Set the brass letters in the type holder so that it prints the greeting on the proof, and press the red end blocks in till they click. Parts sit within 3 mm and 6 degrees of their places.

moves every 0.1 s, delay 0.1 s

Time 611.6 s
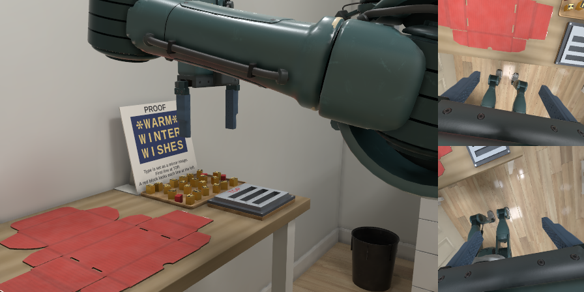C511 R577512472501600500567500574110e652455472 L495530442500600500568500573110e474486370

hold
B500499500
B501497500
B503494501
B505491501
B506488501
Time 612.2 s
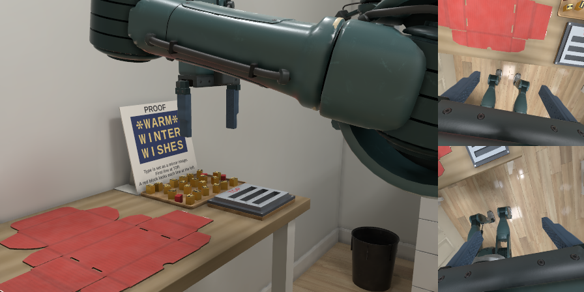C511 R577512473501600500567500574110e652455473 L495530443500600500568500573110e475486371

B507485501
B508481502
B509479502
B510476502
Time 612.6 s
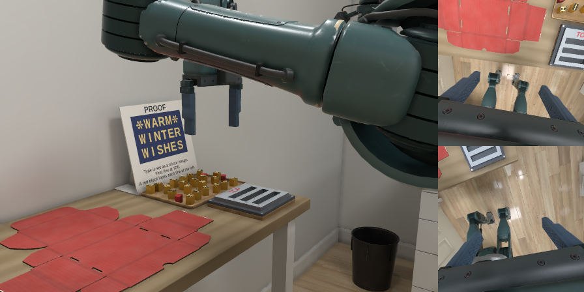C511 R579512480501600500567500574110e654455480 L497530449500600500568500574110e477486377

B512474502
B513472502
B514469502
B514467503
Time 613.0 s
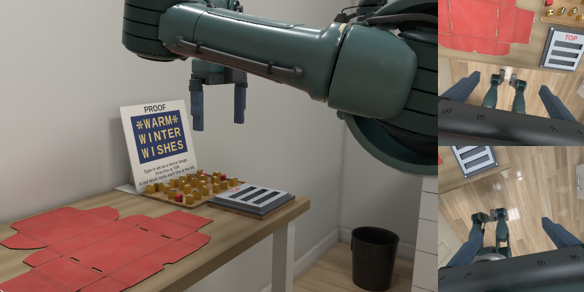C511 R582512491501600500567500575110e657455491 L500530459500600500567500574110e480486387

B515466503
B516464503
B517463503
B518462504
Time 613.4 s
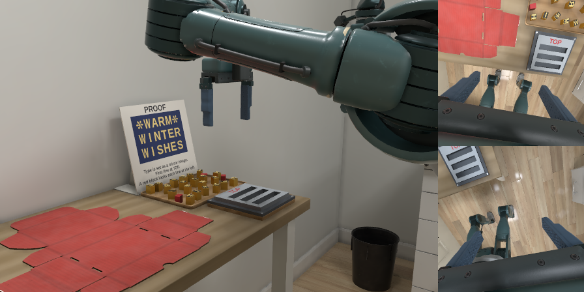C511 R586512506501600500566500575110e661455507 L504530474500600500567500575110e485486401

B518461504
B518459503
B518459503
B519459503
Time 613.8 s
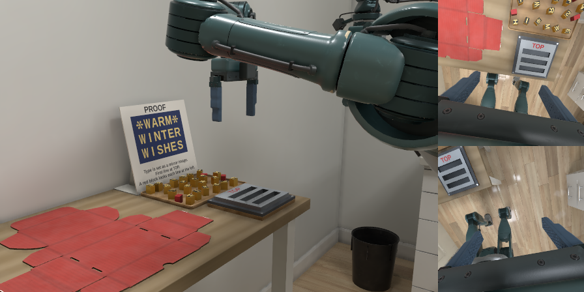C511 R590512523501600500565500576110e665455525 L509530490500600500566500575110e491486418

B518460504
B518459504
B518460504
B518461503
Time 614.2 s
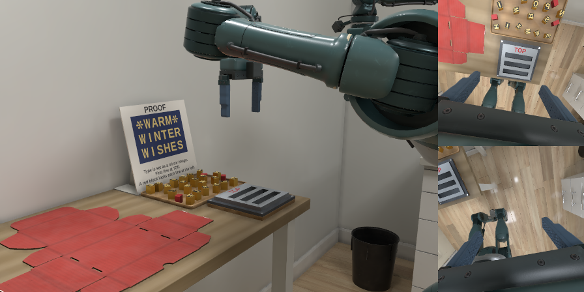C511 R595512541501600500564500577110e669455543 L514530507500600500565500576110e496486435

B517462503
B517463503
B516464503
B515465503
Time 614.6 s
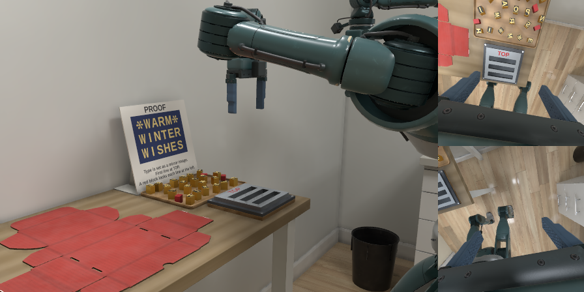C511 R598512558501600500564500577110e673455561 L518530523500600500564500577110e501486451

B514468503
B514470503
B513472502
B512474502
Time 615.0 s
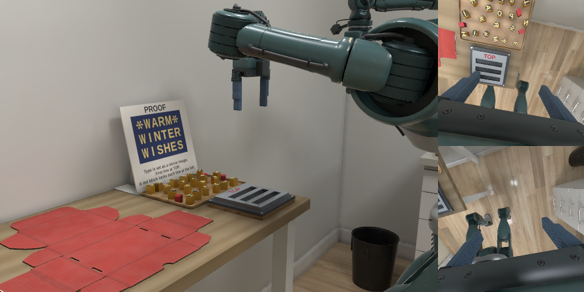C511 R602512572501600500563500578110e676455576 L521530537500600500564500577110e505486464

B510477502
B509479502
B508482501
B507485501
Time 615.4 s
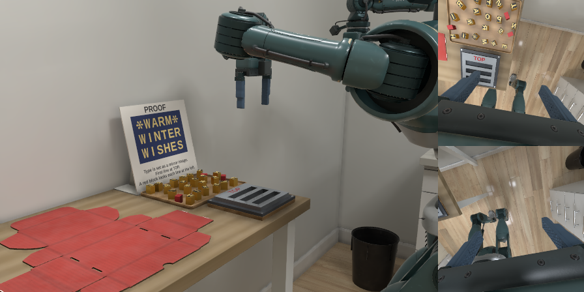C511 R604512583501600500563500578110e679455587 L524530547500600500563500578110e508486474

B505489501
B504491501
B503494501
hold
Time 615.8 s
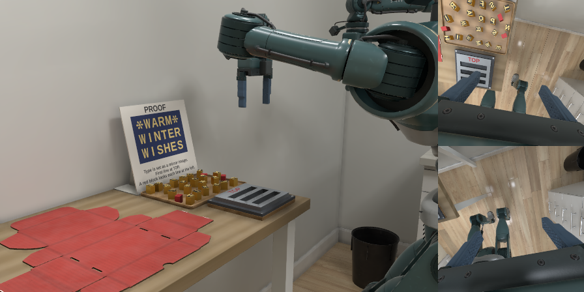C511 R605512589501600500562500578110e680455593 L525530553500600500563500578110e509486480

hold
hold
hold
hold
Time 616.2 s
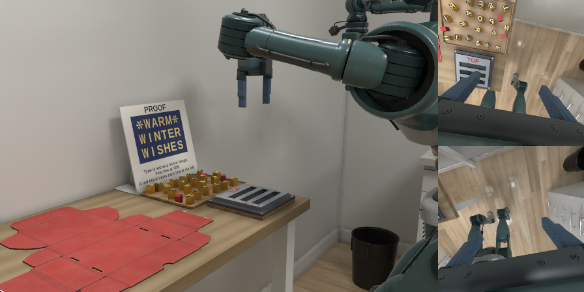C511 R605512589501600500562500578110e680455594 L525530553500600500563500578110e509486480

hold
hold
L499500499
L496499494500500501500
L489496484500500502500e496489482
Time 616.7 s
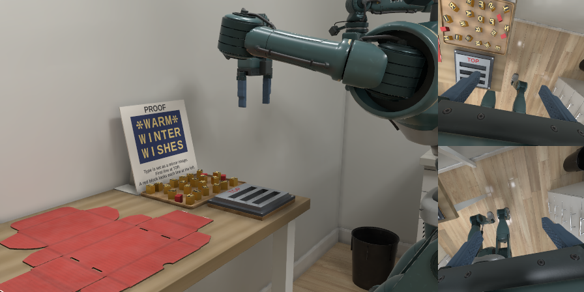C511 R605512589501600500562500578110e680455594 L525530553500600500563500578110e509486480

L482493471500500503500e495479469
L478492459500500503500e495475457
L479494451e497475449
L483496448499499499500e500479447
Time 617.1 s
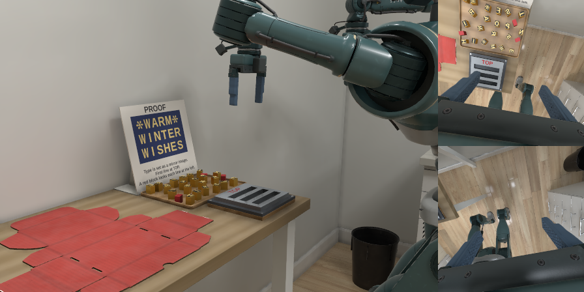C511 R605512589501600500562500578110e680455594 L517528539496600500563503578110e507479468

L490498452500498498500e503483450
L495499460500498497500e505488458
L499500473500499497500e504493471
L500501487e502497486
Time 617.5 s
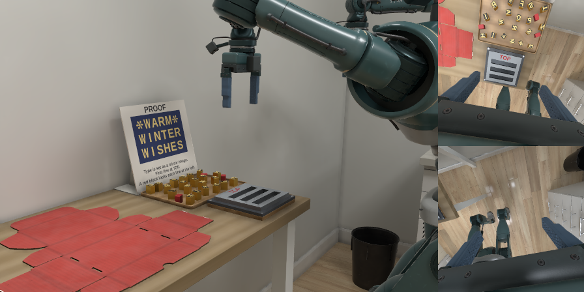C511 R605512589501600500562500578110e680455594 L513527521499600500561501579110e508471447

L500500496500500499500
L500500500
hold
hold
L495507501500493500460
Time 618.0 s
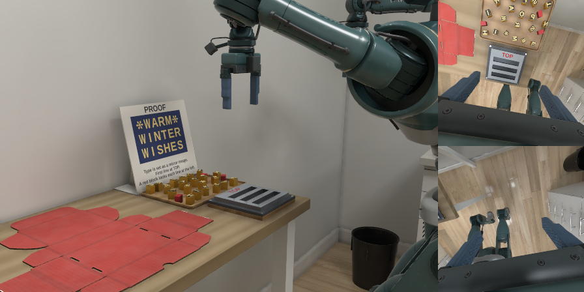C511 R605512589501600500562500578110e680455594 L513527519500600500561500579110e509471443

L489517502500485500460
L482530504500478500460
L477541505500473500460
L473552506500468500460e493517512
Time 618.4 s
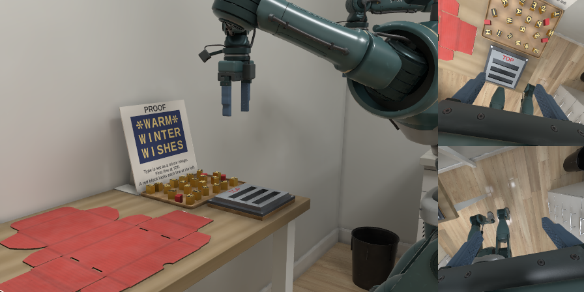C511 R605512589501600500562500578110e680455594 L509534520500600500545500589086e508473444

L471558506500466500460e493519515
L471560507500466500460e493522517
L474558506500469500468e493525518
L478554505500473501500e495523517
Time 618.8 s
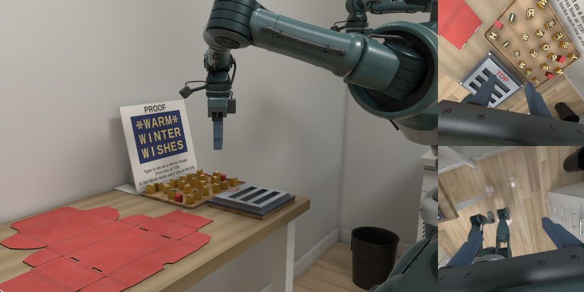C511 R605512589501600500562500578110e680455594 L497557523501600500499500600050e505482450

L482547504500478501500
L489534502501486501500
L495523501501493500500
L499511500
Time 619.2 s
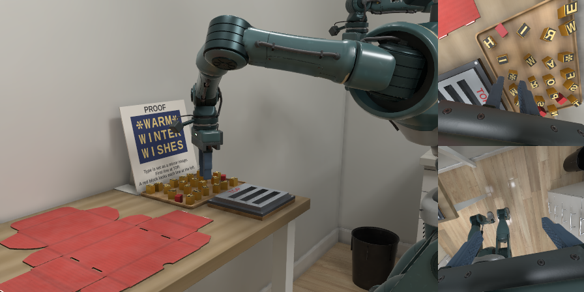C511 R605512589501600500562500578110e680455594 L490576524500600500467501595027e503491457

hold
hold
hold
L499502501
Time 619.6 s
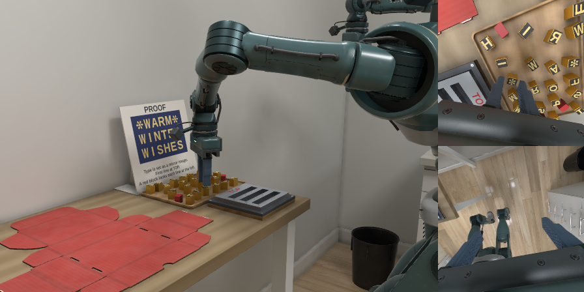C511 R605512589501600500562500578110e680455594 L490579524500600500466500594027e503492457

L498505502
L499507502
L500508501
L500508500
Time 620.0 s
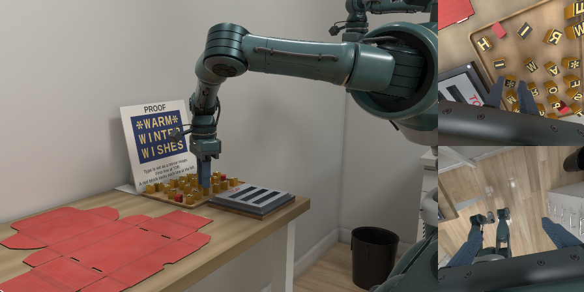C511 R605512589501600500562500578110e680455594 L489581525500600500466500594027e502493458

L500508500500500500473
L500506500
hold
hold
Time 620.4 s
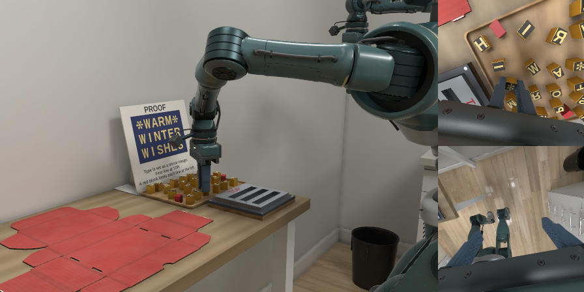C511 R605512589501600500562500578110e680455594 L489584525500600500466500594019e502495459

L500499500
L500493500
L500484500
L503475500500498500500
L510471499500494500500
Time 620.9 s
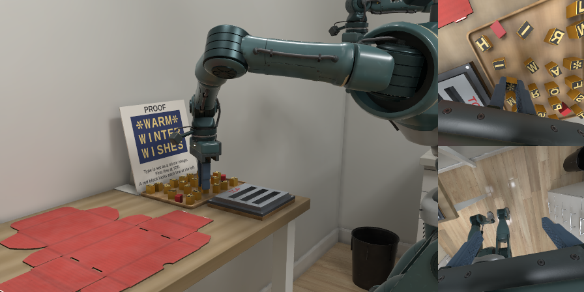C511 R605512589501600500562500578110e680455594 L489581525500600500466500594019e502494458

L525479498500487500500e503480494
L539489496500481500500e503482496
L550497495499476500500e502489497
L554501495500473499500e500499497
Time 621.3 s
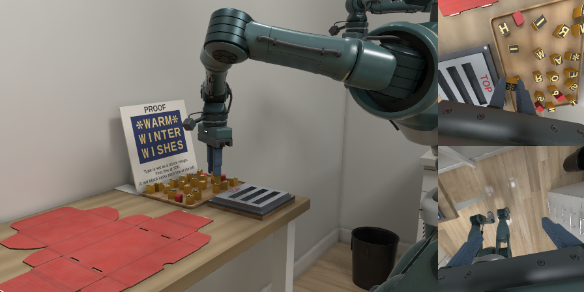C511 R605512589501600500562500578110e680455594 L499573524500600500450500587019e503486455

L549503496500475499500e500502502
L540502496500479499500
L525502498500486500500
L511502499
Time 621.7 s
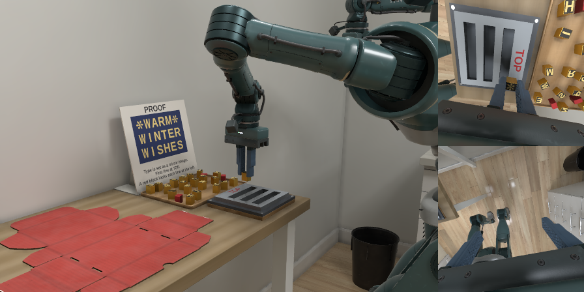C511 R605512589501600500562500578110e680455594 L519573522500600500424500565019e504485455

hold
hold
L500500500500499500500
hold
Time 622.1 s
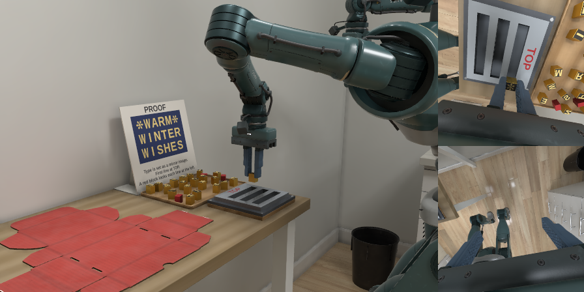C511 R605512589501600500562500578110e680455594 L522574521500600500420500561019e504485456

hold
L500505500
L499510501
L499511501500499500500
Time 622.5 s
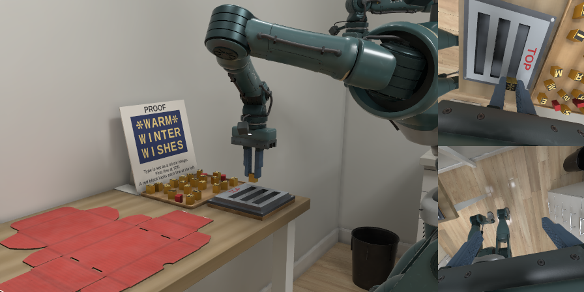C511 R605512589501600500562500578110e680455594 L522574521500600500420500560019e504486456

L500508500
L501506500
L500505500
hold
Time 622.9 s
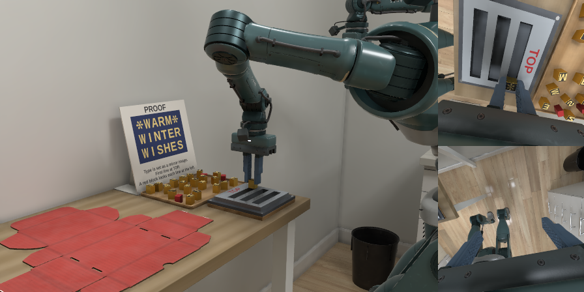C511 R605512589501600500562500578110e680455594 L522578522500600500419500559019e503488458

hold
L500500500
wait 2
L501502501500501500500
L501504501
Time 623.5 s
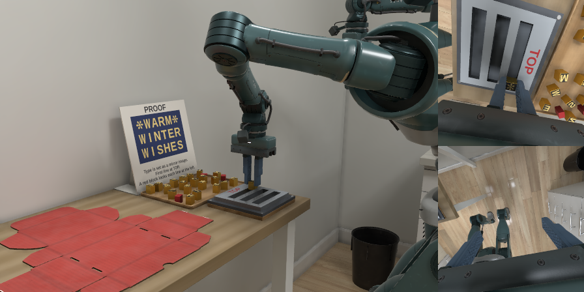C511 R605512589501600500562500578110e680455594 L521579522500600500419500559019e503488458

L501505501
L500504501500500500510
L500502501500500500508
hold
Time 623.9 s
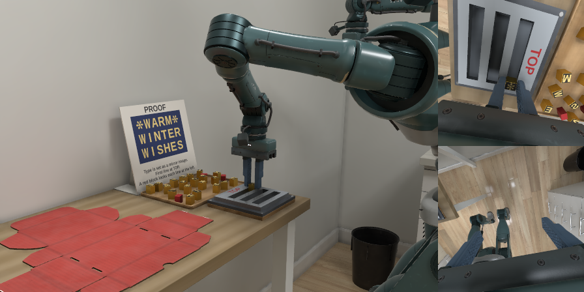C511 R605512589501600500562500578110e680455594 L522581522500600500420500560026e503489459

hold
L500499500
L500496500
L500492500
L500488500
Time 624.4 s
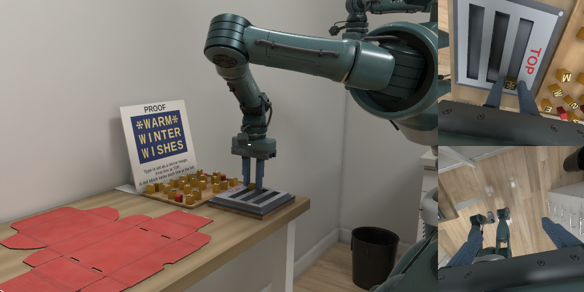C511 R605512589501600500562500578110e680455594 L522580522500600500420500560027e503489459

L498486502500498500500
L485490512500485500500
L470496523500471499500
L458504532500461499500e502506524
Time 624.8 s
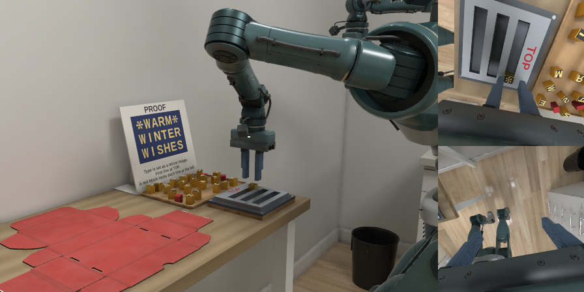C511 R605512589501600500562500578110e680455594 L519575524500600500415499553027e504487458

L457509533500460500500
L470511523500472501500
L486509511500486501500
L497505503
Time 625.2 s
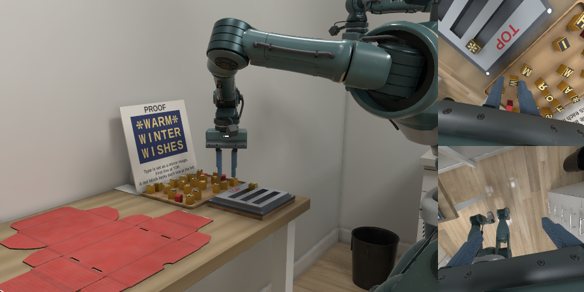C511 R605512589501600500562500578110e680455594 L504578536500600500400500505027e504491468

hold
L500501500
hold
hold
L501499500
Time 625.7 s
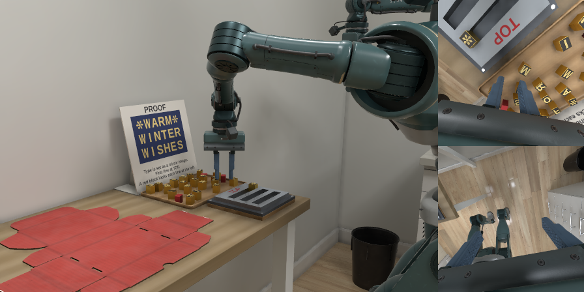C511 R605512589501600500562500578110e680455594 L503580537500600500400500501027e505492469

L499499499500498500500
L493498497500488500500
L485498494500475500500
L476498491500462500500
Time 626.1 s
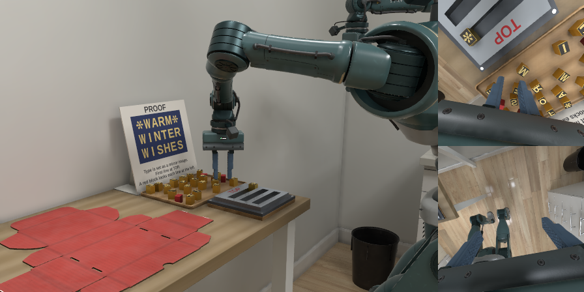C511 R605512589501600500562500578110e680455594 L501579536500600500401500490027e505492469

L468499488500453500500
L465501486500448500500
L464502486500447500500
L468502487500452500500e498507492
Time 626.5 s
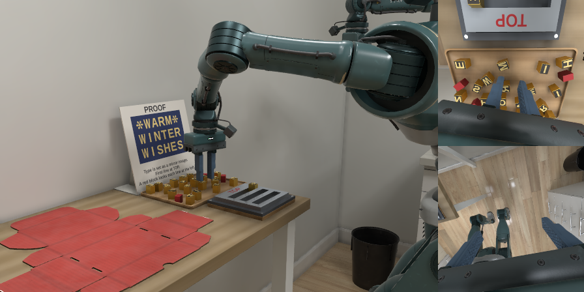C511 R605512589501600500562500578110e680455594 L488579531500600500430500429027e504492465

L476502490500461500500
L486501494500476500500
L494501498500489500500
hold
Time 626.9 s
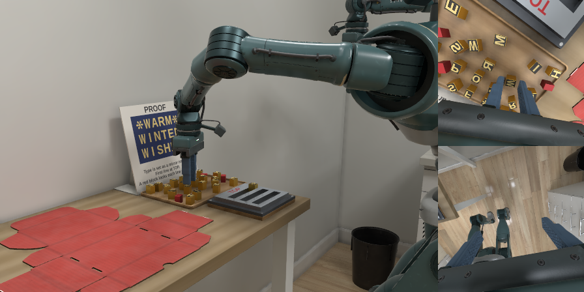C511 R605512589501600500562500578110e680455594 L479579528500600500470500404027e503494463

hold
L500500500
hold
L500500500
L500503500
L500507501
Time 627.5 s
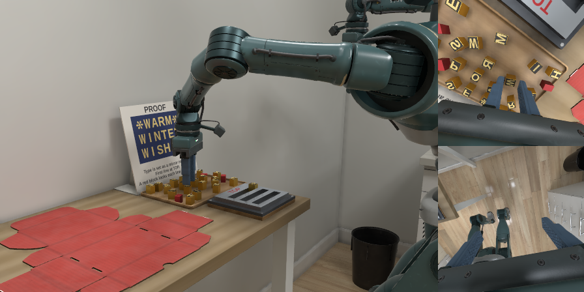C511 R605512589501600500562500578110e680455594 L479580528500600500472500404027e503495463

L500511501
L500511500500500500473
L500507500
L500503500
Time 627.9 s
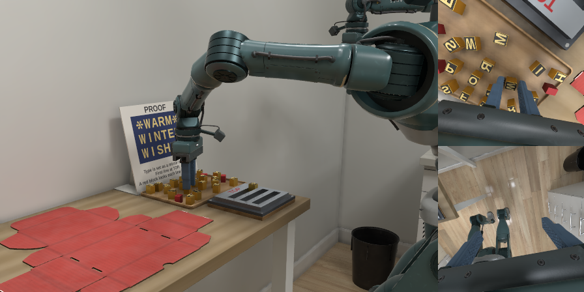C511 R605512589501600500562500578110e680455594 L479583528501600500472500404025e503497464

hold
L500499500
L500493500
L500485500
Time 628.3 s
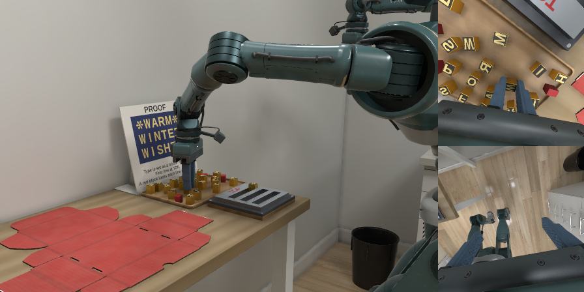C511 R605512589501600500562500578110e680455594 L479584528500600500472500404019e503497464

L501477500500503501500
L504474499500508500500
L512480497500518500500
L520489496500528500500
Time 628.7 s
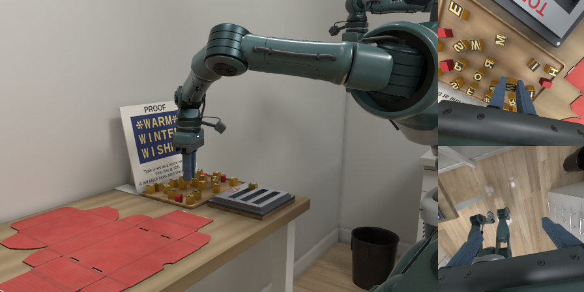C511 R605512589501600500562500578110e680455594 L480576528500600500467500406019e503493462

L526496494500537500500
L531499493500543500500
L536500491500548500500e500494487
L538499491500550500500
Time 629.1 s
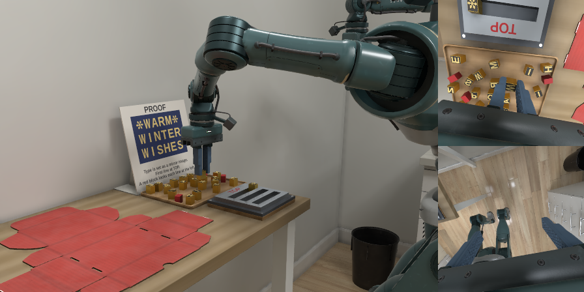C511 R605512589501600500562500578110e680455594 L490573525500600500425500434019e503490456

L539500490499551499500
L539500491499551499500
L536501491500548500500
L532502492500544500500e501496497
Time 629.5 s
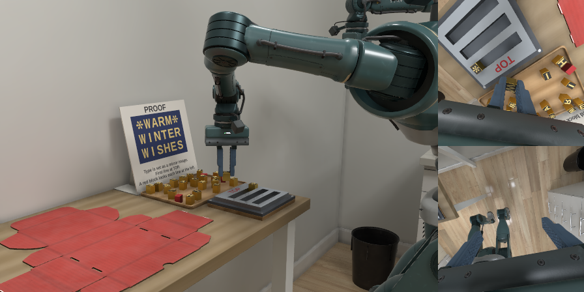C511 R605512589501600500562500578110e680455594 L504573522500600500400500492019e503489452

L526502493500537500500e501496500
L520502496500529499500
L512502497500518499500
L505503498500508500500
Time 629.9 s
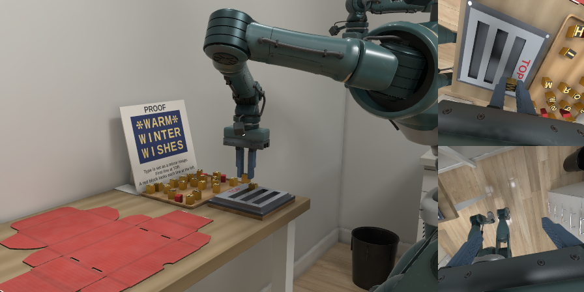C511 R605512589501600500562500578110e680455594 L517574518500600500416500554019e503488451

L501505500500503500500
L500508500
L500509500
L500507500
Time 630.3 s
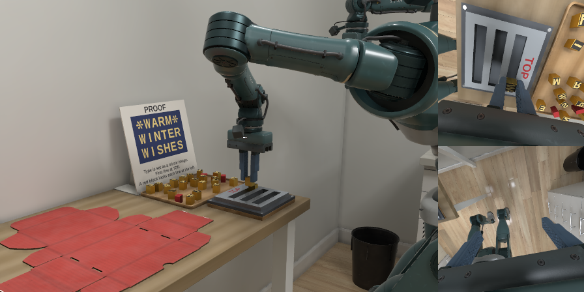C511 R605512589501600500562500578110e680455594 L519576518500600500420500561019e503489451

L500506500
L500505500
L500504500
hold
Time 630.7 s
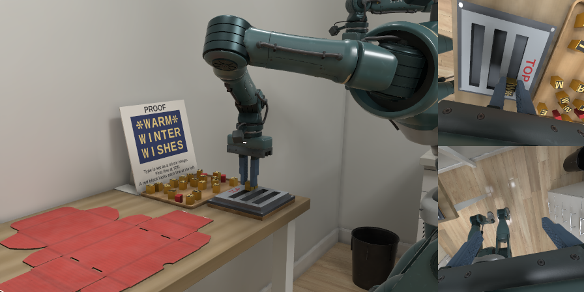C511 R605512589501600500562500578110e680455594 L519579518500600500420500560019e503491452

L500500500
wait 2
L501502501
L501504502
L501504502
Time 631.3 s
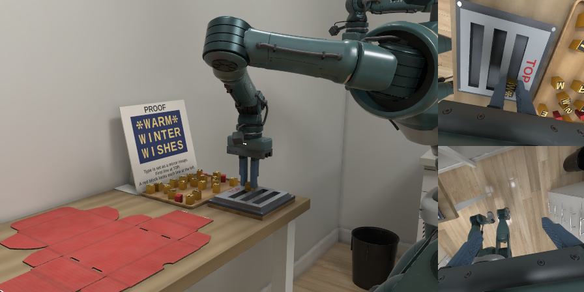C511 R605512589501600500562500578110e680455594 L519580518500600500420500560019e502491452

L501503501500500500510
L501502500500500500508
hold
hold
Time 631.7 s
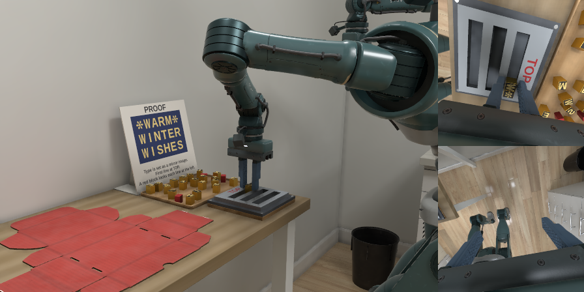C511 R605512589501600500562500578110e680455594 L519581519500600500420500560028e502492453

hold
L500496500
L500491500
L500487501
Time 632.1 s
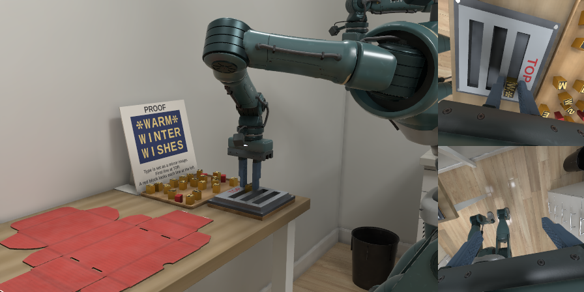C511 R605512589501600500562500578110e680455594 L519580519500600500420500560027e502491453

L498487501500501500500
L490490504500509500500
L479495508500518500500
L466498514500528500500
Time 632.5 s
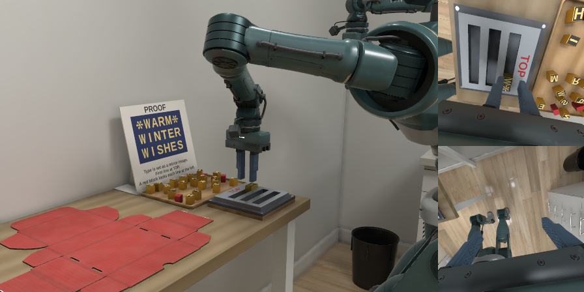C511 R605512589501600500562500578110e680455594 L516575520500600500426500567027e503489452

L456500518500536500500
L448500521500541501500
L443501523500545501500
L444501523500544500500
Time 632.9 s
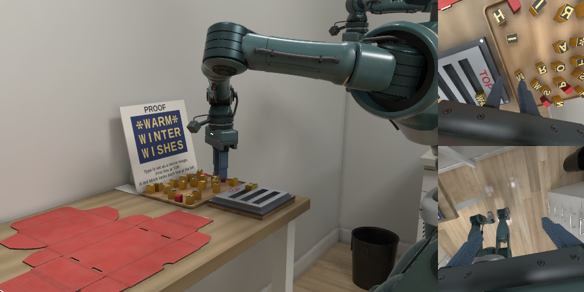C511 R605512589501600500562500578110e680455594 L497575528500600500470500595027e502493456

L448502521500542500500
L456505518500537501500
L465509514500530501500
L480511508500518501500
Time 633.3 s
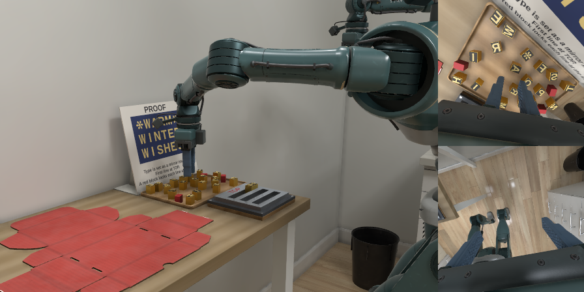C511 R605512589501600500562500578110e680455594 L477576536501600500526500597027e503500468

L491509504500509501500
L497505501
hold
hold
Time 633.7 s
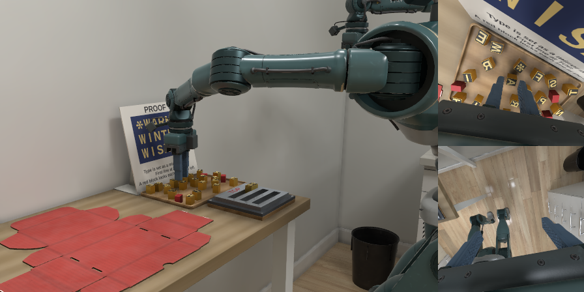C511 R605512589501600500562500578110e680455594 L473579538500600500538500593027e505504473

hold
L500504501
L500508502
L501511502
L500511500500500500473
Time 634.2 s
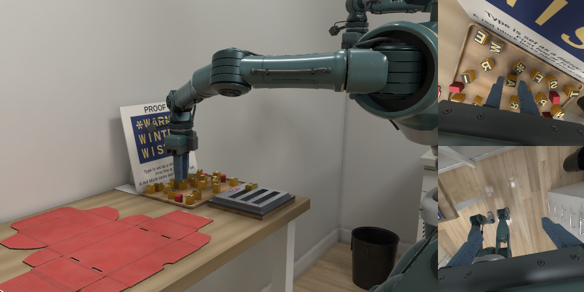C511 R605512589501600500562500578110e680455594 L473581538500600500538500593027e505505473

L500508499
hold
L500502500
L500501500
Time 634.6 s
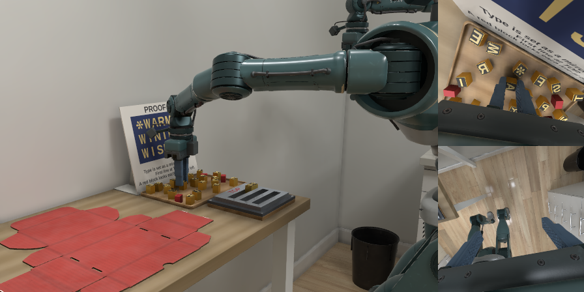C511 R605512589501600500562500578110e680455594 L473584539500600500538500593019e505506474

L500494500
L501486500e499488497
L503477498500496500500
L509473495500490500500
L522479489500479500500
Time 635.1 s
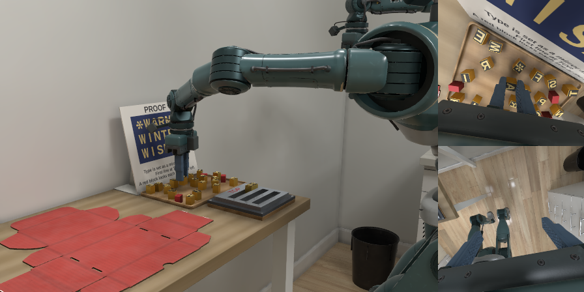C511 R605512589501600500562500578110e680455594 L474579538500600500536500593019e505502473

L536489481500469500500
L546496475500461500500
L551499473500457499500
L555501471500454499500e500483471
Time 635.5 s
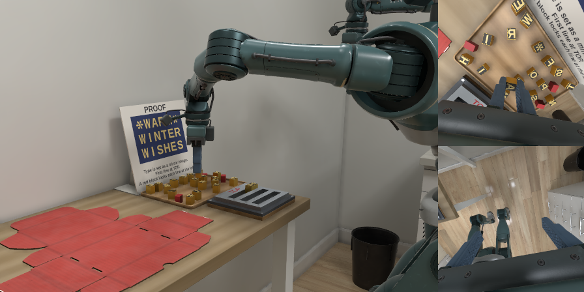C511 R605512589501600500562500578110e680455594 L487573531499600500495500600019e503495461

L557502470500453499500
L551502473500457499500
L541503478500464499500
L526502486500476500500
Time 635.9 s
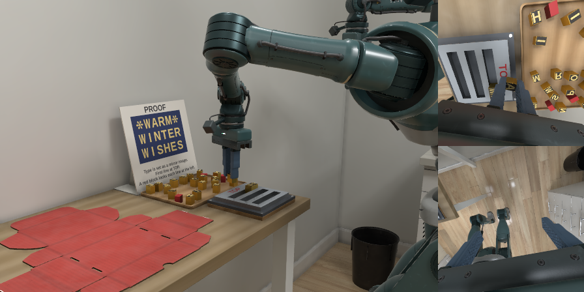C511 R605512589501600500562500578110e680455594 L509574519500600500436500577019e503489450

L512502494500488500500
L503504499500495499500
L501508500
L500509500500500500500
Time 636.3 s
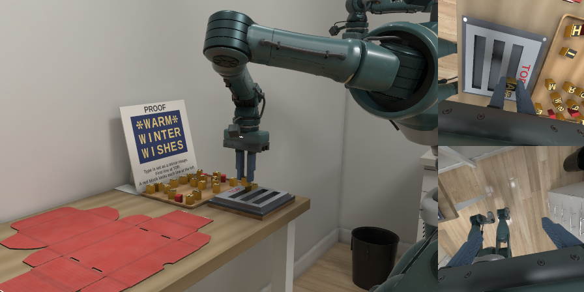C511 R605512589501600500562500578110e680455594 L516574515500600500421500561019e503489447

L500507500
L500506500
L500506500
L500504500
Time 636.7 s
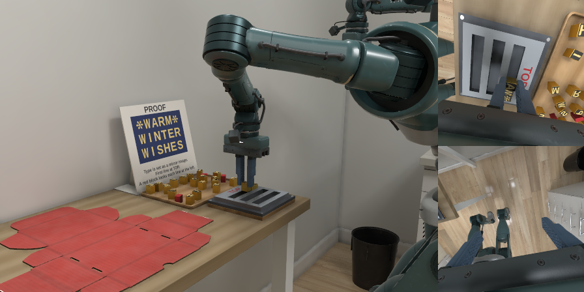C511 R605512589501600500562500578110e680455594 L516578515500600500420500560019e503491448

hold
L500500500
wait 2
L501501501
L501504502
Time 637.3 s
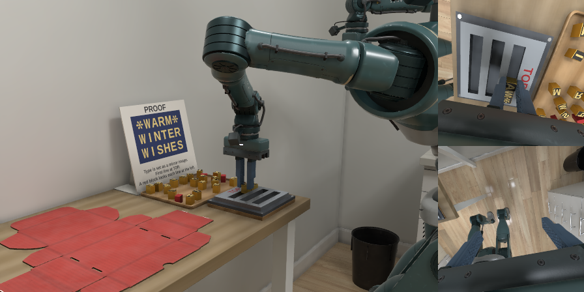C511 R605512589501600500562500578110e680455594 L516579515500600500420500560019e502491448

L501505502
L501504501500500500510
L501502501500500500508
hold
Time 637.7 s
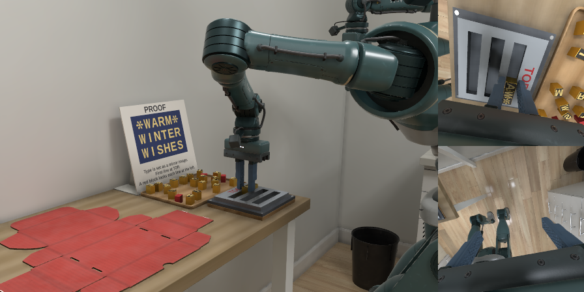C511 R605512589501600500562500578110e680455594 L517581516500600500420500560027e502492450

L500500500
hold
L500497500
L500492500
L500488500
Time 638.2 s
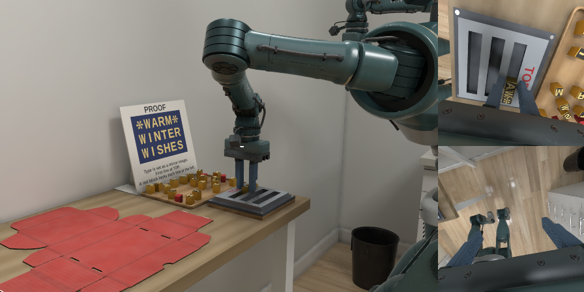C511 R605512589501600500562500578110e680455594 L517580516500600500420500560027e502492450

L499486500
L494489504500508500500e501493500
L488494509500518500500e501494507
L480498515500530500500e500500511
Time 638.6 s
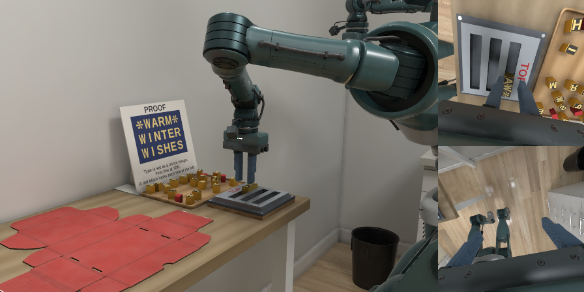C511 R605512589501600500562500578110e680455594 L515575517500600500425500566027e503490449

L473499520500539500500
L466500525500546500500
L463501528500550500500
L464501527500550501500
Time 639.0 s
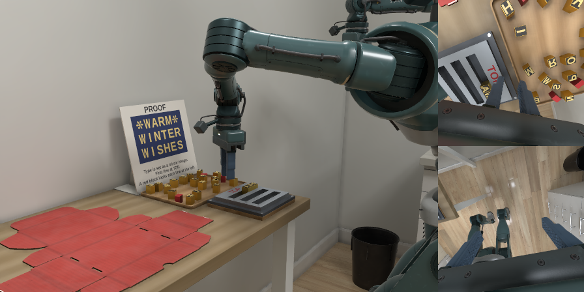C511 R605512589501600500562500578110e680455594 L503575526501600500474500597027e503491455

L465501526500549501500
L470504522500543501500
L476508518500536500500
L485511511500524500500
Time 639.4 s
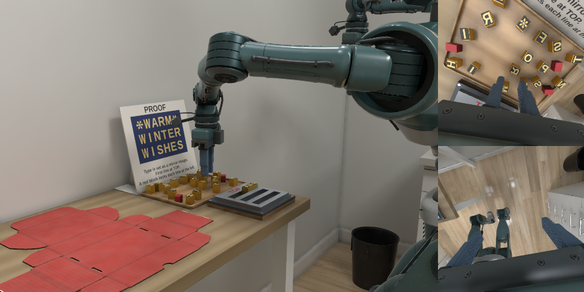C511 R605512589501600500562500578110e680455594 L490576536500600500539500592027e503497465

L493510505501512501500
L498506501
L499502500500501500500
hold
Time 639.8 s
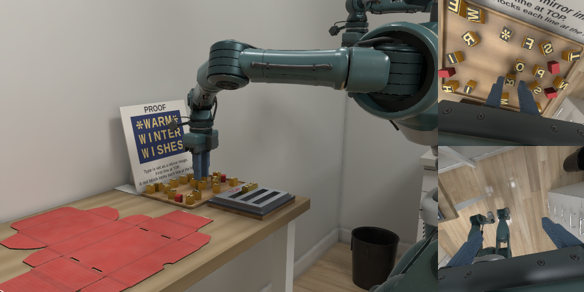C511 R605512589501600500562500578110e680455594 L487579538500600500553500585027e504500469

L500500500
hold
L500503500
L500506500
L500510500500501500500e501501502
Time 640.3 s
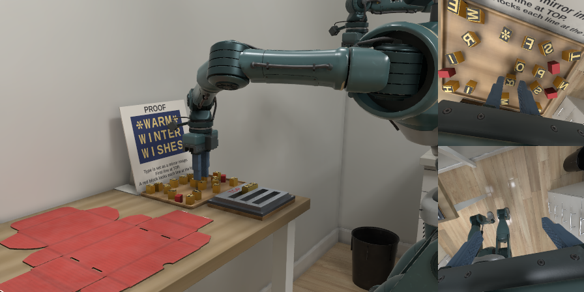C511 R605512589501600500562500578110e680455594 L487580539500600500553500585027e504501469

L500512499500501501473
L500508500
L501504500500500500500
hold
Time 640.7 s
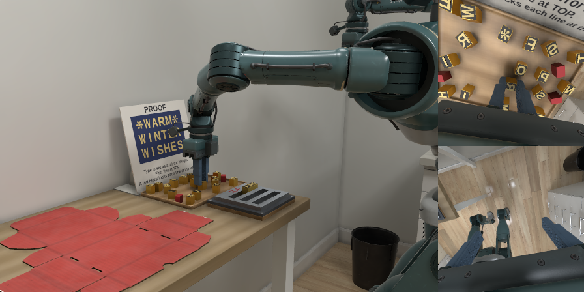C511 R605512589501600500562500578110e680455594 L487583538499600500554500584020e504502470

L500502500
L500496500
L501489500
L502479498500496500500
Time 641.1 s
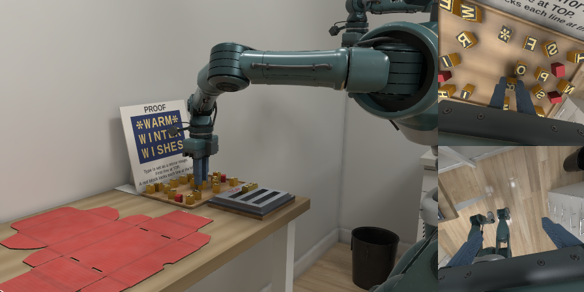C511 R605512589501600500562500578110e680455594 L487583538500600500554500584019e504502470

L504473496500491500500
L512478489500479500500
L521487480500467499500
L529496472500456499500
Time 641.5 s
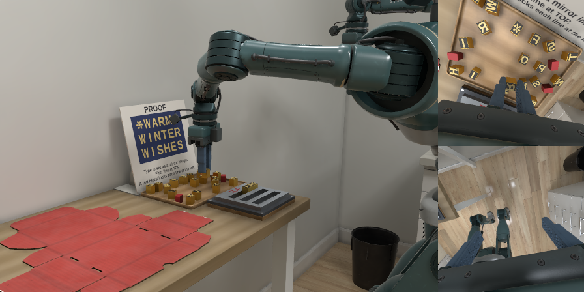C511 R605512589501600500562500578110e680455594 L490574535499600500535500594019e503496466

L533499468500449500500e499484469
L536501466500446500500
L536501466500446499500
L532502469500450499500
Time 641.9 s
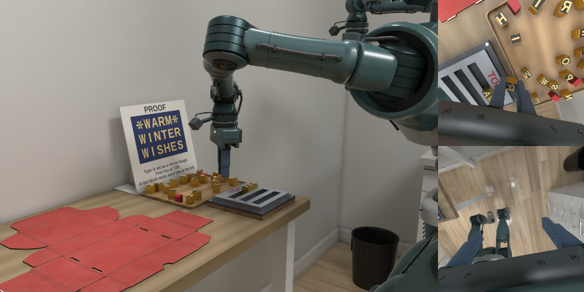C511 R605512589501600500562500578110e680455594 L504573521499600500464500593019e503490453

L526503474500457499500
L517502484500471500500
L508502492500485500500e501497496
L502504498
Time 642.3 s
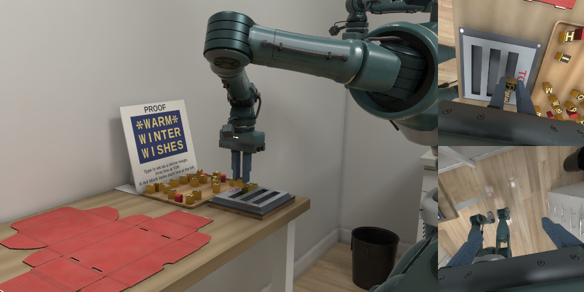C511 R605512589501600500562500578110e680455594 L514574512499600500422499562019e503489444

L501507500
L500508500
L500508500
L500507500
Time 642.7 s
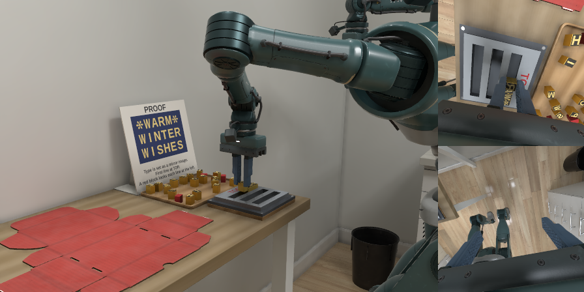C511 R605512589501600500562500578110e680455594 L514577512500600500420500560019e503490444

L500506500
L500504500
hold
hold
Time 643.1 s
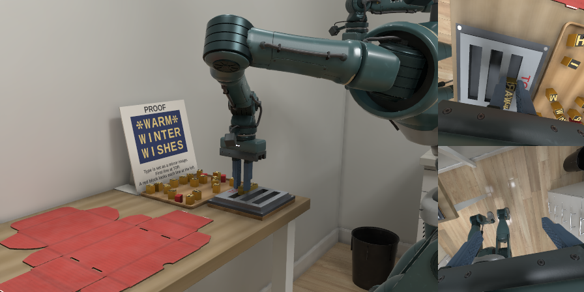C511 R605512589501600500562500578110e680455594 L514579512500600500420500560019e503491445

L500502501
L501504501
L501504501500499500500
L500503501500499500510
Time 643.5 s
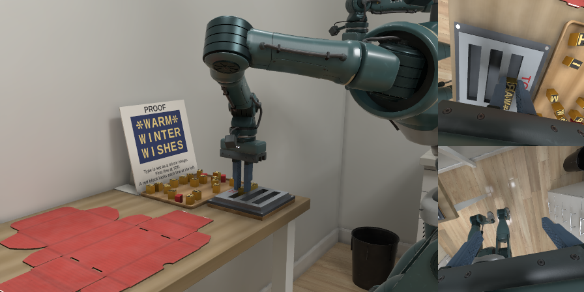C511 R605512589501600500562500578110e680455594 L514580512500600500420500560019e503491445

L500502501500500500508
hold
hold
L500499500
L500495500
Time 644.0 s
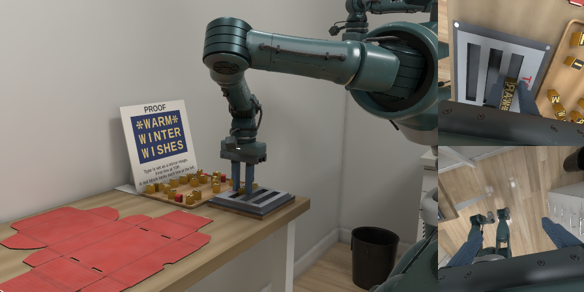C511 R605512589501600500562500578110e680455594 L514581512500600500420500560027e502492446

L500491500
L498488501500504500500
L496487504500509500500
L491490510500520500500
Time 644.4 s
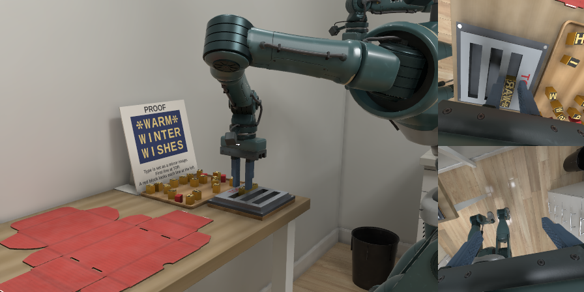C511 R605512589501600500562500578110e680455594 L514578512500600500421500562027e503490445

L485494516499531500500
L481499521499540500500
L478501525500545500500e499504521
L477504525500547500500e500504524
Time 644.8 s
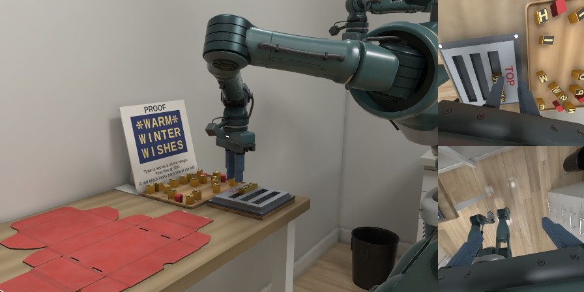C511 R605512589501600500562500578110e680455594 L508575519500600500453500588027e503491449

L477506524500546500500
L480508521500541500500
L485508516500533500500
L491507510500521501500
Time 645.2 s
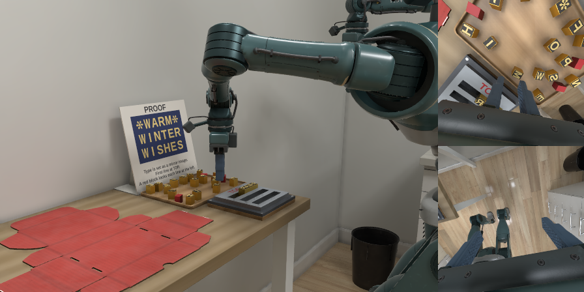C511 R605512589501600500562500578110e680455594 L499577529501600500515500599027e503494459

L496505504501510501500
hold
L500501500500501500500
hold
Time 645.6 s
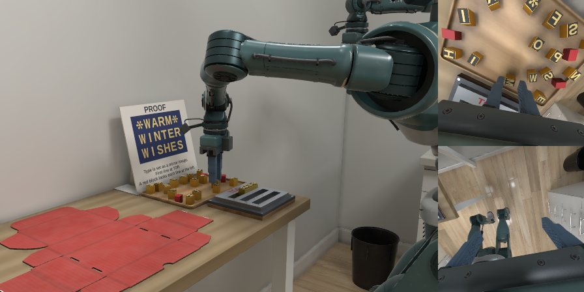C511 R605512589501600500562500578110e680455594 L497579531500600500534500594027e503496461

hold
L500504499500499500500
L500507499
L500511499500499500500
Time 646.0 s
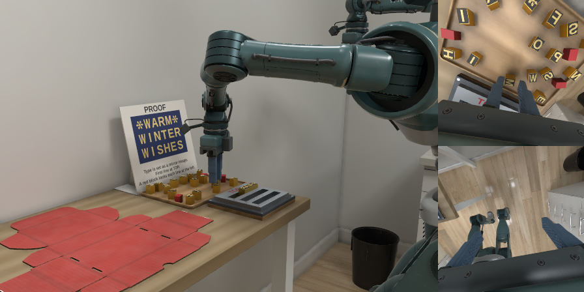C511 R605512589501600500562500578110e680455594 L497580531500600500534500594027e503496462

L500511499500500500473
L500508500
hold
hold
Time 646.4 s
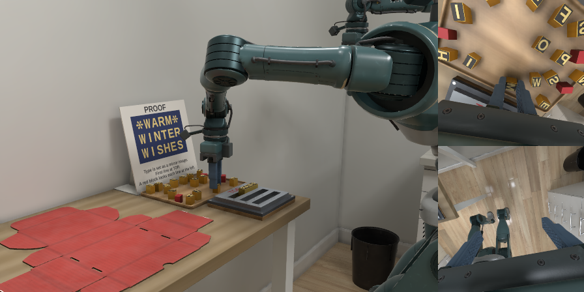C511 R605512589501600500562500578110e680455594 L497584531500600500534500594020e503498462

L500500500
L500494500
L501486500500499500500
L502477499500496500500
L503474495500491500500
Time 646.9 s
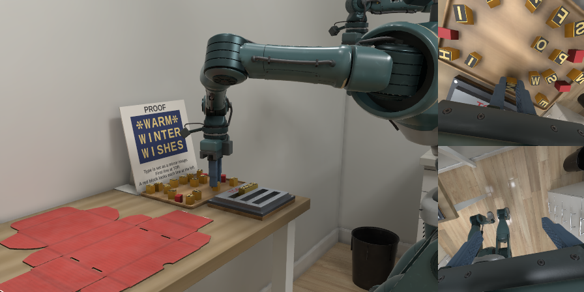C511 R605512589501600500562500578110e680455594 L497581531500600500534500594019e503497462

L507480488500480500500
L512490481500469500500e500487481
L516496475500460500500e500489476
L519499472500455500500e501490475
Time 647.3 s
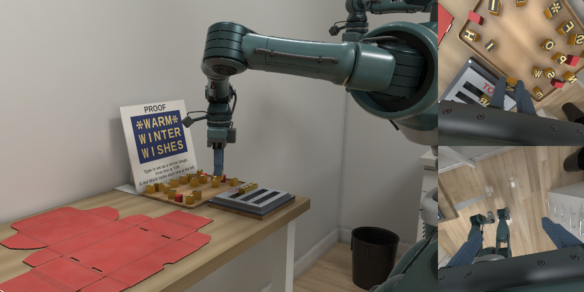C511 R605512589501600500562500578110e680455594 L500573526500600500507500600019e503492456

L520501470500454499500
L519502471500455499500
L516502475500459500500
L513503480500466500500
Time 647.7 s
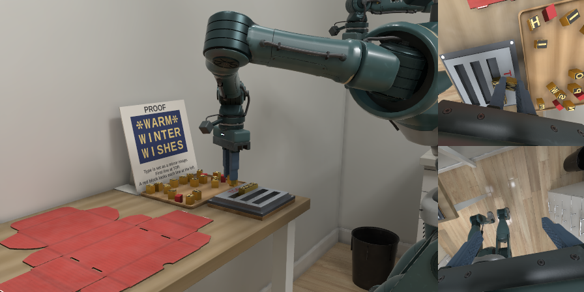C511 R605512589501600500562500578110e680455594 L508573514500600500445500583019e503489445

L508502489500479500500
L503502495500490499500
L501505499
L500508500
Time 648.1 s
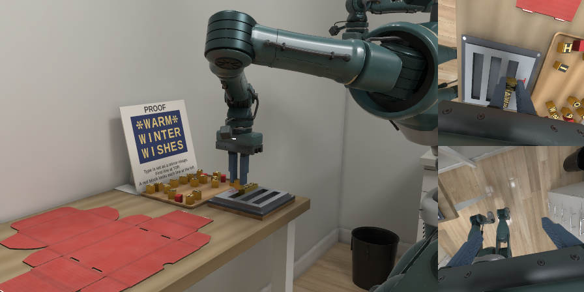C511 R605512589501600500562500578110e680455594 L511574509500600500420500560019e504490440

L500509500e499501504
L500508500e499501504
L500506500e500501505
L500505500
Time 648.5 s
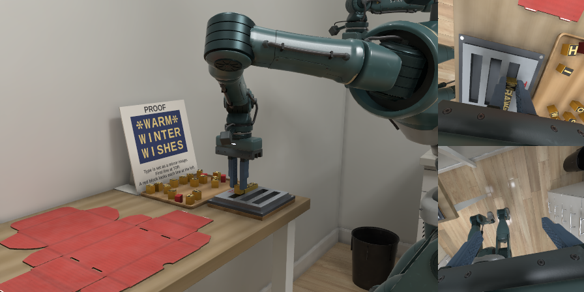C511 R605512589501600500562500578110e680455594 L511578509500600500420500560019e503490441

L500503500
hold
L500500500
hold
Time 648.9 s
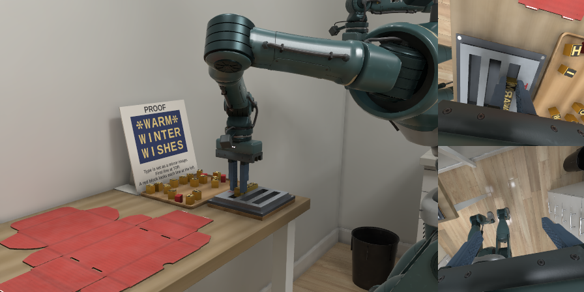C511 R605512589501600500562500578110e680456594 L511579509500600500420500560019e503491441

hold
L501502501
L502504502
L501504502
L500503501500500501510e499506500
L500502500500500500506
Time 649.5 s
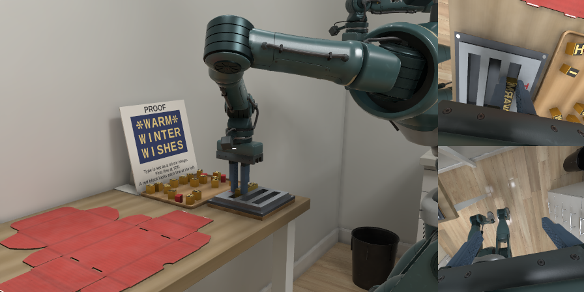C511 R605512589501600500562500578110e680456594 L512581509500600500420500560019e503491442

hold
L500500500500500500500
L500499500
L500496500
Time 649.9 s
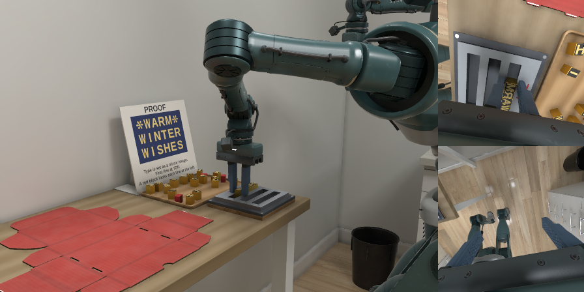C511 R605512589501600500562500578110e680455594 L512581509500600500420500560025e503493442

L500491500
L500487500
L499486501
L491491507500501501500
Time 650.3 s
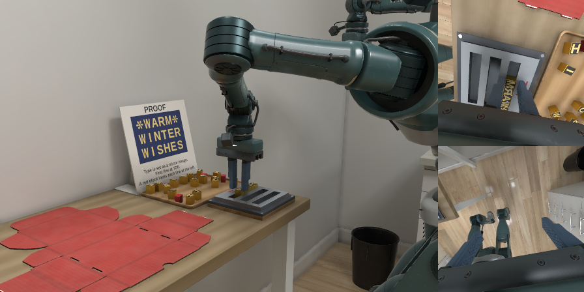C511 R605512589501600500562500578110e680455594 L512578509500600500420500560025e503491441

L480495515501502501503
L467498524502504502500
L456500531503505503500
L448500537504506504500
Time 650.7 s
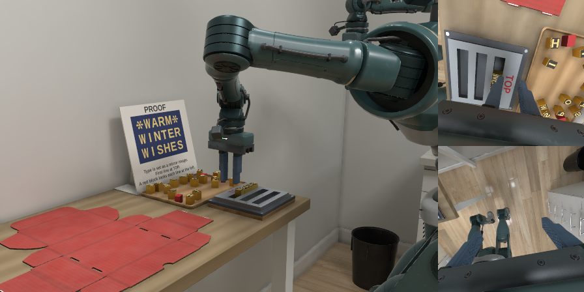C511 R605512589501600500562500578110e680455594 L504575515498600502422498562028e503491444

L444500541504506504500e499508536
L445500540504506505500e501509538
L448502537504505505500e503513537
L456506531503505504500e504518536
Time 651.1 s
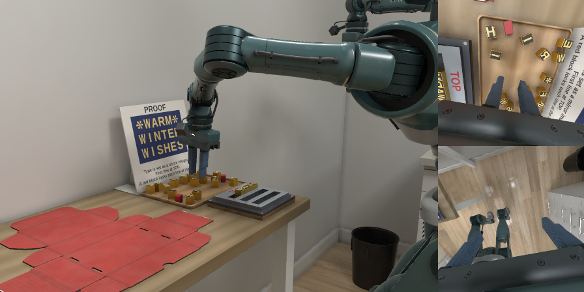C511 R605512589501600500562500578110e680455594 L482575532494600507428490569028e502495459

L465508525502504503500e506517531
L480510515502502503500
L491509506501501502500
L497505501
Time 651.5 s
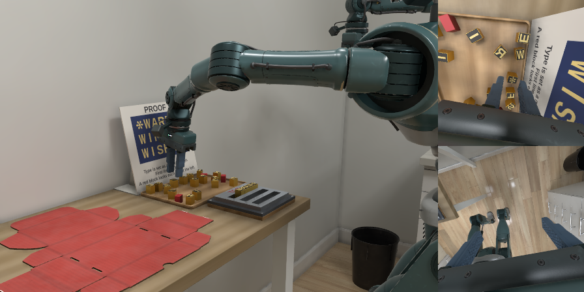C511 R605512589501600500562500578110e680456594 L468578542490599511432485572028e504502471

hold
hold
hold
L499504501
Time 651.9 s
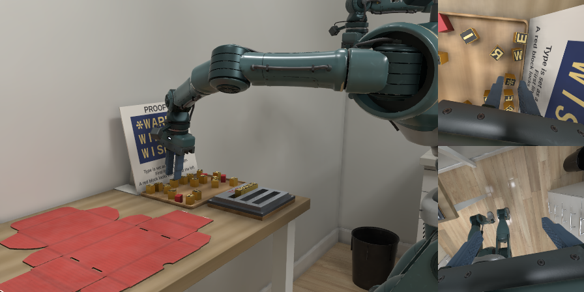C511 R605512589501600500562500578110e680455594 L467579543490599511433485572028e504503472

L499509501
L500513501
L500512500500501500472
L500507500
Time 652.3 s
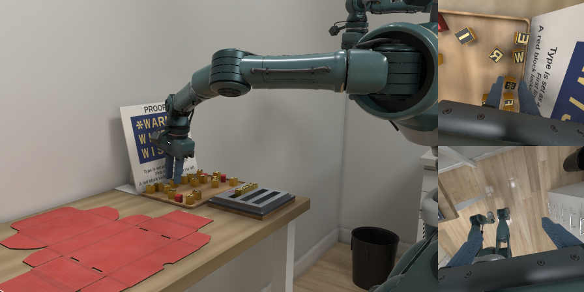C511 R605512589501600500562500578110e680456594 L467583543490599511433485572028e505505473

hold
hold
L500501501
L500494501
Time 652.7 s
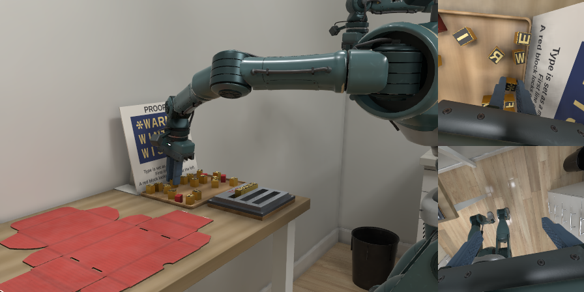C511 R605512589501600500562500578110e680455594 L467584543490599511433485573020e505505473

L500485500
L502475498500499500500
L507471495
L516478486499498499500
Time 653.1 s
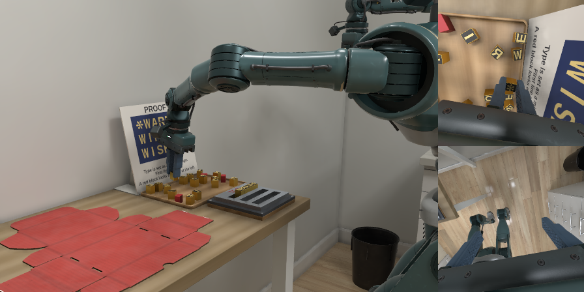C511 R605512589501600500562500578110e680456594 L467577542489599511433485572019e504502471

L526488477498496497500
L536496469498495496500
L543498463497495496500e497485463
L548500459497495496500e499486462
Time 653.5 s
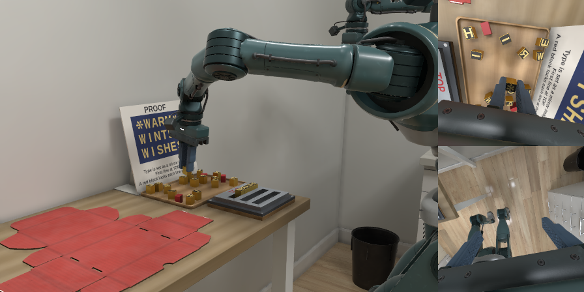C511 R605512589501600500562500578110e680456594 L479572532492599508428489569019e502495460

L549501458496495495500e501490464
L548503459496495495500e503493466
L545503462496494496500
L536504469497495497500
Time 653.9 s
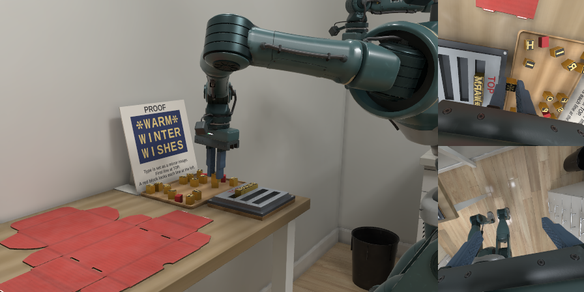C511 R605512589501600500562500578110e680455594 L499573514497600503423496564019e503490444

L528505476498496497500
L516504486498498498500
L507503494
hold
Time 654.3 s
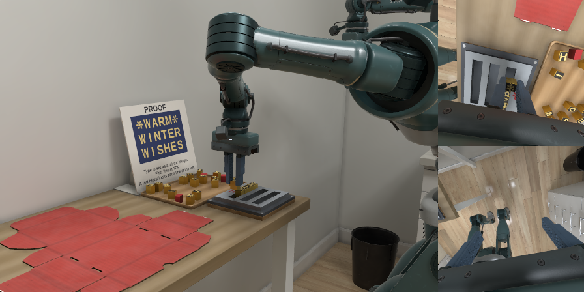C511 R605512589501600500562500578110e680455594 L509574506500600500420500560019e504491436

L501501500
hold
hold
L500504499
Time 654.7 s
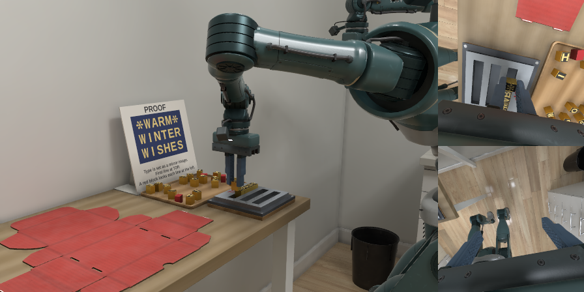C511 R605512589501600500562500578110e680455594 L509575506500600500420500560019e504491436

L500507499
L499509499
L500508500
L500506500
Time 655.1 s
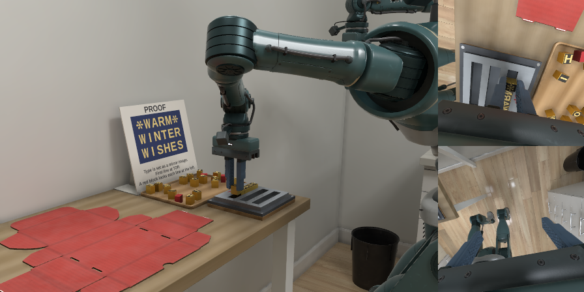C511 R605512589501600500562500578110e680455594 L509578505500600500420500560019e504492436

L500505500
hold
hold
hold
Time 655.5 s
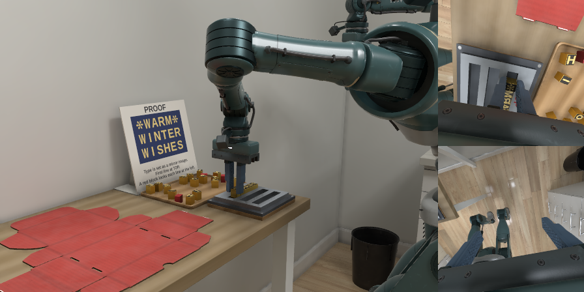C511 R605512589501600500562500578110e680455594 L509579505500600500420500560019e503493437

L501503501
L501506502
L501506502
L501503501500500500510
L501501500500500500508
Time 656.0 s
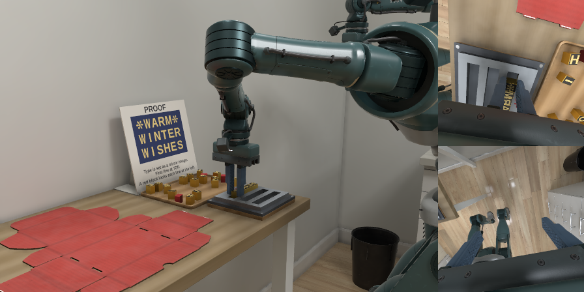C511 R605512589501600500562500578110e680455594 L509581506500600500420500560019e503494438

L500501500
hold
hold
L500496500
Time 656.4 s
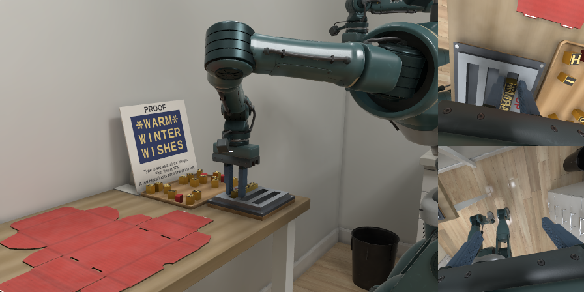C511 R605512589501600500562500578110e680455594 L510581506500600500420500560027e503494438

L500491500
L500487500
L499486502500499500500
L496490511500494500500e499494509
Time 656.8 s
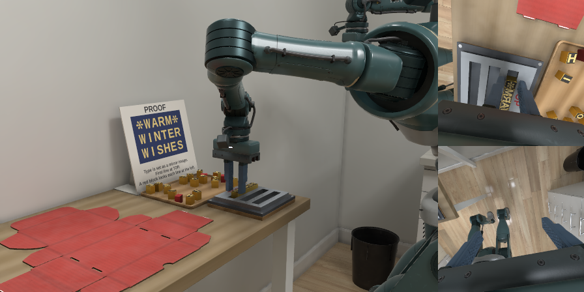C511 R605512589501600500562500578110e680455594 L510578506500600500420500560027e503493437

L492495522500489500500e498493522
L487499536500483500500e497496536
L483500546500479500500e498501544
L481499553500476500500e500504550
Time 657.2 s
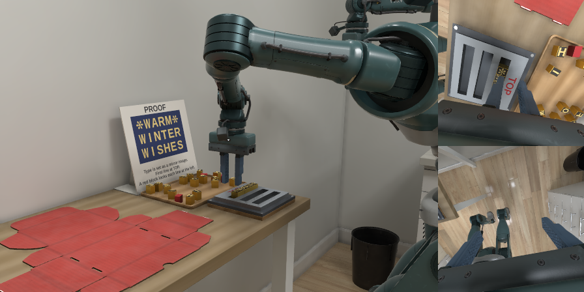C511 R605512589501600500562500578110e680455594 L506576514500600500412500548027e503491445

L481501551500476500500
L483505545501479500500
L486509537501483501500
L492510521500489501500
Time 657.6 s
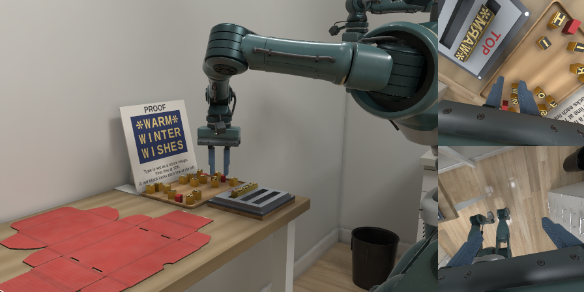C511 R605512589501600500562500578110e680455594 L499576536501600500401501516027e504494466

L496508509
hold
L500502500501500500500
hold
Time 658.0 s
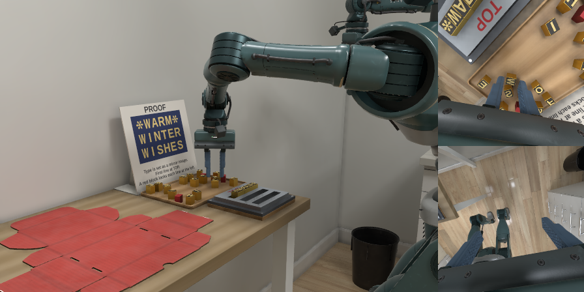C511 R605512589501600500562500578110e680455594 L497579542500600499400500506027e505497472

L500500500
hold
L500504499
L500508499500499500500
L500511499
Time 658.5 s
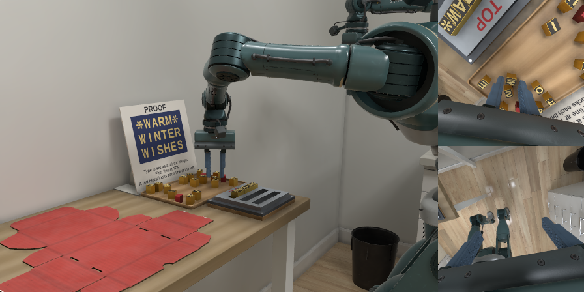C511 R605512589501600500562500578110e680455594 L497580542500600500400500506027e505497472

L500511500500500500473
L500508500
hold
hold
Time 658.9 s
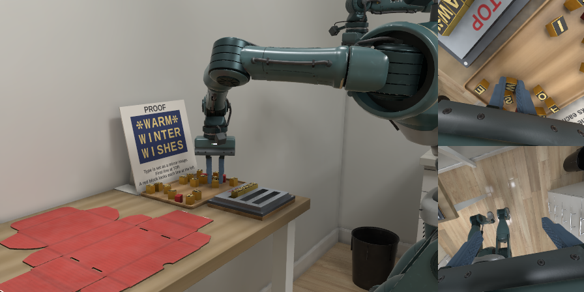C511 R605512589501600500562500578110e680455594 L497584541500600500400500505020e505499472

L500500500
L500494500
L500485500
L503476498500502500500
L510474492500506500500
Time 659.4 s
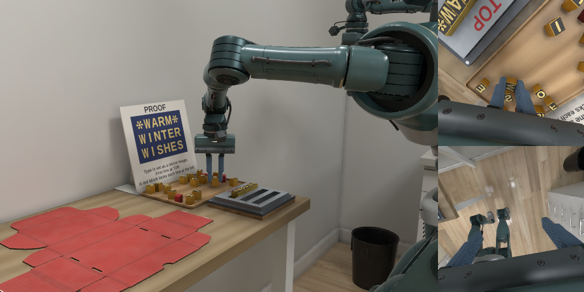C511 R605512589501600500562500578110e680455594 L497581541500600500400500505019e505498472

L523481482500513500500
L538490471500520500500
L548497462499525500500e497487469
L552500459499527500500e498488470
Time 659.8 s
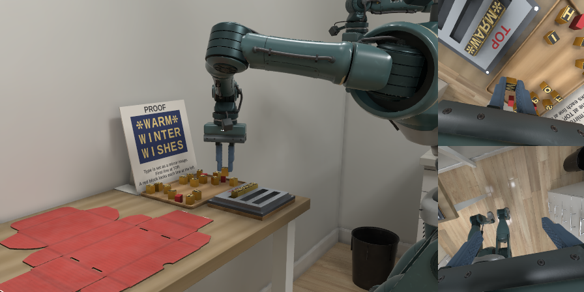C511 R605512589501600500562500578110e680455594 L506573534500600500403500523019e503492463

L549502462500525500500e500493478
L540503469500521499500e500497483
L525503481499514499500
L510502492499506499500
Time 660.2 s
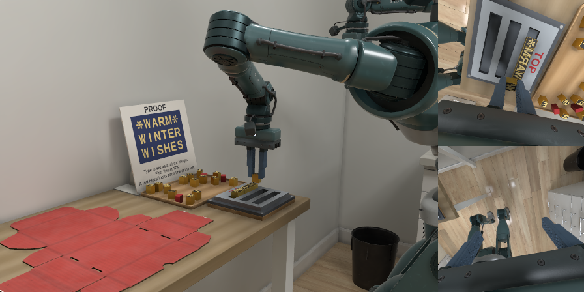C511 R605512589501600500562500578110e680455594 L526574518499600500417499555019e503488453

L503505498
L501508500500500500500
L500509500
L500508500
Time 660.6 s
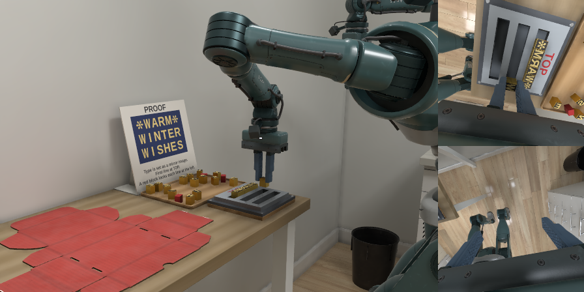C511 R605512589501600500562500578110e680455594 L528576516500600500420500560019e503489453

L500507500
L500506500
hold
hold
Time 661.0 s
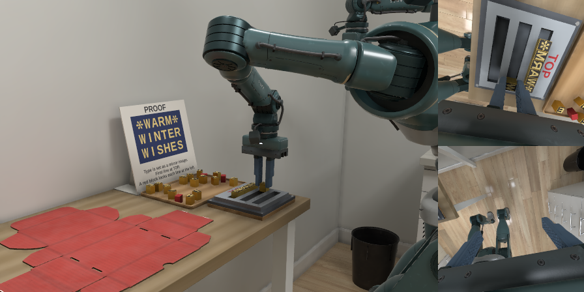C511 R605512589501600500562500578110e680455594 L528579516500600500420500560019e503491454

hold
L500502501
L501505501
L501506501
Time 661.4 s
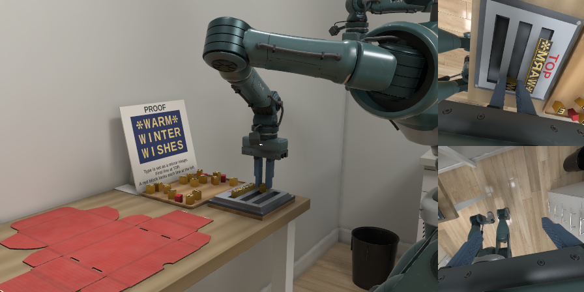C511 R605512589501600500562500578110e680455594 L528580516500600500420500560019e503491454

L500504501500500500510
L500502500500500500508
hold
hold
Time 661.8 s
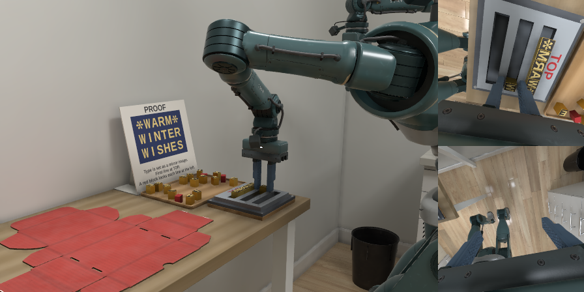C511 R605512589501600500562500578110e680455594 L528581516500600500420500560027e502492455

L500499500
L500495500
L500491501
L500488500
L498487500
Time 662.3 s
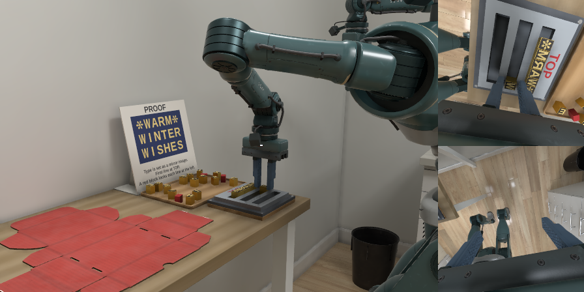C511 R605512589501600500562500578110e680455594 L528580517500600500420500560027e503491454

L490490500500498500500
L480495500500495500500
L467498500500491500500
L456500500500489500500e500500489
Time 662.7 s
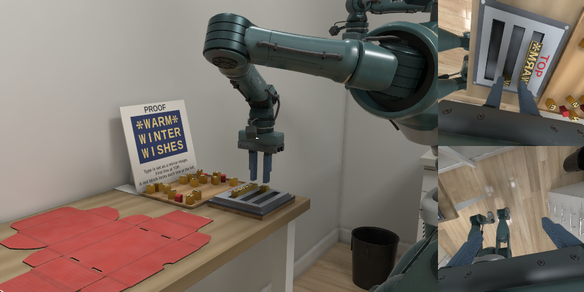C511 R605512589501600500562500578110e680455594 L524575517500600500418500557027e503490451

L447500500500487500500
L441500500500486500500
L438500499500485500500
L438501499500485500500
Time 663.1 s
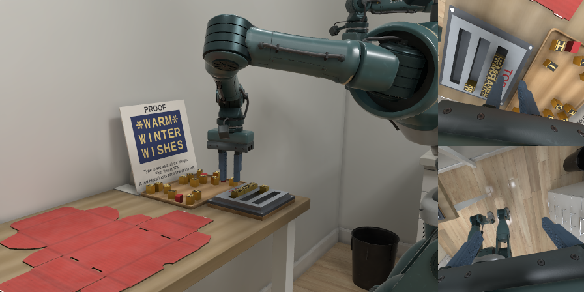C511 R605512589501600500562500578110e680455594 L503575517500600500409500541027e503491447

L441501500500486500500
L446502500500488501500
L456505500500490501500
L466508500500491501500
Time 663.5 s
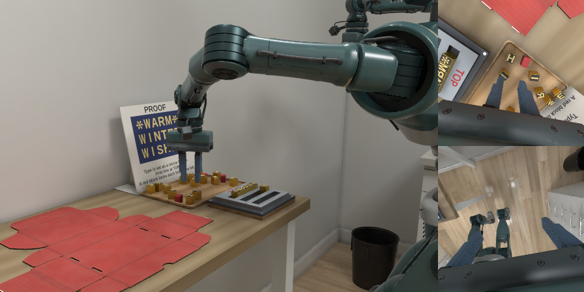C511 R605512589501600500562500578110e680455594 L478576517501600500402501522027e502495450

L481509500
L492508500500498501500
L498505500
hold
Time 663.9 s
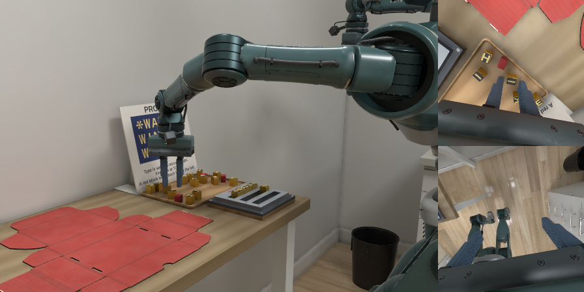C511 R605512589501600500562500578110e680455594 L469579517500600500401500514027e502498454

hold
hold
L500504500
L499508500
L499511500
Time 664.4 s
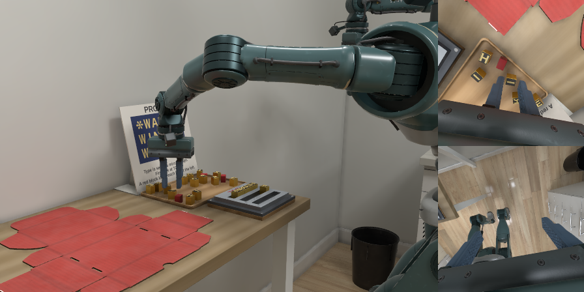C511 R605512589501600500562500578110e680455594 L468580517500600500401500514027e502499454

L500511500500500500473
L500507500
L500503500
hold
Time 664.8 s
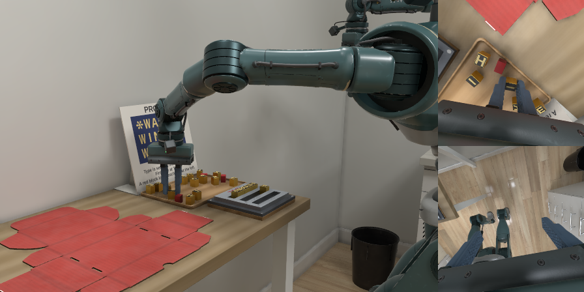C511 R605512589501600500562500578110e680455594 L468584517500600500401500514020e502501455

L500500500
L500493500e500493501
L501485500
L504477500500501500500
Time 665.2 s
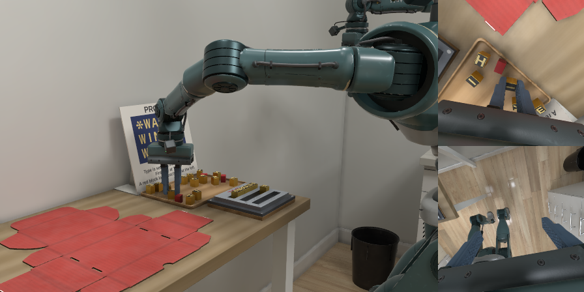C511 R605512589501600500562500578110e680455594 L468583517500600500401500514019e502500455

L509475499500503500500
L521480499500506500500
L535489499500509500500
L548496497500512500500
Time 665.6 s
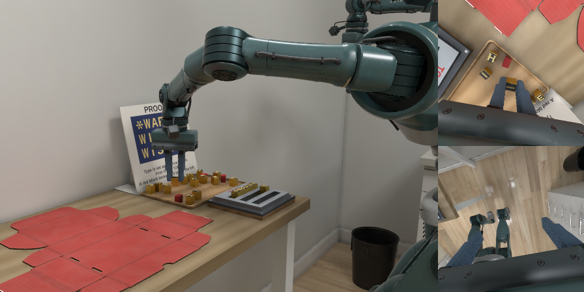C511 R605512589501600500562500578110e680455594 L473574517500600500402500518019e502494451

L558499497500514499500
L563500496500515499500e502491489
L565501496500516499500e502491495
L563501496500516499500
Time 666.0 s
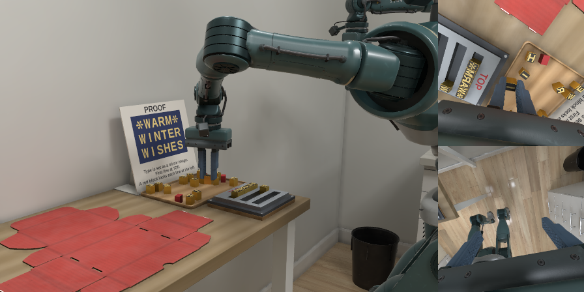C511 R605512589501600500562500578110e680455594 L496573515499600500407499537019e503491445

L559502496499515499500
L547502497500512500500
L537503498500510500500
L522502499500506499500
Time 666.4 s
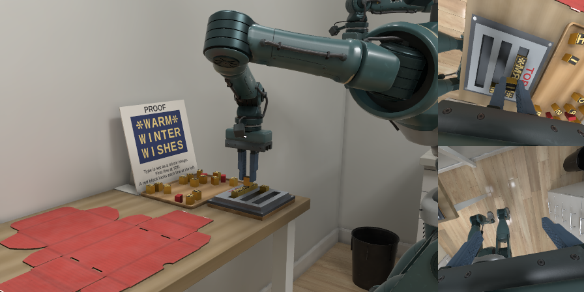C511 R605512589501600500562500578110e680455594 L520574513499600500417499556019e503489446

L510502500
L502505500
L500508500
L500508500
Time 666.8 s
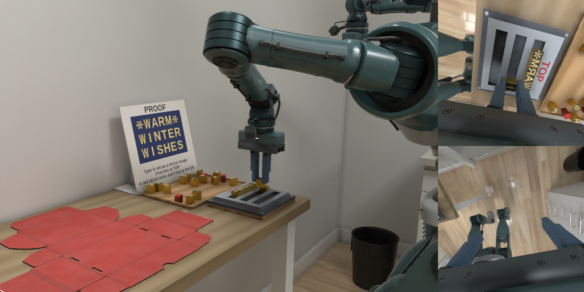C511 R605512589501600500562500578110e680455594 L526575513500600500420500560019e503489448

L500507500
L500507500
L500506500
hold
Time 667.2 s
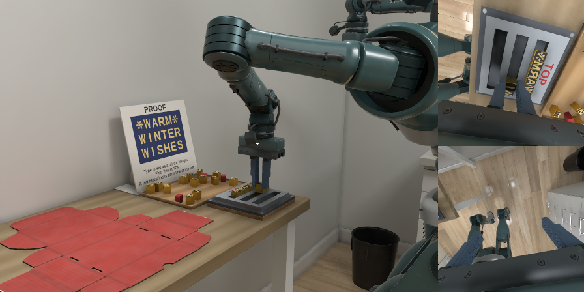C511 R605512589501600500562500578110e680455594 L526579513500600500420500560019e502491449

hold
hold
L500502501
L501504503
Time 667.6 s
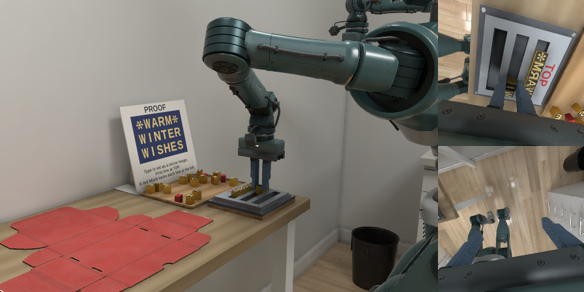C511 R605512589501600500562500578110e680455594 L526580513500600500420500560019e502492449

L501505502
L501504501500500500510
L500502501500500500504
hold
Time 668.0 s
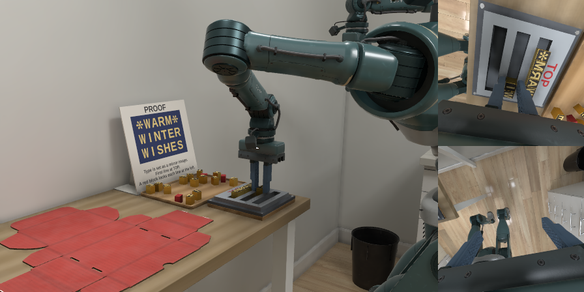C511 R605512589501600500562500578110e680455594 L526581513500600500420500560027e502492450

L500500500
hold
L500496500
L500492500
L500488500e501490497
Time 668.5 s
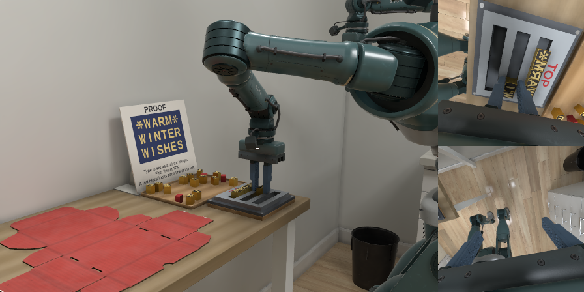C511 R605512589501600500562500578110e680455594 L526581514500600500420500560023e502492450

L500486502500502500500
L494489511500512501500
L487495521500523500500
L478499535500535500500
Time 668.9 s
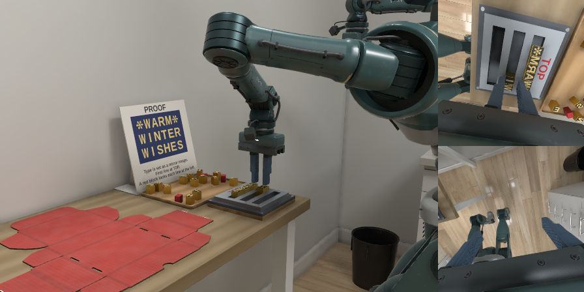C511 R605512589501600500562500578110e680455594 L525576515500600500424500565023e503489451

L472500546500544500500
L469500552500550500500
L468500555500552500500
L468501554500551501500
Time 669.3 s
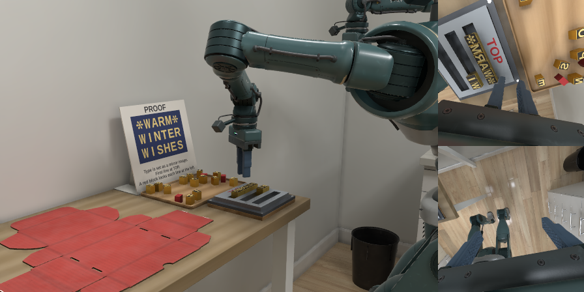C511 R605512589501600500562500578110e680455594 L514575533501600500474500597023e503492464

L468501554500551501500
L472504547500546500500
L476508539501540500500
L484510525501528501500
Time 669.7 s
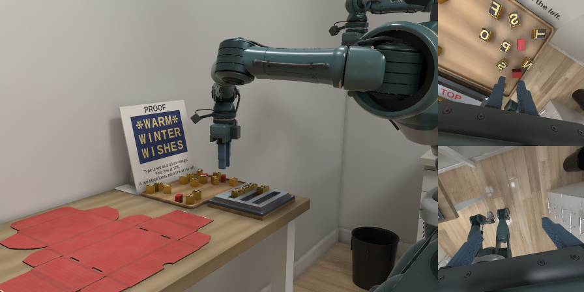C511 R605512589501600500562500578110e680455594 L503576553501600499536500593023e509500483

L492509511501514501500
L497505504501505501500
hold
hold
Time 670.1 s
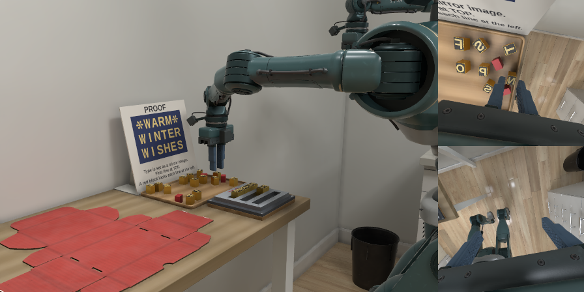C511 R605512589501600500562500578110e680455594 L498579562501600500565499576023e513505491

L500503500
L500505501500499500500
L500507501
L501507500
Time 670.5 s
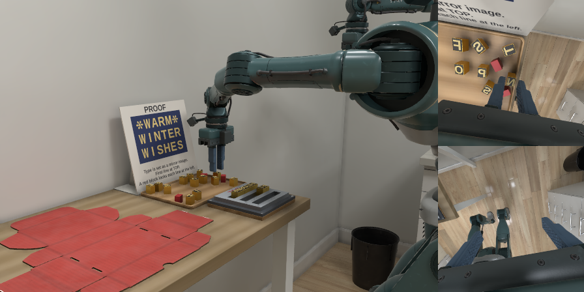C511 R605512589501600500562500578110e680455594 L498580562500600500565500576023e513506491

L500508499
L500508500500500500477
L500506500
hold
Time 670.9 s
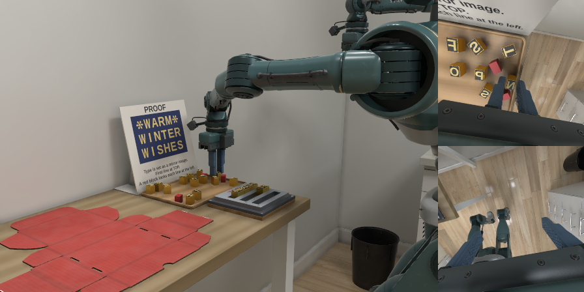C511 R605512589501600500562500578110e680455594 L498584562500600500565500576019e513508491

hold
L500500500
L500494501
L501486500
L502477497
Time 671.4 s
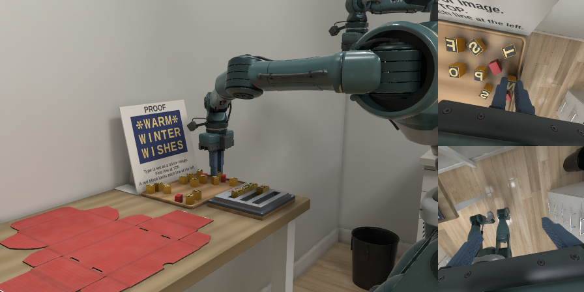C511 R605512589501600500562500578110e680455594 L498583562500600500565500576015e513507491

Re499500500 L504474492500499500500e493479489
L509480480
L515489467500499500500
L520496453500499500500
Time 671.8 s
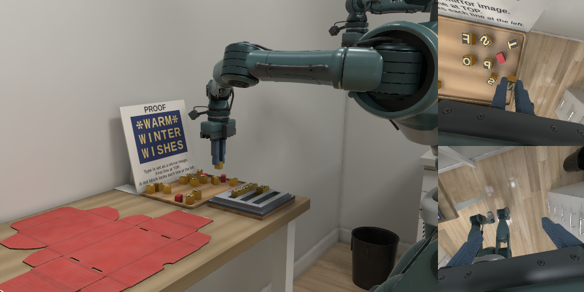C511 R605512589501600500562500578110e680455594 L500574559500600500564500577015e510500486

L524499445500498500500
L527500439499498499500
L528500439499498499500
L527501440e496491450
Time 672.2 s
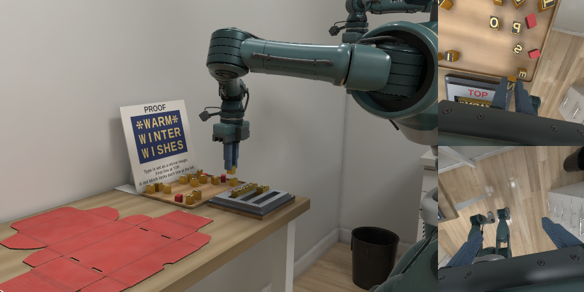C511 R605512589501600500562500578110e680455594 L509573537499600501563500578015e503494465

L526503444499498500500
L521503454
L516503464
L509503479500499499500
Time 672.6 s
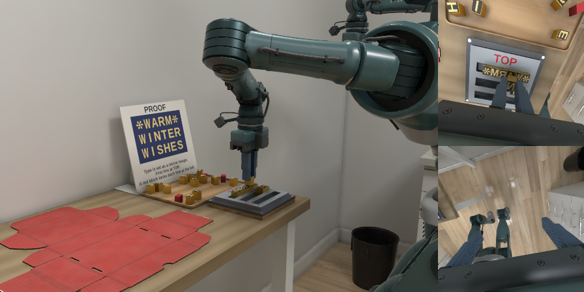C511 R605512589501600500562500578110e680455594 L520574514499600500561500579015e502492445

L504502491
hold
hold
L500500500
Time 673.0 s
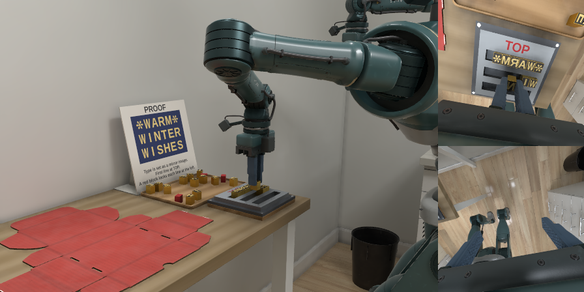C511 R605512589501600500562500578110e680455594 L522575508500600500560500580015e503493440

hold
L500501500
L500503500
L500506500
L500507500
L500507500
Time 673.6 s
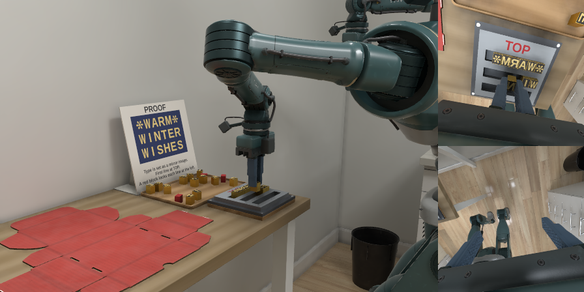C511 R605512589501600500562500578110e680455594 L522576508500600500560500580015e503493440

L500506501
L500506501
hold
hold
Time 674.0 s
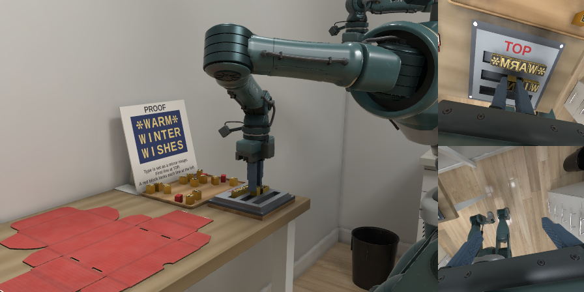C511 R605512589501600500562500578110e680455594 L522579508500600500560500580015e502495441

hold
L500502499
L500504499
L500505500
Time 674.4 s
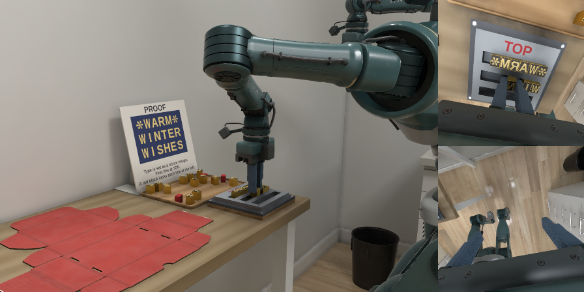C511 R605512589501600500562500578110e680455594 L522580508500600500560500580015e502495441

L500504500500500500510
L500502500500500500505
hold
hold
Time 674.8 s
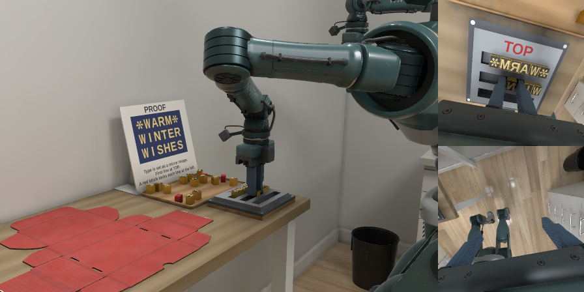C511 R605512589501600500562500578110e680455594 L522581508500600500560499580020e502496441

hold
L500496500
L500492500
L500487500
L500486501e502490501
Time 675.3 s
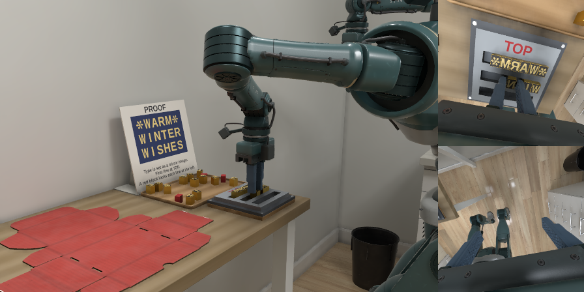C511 R605512589501600500562500578110e680455594 L522579508500600500560500580020e502495441

L496489508500498500500e500492505
L491495516500496501504e499496514
L484499526500493501500
L478500535501491501500
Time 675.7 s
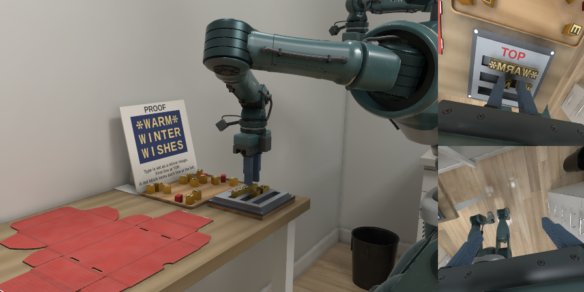C511 R605512589501600500562500578110e680455594 L519575513499600500557500582024e503492443

L473499543502490500500
L471500547502489501500
L468501551502488501500
L466500554502488501500
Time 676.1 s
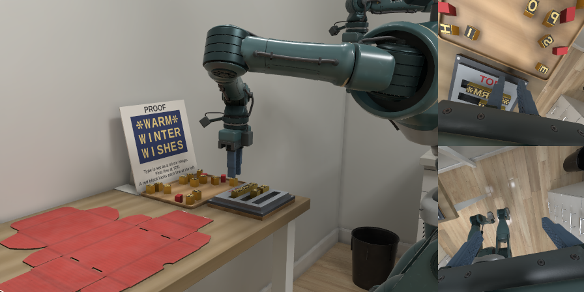C511 R605512589501600500562500578110e680455594 L508575531498600502543499590024e502494457

L466500554502488501500
L468500552502488501500e514510550
L471501548502488501500
L473502543502489502500
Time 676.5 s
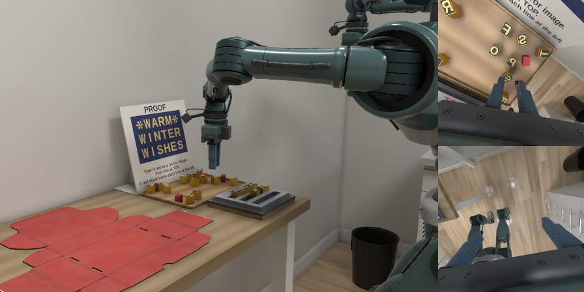C511 R605512589501600500562500578110e680455594 L494575554498600504527497596024e506499477

L478506535502491501500
L483509526502494501500
L489510515501496501500
L495509506
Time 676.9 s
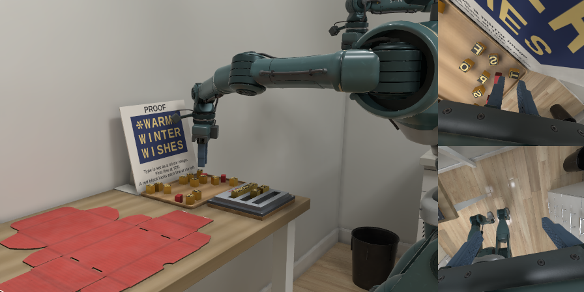C511 R605512589501600500562500578110e680455594 L486578567497600506515495599024e516506495

hold
L499502500
hold
hold
L500504500
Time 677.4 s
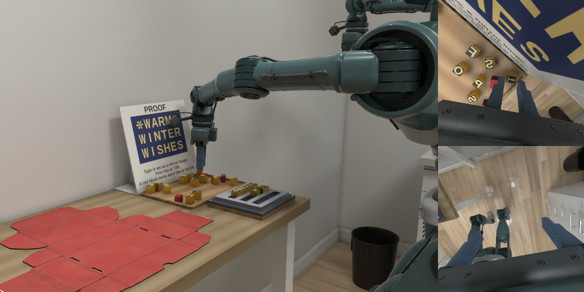C511 R605512589501600500562500578110e680455594 L486579568496600506514495599024e518508498

L499508500
L499511500
L499511500500500500476
L500508501
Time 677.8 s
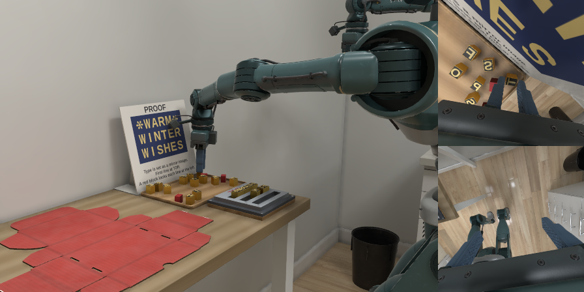C511 R605512589501600500562500578110e680455594 L485582568496600506514495599024e518510498

hold
hold
L501503500
L501496500
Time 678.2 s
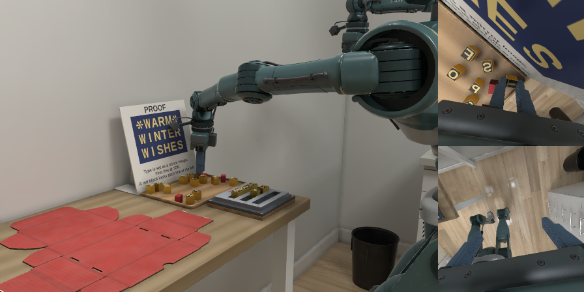C511 R605512589501600500562500578110e680455594 L485583568496600506514495599019e519511499

L501488500500499500500
L501477498500493500500
L503473494501486499500
L504479490501479498500
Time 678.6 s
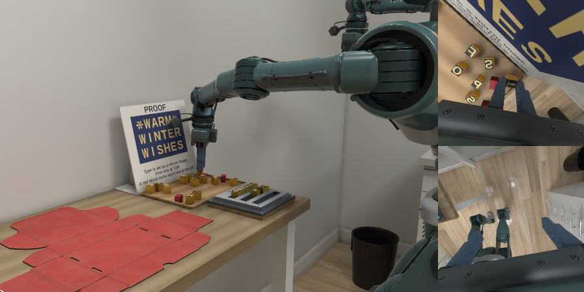C511 R605512589501600500562500578110e680455594 L486579568495600506511495599019e517508497

L506489488501474497500
L509496485501469497500
L510498482501464497500
L511499479501461497500e489485477
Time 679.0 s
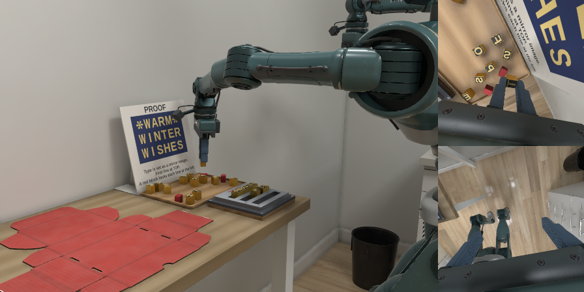C511 R605512589501600500562500578110e680455594 L488573563496600506474494596019e512502489

L512500477501458497500
L513499476501454497500
L514500474501452496500
L514499473501450496500
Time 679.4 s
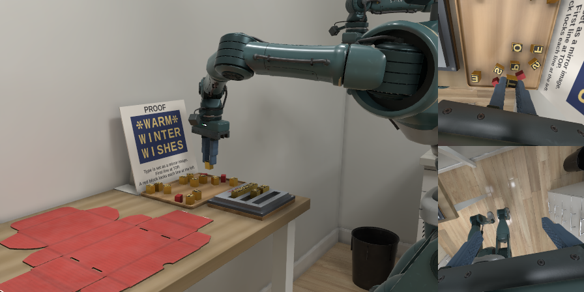C511 R605512589501600500562500578110e680455594 L493573553497600505423494564019e507496479

L515500471501448496500
L516499471501446496500e495487473
L516500470501445496500e497485475
L516500470500445496500e498486476
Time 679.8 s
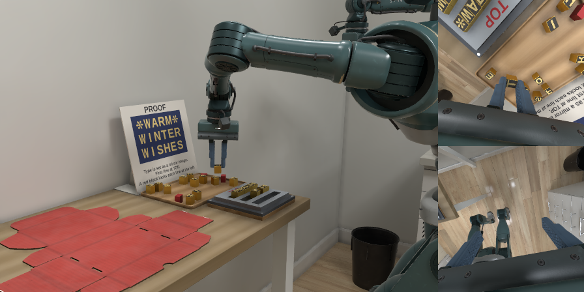C511 R605512589501600500562500578110e680455594 L499573541498600505400499495019e504491468

L516500470500446495500e499487477
L516500470500446495500e500488478
L516500470499446496500e498499473
L515500472499448496500e498503472
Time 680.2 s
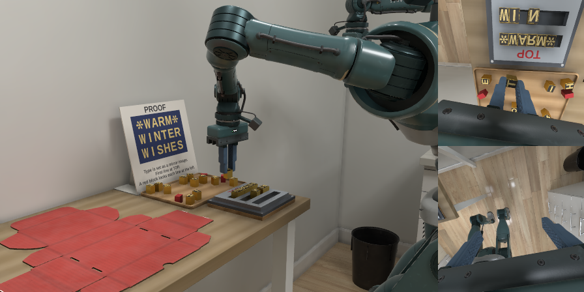C511 R605512589501600500562500578110e680455594 L506573529500600505433504426019e504485458

L514500473499450496500e499503474
L514499474499452497500e499508472
L513500476499454497500e500508474
L512501477499456497500e502502478
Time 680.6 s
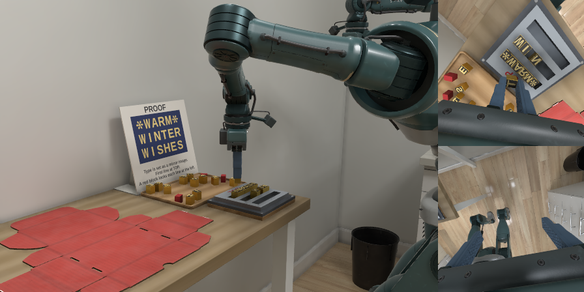C511 R605512589501600500562500578110e680455594 L512572517501600505500505400019e503487446

L511500479499460497500e503500481
L510501482498465497500e501510480
L508502484499468498500
L506504488499473498500
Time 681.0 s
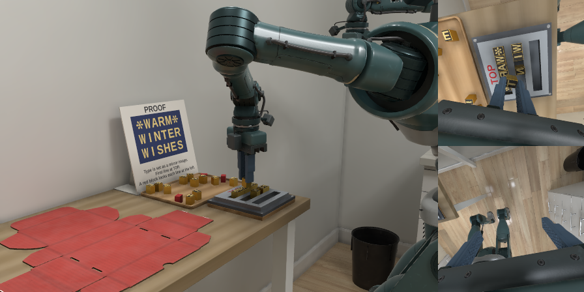C511 R605512589501600500562500578110e680455594 L517573508502600504555502417019e504489437

L505503491499479498500
L503503494499487499500
L501502497500493500500
hold
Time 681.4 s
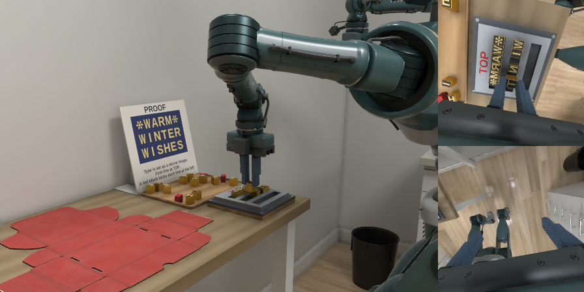C511 R605512589501600500562500578110e680455594 L519574504503600504578500438019e505491432

hold
L501503501500499500500
L501506501500498500500
L501507501
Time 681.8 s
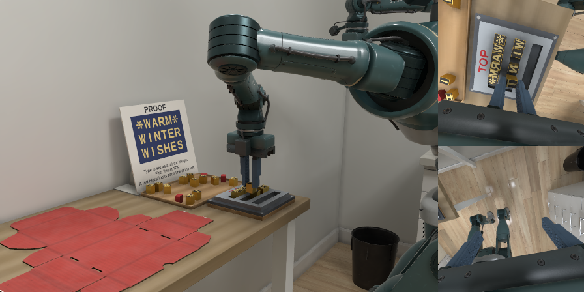C511 R605512589501600500562500578110e680455594 L519575504503600504580500440019e504492432

L500507500
L500507500
L500506500
hold
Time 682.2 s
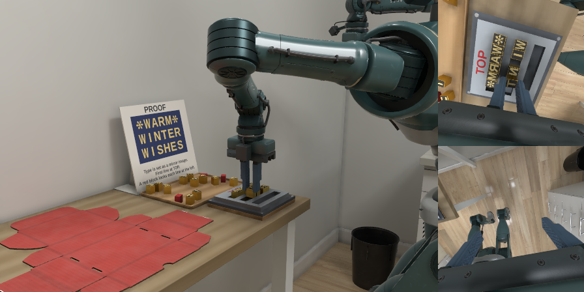C511 R605512589501600500562500578110e680455594 L519578504503600504581500441019e504493433

hold
hold
L500502500500501500500
L500505500500502500500
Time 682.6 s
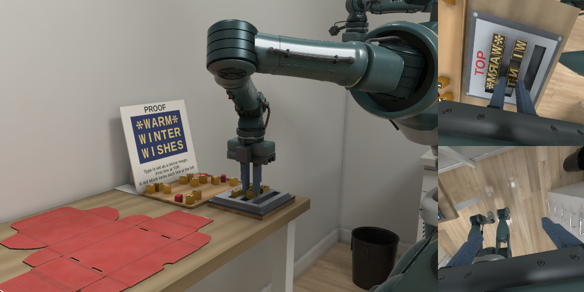C511 R605512589501600500562500578110e680455594 L519579504503600504581500441019e504494434

L500506500
L500504500500501500510
L500502500500500500507
hold
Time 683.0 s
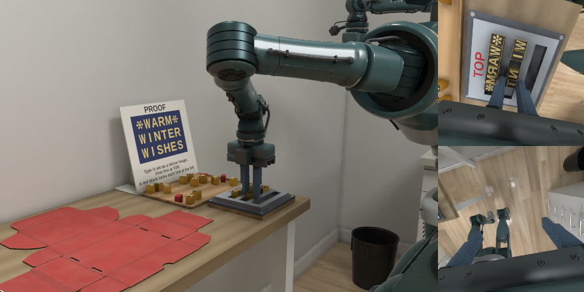C511 R605512589501600500562500578110e680455594 L519581504503600504580500440025e504494434

hold
hold
L500496500
L500491500
L497487501
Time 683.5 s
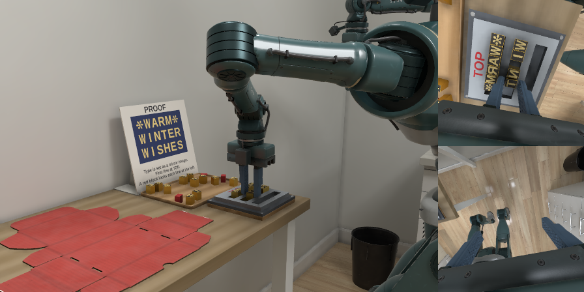C511 R605512589501600500562500578110e680455594 L519580504503600504580500440026e504494434

L492486503500500501500
L480489508501501502500
L467494512502501503500
L455498516502501504500
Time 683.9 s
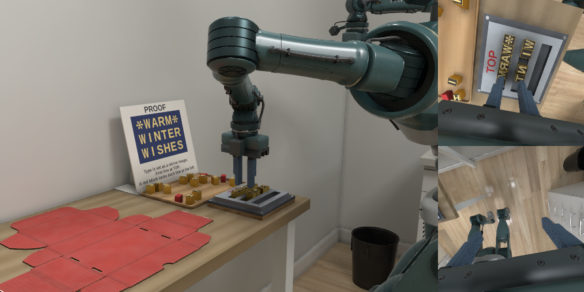C511 R605512589501600500562500578110e680455594 L513575506501600505579502439026e504492433

L447500519503501505500
L440500522503502507500
L436500523503502507500
L434500524504502507500e496504527
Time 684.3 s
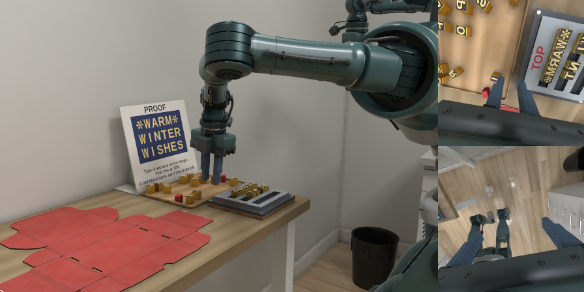C511 R605512589501600500562500578110e680455594 L491575515494599509578511438026e503494438

L434502524504501507500
L439504522503501507500
L446506519503501507500
L456508516503501506500
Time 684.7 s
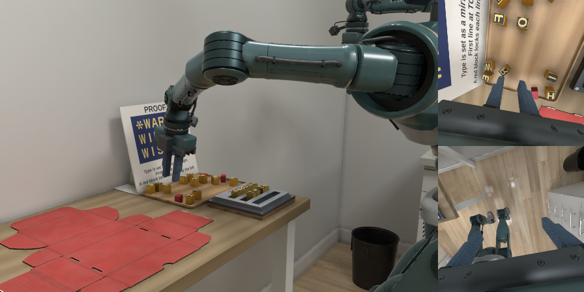C511 R605512589501600500562500578110e680455594 L464576525486598514575520437026e502497450

L466508512502501504500
L479507507501501503500
L491505504
L498503501
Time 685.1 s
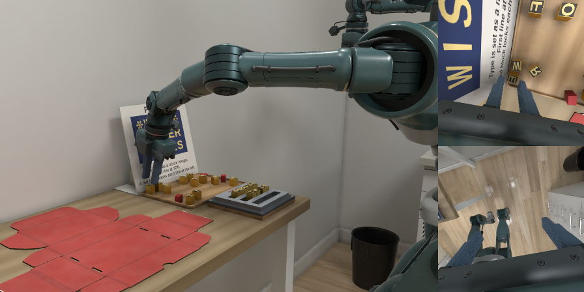C511 R605512589501600500562500578110e680455594 L452579529481597517573525436026e502503459

hold
hold
L499506500500501500500
L499511500
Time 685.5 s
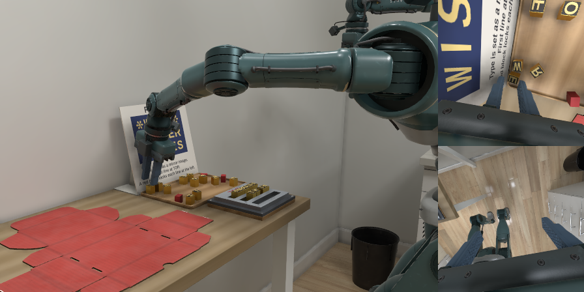C511 R605512589501600500562500578110e680455594 L452579529481597517573526436026e502503460

L500514500500501500500
L500513501500501500474
L500509500
hold
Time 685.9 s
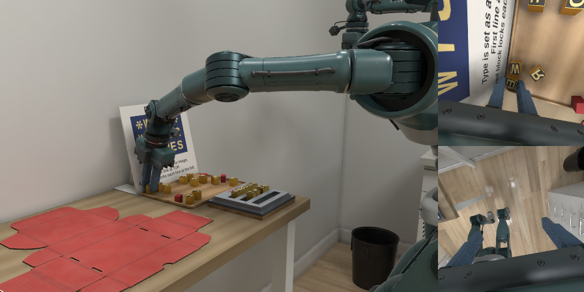C511 R605512589501600500562500578110e680455594 L452584529481597517572526435022e502506461

hold
L500503500
L500495501
L500485501
L502474500
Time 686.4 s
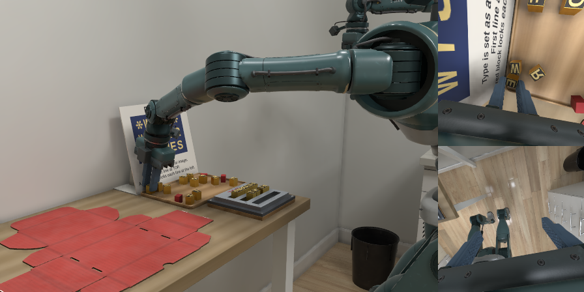C511 R605512589501600500562500578110e680455594 L452583529481597517572525435020e502506461

L507468497500499500500
L519476491499499498500
L531487487498499497500
L543496481497499496500e501483472
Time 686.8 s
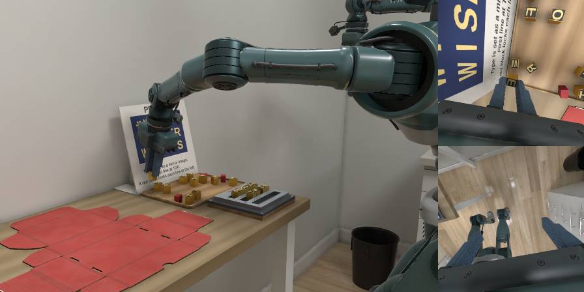C511 R605512589501600500562500578110e680455594 L455573528482597517573525436019e502499456

L552499478496498495500
L558500474495498494500
L562500473495498493500
L564501472495498493500
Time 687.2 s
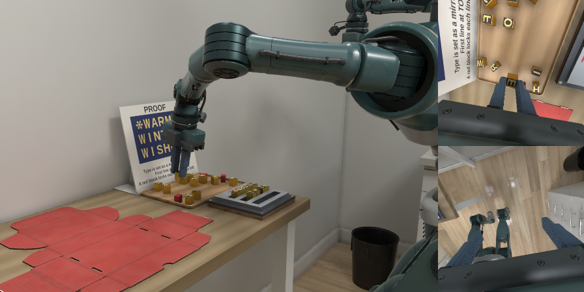C511 R605512589501600500562500578110e680455594 L476572519487599511575517436019e502493444

L564501472495498494500
L559502474495498494500e504496481
L553504476496498494500e504496487
L543506481497498495500e502501490
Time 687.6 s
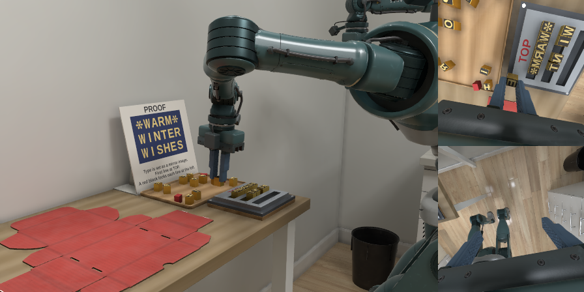C511 R605512589501600500562500578110e680455594 L501572507495600504578507438019e504492433

L534506485497498497500e501503494
L520505491498499498500e500502498
L509504496
hold
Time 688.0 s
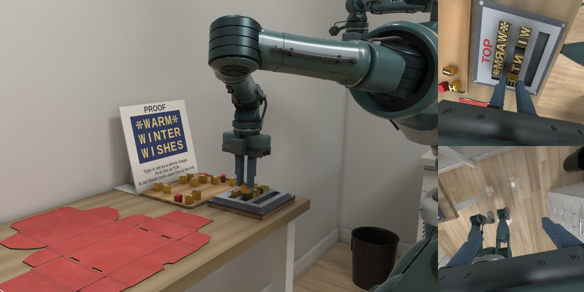C511 R605512589501600500562500578110e680455594 L516574500499600500580501440019e505492431

hold
hold
L500503500
L500505499
L500507499
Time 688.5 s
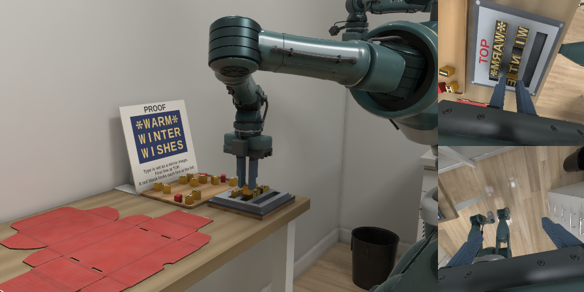C511 R605512589501600500562500578110e680455594 L516575500500600500580500440019e505492431

L500507500
L500507500
L500505500
L500504500
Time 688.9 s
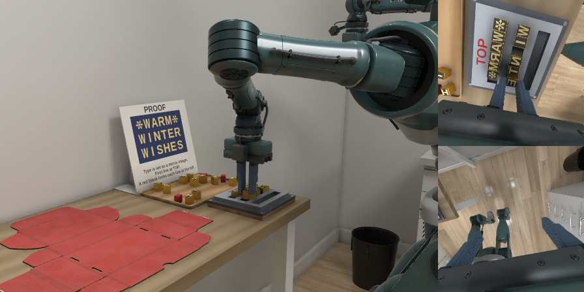C511 R605512589501600500562500578110e680455594 L516578500500600500580500440019e504494431

hold
hold
L499501500501500501500
L499499500501500503500
L499499501501500503500e500504496
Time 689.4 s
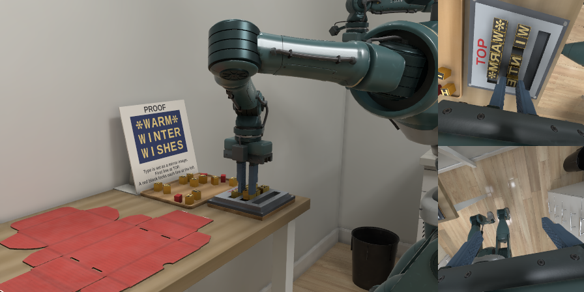C511 R605512589501600500562500578110e680455594 L516578500499600500580501440019e505494431

L499500501e500508497
hold
hold
L501500499
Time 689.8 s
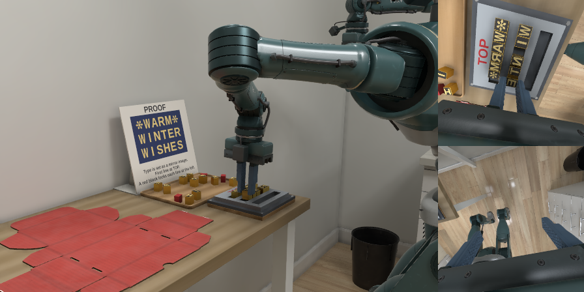C511 R605512589501600500562500578110e680456594 L516578500497600501580503439019e505496430

hold
L501500499
hold
L501501500
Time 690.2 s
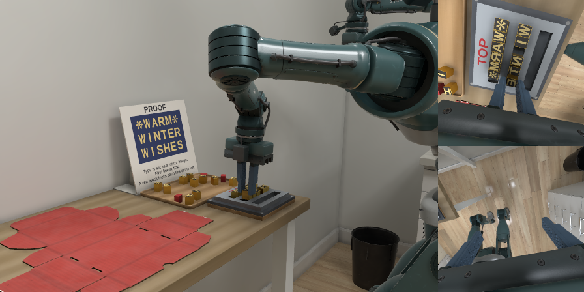C511 R605512589501600500562500578110e680455594 L516578500497600501580504440019e505496430

L500502500
L500503500
hold
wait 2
L502502502
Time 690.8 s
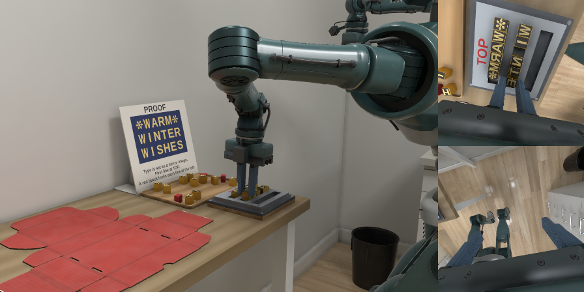C511 R605512589501600500562500578110e680455594 L516579500497600501580503440019e505496430

L503505504
L505505506
L506502507
L505501506
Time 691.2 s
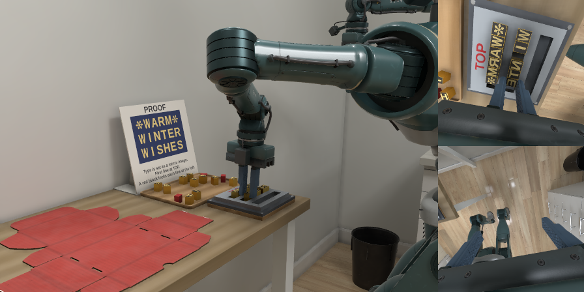C511 R605512589501600500562500578110e680455594 L517580502497600501580503440019e504497432

L504501505
L503501503
L502501502500500500510
L501501501500500500506
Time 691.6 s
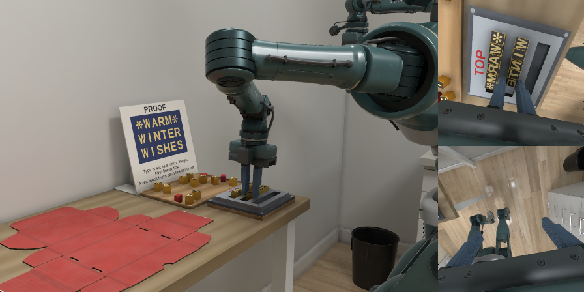C511 R605512589501600500562500578110e680455594 L519581504496600501580504440019e503497435

hold
hold
hold
L500496500
L500492500500501500500
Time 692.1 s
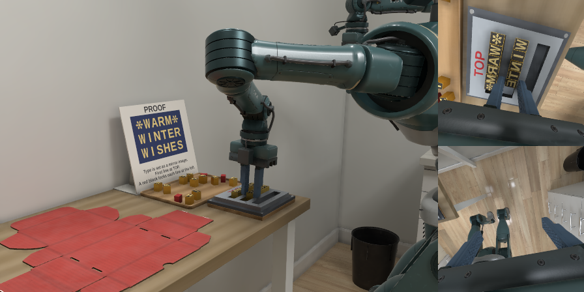C511 R605512589501600500562500578110e680455594 L519581504497600501580503440025e503497436

L498487501500504500500
L494486502500508500500
L487490506500517501500
L479495509499527501503
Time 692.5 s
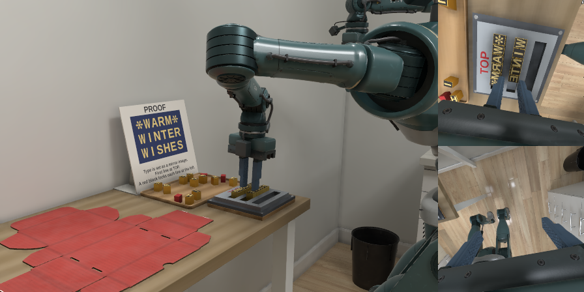C511 R605512589501600500562500578110e680455594 L517576504496600502574504433025e504495434

L471498513499535502500e499494510
L464499515499542503500
L459500518499547504500
L456500519498551504500
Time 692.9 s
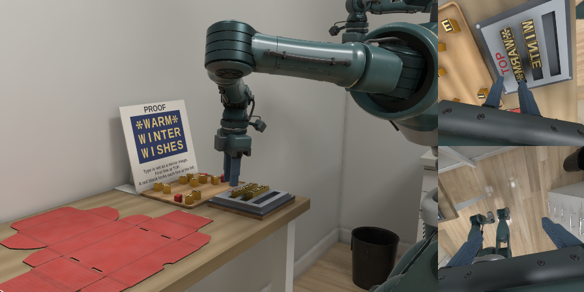C511 R605512589501600500562500578110e680456594 L504575510495600503529504404028e503493437

L453500520498554505500
L452500520498554505500
L454501520497552505500
L456502519497551505500e498505525
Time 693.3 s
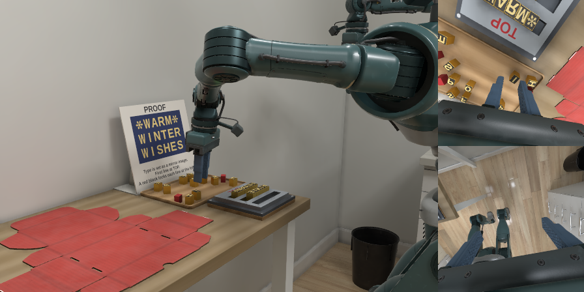C511 R605512589501600500562500578110e680456594 L485575519492600505455501411028e502496444

L460504518497548505500
L464506515497543506500
L472508512497535505500
L479508509498528504500
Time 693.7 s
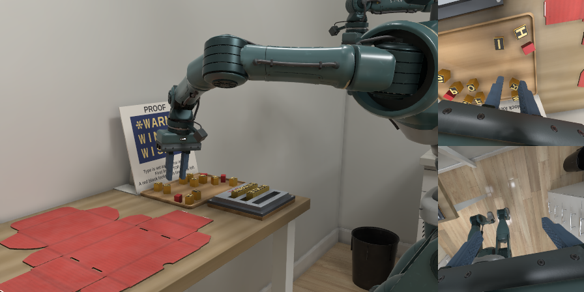C511 R605512589501600500562500578110e680455594 L469577526489599507410493457028e502499454

L487507506499519502500
L494505502499509501500
L498503501500503501500
hold
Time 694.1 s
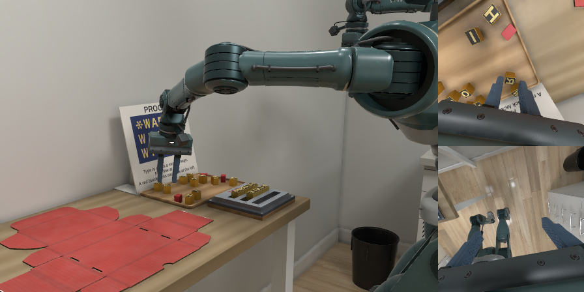C511 R605512589501600500562500578110e680455594 L464579528488599508403490479028e502502459

hold
hold
L500504500
L500508500
L500512500
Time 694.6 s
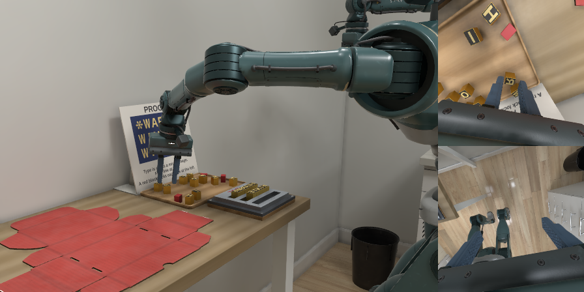C511 R605512589501600500562500578110e680455594 L464580528488599508403490479028e502502459

L500511500500499500472
L500507499
L500503499
L500502499
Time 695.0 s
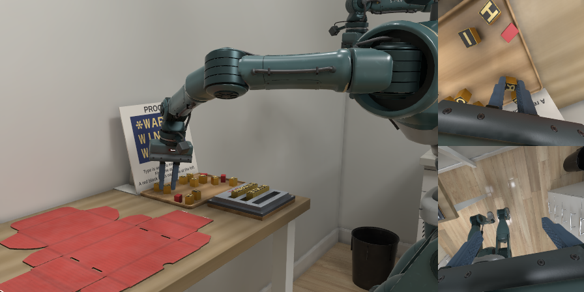C511 R605512589501600500562500578110e680455594 L464584528488599508403490478020e502504460

L500501500
L500495500
L500486499
L503476498500502500500
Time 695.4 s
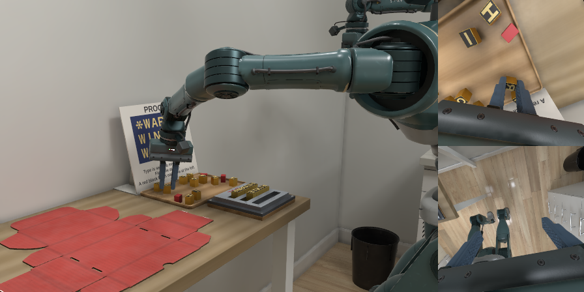C511 R605512589501600500562500578110e680455594 L464583528488599508403490478019e502504460

L508472496499505500500
L520479490499510499500
L532489483498516498500
L545496477498521496500e501490467
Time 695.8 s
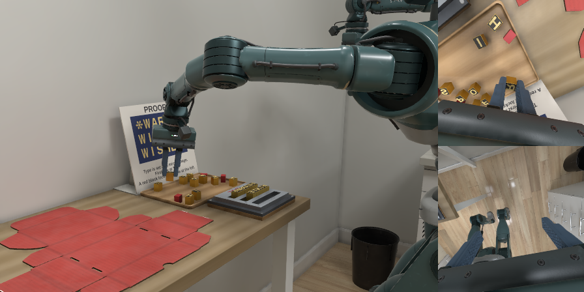C511 R605512589501600500562500578110e680455594 L468573526488599508402490486019e502499454

L553499473498524496500e503492464
L558500470499526496500e505495460
L559500469499527495500
L558500470499526495500
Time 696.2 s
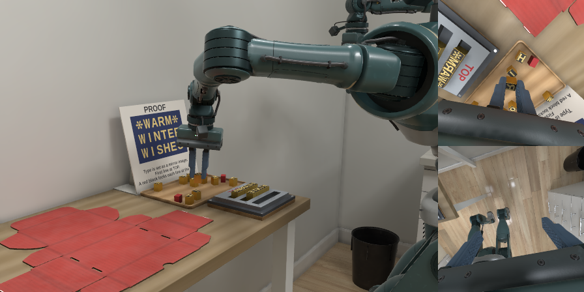C511 R605512589501600500562500578110e680456594 L489573515495600509402494519019e503496439

L554501472500524496500
L545503476500521496500
L535504482500517497500
L521505489500511498500
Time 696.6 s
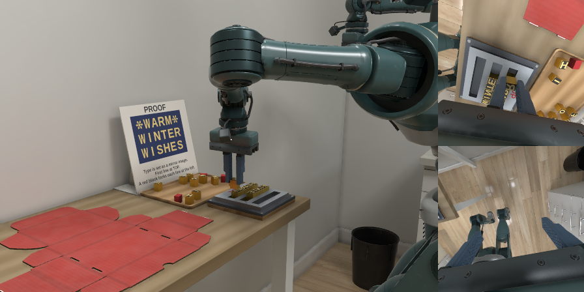C511 R605512589501600500562500578110e680455594 L511573503504600509414499551019e506497426

L510505495500505499500
Le500499500
L500501500500501500500
hold
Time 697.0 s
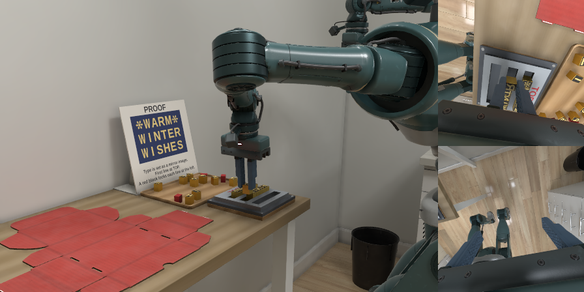C511 R605512589501600500562500578110e680456594 L516575500506599508420500560019e506498424

hold
L500503501501500501500
L501506501502500502500
L501507500
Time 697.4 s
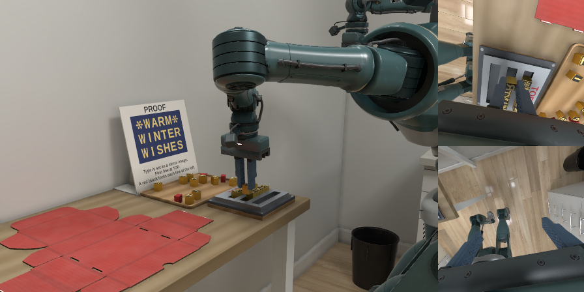C511 R605512589501600500562500578110e680456594 L516575500506599509420499561019e506498424

L501507500
L500506500
L500505500
L500503500
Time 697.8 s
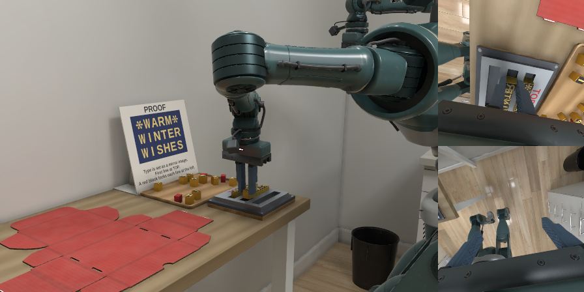C511 R605512589501600500562500578110e680456594 L516578500504599510420498561019e506499424

L500502500
hold
hold
L501502501
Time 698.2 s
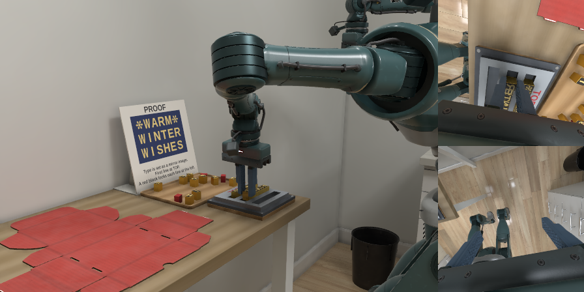C511 R605512589501600500562500578110e680456594 L516579500504599510420497560019e506499424

L501505501
L501505501
L501504501500500500510
L501502501500500500508
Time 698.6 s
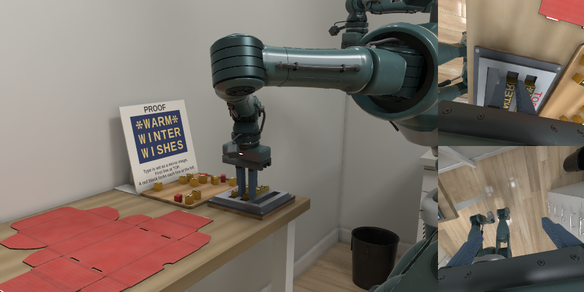C511 R605512589501600500562500578110e680456594 L517581501504599510420497560019e506500425

hold
hold
L499499500
L499495500
L500491500
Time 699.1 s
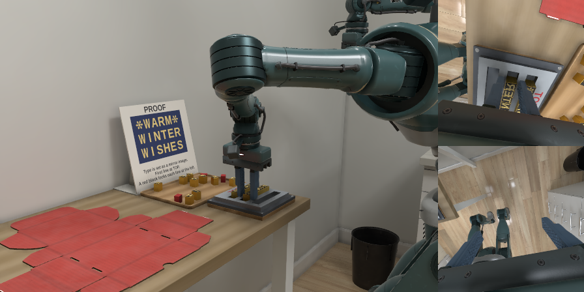C511 R605512589501600500562500578110e680456594 L517581501504599510420497561027e506500425

L501487500
L499485501500501500500
L491489505500507501500e499491503
L480494511500514503500
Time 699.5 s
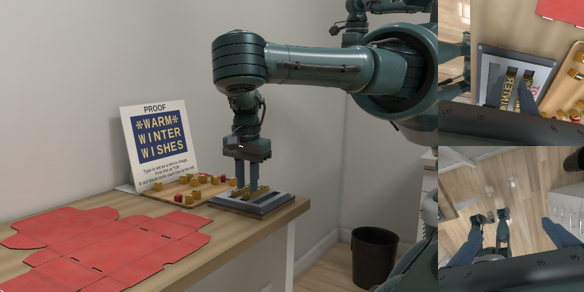C511 R605512589501600500562500578110e680456594 L516575501504599510421497562027e506498424

L467499518499523504500
L457501524499529504500
L447500529498534505500
L442500532498537505500
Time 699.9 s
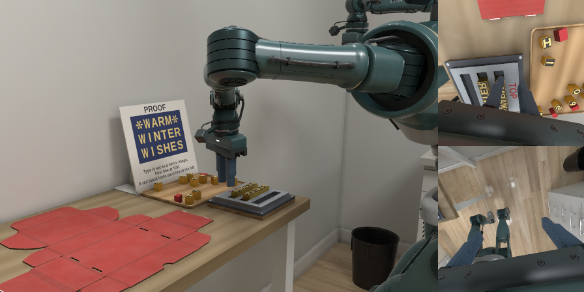C511 R605512589501600500562500578110e680455594 L501575510502600508448494585027e504497432

L438500535498540505500
L437500535498540505500
L441500532497537505500
L447502529497535505500
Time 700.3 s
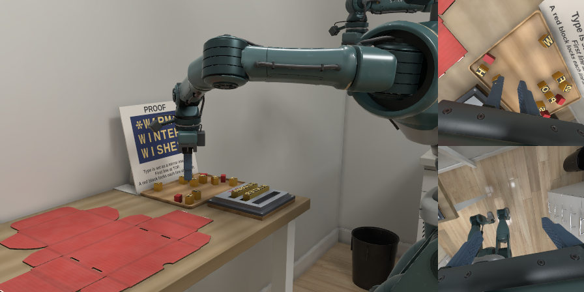C511 R605512589501600500562500578110e680455594 L476575524499600505501495600027e502499451

L456506524497530504500
L466511519498524503500
L480512510499515502500
L491510504500507502500
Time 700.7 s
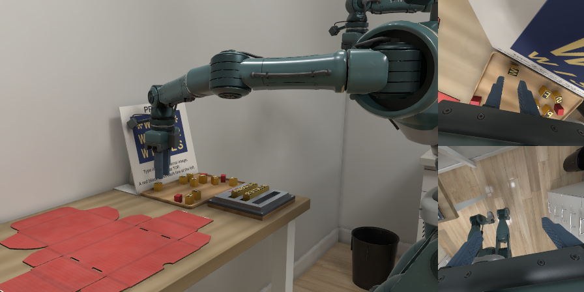C511 R605512589501600500562500578110e680455594 L459577534497600502540499592027e505506472

L497506501500502502500
hold
hold
hold
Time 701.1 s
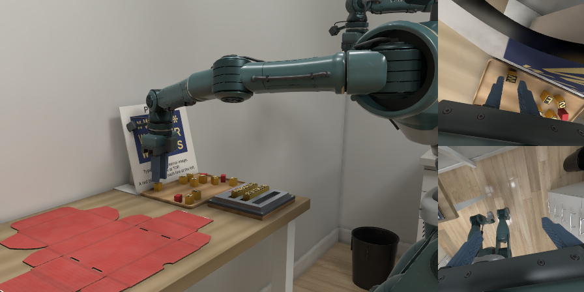C511 R605512589501600500562500578110e680455594 L458579535495600502543500590027e506508475

L499503500500502500500
L499507501500503500500
L499511501
L500511500500501500473
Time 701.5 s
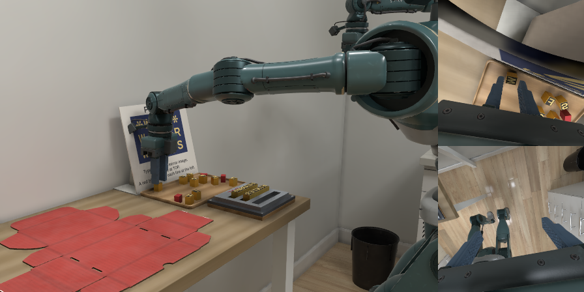C511 R605512589501600500562500578110e680455594 L458581535495600502546500589027e506509476

L500507500
L500503500
hold
L500500500
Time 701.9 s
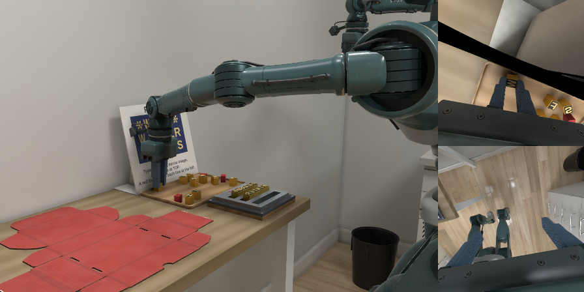C511 R605512589501600500562500578110e680455594 L458584535495600502546500589019e507511477

L500493500
L500485500500499500500
L501477500500497500500
L503474499500493500500
L506480498501486499500
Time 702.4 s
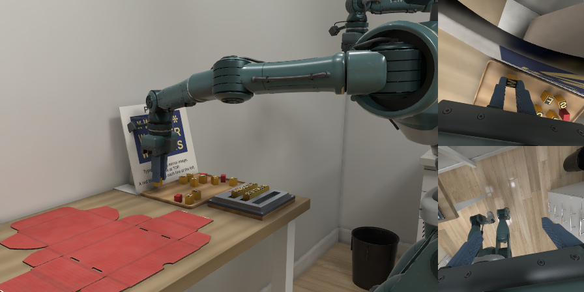C511 R605512589501600500562500578110e680455594 L458578535495600502544500590019e506508475

L510489497501479499500e496487487
L514496496502473499500e496489485
L517499495502469499500e496490483
L521500494502463498500
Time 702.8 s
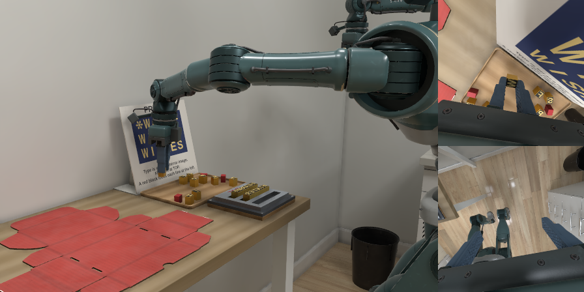C511 R605512589501600500562500578110e680455594 L462573533495600502518499598019e504502470

L524499493502460498500
L526499493502457498500
L528500492502453497500
L530500491502450497500
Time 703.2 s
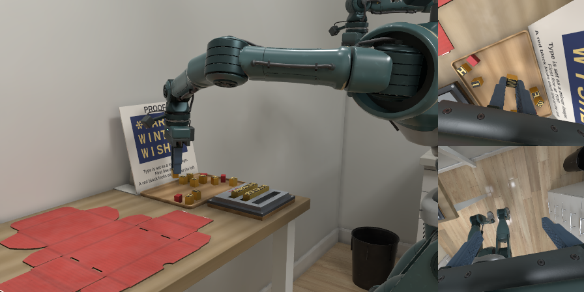C511 R605512589501600500562500578110e680456594 L472573531496600503462496592019e503499462

L532500491502448497500
L533499491501447497500e500489486
L534500490501445497500e501487486
L535499490501443497500
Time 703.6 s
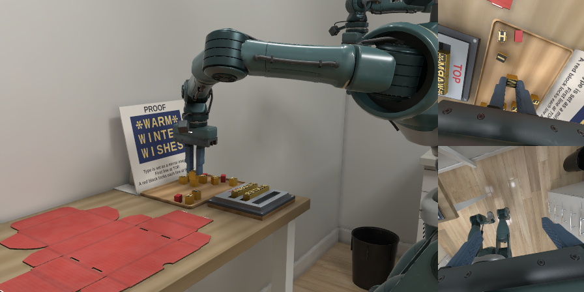C511 R605512589501600500562500578110e680455594 L485573526498600503410497543019e502495455

L535500489501442497500
L535499490501443497500
L535500490501443496500
L534500490500445496500e501493492
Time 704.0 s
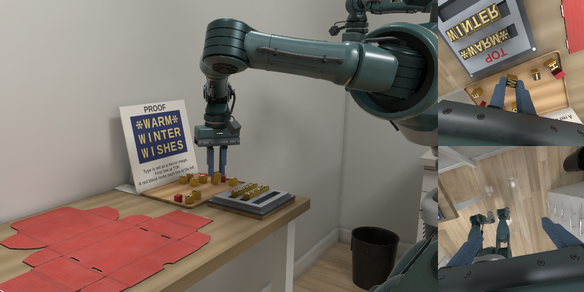C511 R605512589501600500562500578110e680456594 L500573522499600503407500462019e502491449

L534500490500444496500e501492494
L533500490500446497500e501493495
L532500491499448497500e501495497
L531500491499450497500e501496499
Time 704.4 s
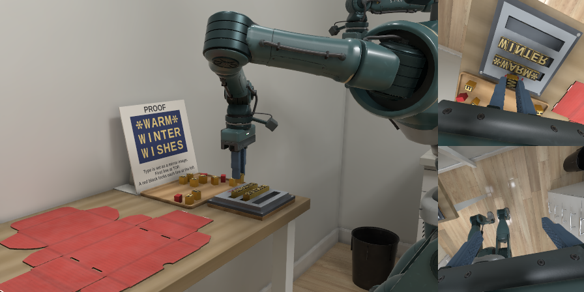C511 R605512589501600500562500578110e680455594 L514573517501600504462504408019e503489446

L529500492499452497500e501495500
L525499493500456497500
L523499493500459497500
L520500494499464497500
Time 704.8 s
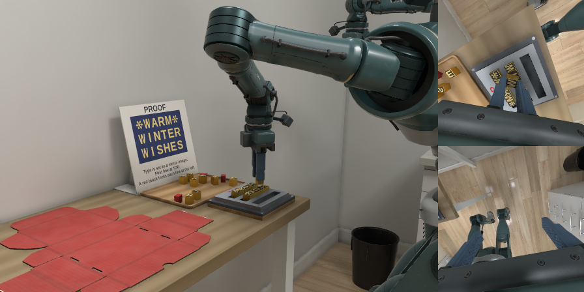C511 R605512589501600500562500578110e680455594 L526573514502600504530503405019e503487446

L519501494499467497500
L515502496499472498500
L511504497499478498500
L508504499499487499500e496522496
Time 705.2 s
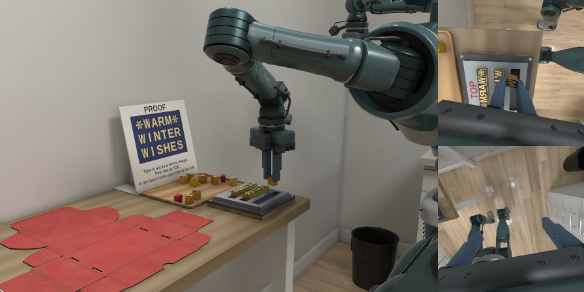C511 R605512589501600500562500578110e680455594 L533573511503600504571501429019e503488446

L503504499500493500500e496541488
L499506498500496500500e497537486
L498509498e499521492
L499509500e500512500
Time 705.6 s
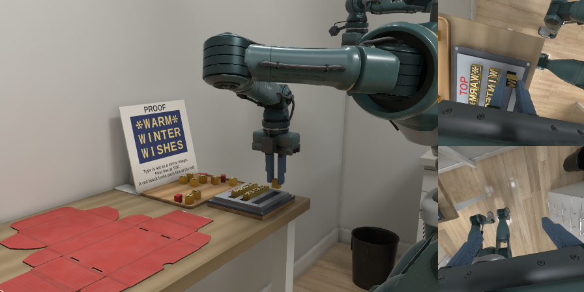C511 R605512589501600500562500578110e680455594 L535575511503600504580500439019e502500443

L500508500e500508499
L500506500e500506499
L500505500
hold
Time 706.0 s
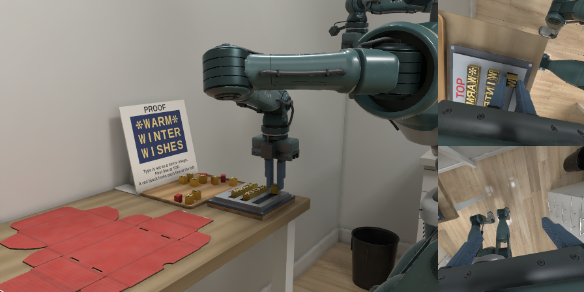C511 R605512589501600500562500578110e680455594 L535579511503600504580500440019e502504443

hold
L500500500
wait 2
L501502501e500507499
L502504502e501516500
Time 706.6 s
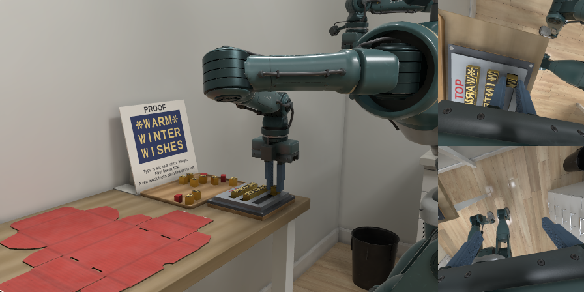C511 R605512589501600500562500578110e680455594 L535579511503600504580500440019e502504443

L501504501e501514499
L501503500500500500510
L501502500500500500508
hold
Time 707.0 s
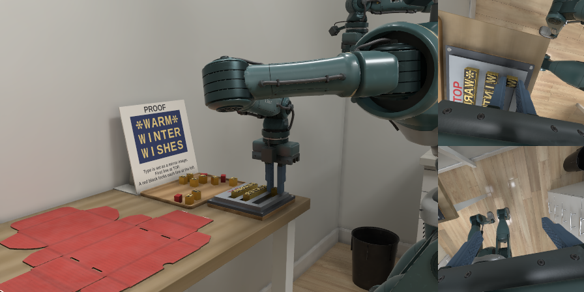C511 R605512589501600500562500578110e680455594 L536581511503600504580500440022e502509442

hold
L500499500
L500496500
L500491500
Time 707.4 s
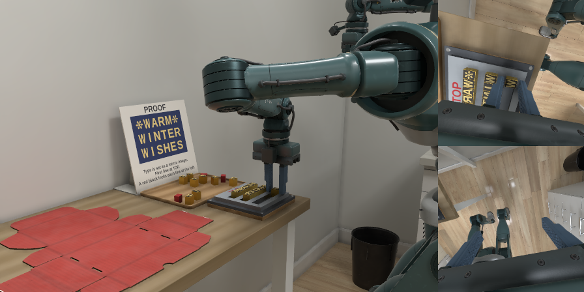C511 R605512589501600500562500578110e680455594 L536581511503600504580500440027e502509443

L500487500
L498486501
L488490502500501501500
L477495502
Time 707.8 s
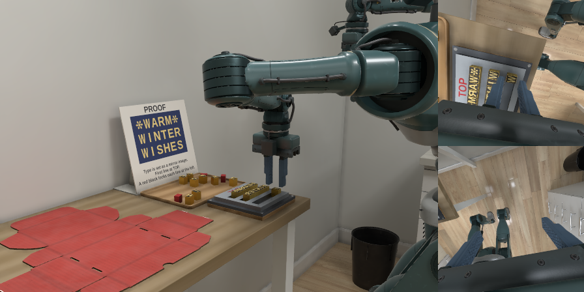C511 R605512589501600500562500578110e680455594 L535576511503600504580500439027e502507442

L462498503499503501500
L450499504499504501500
L440500505498504501500
L437500506498504501500e499495503
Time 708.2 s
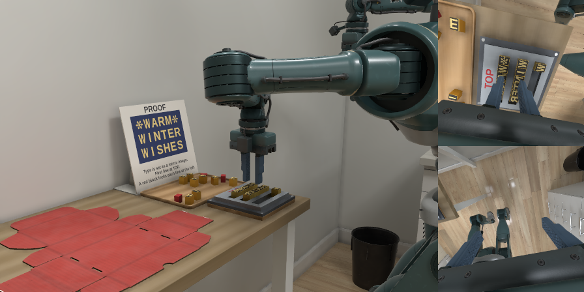C511 R605512589501600500562500578110e680455594 L518575513502600503577500436027e502506439

L437500506499504501500
L441501505499504502500
L451506504499504502500
L462510503499503501500
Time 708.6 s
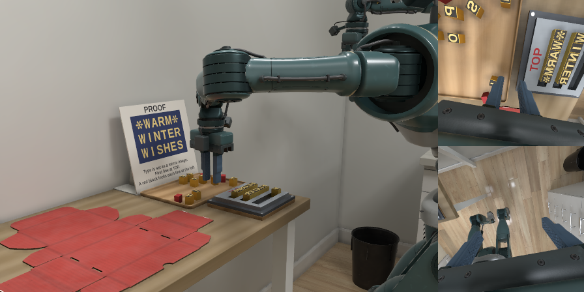C511 R605512589501600500562500578110e680456594 L492575516501600501573500432027e502505441

L477511502499502501500
L490509501
L498506500
hold
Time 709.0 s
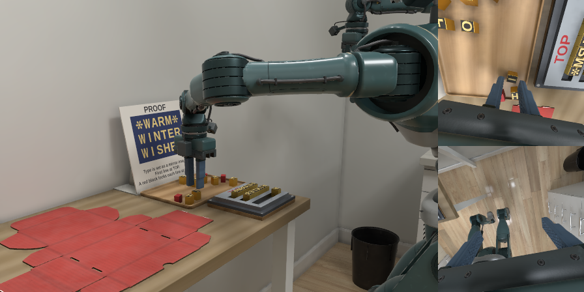C511 R605512589501600500562500578110e680456594 L484579517500600500571499430027e502507445

hold
hold
L501503500
L501507499500501500500
L501511499
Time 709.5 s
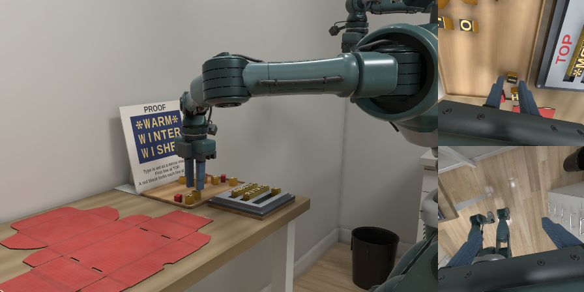C511 R605512589501600500562500578110e680456594 L484580516500600500571500430027e502507445

L500512499500501500473
L500508499
L500503500
hold
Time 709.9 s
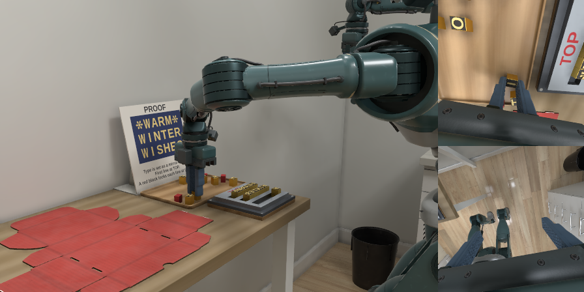C511 R605512589501600500562500578110e680456594 L484584516500600500570500429019e502509446

L500500500
L500493500
L501485500
L504477500501499500500
L510474499
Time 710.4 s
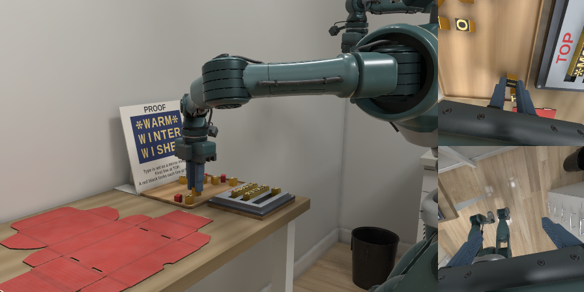C511 R605512589501600500562500578110e680456594 L484580516500600500570500429019e502508445

L525480496500498500500
L541489493499496500500e501490489
L555496491500495500500
L563499490500495499500
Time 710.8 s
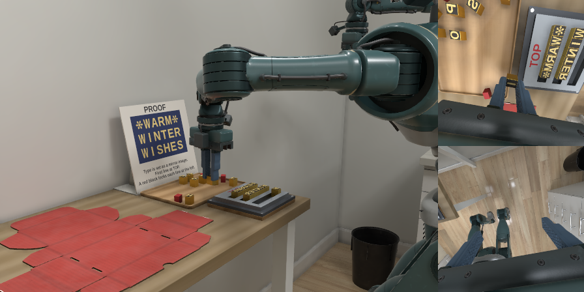C511 R605512589501600500562500578110e680456594 L497573514499600500573500432019e502504440

L567502489500495499500
L563502490500495499500
L555503491500496499500
L544503493500497499500
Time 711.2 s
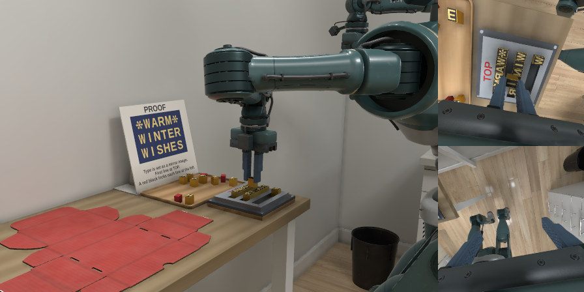C511 R605512589501600500562500578110e680455594 L523573509500600500578501438019e503504437

L525502496
L511503498499499500500
L503505500
L501508500e499499502
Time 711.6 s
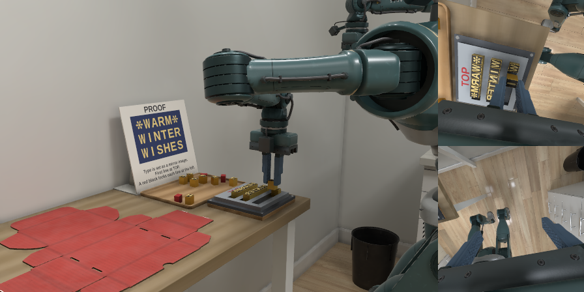C511 R605512589501600500562500578110e680455594 L533575507500600500580500439019e502506440

L500508500
L499507500
L500507500
L500506500
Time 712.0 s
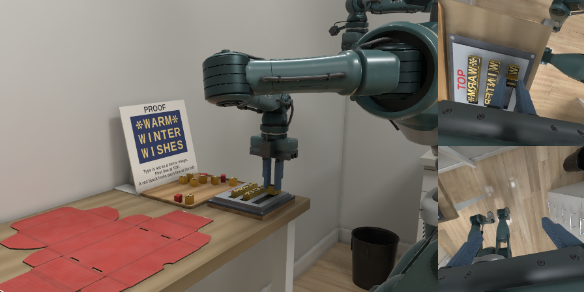C511 R605512589501600500562500578110e680455594 L533578507500600499580500439019e502506441

hold
hold
hold
L501503501
L501506502
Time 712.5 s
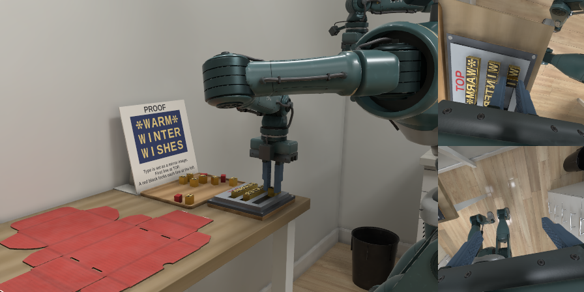C511 R605512589501600500562500578110e680455594 L533579507500600500580500439019e502507441

L501506502
L501504501500500500510
L500502501501500500508
hold
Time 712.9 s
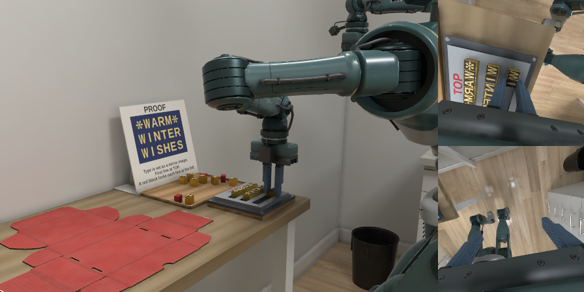C511 R605512589501600500562500578110e680455594 L533581508500600499580500440022e502508442

L500500500
L501499500
L500496500
L500491500
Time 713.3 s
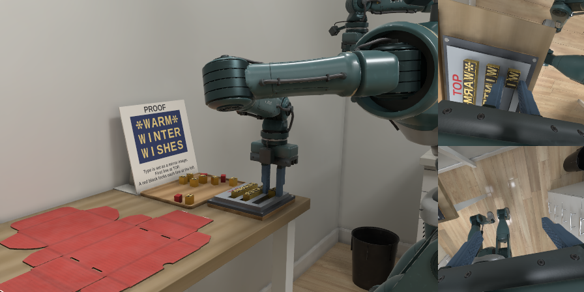C511 R605512589501600500562500578110e680455594 L533582508500600500580500439027e502508442

L500487500
L499487501
L492490509500503500500
L483494519500507500500
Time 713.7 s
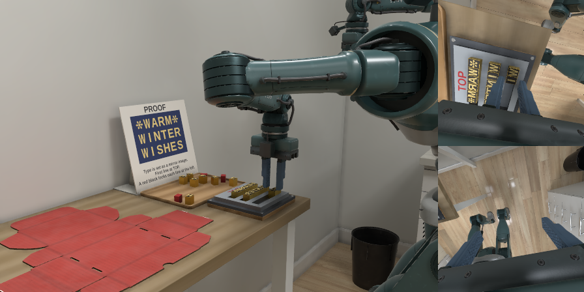C511 R605512589501600500562500578110e680455594 L533577508500600500580500439027e502506441

L473498531499510500500
L465500540499512500500
L459501547500514500500e500498537
L455501550500516500500
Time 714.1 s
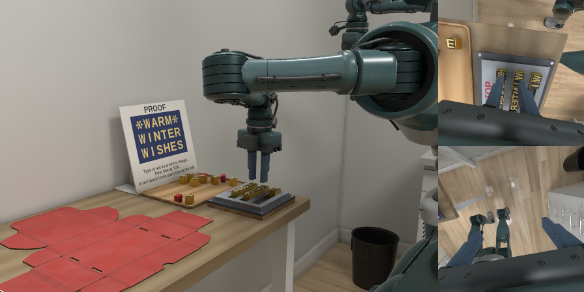C511 R605512589501600500562500578110e680455594 L523575520500600499571500429027e502506450

L455500551500516500500
L458501547501515500500
L465505539501513501500
L472509531501510501500
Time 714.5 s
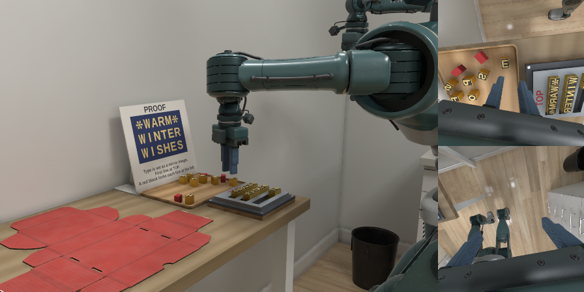C511 R605512589501600500562500578110e680455594 L505576541501600499553499415027e503507467

L484510518500506501500
L492509508500503501500
hold
L499502500
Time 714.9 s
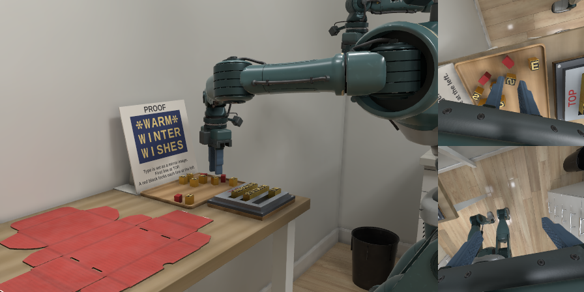C511 R605512589501600500562500578110e680455594 L497579550500600499544499410027e506509477

hold
hold
L501504499500502500500
L502508499500503500500
L502511499
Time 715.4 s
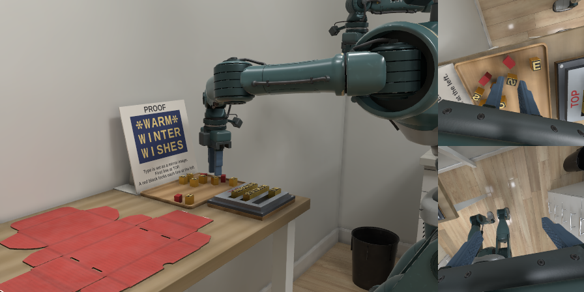C511 R605512589501600500562500578110e680455594 L497580550500600500543500410027e506510477

L501511500500500500473
L500508500
hold
hold
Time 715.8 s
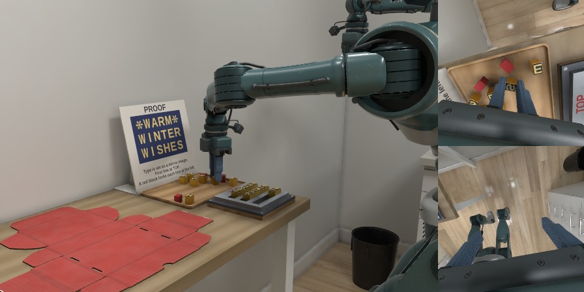C511 R605512589501600500562500578110e680455594 L497584550500600500542500409020e507512477

L500500500
L500493500
L500485500500502500500
L502476497501508500500
L506474492500516500500
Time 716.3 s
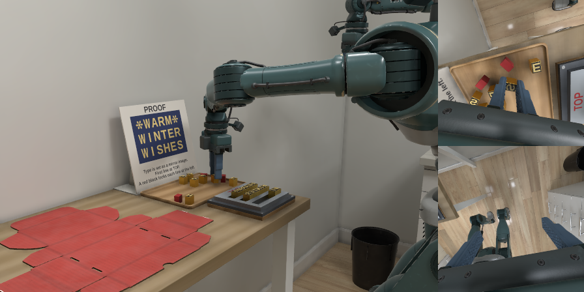C511 R605512589501600500562500578110e680455594 L497581550500600500541500409019e506510477

L510481486500525500500
L513490482500532499500
L516496478500538499500
L519498475500542500500
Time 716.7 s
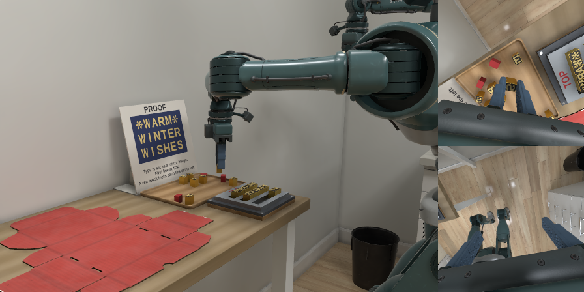C511 R605512589501600500562500578110e680455594 L501573545500600500509500400019e504506470

L521500472500546500500e495493474
L522500470499549500500e496493473
L524500468499551500500
L524500467499552500500
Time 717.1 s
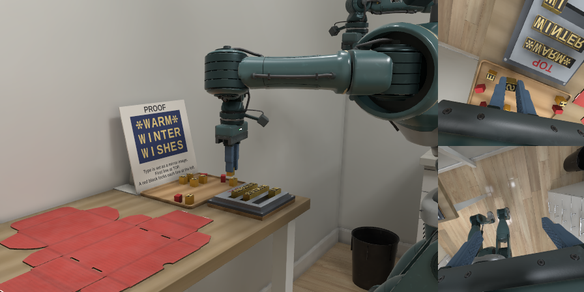C511 R605512589501600500562500578110e680456594 L509573533500600500446500416019e502504459

L523500468499551499500
L524500469499552499500
L523500470500550500500
L521500472500547500500e502496478
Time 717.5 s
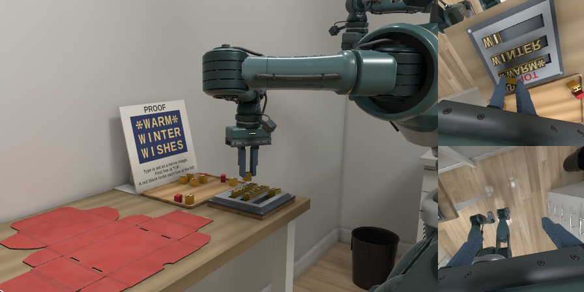C511 R605512589501600500562500578110e680456594 L520573519500600500403500476019e502504447

L518501475499542500500e502495482
L516502478499538500500
L513503482500532499500
L510502487500525499500
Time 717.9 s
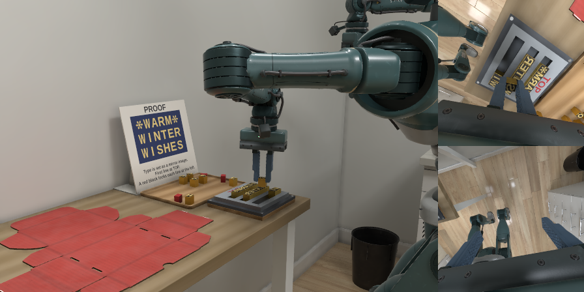C511 R605512589501600500562500578110e680455594 L527574508499600500407500538019e502503439

L506502493500515500500
L503502497500507500500
L501505499
L500508499500501500500
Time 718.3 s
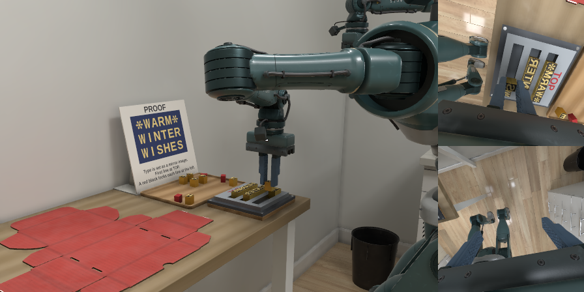C511 R605512589501600500562500578110e680455594 L530574505500600500420500560019e503503436

L500509500
L500507500
L500506500
L500505500
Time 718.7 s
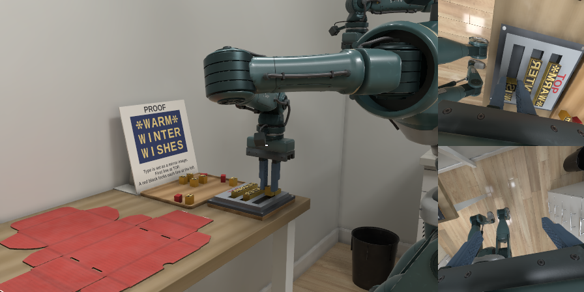C511 R605512589501600500562500578110e680455594 L530578504500600500421500561019e503505436

L500503500
hold
hold
L501503501
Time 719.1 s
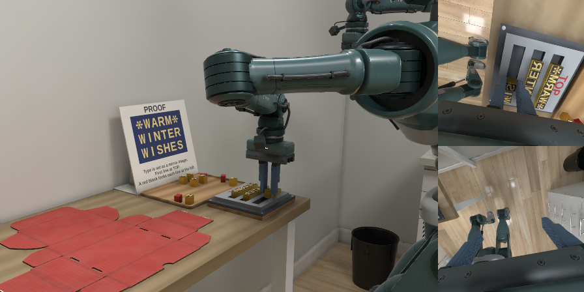C511 R605512589501600500562500578110e680455594 L530579504500600500420500561019e503506436

L502505502
L501505502
L501504501500500500510
L500502501500500500508
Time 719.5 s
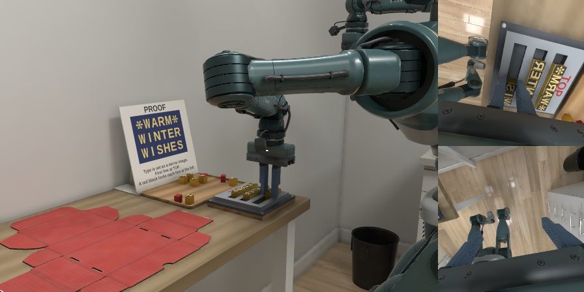C511 R605512589501600500562500578110e680455594 L531581505500600500420500561019e503506437

L500501500
hold
hold
L500496500
L500491500
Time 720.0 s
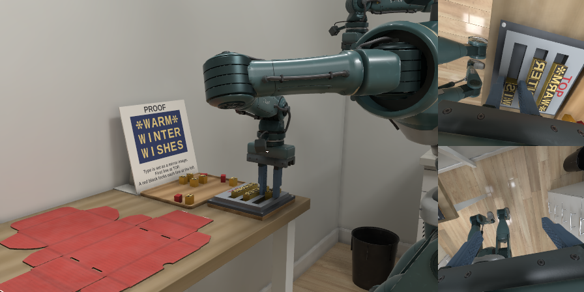C511 R605512589501600500562500578110e680455594 L531581505500600500420500561027e503507438

L500487500
L499486500500498500500
L492490500500490500500e500491497
L483495501500480500500e501494495
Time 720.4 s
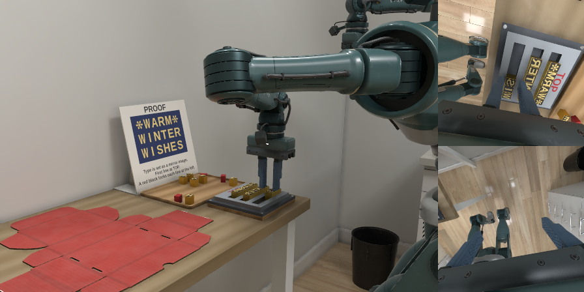C511 R605512589501600500562500578110e680455594 L530576505500600500419500558027e503505437

L473498501500470500500
L463499501500461500500
L455500501500455500500
L451501502500450500500
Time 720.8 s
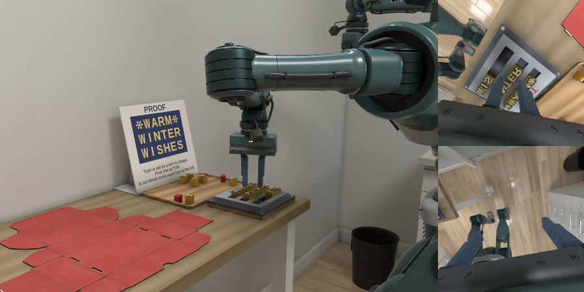C511 R605512589501600500562500578110e680455594 L518575506500600500401500515027e503504434

L449501501500448500500e500499499
L449500501500449500500
L450499502500450501500
L455501502500454501500
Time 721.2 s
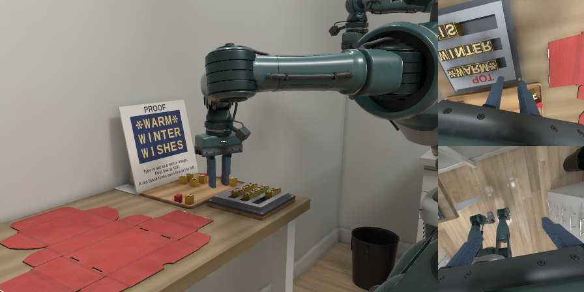C511 R605512589501600500562500578110e680455594 L496575507501600500418501443027e504504433

L464505501500462501500
L473509501500469500500
L484510501500481500500
L493508500500491501500
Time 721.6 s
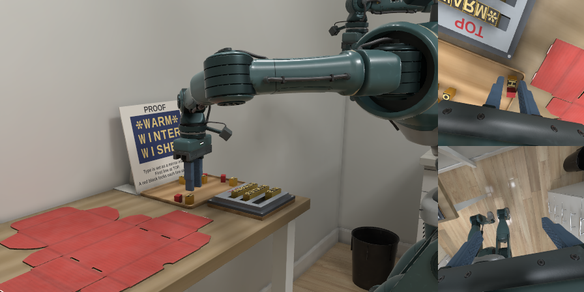C511 R605512589501600500562500578110e680455594 L483577507501600500453500412027e503506436

L498504500
hold
hold
L500505500
L499509499
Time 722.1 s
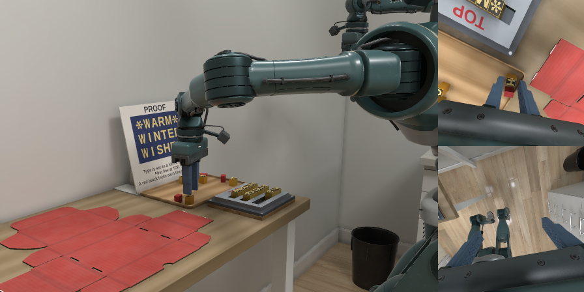C511 R605512589501600500562500578110e680455594 L482579507500600500461500408027e503507437

L499512499
L500512500500500500473
hold
L500503500
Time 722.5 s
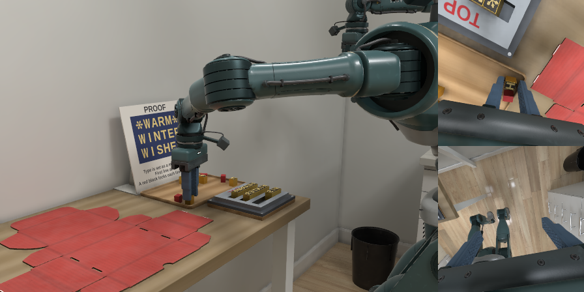C511 R605512589501600500562500578110e680455594 L481584507500600500460500408025e503508438

hold
L500499500
L500493500
L500485500500501500500
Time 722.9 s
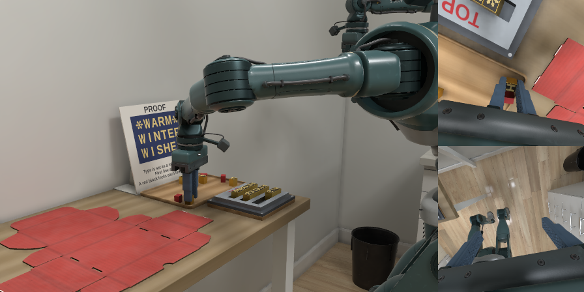C511 R605512589501600500562500578110e680455594 L481584507500600500460500408019e503509438

L503477500500504500500e500486496
L507474499500510500500e501487493
L518480498500521500500e501491492
L529489497500533500500
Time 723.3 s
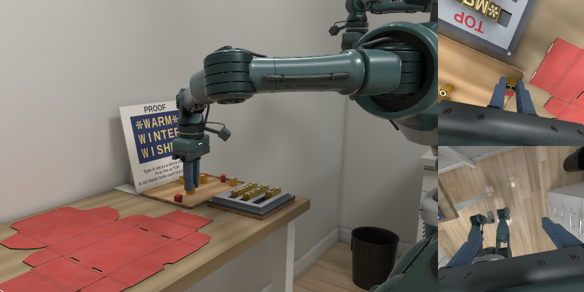C511 R605512589501600500562500578110e680455594 L483576507500600500454500411019e503504436

L540496496500544499500
L546499495499550499500
L551500494499554500500
L553501494500556500500e501499494
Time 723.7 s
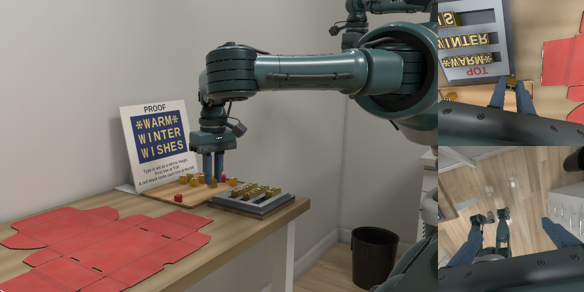C511 R605512589501600500562500578110e680455594 L498573505500600500412500452019e504503431

L551502494500554499500e500498498
L547502495500551499500e499499502
L539502496500544499500e499500504
L530502497500535500500
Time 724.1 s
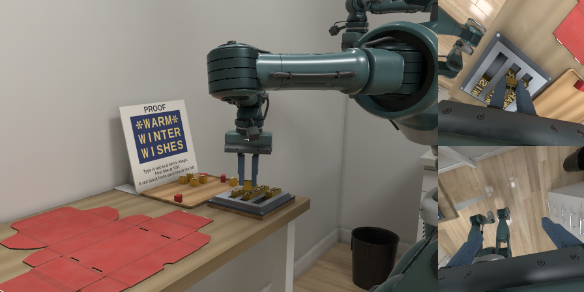C511 R605512589501600500562500578110e680455594 L519574502500600500404500528019e504503430

L518502498500522500500
L508503499499510499500
L502505500
L500507500500500500500
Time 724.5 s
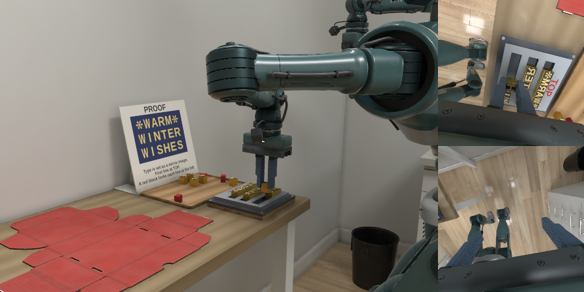C511 R605512589501600500562500578110e680455594 L528575501500600500420500560019e504503432

L499508500
L499508500
L500507500
L500505500
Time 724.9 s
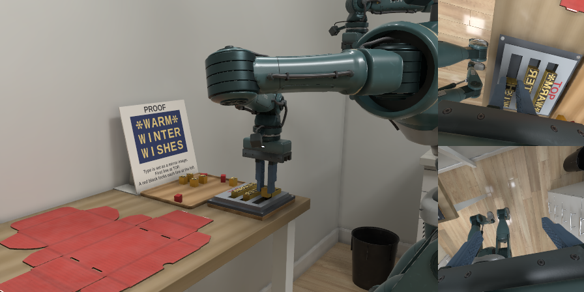C511 R605512589501600500562500578110e680455594 L528578501500600500420500560019e504505432

L500503500
hold
hold
hold
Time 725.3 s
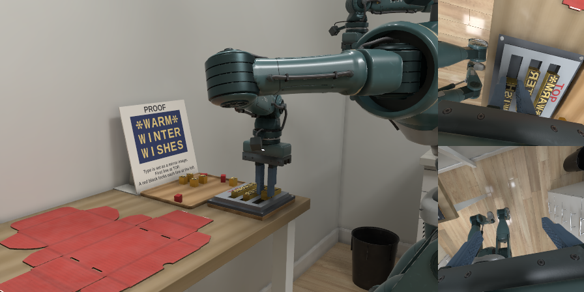C511 R605512589501600500562500578110e680455594 L528580501500600500420500560019e504506432

L502502501
L502504503
L502505503
L501504501500500500510
L501502501500501500508
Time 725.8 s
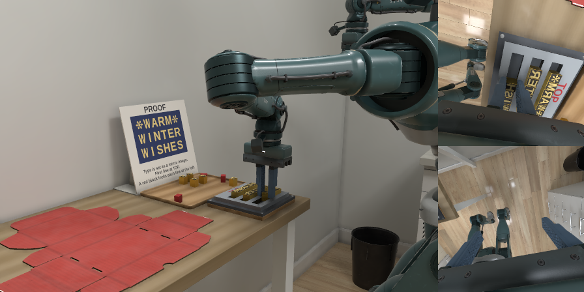C511 R605512589501600500562500578110e680455594 L528581502500600500420500560019e503506434

hold
L500500500500500500500
L499499500
L500496500
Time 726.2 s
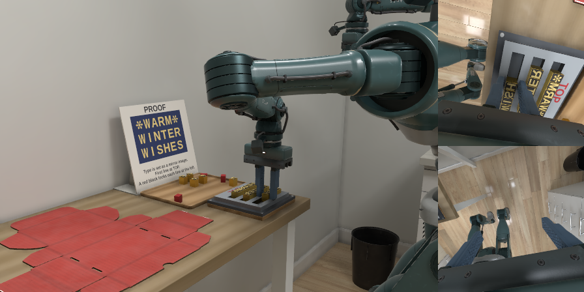C511 R605512589501600500562500578110e680455594 L529581502500600500421500561027e503507434

L500492500
L500488500
L499486502500498500500
L496489509500489500500
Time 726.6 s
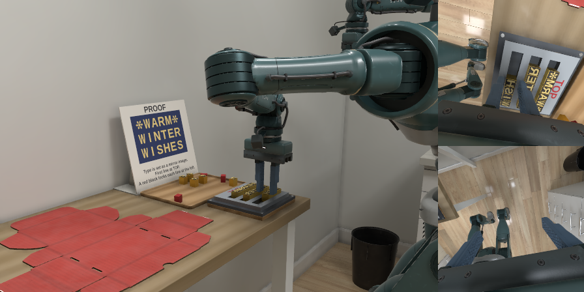C511 R605512589501600500562500578110e680455594 L529578502500600500420500560027e503505433

L492495519500478500500
L486498532500467500500e495498529
L482500542500458500500e495498537
L479500550501452500500
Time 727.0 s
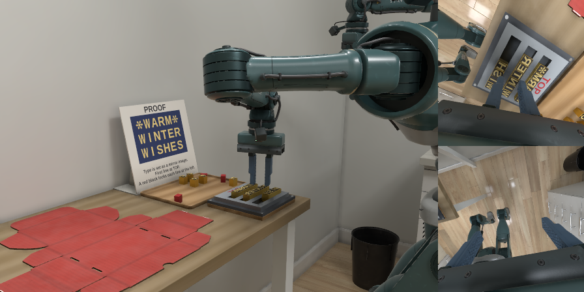C511 R605512589501600500562500578110e680455594 L524575512500600499404500528027e502504440

L477501554501447500500
L477500552500448500500
L478501550500450500500
L482505542500457501500
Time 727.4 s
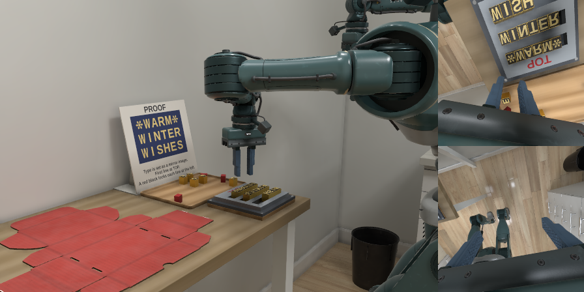C511 R605512589501600500562500578110e680455594 L515575534501600499411500455027e502506459

L486509532501466501500
L492510519501478501500
L496509508501490500500
L498505502500497500500
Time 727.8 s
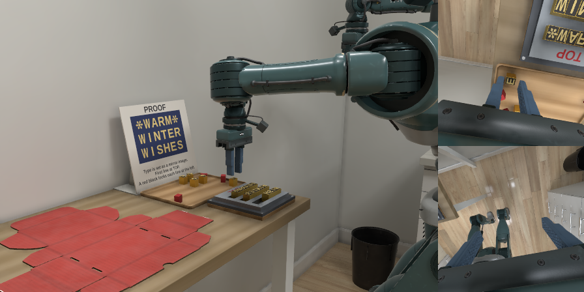C511 R605512589501600500562500578110e680455594 L511579546500600500437500422027e505509472

L499502500
hold
hold
L501502498
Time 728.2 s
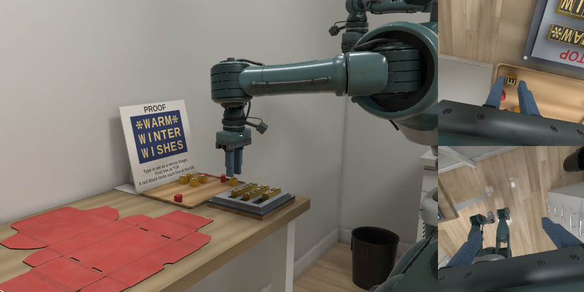C511 R605512589501600500562500578110e680455594 L510580546500600500438500421027e505510472

L502505498500501500500
L502507498
L501507499
L500508500
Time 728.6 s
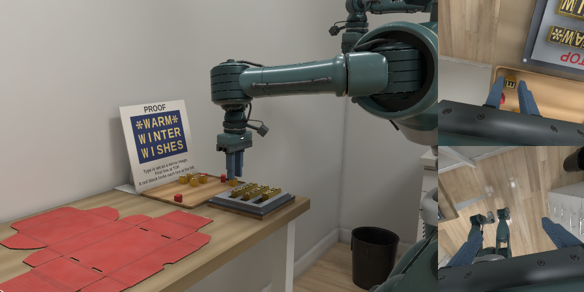C511 R605512589501600500562500578110e680455594 L511582545500600499438500422027e505511472

L500509500501500501473
hold
L500502500500500500500
hold
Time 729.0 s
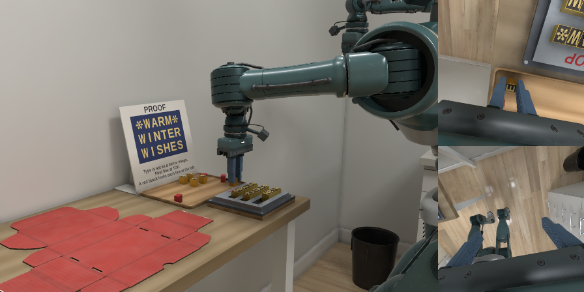C511 R605512589501600500562500578110e680455594 L511584545500600500438500422019e505512472

L500500500
L500493500
L500485499500501500500
L501477497500505500500e497484494
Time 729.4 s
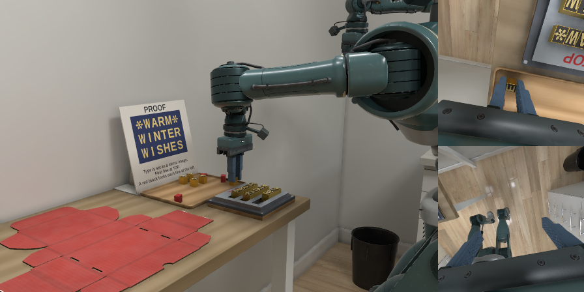C511 R605512589501600500562500578110e680455594 L511582545500600500438500422019e505512472

L503474491500511500500
L508480476500524500500
L512488461500537500500
L516497447499548500500
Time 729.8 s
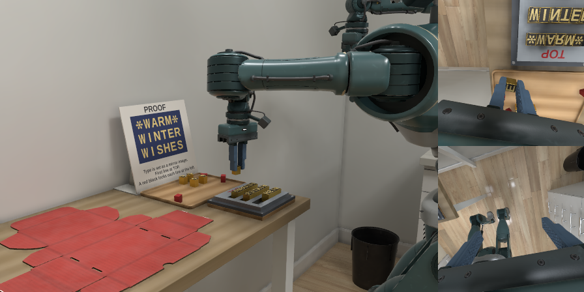C511 R605512589501600500562500578110e680456594 L513574538500600500420500440019e503506466

L519499439499555500500
L521501436499557499500
L520502438499556499500e505495443
L517503448499549500500
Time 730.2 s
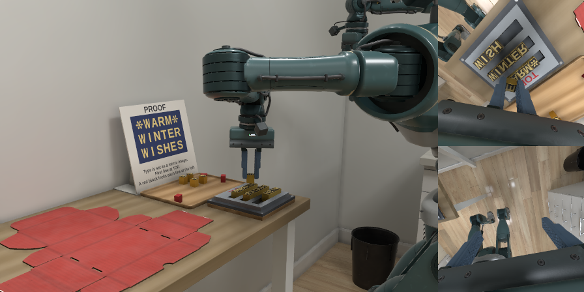C511 R605512589501600500562500578110e680456594 L521573513500600500401500514019e502504444

L513503460499540500500
L508503475499525500500
L503503489500511499500
L501505497500504500500
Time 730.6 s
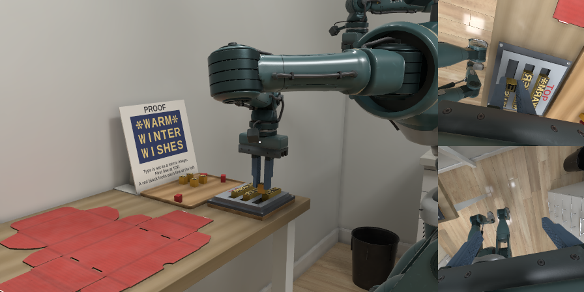C511 R605512589501600500562500578110e680455594 L525574498500600500419500559019e505504428

L500508500
L500508500
L500508500
L500507500
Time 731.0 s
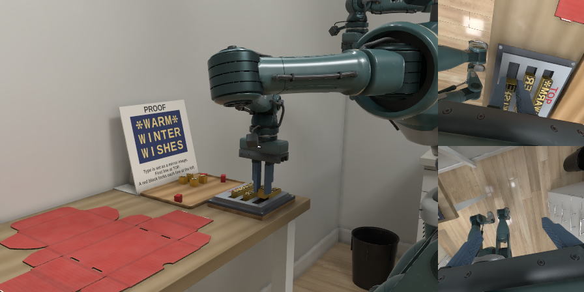C511 R605512589501600500562500578110e680455594 L526577498500600500421500561019e505505427

L500505500
L500503500
hold
hold
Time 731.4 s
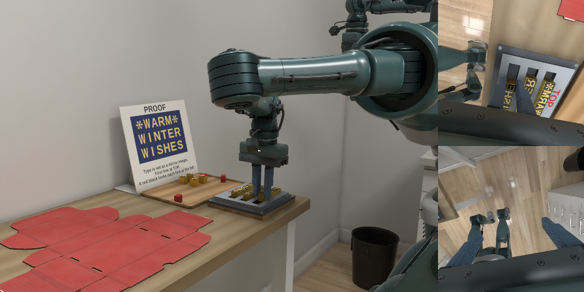C511 R605512589501600500562500578110e680455594 L526579498500600500421500561019e505506428

hold
L501502501
L502504502
L501504502
L501503501500499500510
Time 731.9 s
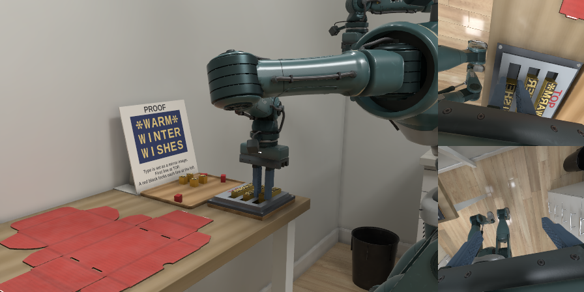C511 R605512589501600500562500578110e680455594 L526581498500600500421500561019e505506428

L501502501500500499507
hold
L500500500500500500500
L500499500
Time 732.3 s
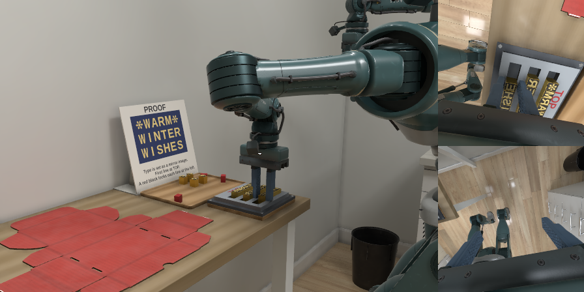C511 R605512589501600500562500578110e680455594 L526581499500600500421500561026e505507429

L500496500
L500492500
L500488500
L499486501
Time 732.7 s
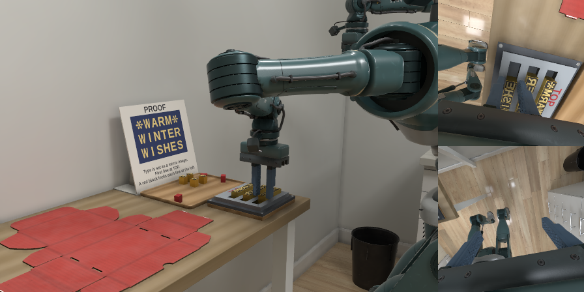C511 R605512589501600500562500578110e680455594 L526579499500600500420500560026e505506429

L494489507501497501500
L487494516501493502503
L478498527502490503500e494495521
L471500535503487504500
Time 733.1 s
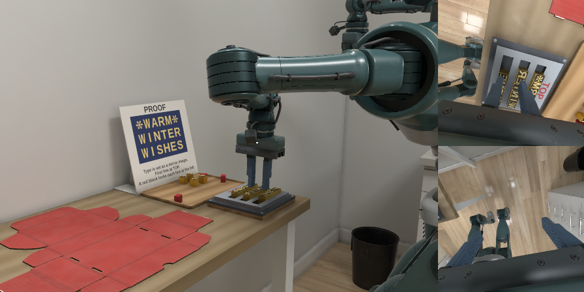C511 R605512589501600500562500578110e680455594 L523575503498600501417498555029e504505430

L464500543505485506500
L461500548506484506500
L458500552507483506500
L456500555507482506500
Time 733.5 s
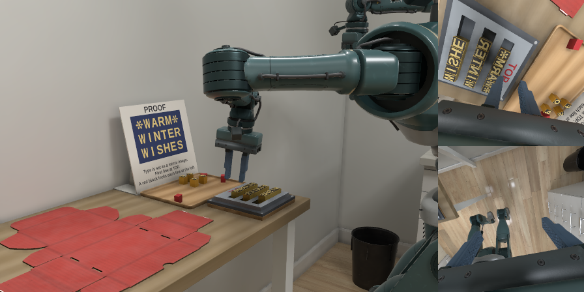C511 R605512589501600500562500578110e680455594 L507575522490599507407488535029e502504443

L455500555508482506500
L456500554508482506500e504503544
L460500548508483506500
L465500543508485505500
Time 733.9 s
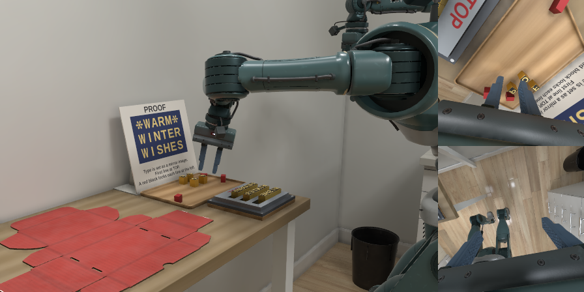C511 R605512589501600500562500578110e680455594 L489575545480597513403479508029e502506461

L471505535507488503500
L478508526505491503500
L487510515503494502500
L494509507
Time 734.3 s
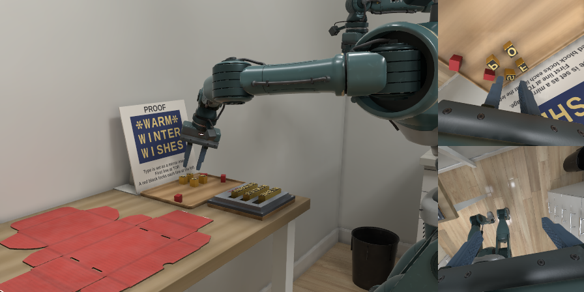C511 R605512589501600500562500578110e680455594 L478577558473595517404475490029e506510475

L498506502
hold
hold
L500505501
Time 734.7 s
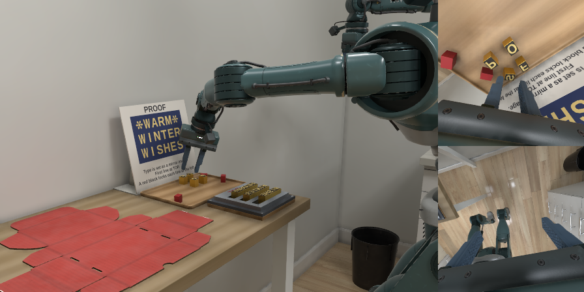C511 R605512589501600500562500578110e680455594 L478579559473595517404474489029e507511477

L500510501501501500500
L500513501
L500512500500501500471
L501508500
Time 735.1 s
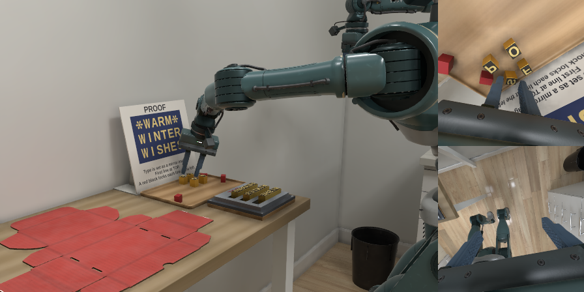C511 R605512589501600500562500578110e680455594 L477583560473595518404474490028e507513478

hold
hold
L499503500
L499495500
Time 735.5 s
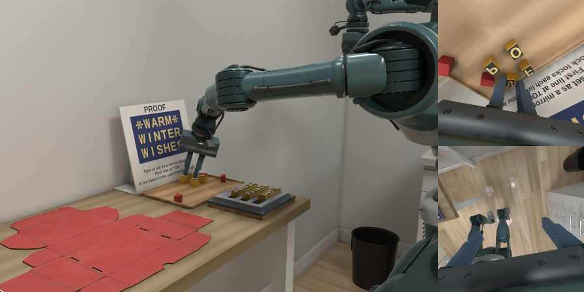C511 R605512589501600500562500578110e680455594 L478583560473595518404474490020e507514478

L499486500
L499475500
L501470499500498500500
L505475493502490498500
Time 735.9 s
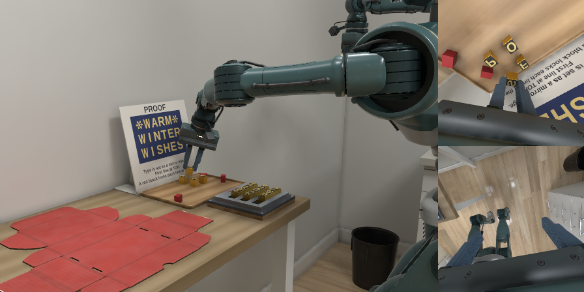C511 R605512589501600500562500578110e680455594 L478576560473595518404474490019e507511477

L510487485503481496500
L517495474504472494500
L524499466504464492500
L530500458505457492500
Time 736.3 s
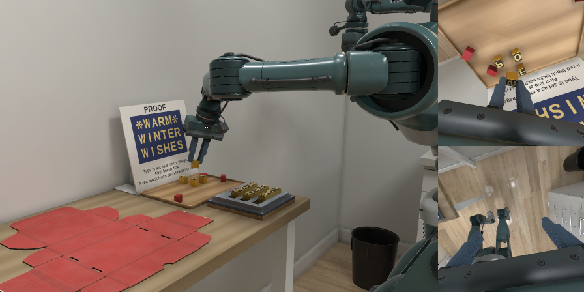C511 R605512589501600500562500578110e680455594 L483571552474595514411481459019e504507471

L534501453505451492500e494497466
L537501448504447492500
L538501445503445493500
L540500443503443495500
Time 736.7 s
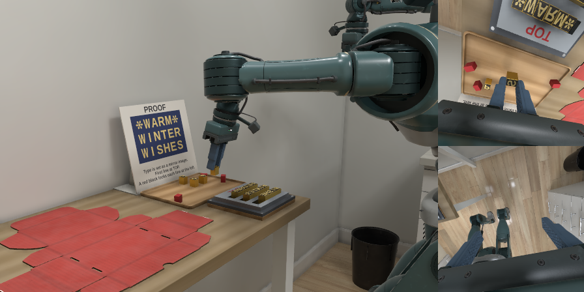C511 R605512589501600500562500578110e680456594 L497571532478598504458494409019e502507457

L540500444502443497500
L538501447501446498500
L535501451500449500500e503502473
L530501457500454501500e504500478
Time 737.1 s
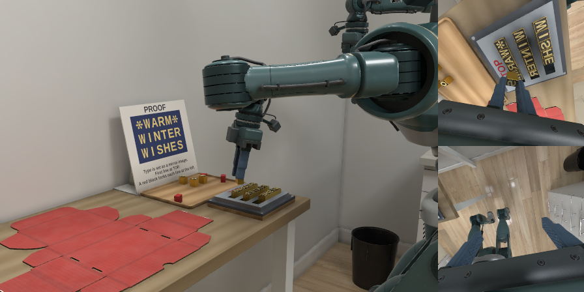C511 R605512589501600500562500578110e680456594 L513572509484598492535498406019e502509442

L525500464499461502500
L518502475499472501500
L511504485500481501500
L505506493500490501500
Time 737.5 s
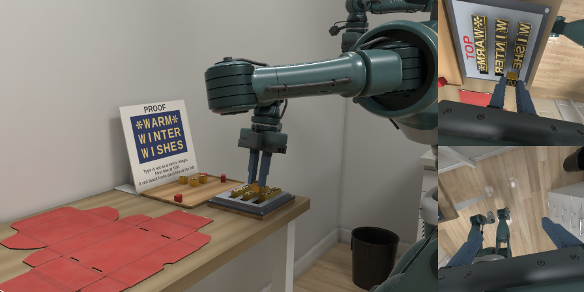C511 R605512589501600500562500578110e680455594 L522572496487598484576500435019e504509434

L502508497
L500506500
hold
hold
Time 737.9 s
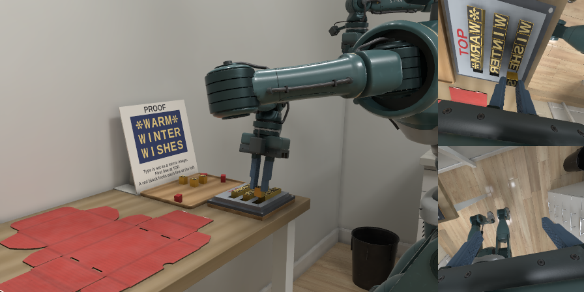C511 R605512589501600500562500578110e680455594 L523574494487598483580500440019e504511433

hold
L500503500499500499500
L500506501498500498500
L500507501499500498500
L500506500
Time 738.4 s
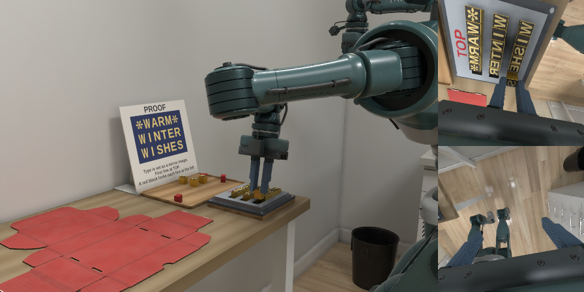C511 R605512589501600500562500578110e680455594 L523576495489598482580498440019e504512434

L500506499
L501506500
hold
hold
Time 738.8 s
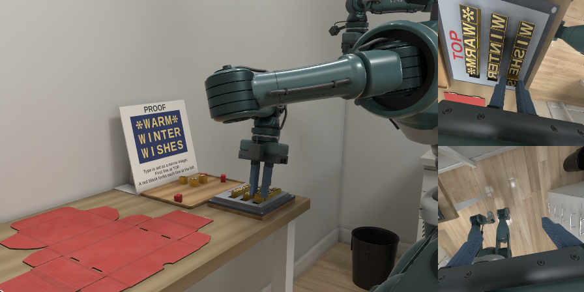C511 R605512589501600500562500578110e680455594 L523579495489598482580497440019e504513434

hold
L500502501
L501505502
L501505502
L500504501500500500510
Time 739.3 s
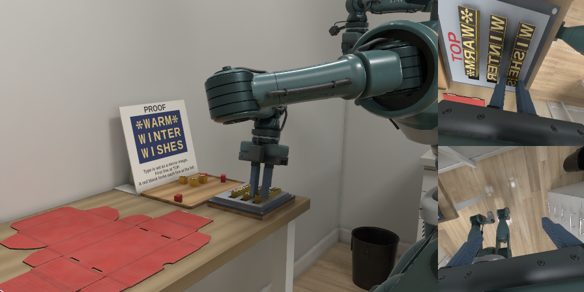C511 R605512589501600500562500578110e680455594 L523580495490598482580497440019e504513435

L500502501500500500508
L500501500
hold
hold
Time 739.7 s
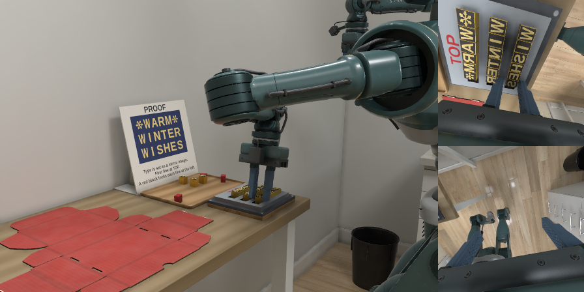C511 R605512589501600500562500578110e680455594 L523581495489598482580497440027e504514435

L500495500
L500490500
L500486500
L500485502
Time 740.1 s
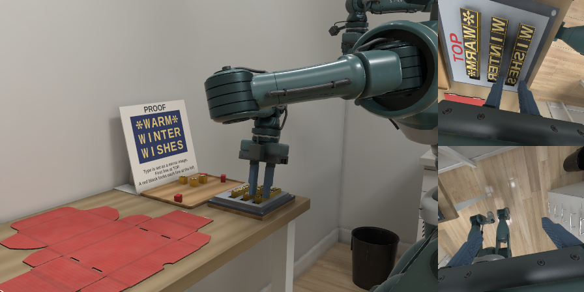C511 R605512589501600500562500578110e680455594 L523578495489598482580497440027e504513435

L497488510500505498500
L493494520501511497500
L489498534501517496500
L486500545502521495500e496498535
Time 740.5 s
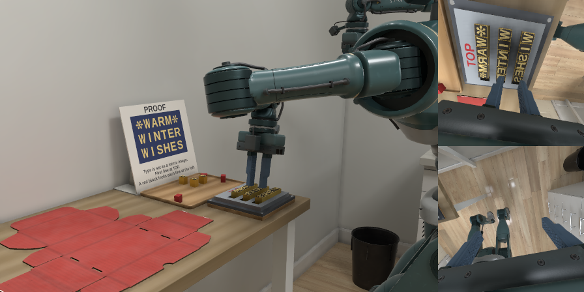C511 R605512589501600500562500578110e680455594 L521574501491598484573496431027e503511437

L482500555503524494500e497497541
L479500561504527494500
L479500563504528494500
L480501563504528495500
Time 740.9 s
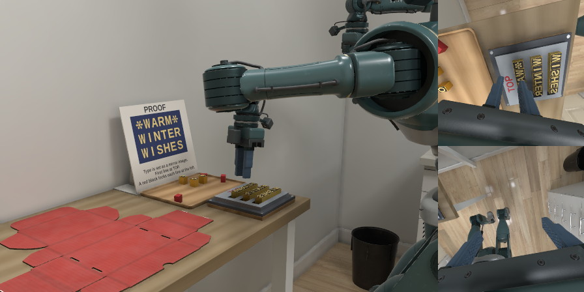C511 R605512589501600500562500578110e680455594 L514574524495599490543493410027e502511454

L481501561505528495500
L482502556505526496500
L485507544504521498500
L489512534504517499500
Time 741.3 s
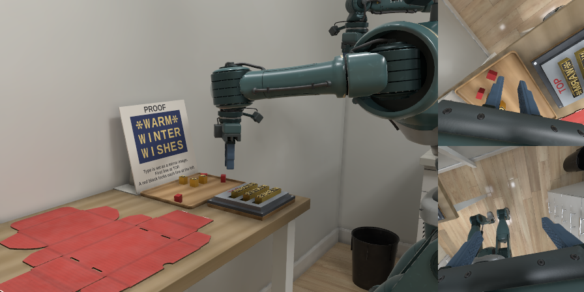C511 R605512589501600500562500578110e680455594 L506574549499600497506497400027e506512473

L493514520503511499500
L496513509502505500500
hold
hold
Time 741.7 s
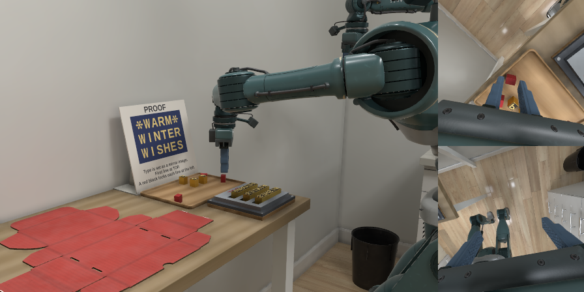C511 R605512589501600500562500578110e680455594 L504580556500600500492500400027e509515482

L500500500
hold
L500501500
L500503499500501500500
L501506499500503500500
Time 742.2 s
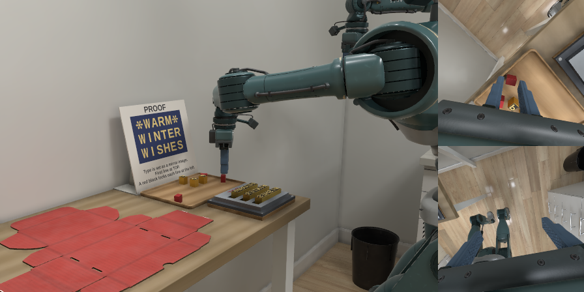C511 R605512589501600500562500578110e680455594 L504580557500600500492500400027e509515481

L501510499
L500512500500501500473
L500508500
L500503500
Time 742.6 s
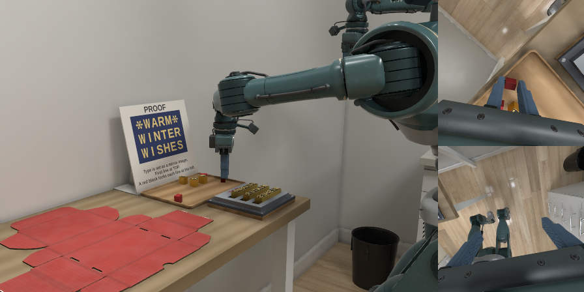C511 R605512589501600500562500578110e680455594 L504584556500600500489500401021e509517481

hold
L500499500
L500493500
L500485500
L500478498500504500500
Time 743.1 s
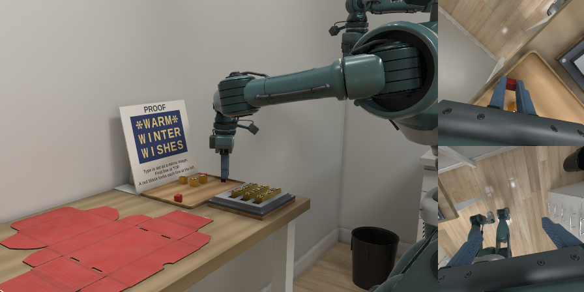C511 R605512589501600500562500578110e680455594 L504583556500600500489500401019e509517481

L500475494499509500500
L501481485500520500500
L502490474500530500500
L502496464500540500500
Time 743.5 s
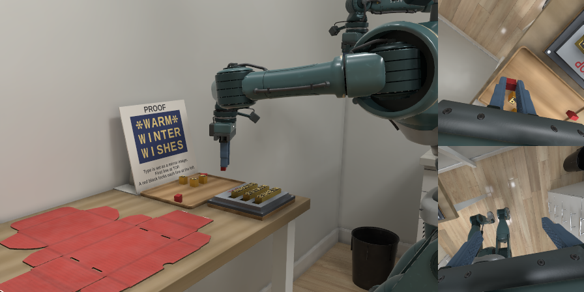C511 R605512589501600500562500578110e680455594 L504574553500600500475500403019e507512478

L502499457499547499500
L503500452499552499500
L503500448499556500500
L503500448500557500500
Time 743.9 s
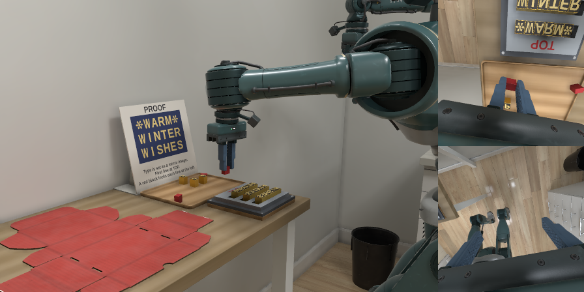C511 R605512589501600500562500578110e680455594 L505573536500600500421500439019e503511460

L503501448499556500500e501494450
L504502452499552499500e504494455
L503502457499548499500e506495458
L502503464499542500500e506496466
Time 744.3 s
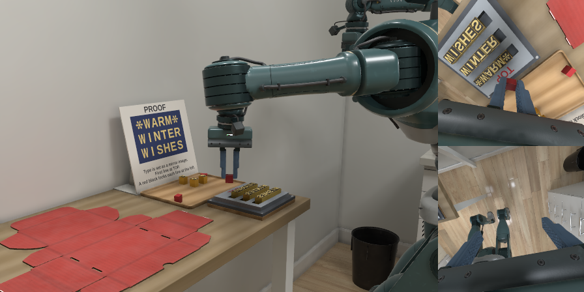C511 R605512589501600500562500578110e680454594 L506573515500600500401500513019e503509440

L501503473499533500500
L501502485499521500500
L501501494500510500500
hold
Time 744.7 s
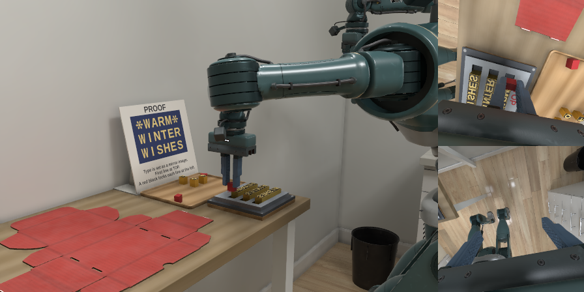C511 R605512589501600500562500578110e680456594 L507574503500600500419500558019e505508428

hold
hold
L500504500
L500508499500501500500
L500508500
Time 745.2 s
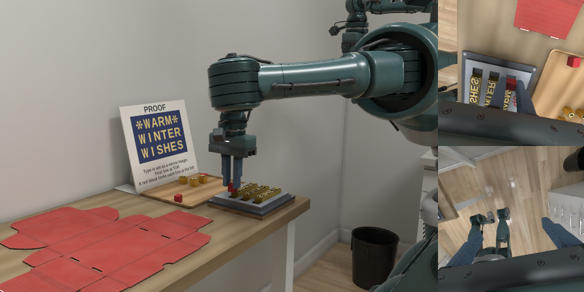C511 R605512589501600500562500578110e680456594 L507575503500600500420500560019e505508428

L501506502
L501504502
L500503500
L500504499
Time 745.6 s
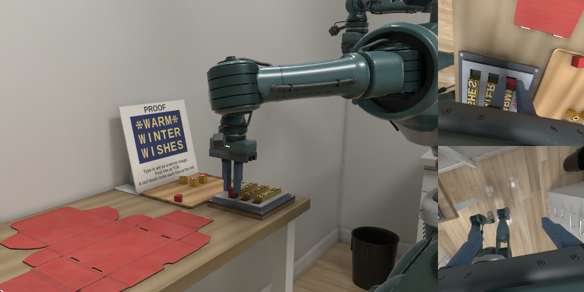C511 R605512589501600500562500578110e680456594 L507578503500600500421500561019e505509429

L500505499
hold
hold
hold
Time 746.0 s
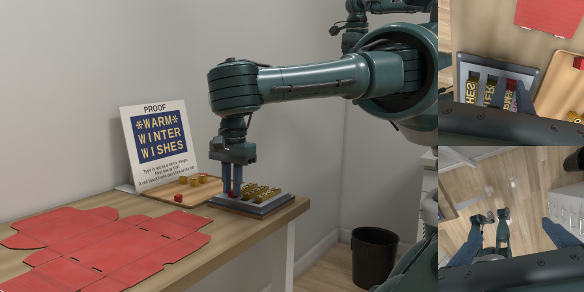C511 R605512589501600500562500578110e680456594 L507579503500600500421500561019e505510429

L500503500
L500506500
L500507500
L500507500
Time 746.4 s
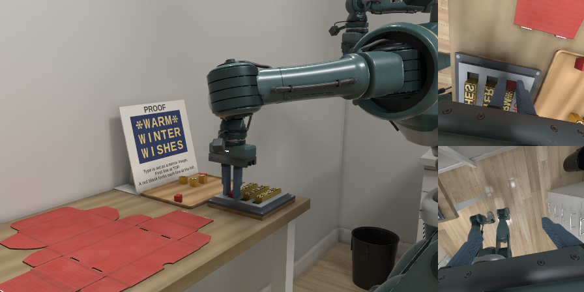C511 R605512589501600500562500578110e680456594 L507581503500600500421500561019e505510429

L500509500
L500511500
L500511500
hold
hold
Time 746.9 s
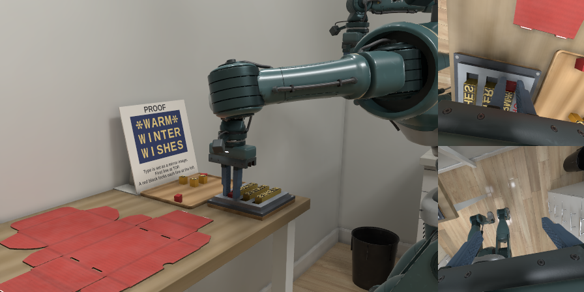C511 R606512589501600500562500578110e680456594 L507581503499600500421499561019e505510429

L500506500
L501502500
L501500500
L501499500
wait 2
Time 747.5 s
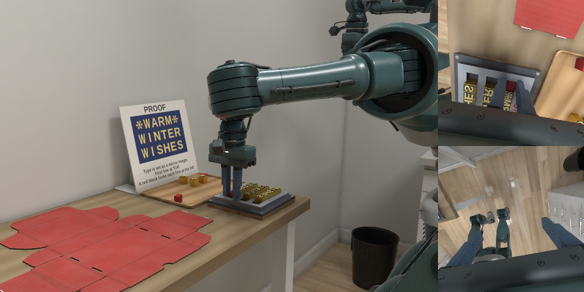C511 R605512589501600500562500578110e680456594 L507581503500600500421499561019e505511428

L500499501499500500510
L500499501499500500508
L500499500500500500500
hold
L500498500
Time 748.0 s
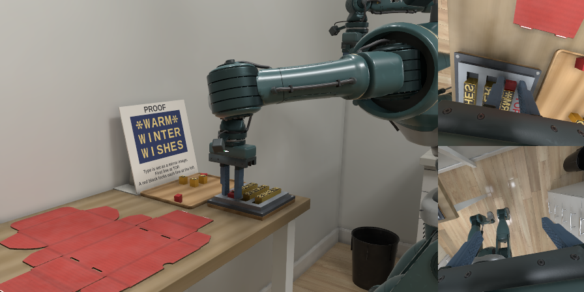C511 R605512589501600500562500578110e680456594 L507581503500600500421500561027e505510429

L500494500
L500489500
L500486500
L498488505500498500500
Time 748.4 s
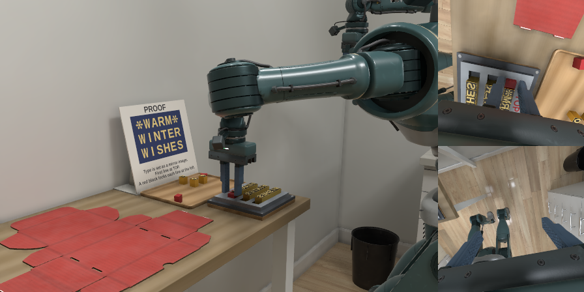C511 R605512589501600500562500578110e680456594 L507578503500600500421500561027e505510428

L495493514500495500500
L491497526501492500500
L488499537501489500500
L485500546501487499500
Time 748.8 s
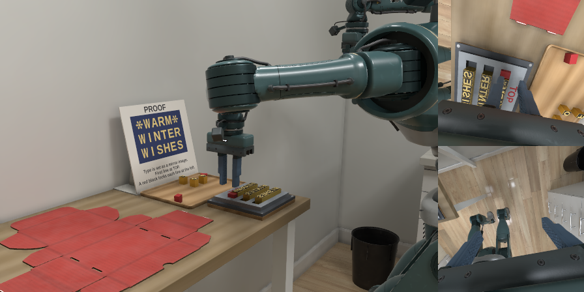C511 R605512589501600500562500578110e680456594 L505575508500600501417499556027e504509433

L482500554502485499500e495500552
L480500556502484500500e499501554
L479500559502484500500e504504556
L481501557502484500500e508505555
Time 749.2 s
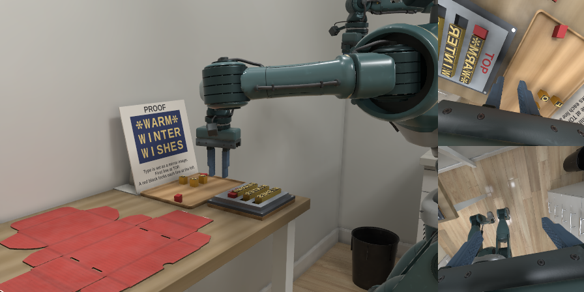C511 R605512589501600500562500578110e680456594 L498575530501600502407500537027e502510454

L482502553502485500500e511503555
L484504546501487500500
L486507537501489500500
L491510525501492501500
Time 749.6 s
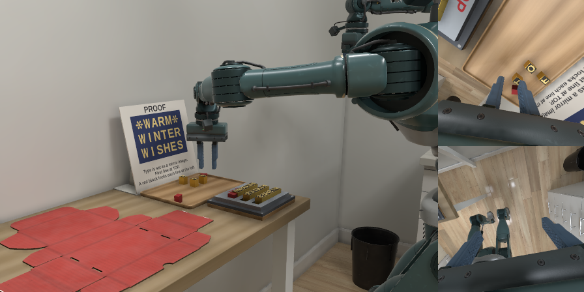C511 R605512589501600500562500578110e680456594 L491575552501600504401501517027e507511477

L495511512501496501500
L498509504
hold
hold
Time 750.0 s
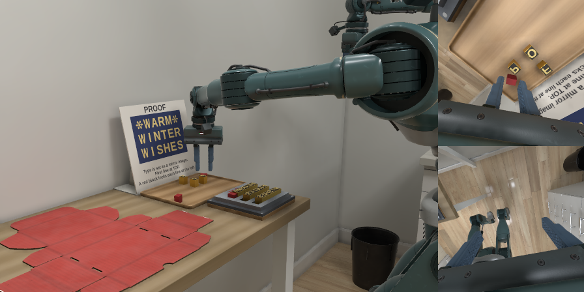C511 R605512589501600500562500578110e680456594 L488579559501600505400500509027e510514485

hold
L499503500
L499507501
L499511501
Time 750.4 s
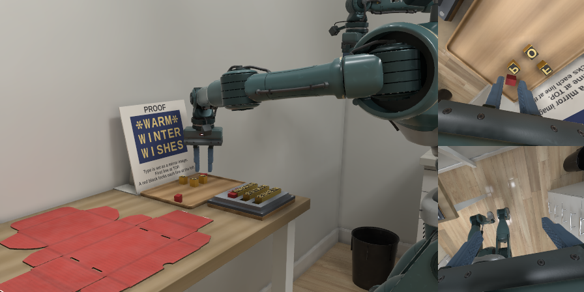C511 R605512589501600500562500578110e680456594 L488580559500600505400500509027e510514485

L500511500500500500473
L500508500
hold
hold
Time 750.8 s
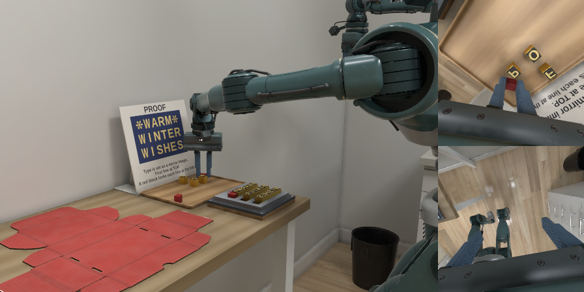C511 R605512589501600500562500578110e680456594 L488584559500600505400500509019e511516486

L500499500
L500493500
L500484500
L501477498500501500500
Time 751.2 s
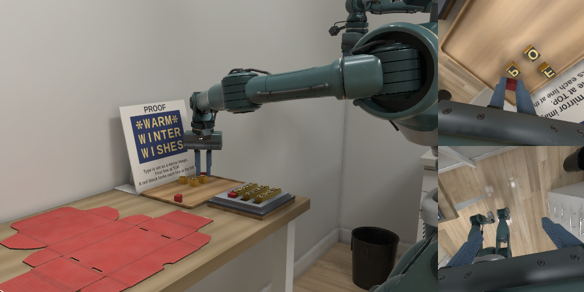C511 R605512589501600500562500578110e680456594 L488583559500600505400500509019e511516486

L504475493500502500500
L508481482500505500500
L512489470500508500500
L517496458500511499500
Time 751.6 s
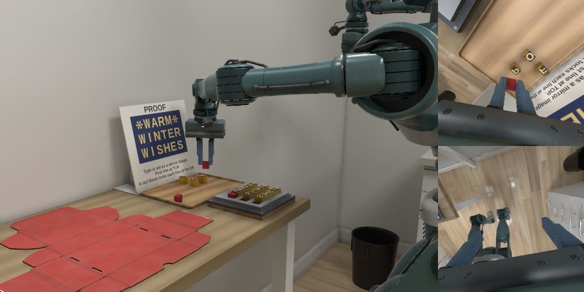C511 R605512589501600500562500578110e680456594 L490573554500600505401499515019e508511480

L521499451500513499500
L524500445499514499500
L525500441499514499500
L526501439499515499500
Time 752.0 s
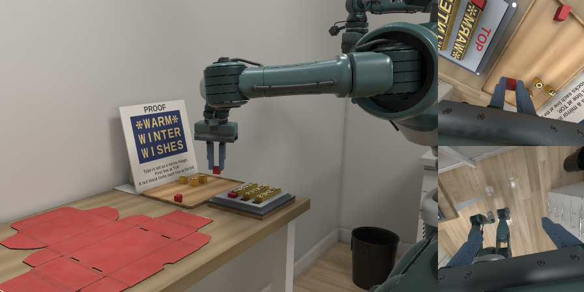C511 R605512589501600500562500578110e680456594 L499572533501600505405499533019e502510458

L526501439499515499500
L524501443499514500500
L521501450499513500500
L518503459499511499500
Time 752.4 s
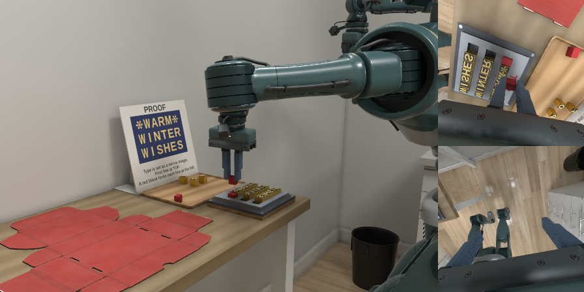C511 R605512589501600500562500578110e680456594 L509573509502600505414499551019e504509434

L514504468499509499500
L508505481500505499500
L503504492500502500500
L501503498500501500500
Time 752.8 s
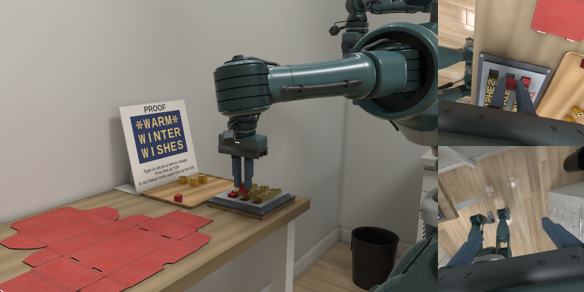C511 R605512589501600500562500578110e680456594 L514574498503600504420500560019e508509421

L500501500
hold
hold
L500504500
L501507500
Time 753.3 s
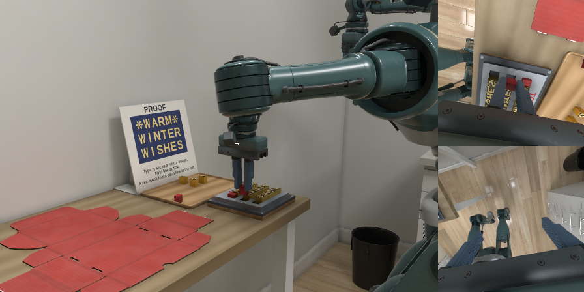C511 R605512589501600500562500578110e680456594 L514574497503600504420500560019e508509420

L501508501
L501506502500501500500
L501504501
L500503500500500500500e499496502
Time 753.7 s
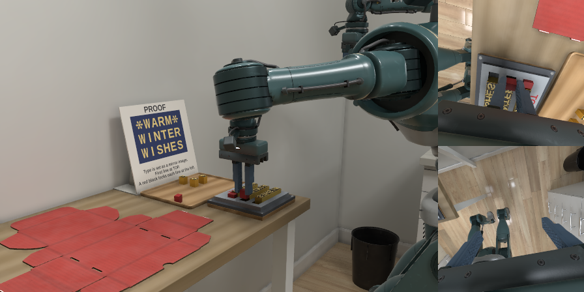C511 R605512589501600500562500578110e680456594 L514577498503600504421500561019e508510421

L500504500e499496502
L499504500e500500501
L500503500
hold
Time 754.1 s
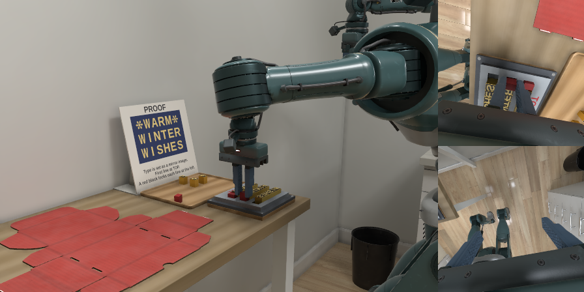C511 R605512589501600500562500578110e680455594 L514579498503600504421500561019e507509421

hold
hold
L500503499
L500506499
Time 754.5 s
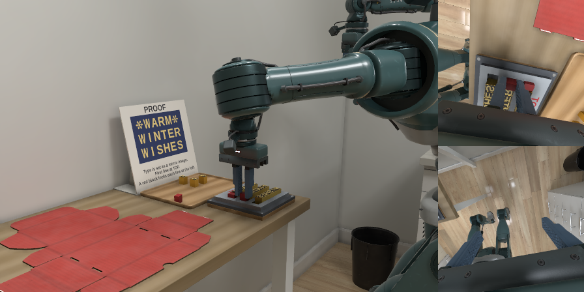C511 R605512589501600500562500578110e680455594 L514579498503600504421500561019e507510422

L500508499
L500508500
L500509500
L500511500
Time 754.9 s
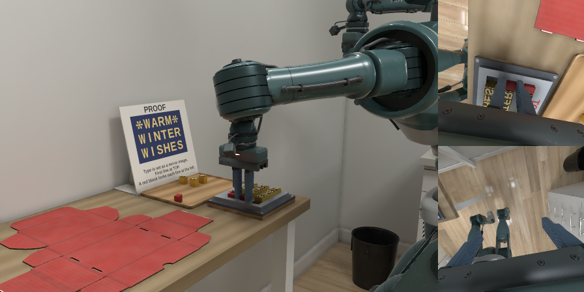C511 R605512589501600500562500578110e680455594 L514581498503600504421500561019e508510421

hold
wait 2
L501506500
L501502500
L501500501
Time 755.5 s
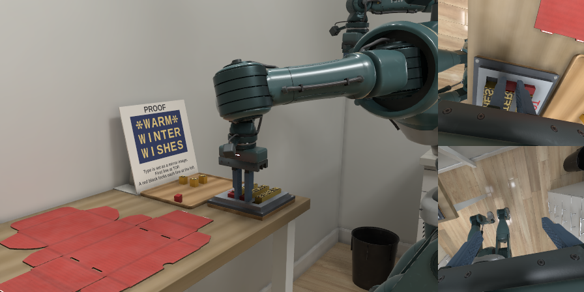C511 R605512589501600500562500578110e680455594 L514581497503600504421500561019e508510421

L501499501
hold
hold
L500498501
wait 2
L500500500
hold
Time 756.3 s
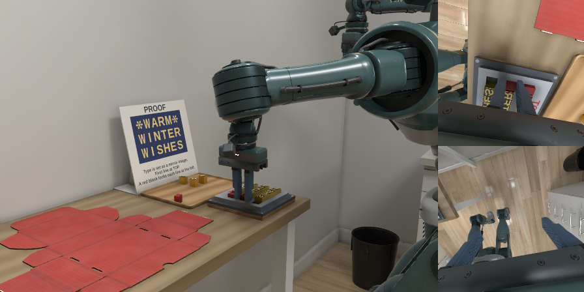C511 R605512589501600500562500578110e680455594 L514581497503600504421500561019e508510422

hold
hold
L500500500500500500510
L500500500500500500508
hold
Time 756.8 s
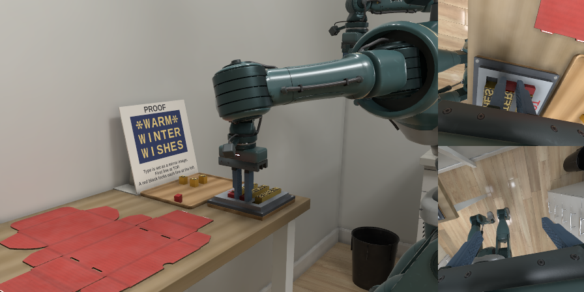C511 R605512589501600500562500578110e680455594 L514581498503600504421500561023e508510421

hold
L500498500
L501493500
L501488500
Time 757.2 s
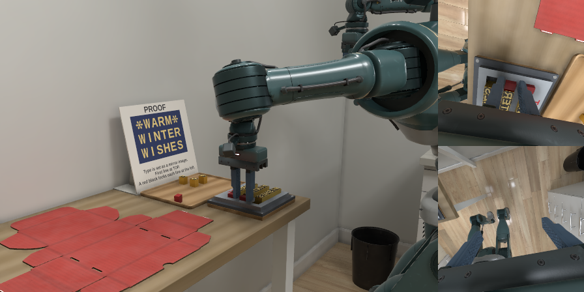C511 R605512589501600500562500578110e680455594 L514581498503600504421500561027e508510421

L500485500
L495486502500504500500
L484491505500515501500
L469496509499527502500
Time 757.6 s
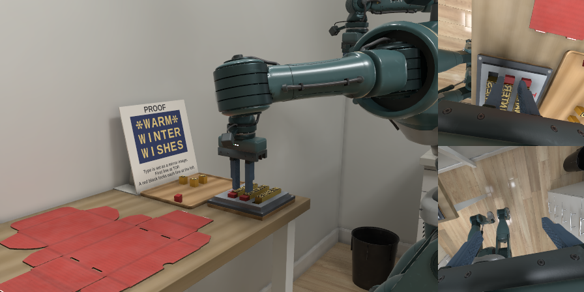C511 R605512589501600500562500578110e680455594 L513575498503600504423500564027e508509421

L453499514499539502500
L444500517499547502500
L440501518499550502500
L442503517499549502500
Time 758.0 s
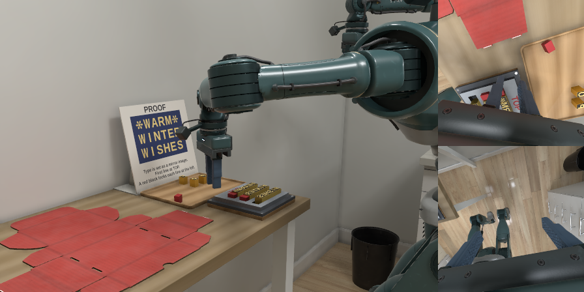C511 R605512589501600500562500578110e680455594 L493574504502600502471499596027e505508428

L449507515499543502500e494501530
L460511511499535502500e495501528
L477512506499521502500
L491510503500510501500
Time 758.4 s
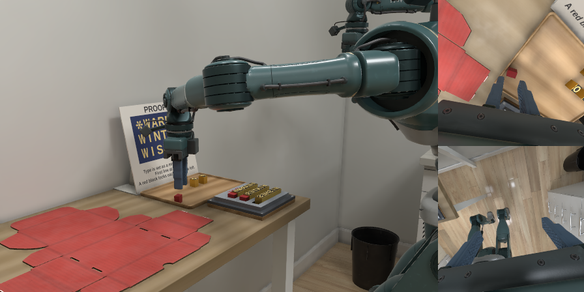C511 R605512589501600500562500578110e680455594 L474577510501600500527500596027e502509440

L498506501
hold
hold
L499504499500501500500
L498508499500502500500
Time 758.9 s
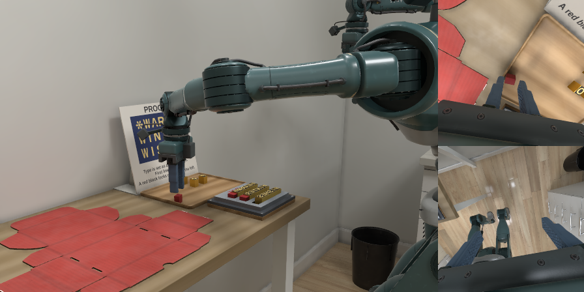C511 R605512589501600500562500578110e680455594 L473579511500600500531500595027e502510442

L499512500
L500512501500501501473
L500507500
L500502500500500500500
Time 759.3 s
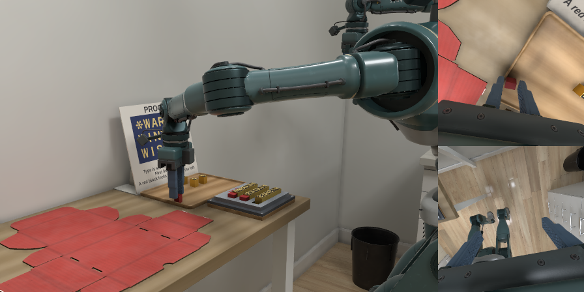C511 R605512589501600500562500578110e680455594 L472584510500600500533500594025e502512443

hold
L500499500
L500493500
L501485500500499500500
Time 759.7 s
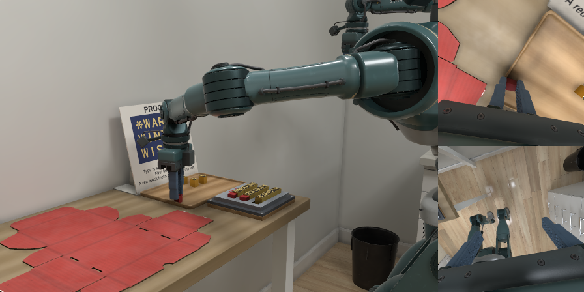C511 R605512589501600500562500578110e680455594 L472584510500600500533500594019e502512443

L504477499500496500500
L510474497500491500500
L525481491500480500500
L540490485500470500500
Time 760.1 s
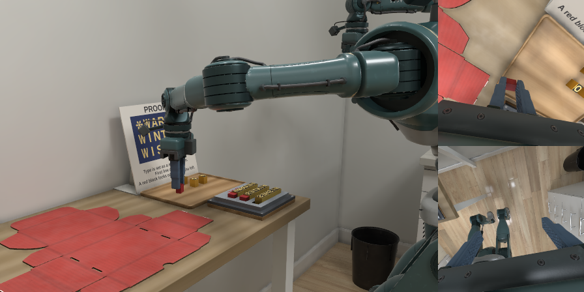C511 R605512589501600500562500578110e680455594 L474576510500600500527500596019e502509440

L554497480500461500500
L563499477500455499500
L566500476500453499500
L564501477501455499500e510500474
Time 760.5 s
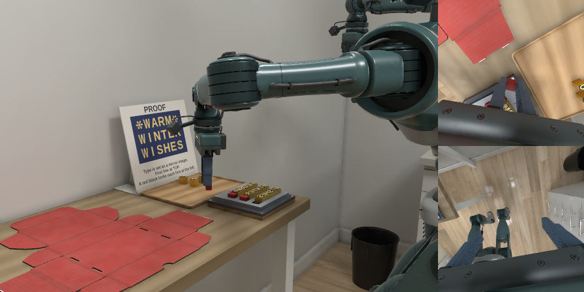C511 R605512589501600500562500578110e680455594 L495573502499600500474500597019e505507428

L556502480500460499500e507498481
L544504484500467499500
L526504491500479499500
L512503496500490500500
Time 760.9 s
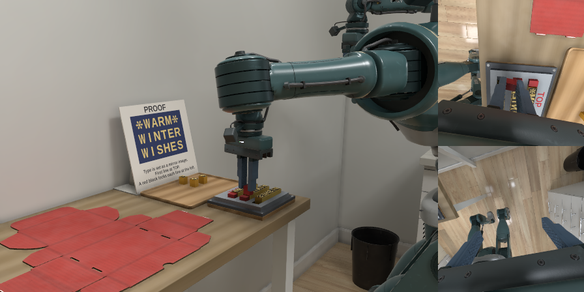C511 R605512589501600500562500578110e680456594 L518574493500600500426500568019e508507419

L503502499500497500500
hold
hold
L500505500
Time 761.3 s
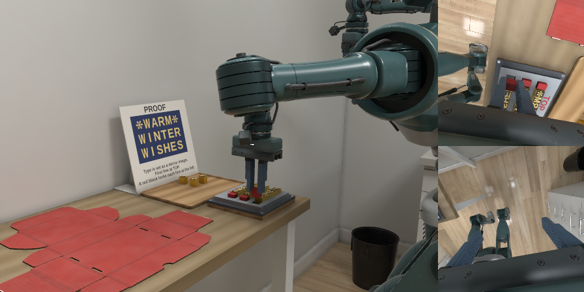C511 R605512589501600500562500578110e680456594 L521574492500600500420500560019e509508418

L501508500
L502508501
L502506502
L500504501
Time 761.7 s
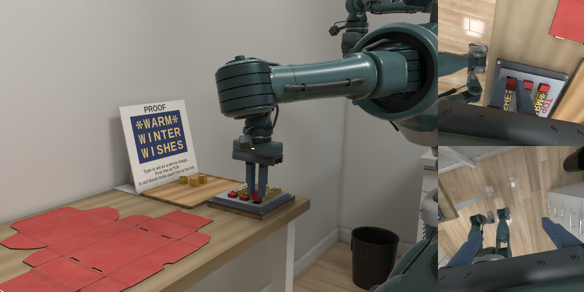C511 R605512589501600500562500578110e680456594 L522577492500600500420500560019e508509419

L500503500
L500504500
L500505500
hold
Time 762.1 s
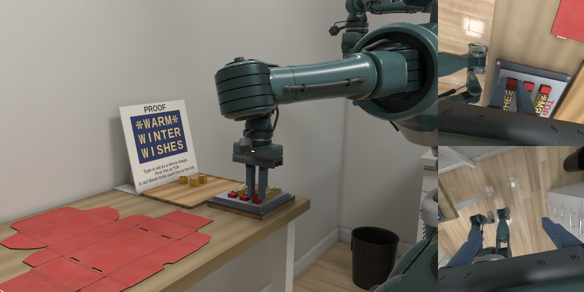C511 R605512589501600500562500578110e680456594 L521579492500600500420500560019e508509419

hold
hold
hold
L500503500
L500506499
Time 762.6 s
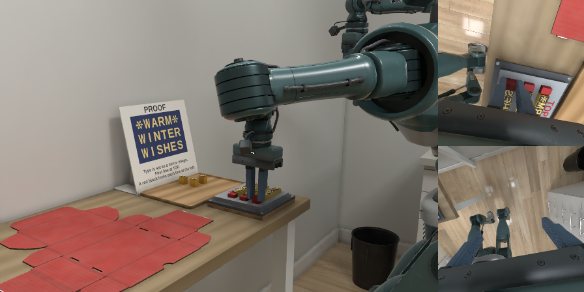C511 R605512589501600500562500578110e680456594 L521579492500600500420500560019e508510419

L500508499
L500508500
L500509500
L500511500
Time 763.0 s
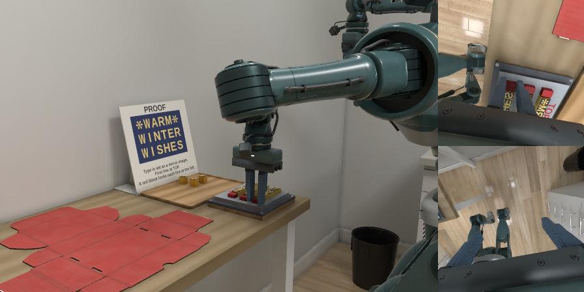C511 R605512589501600500562500578110e680456594 L521581492499600500420499561019e508510419

L501511500
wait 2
L501506500
L501502500
L501500500
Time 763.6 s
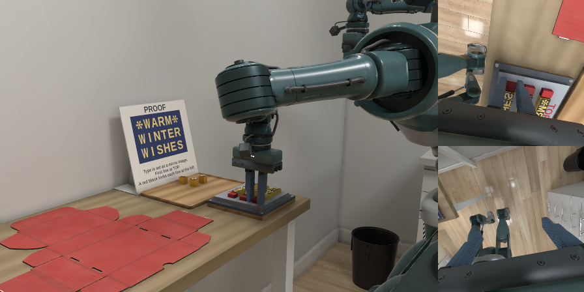C511 R605512589501600500562500578110e680456594 L521581492499600500420499561019e508511419

L501499500
hold
hold
L501499501500499500510
L501499501500499500507
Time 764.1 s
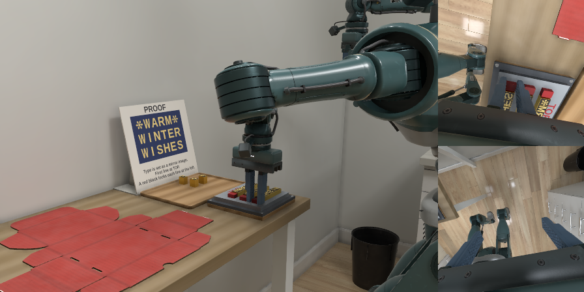C511 R605512589501600500562500578110e680456594 L521581492500600500420500560019e508511419

hold
hold
L499496500
L499489500
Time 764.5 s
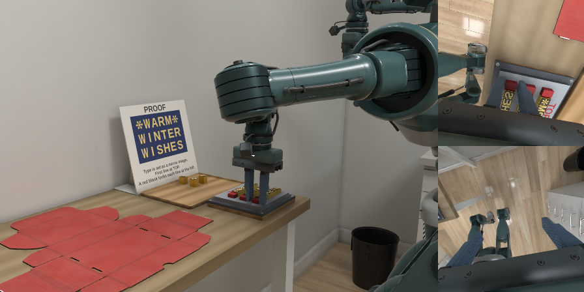C511 R605512589501600500562500578110e680456594 L521581492500600500420500560026e508511420

L500481501
L501474502
L503467506500500499534
L505460513
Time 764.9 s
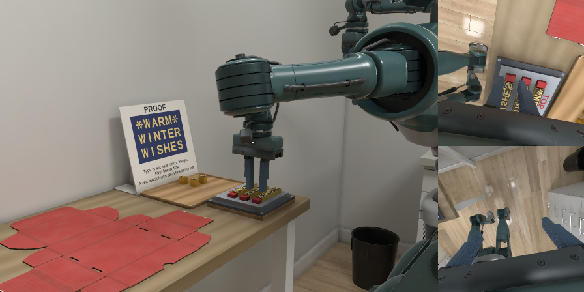C511 R605512589501600500562500578110e680456594 L521572493500600500420500560026e508508419

L508456521500500500540e490484522
Re500499501 L510457526500500500540e489481531
L511462528500500500540
L511468528500500500540
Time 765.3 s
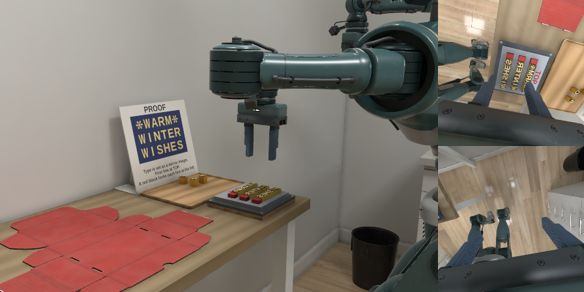C511 R605512589501600500562500578110e680455594 L525554502500600500420500560057e505502427

L509476524500500500540
L506484517500500499539
L504491510
L502497504
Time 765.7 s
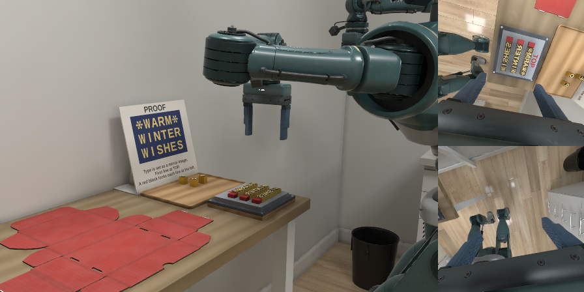C511 R605512589501600500562500578110e680455594 L528545510500600500420500560093e503497439

hold
hold
hold
hold
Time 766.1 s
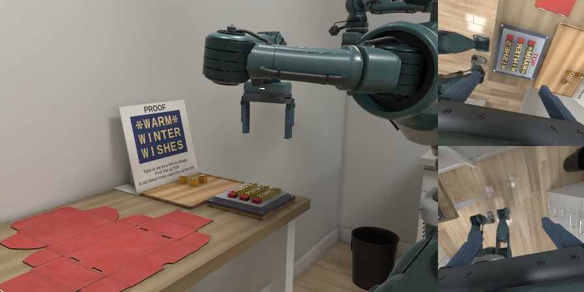C511 R605512589501600500562500578110e680455594 L529544511500600500420500560110e502497440

hold
hold
hold
hold
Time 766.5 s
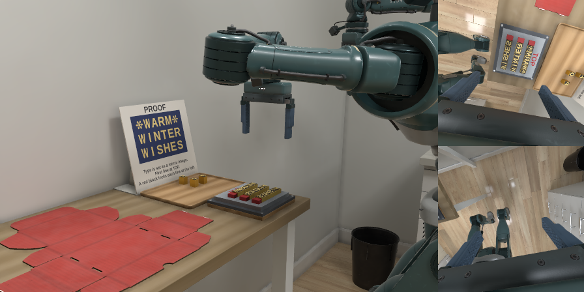C511 R605512589501600500562500578110e680455594 L529544511500600500420500560110e502497440

hold
hold
hold
hold
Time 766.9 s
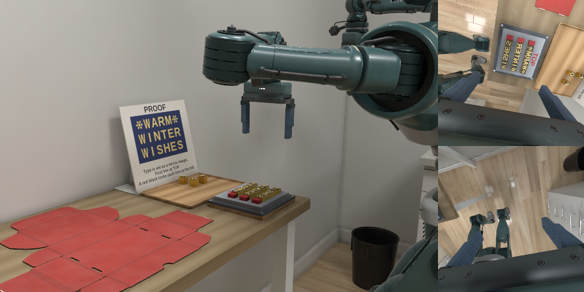C511 R605512589501600500562500578110e680455594 L529544511500600500420500560110e502497440

done
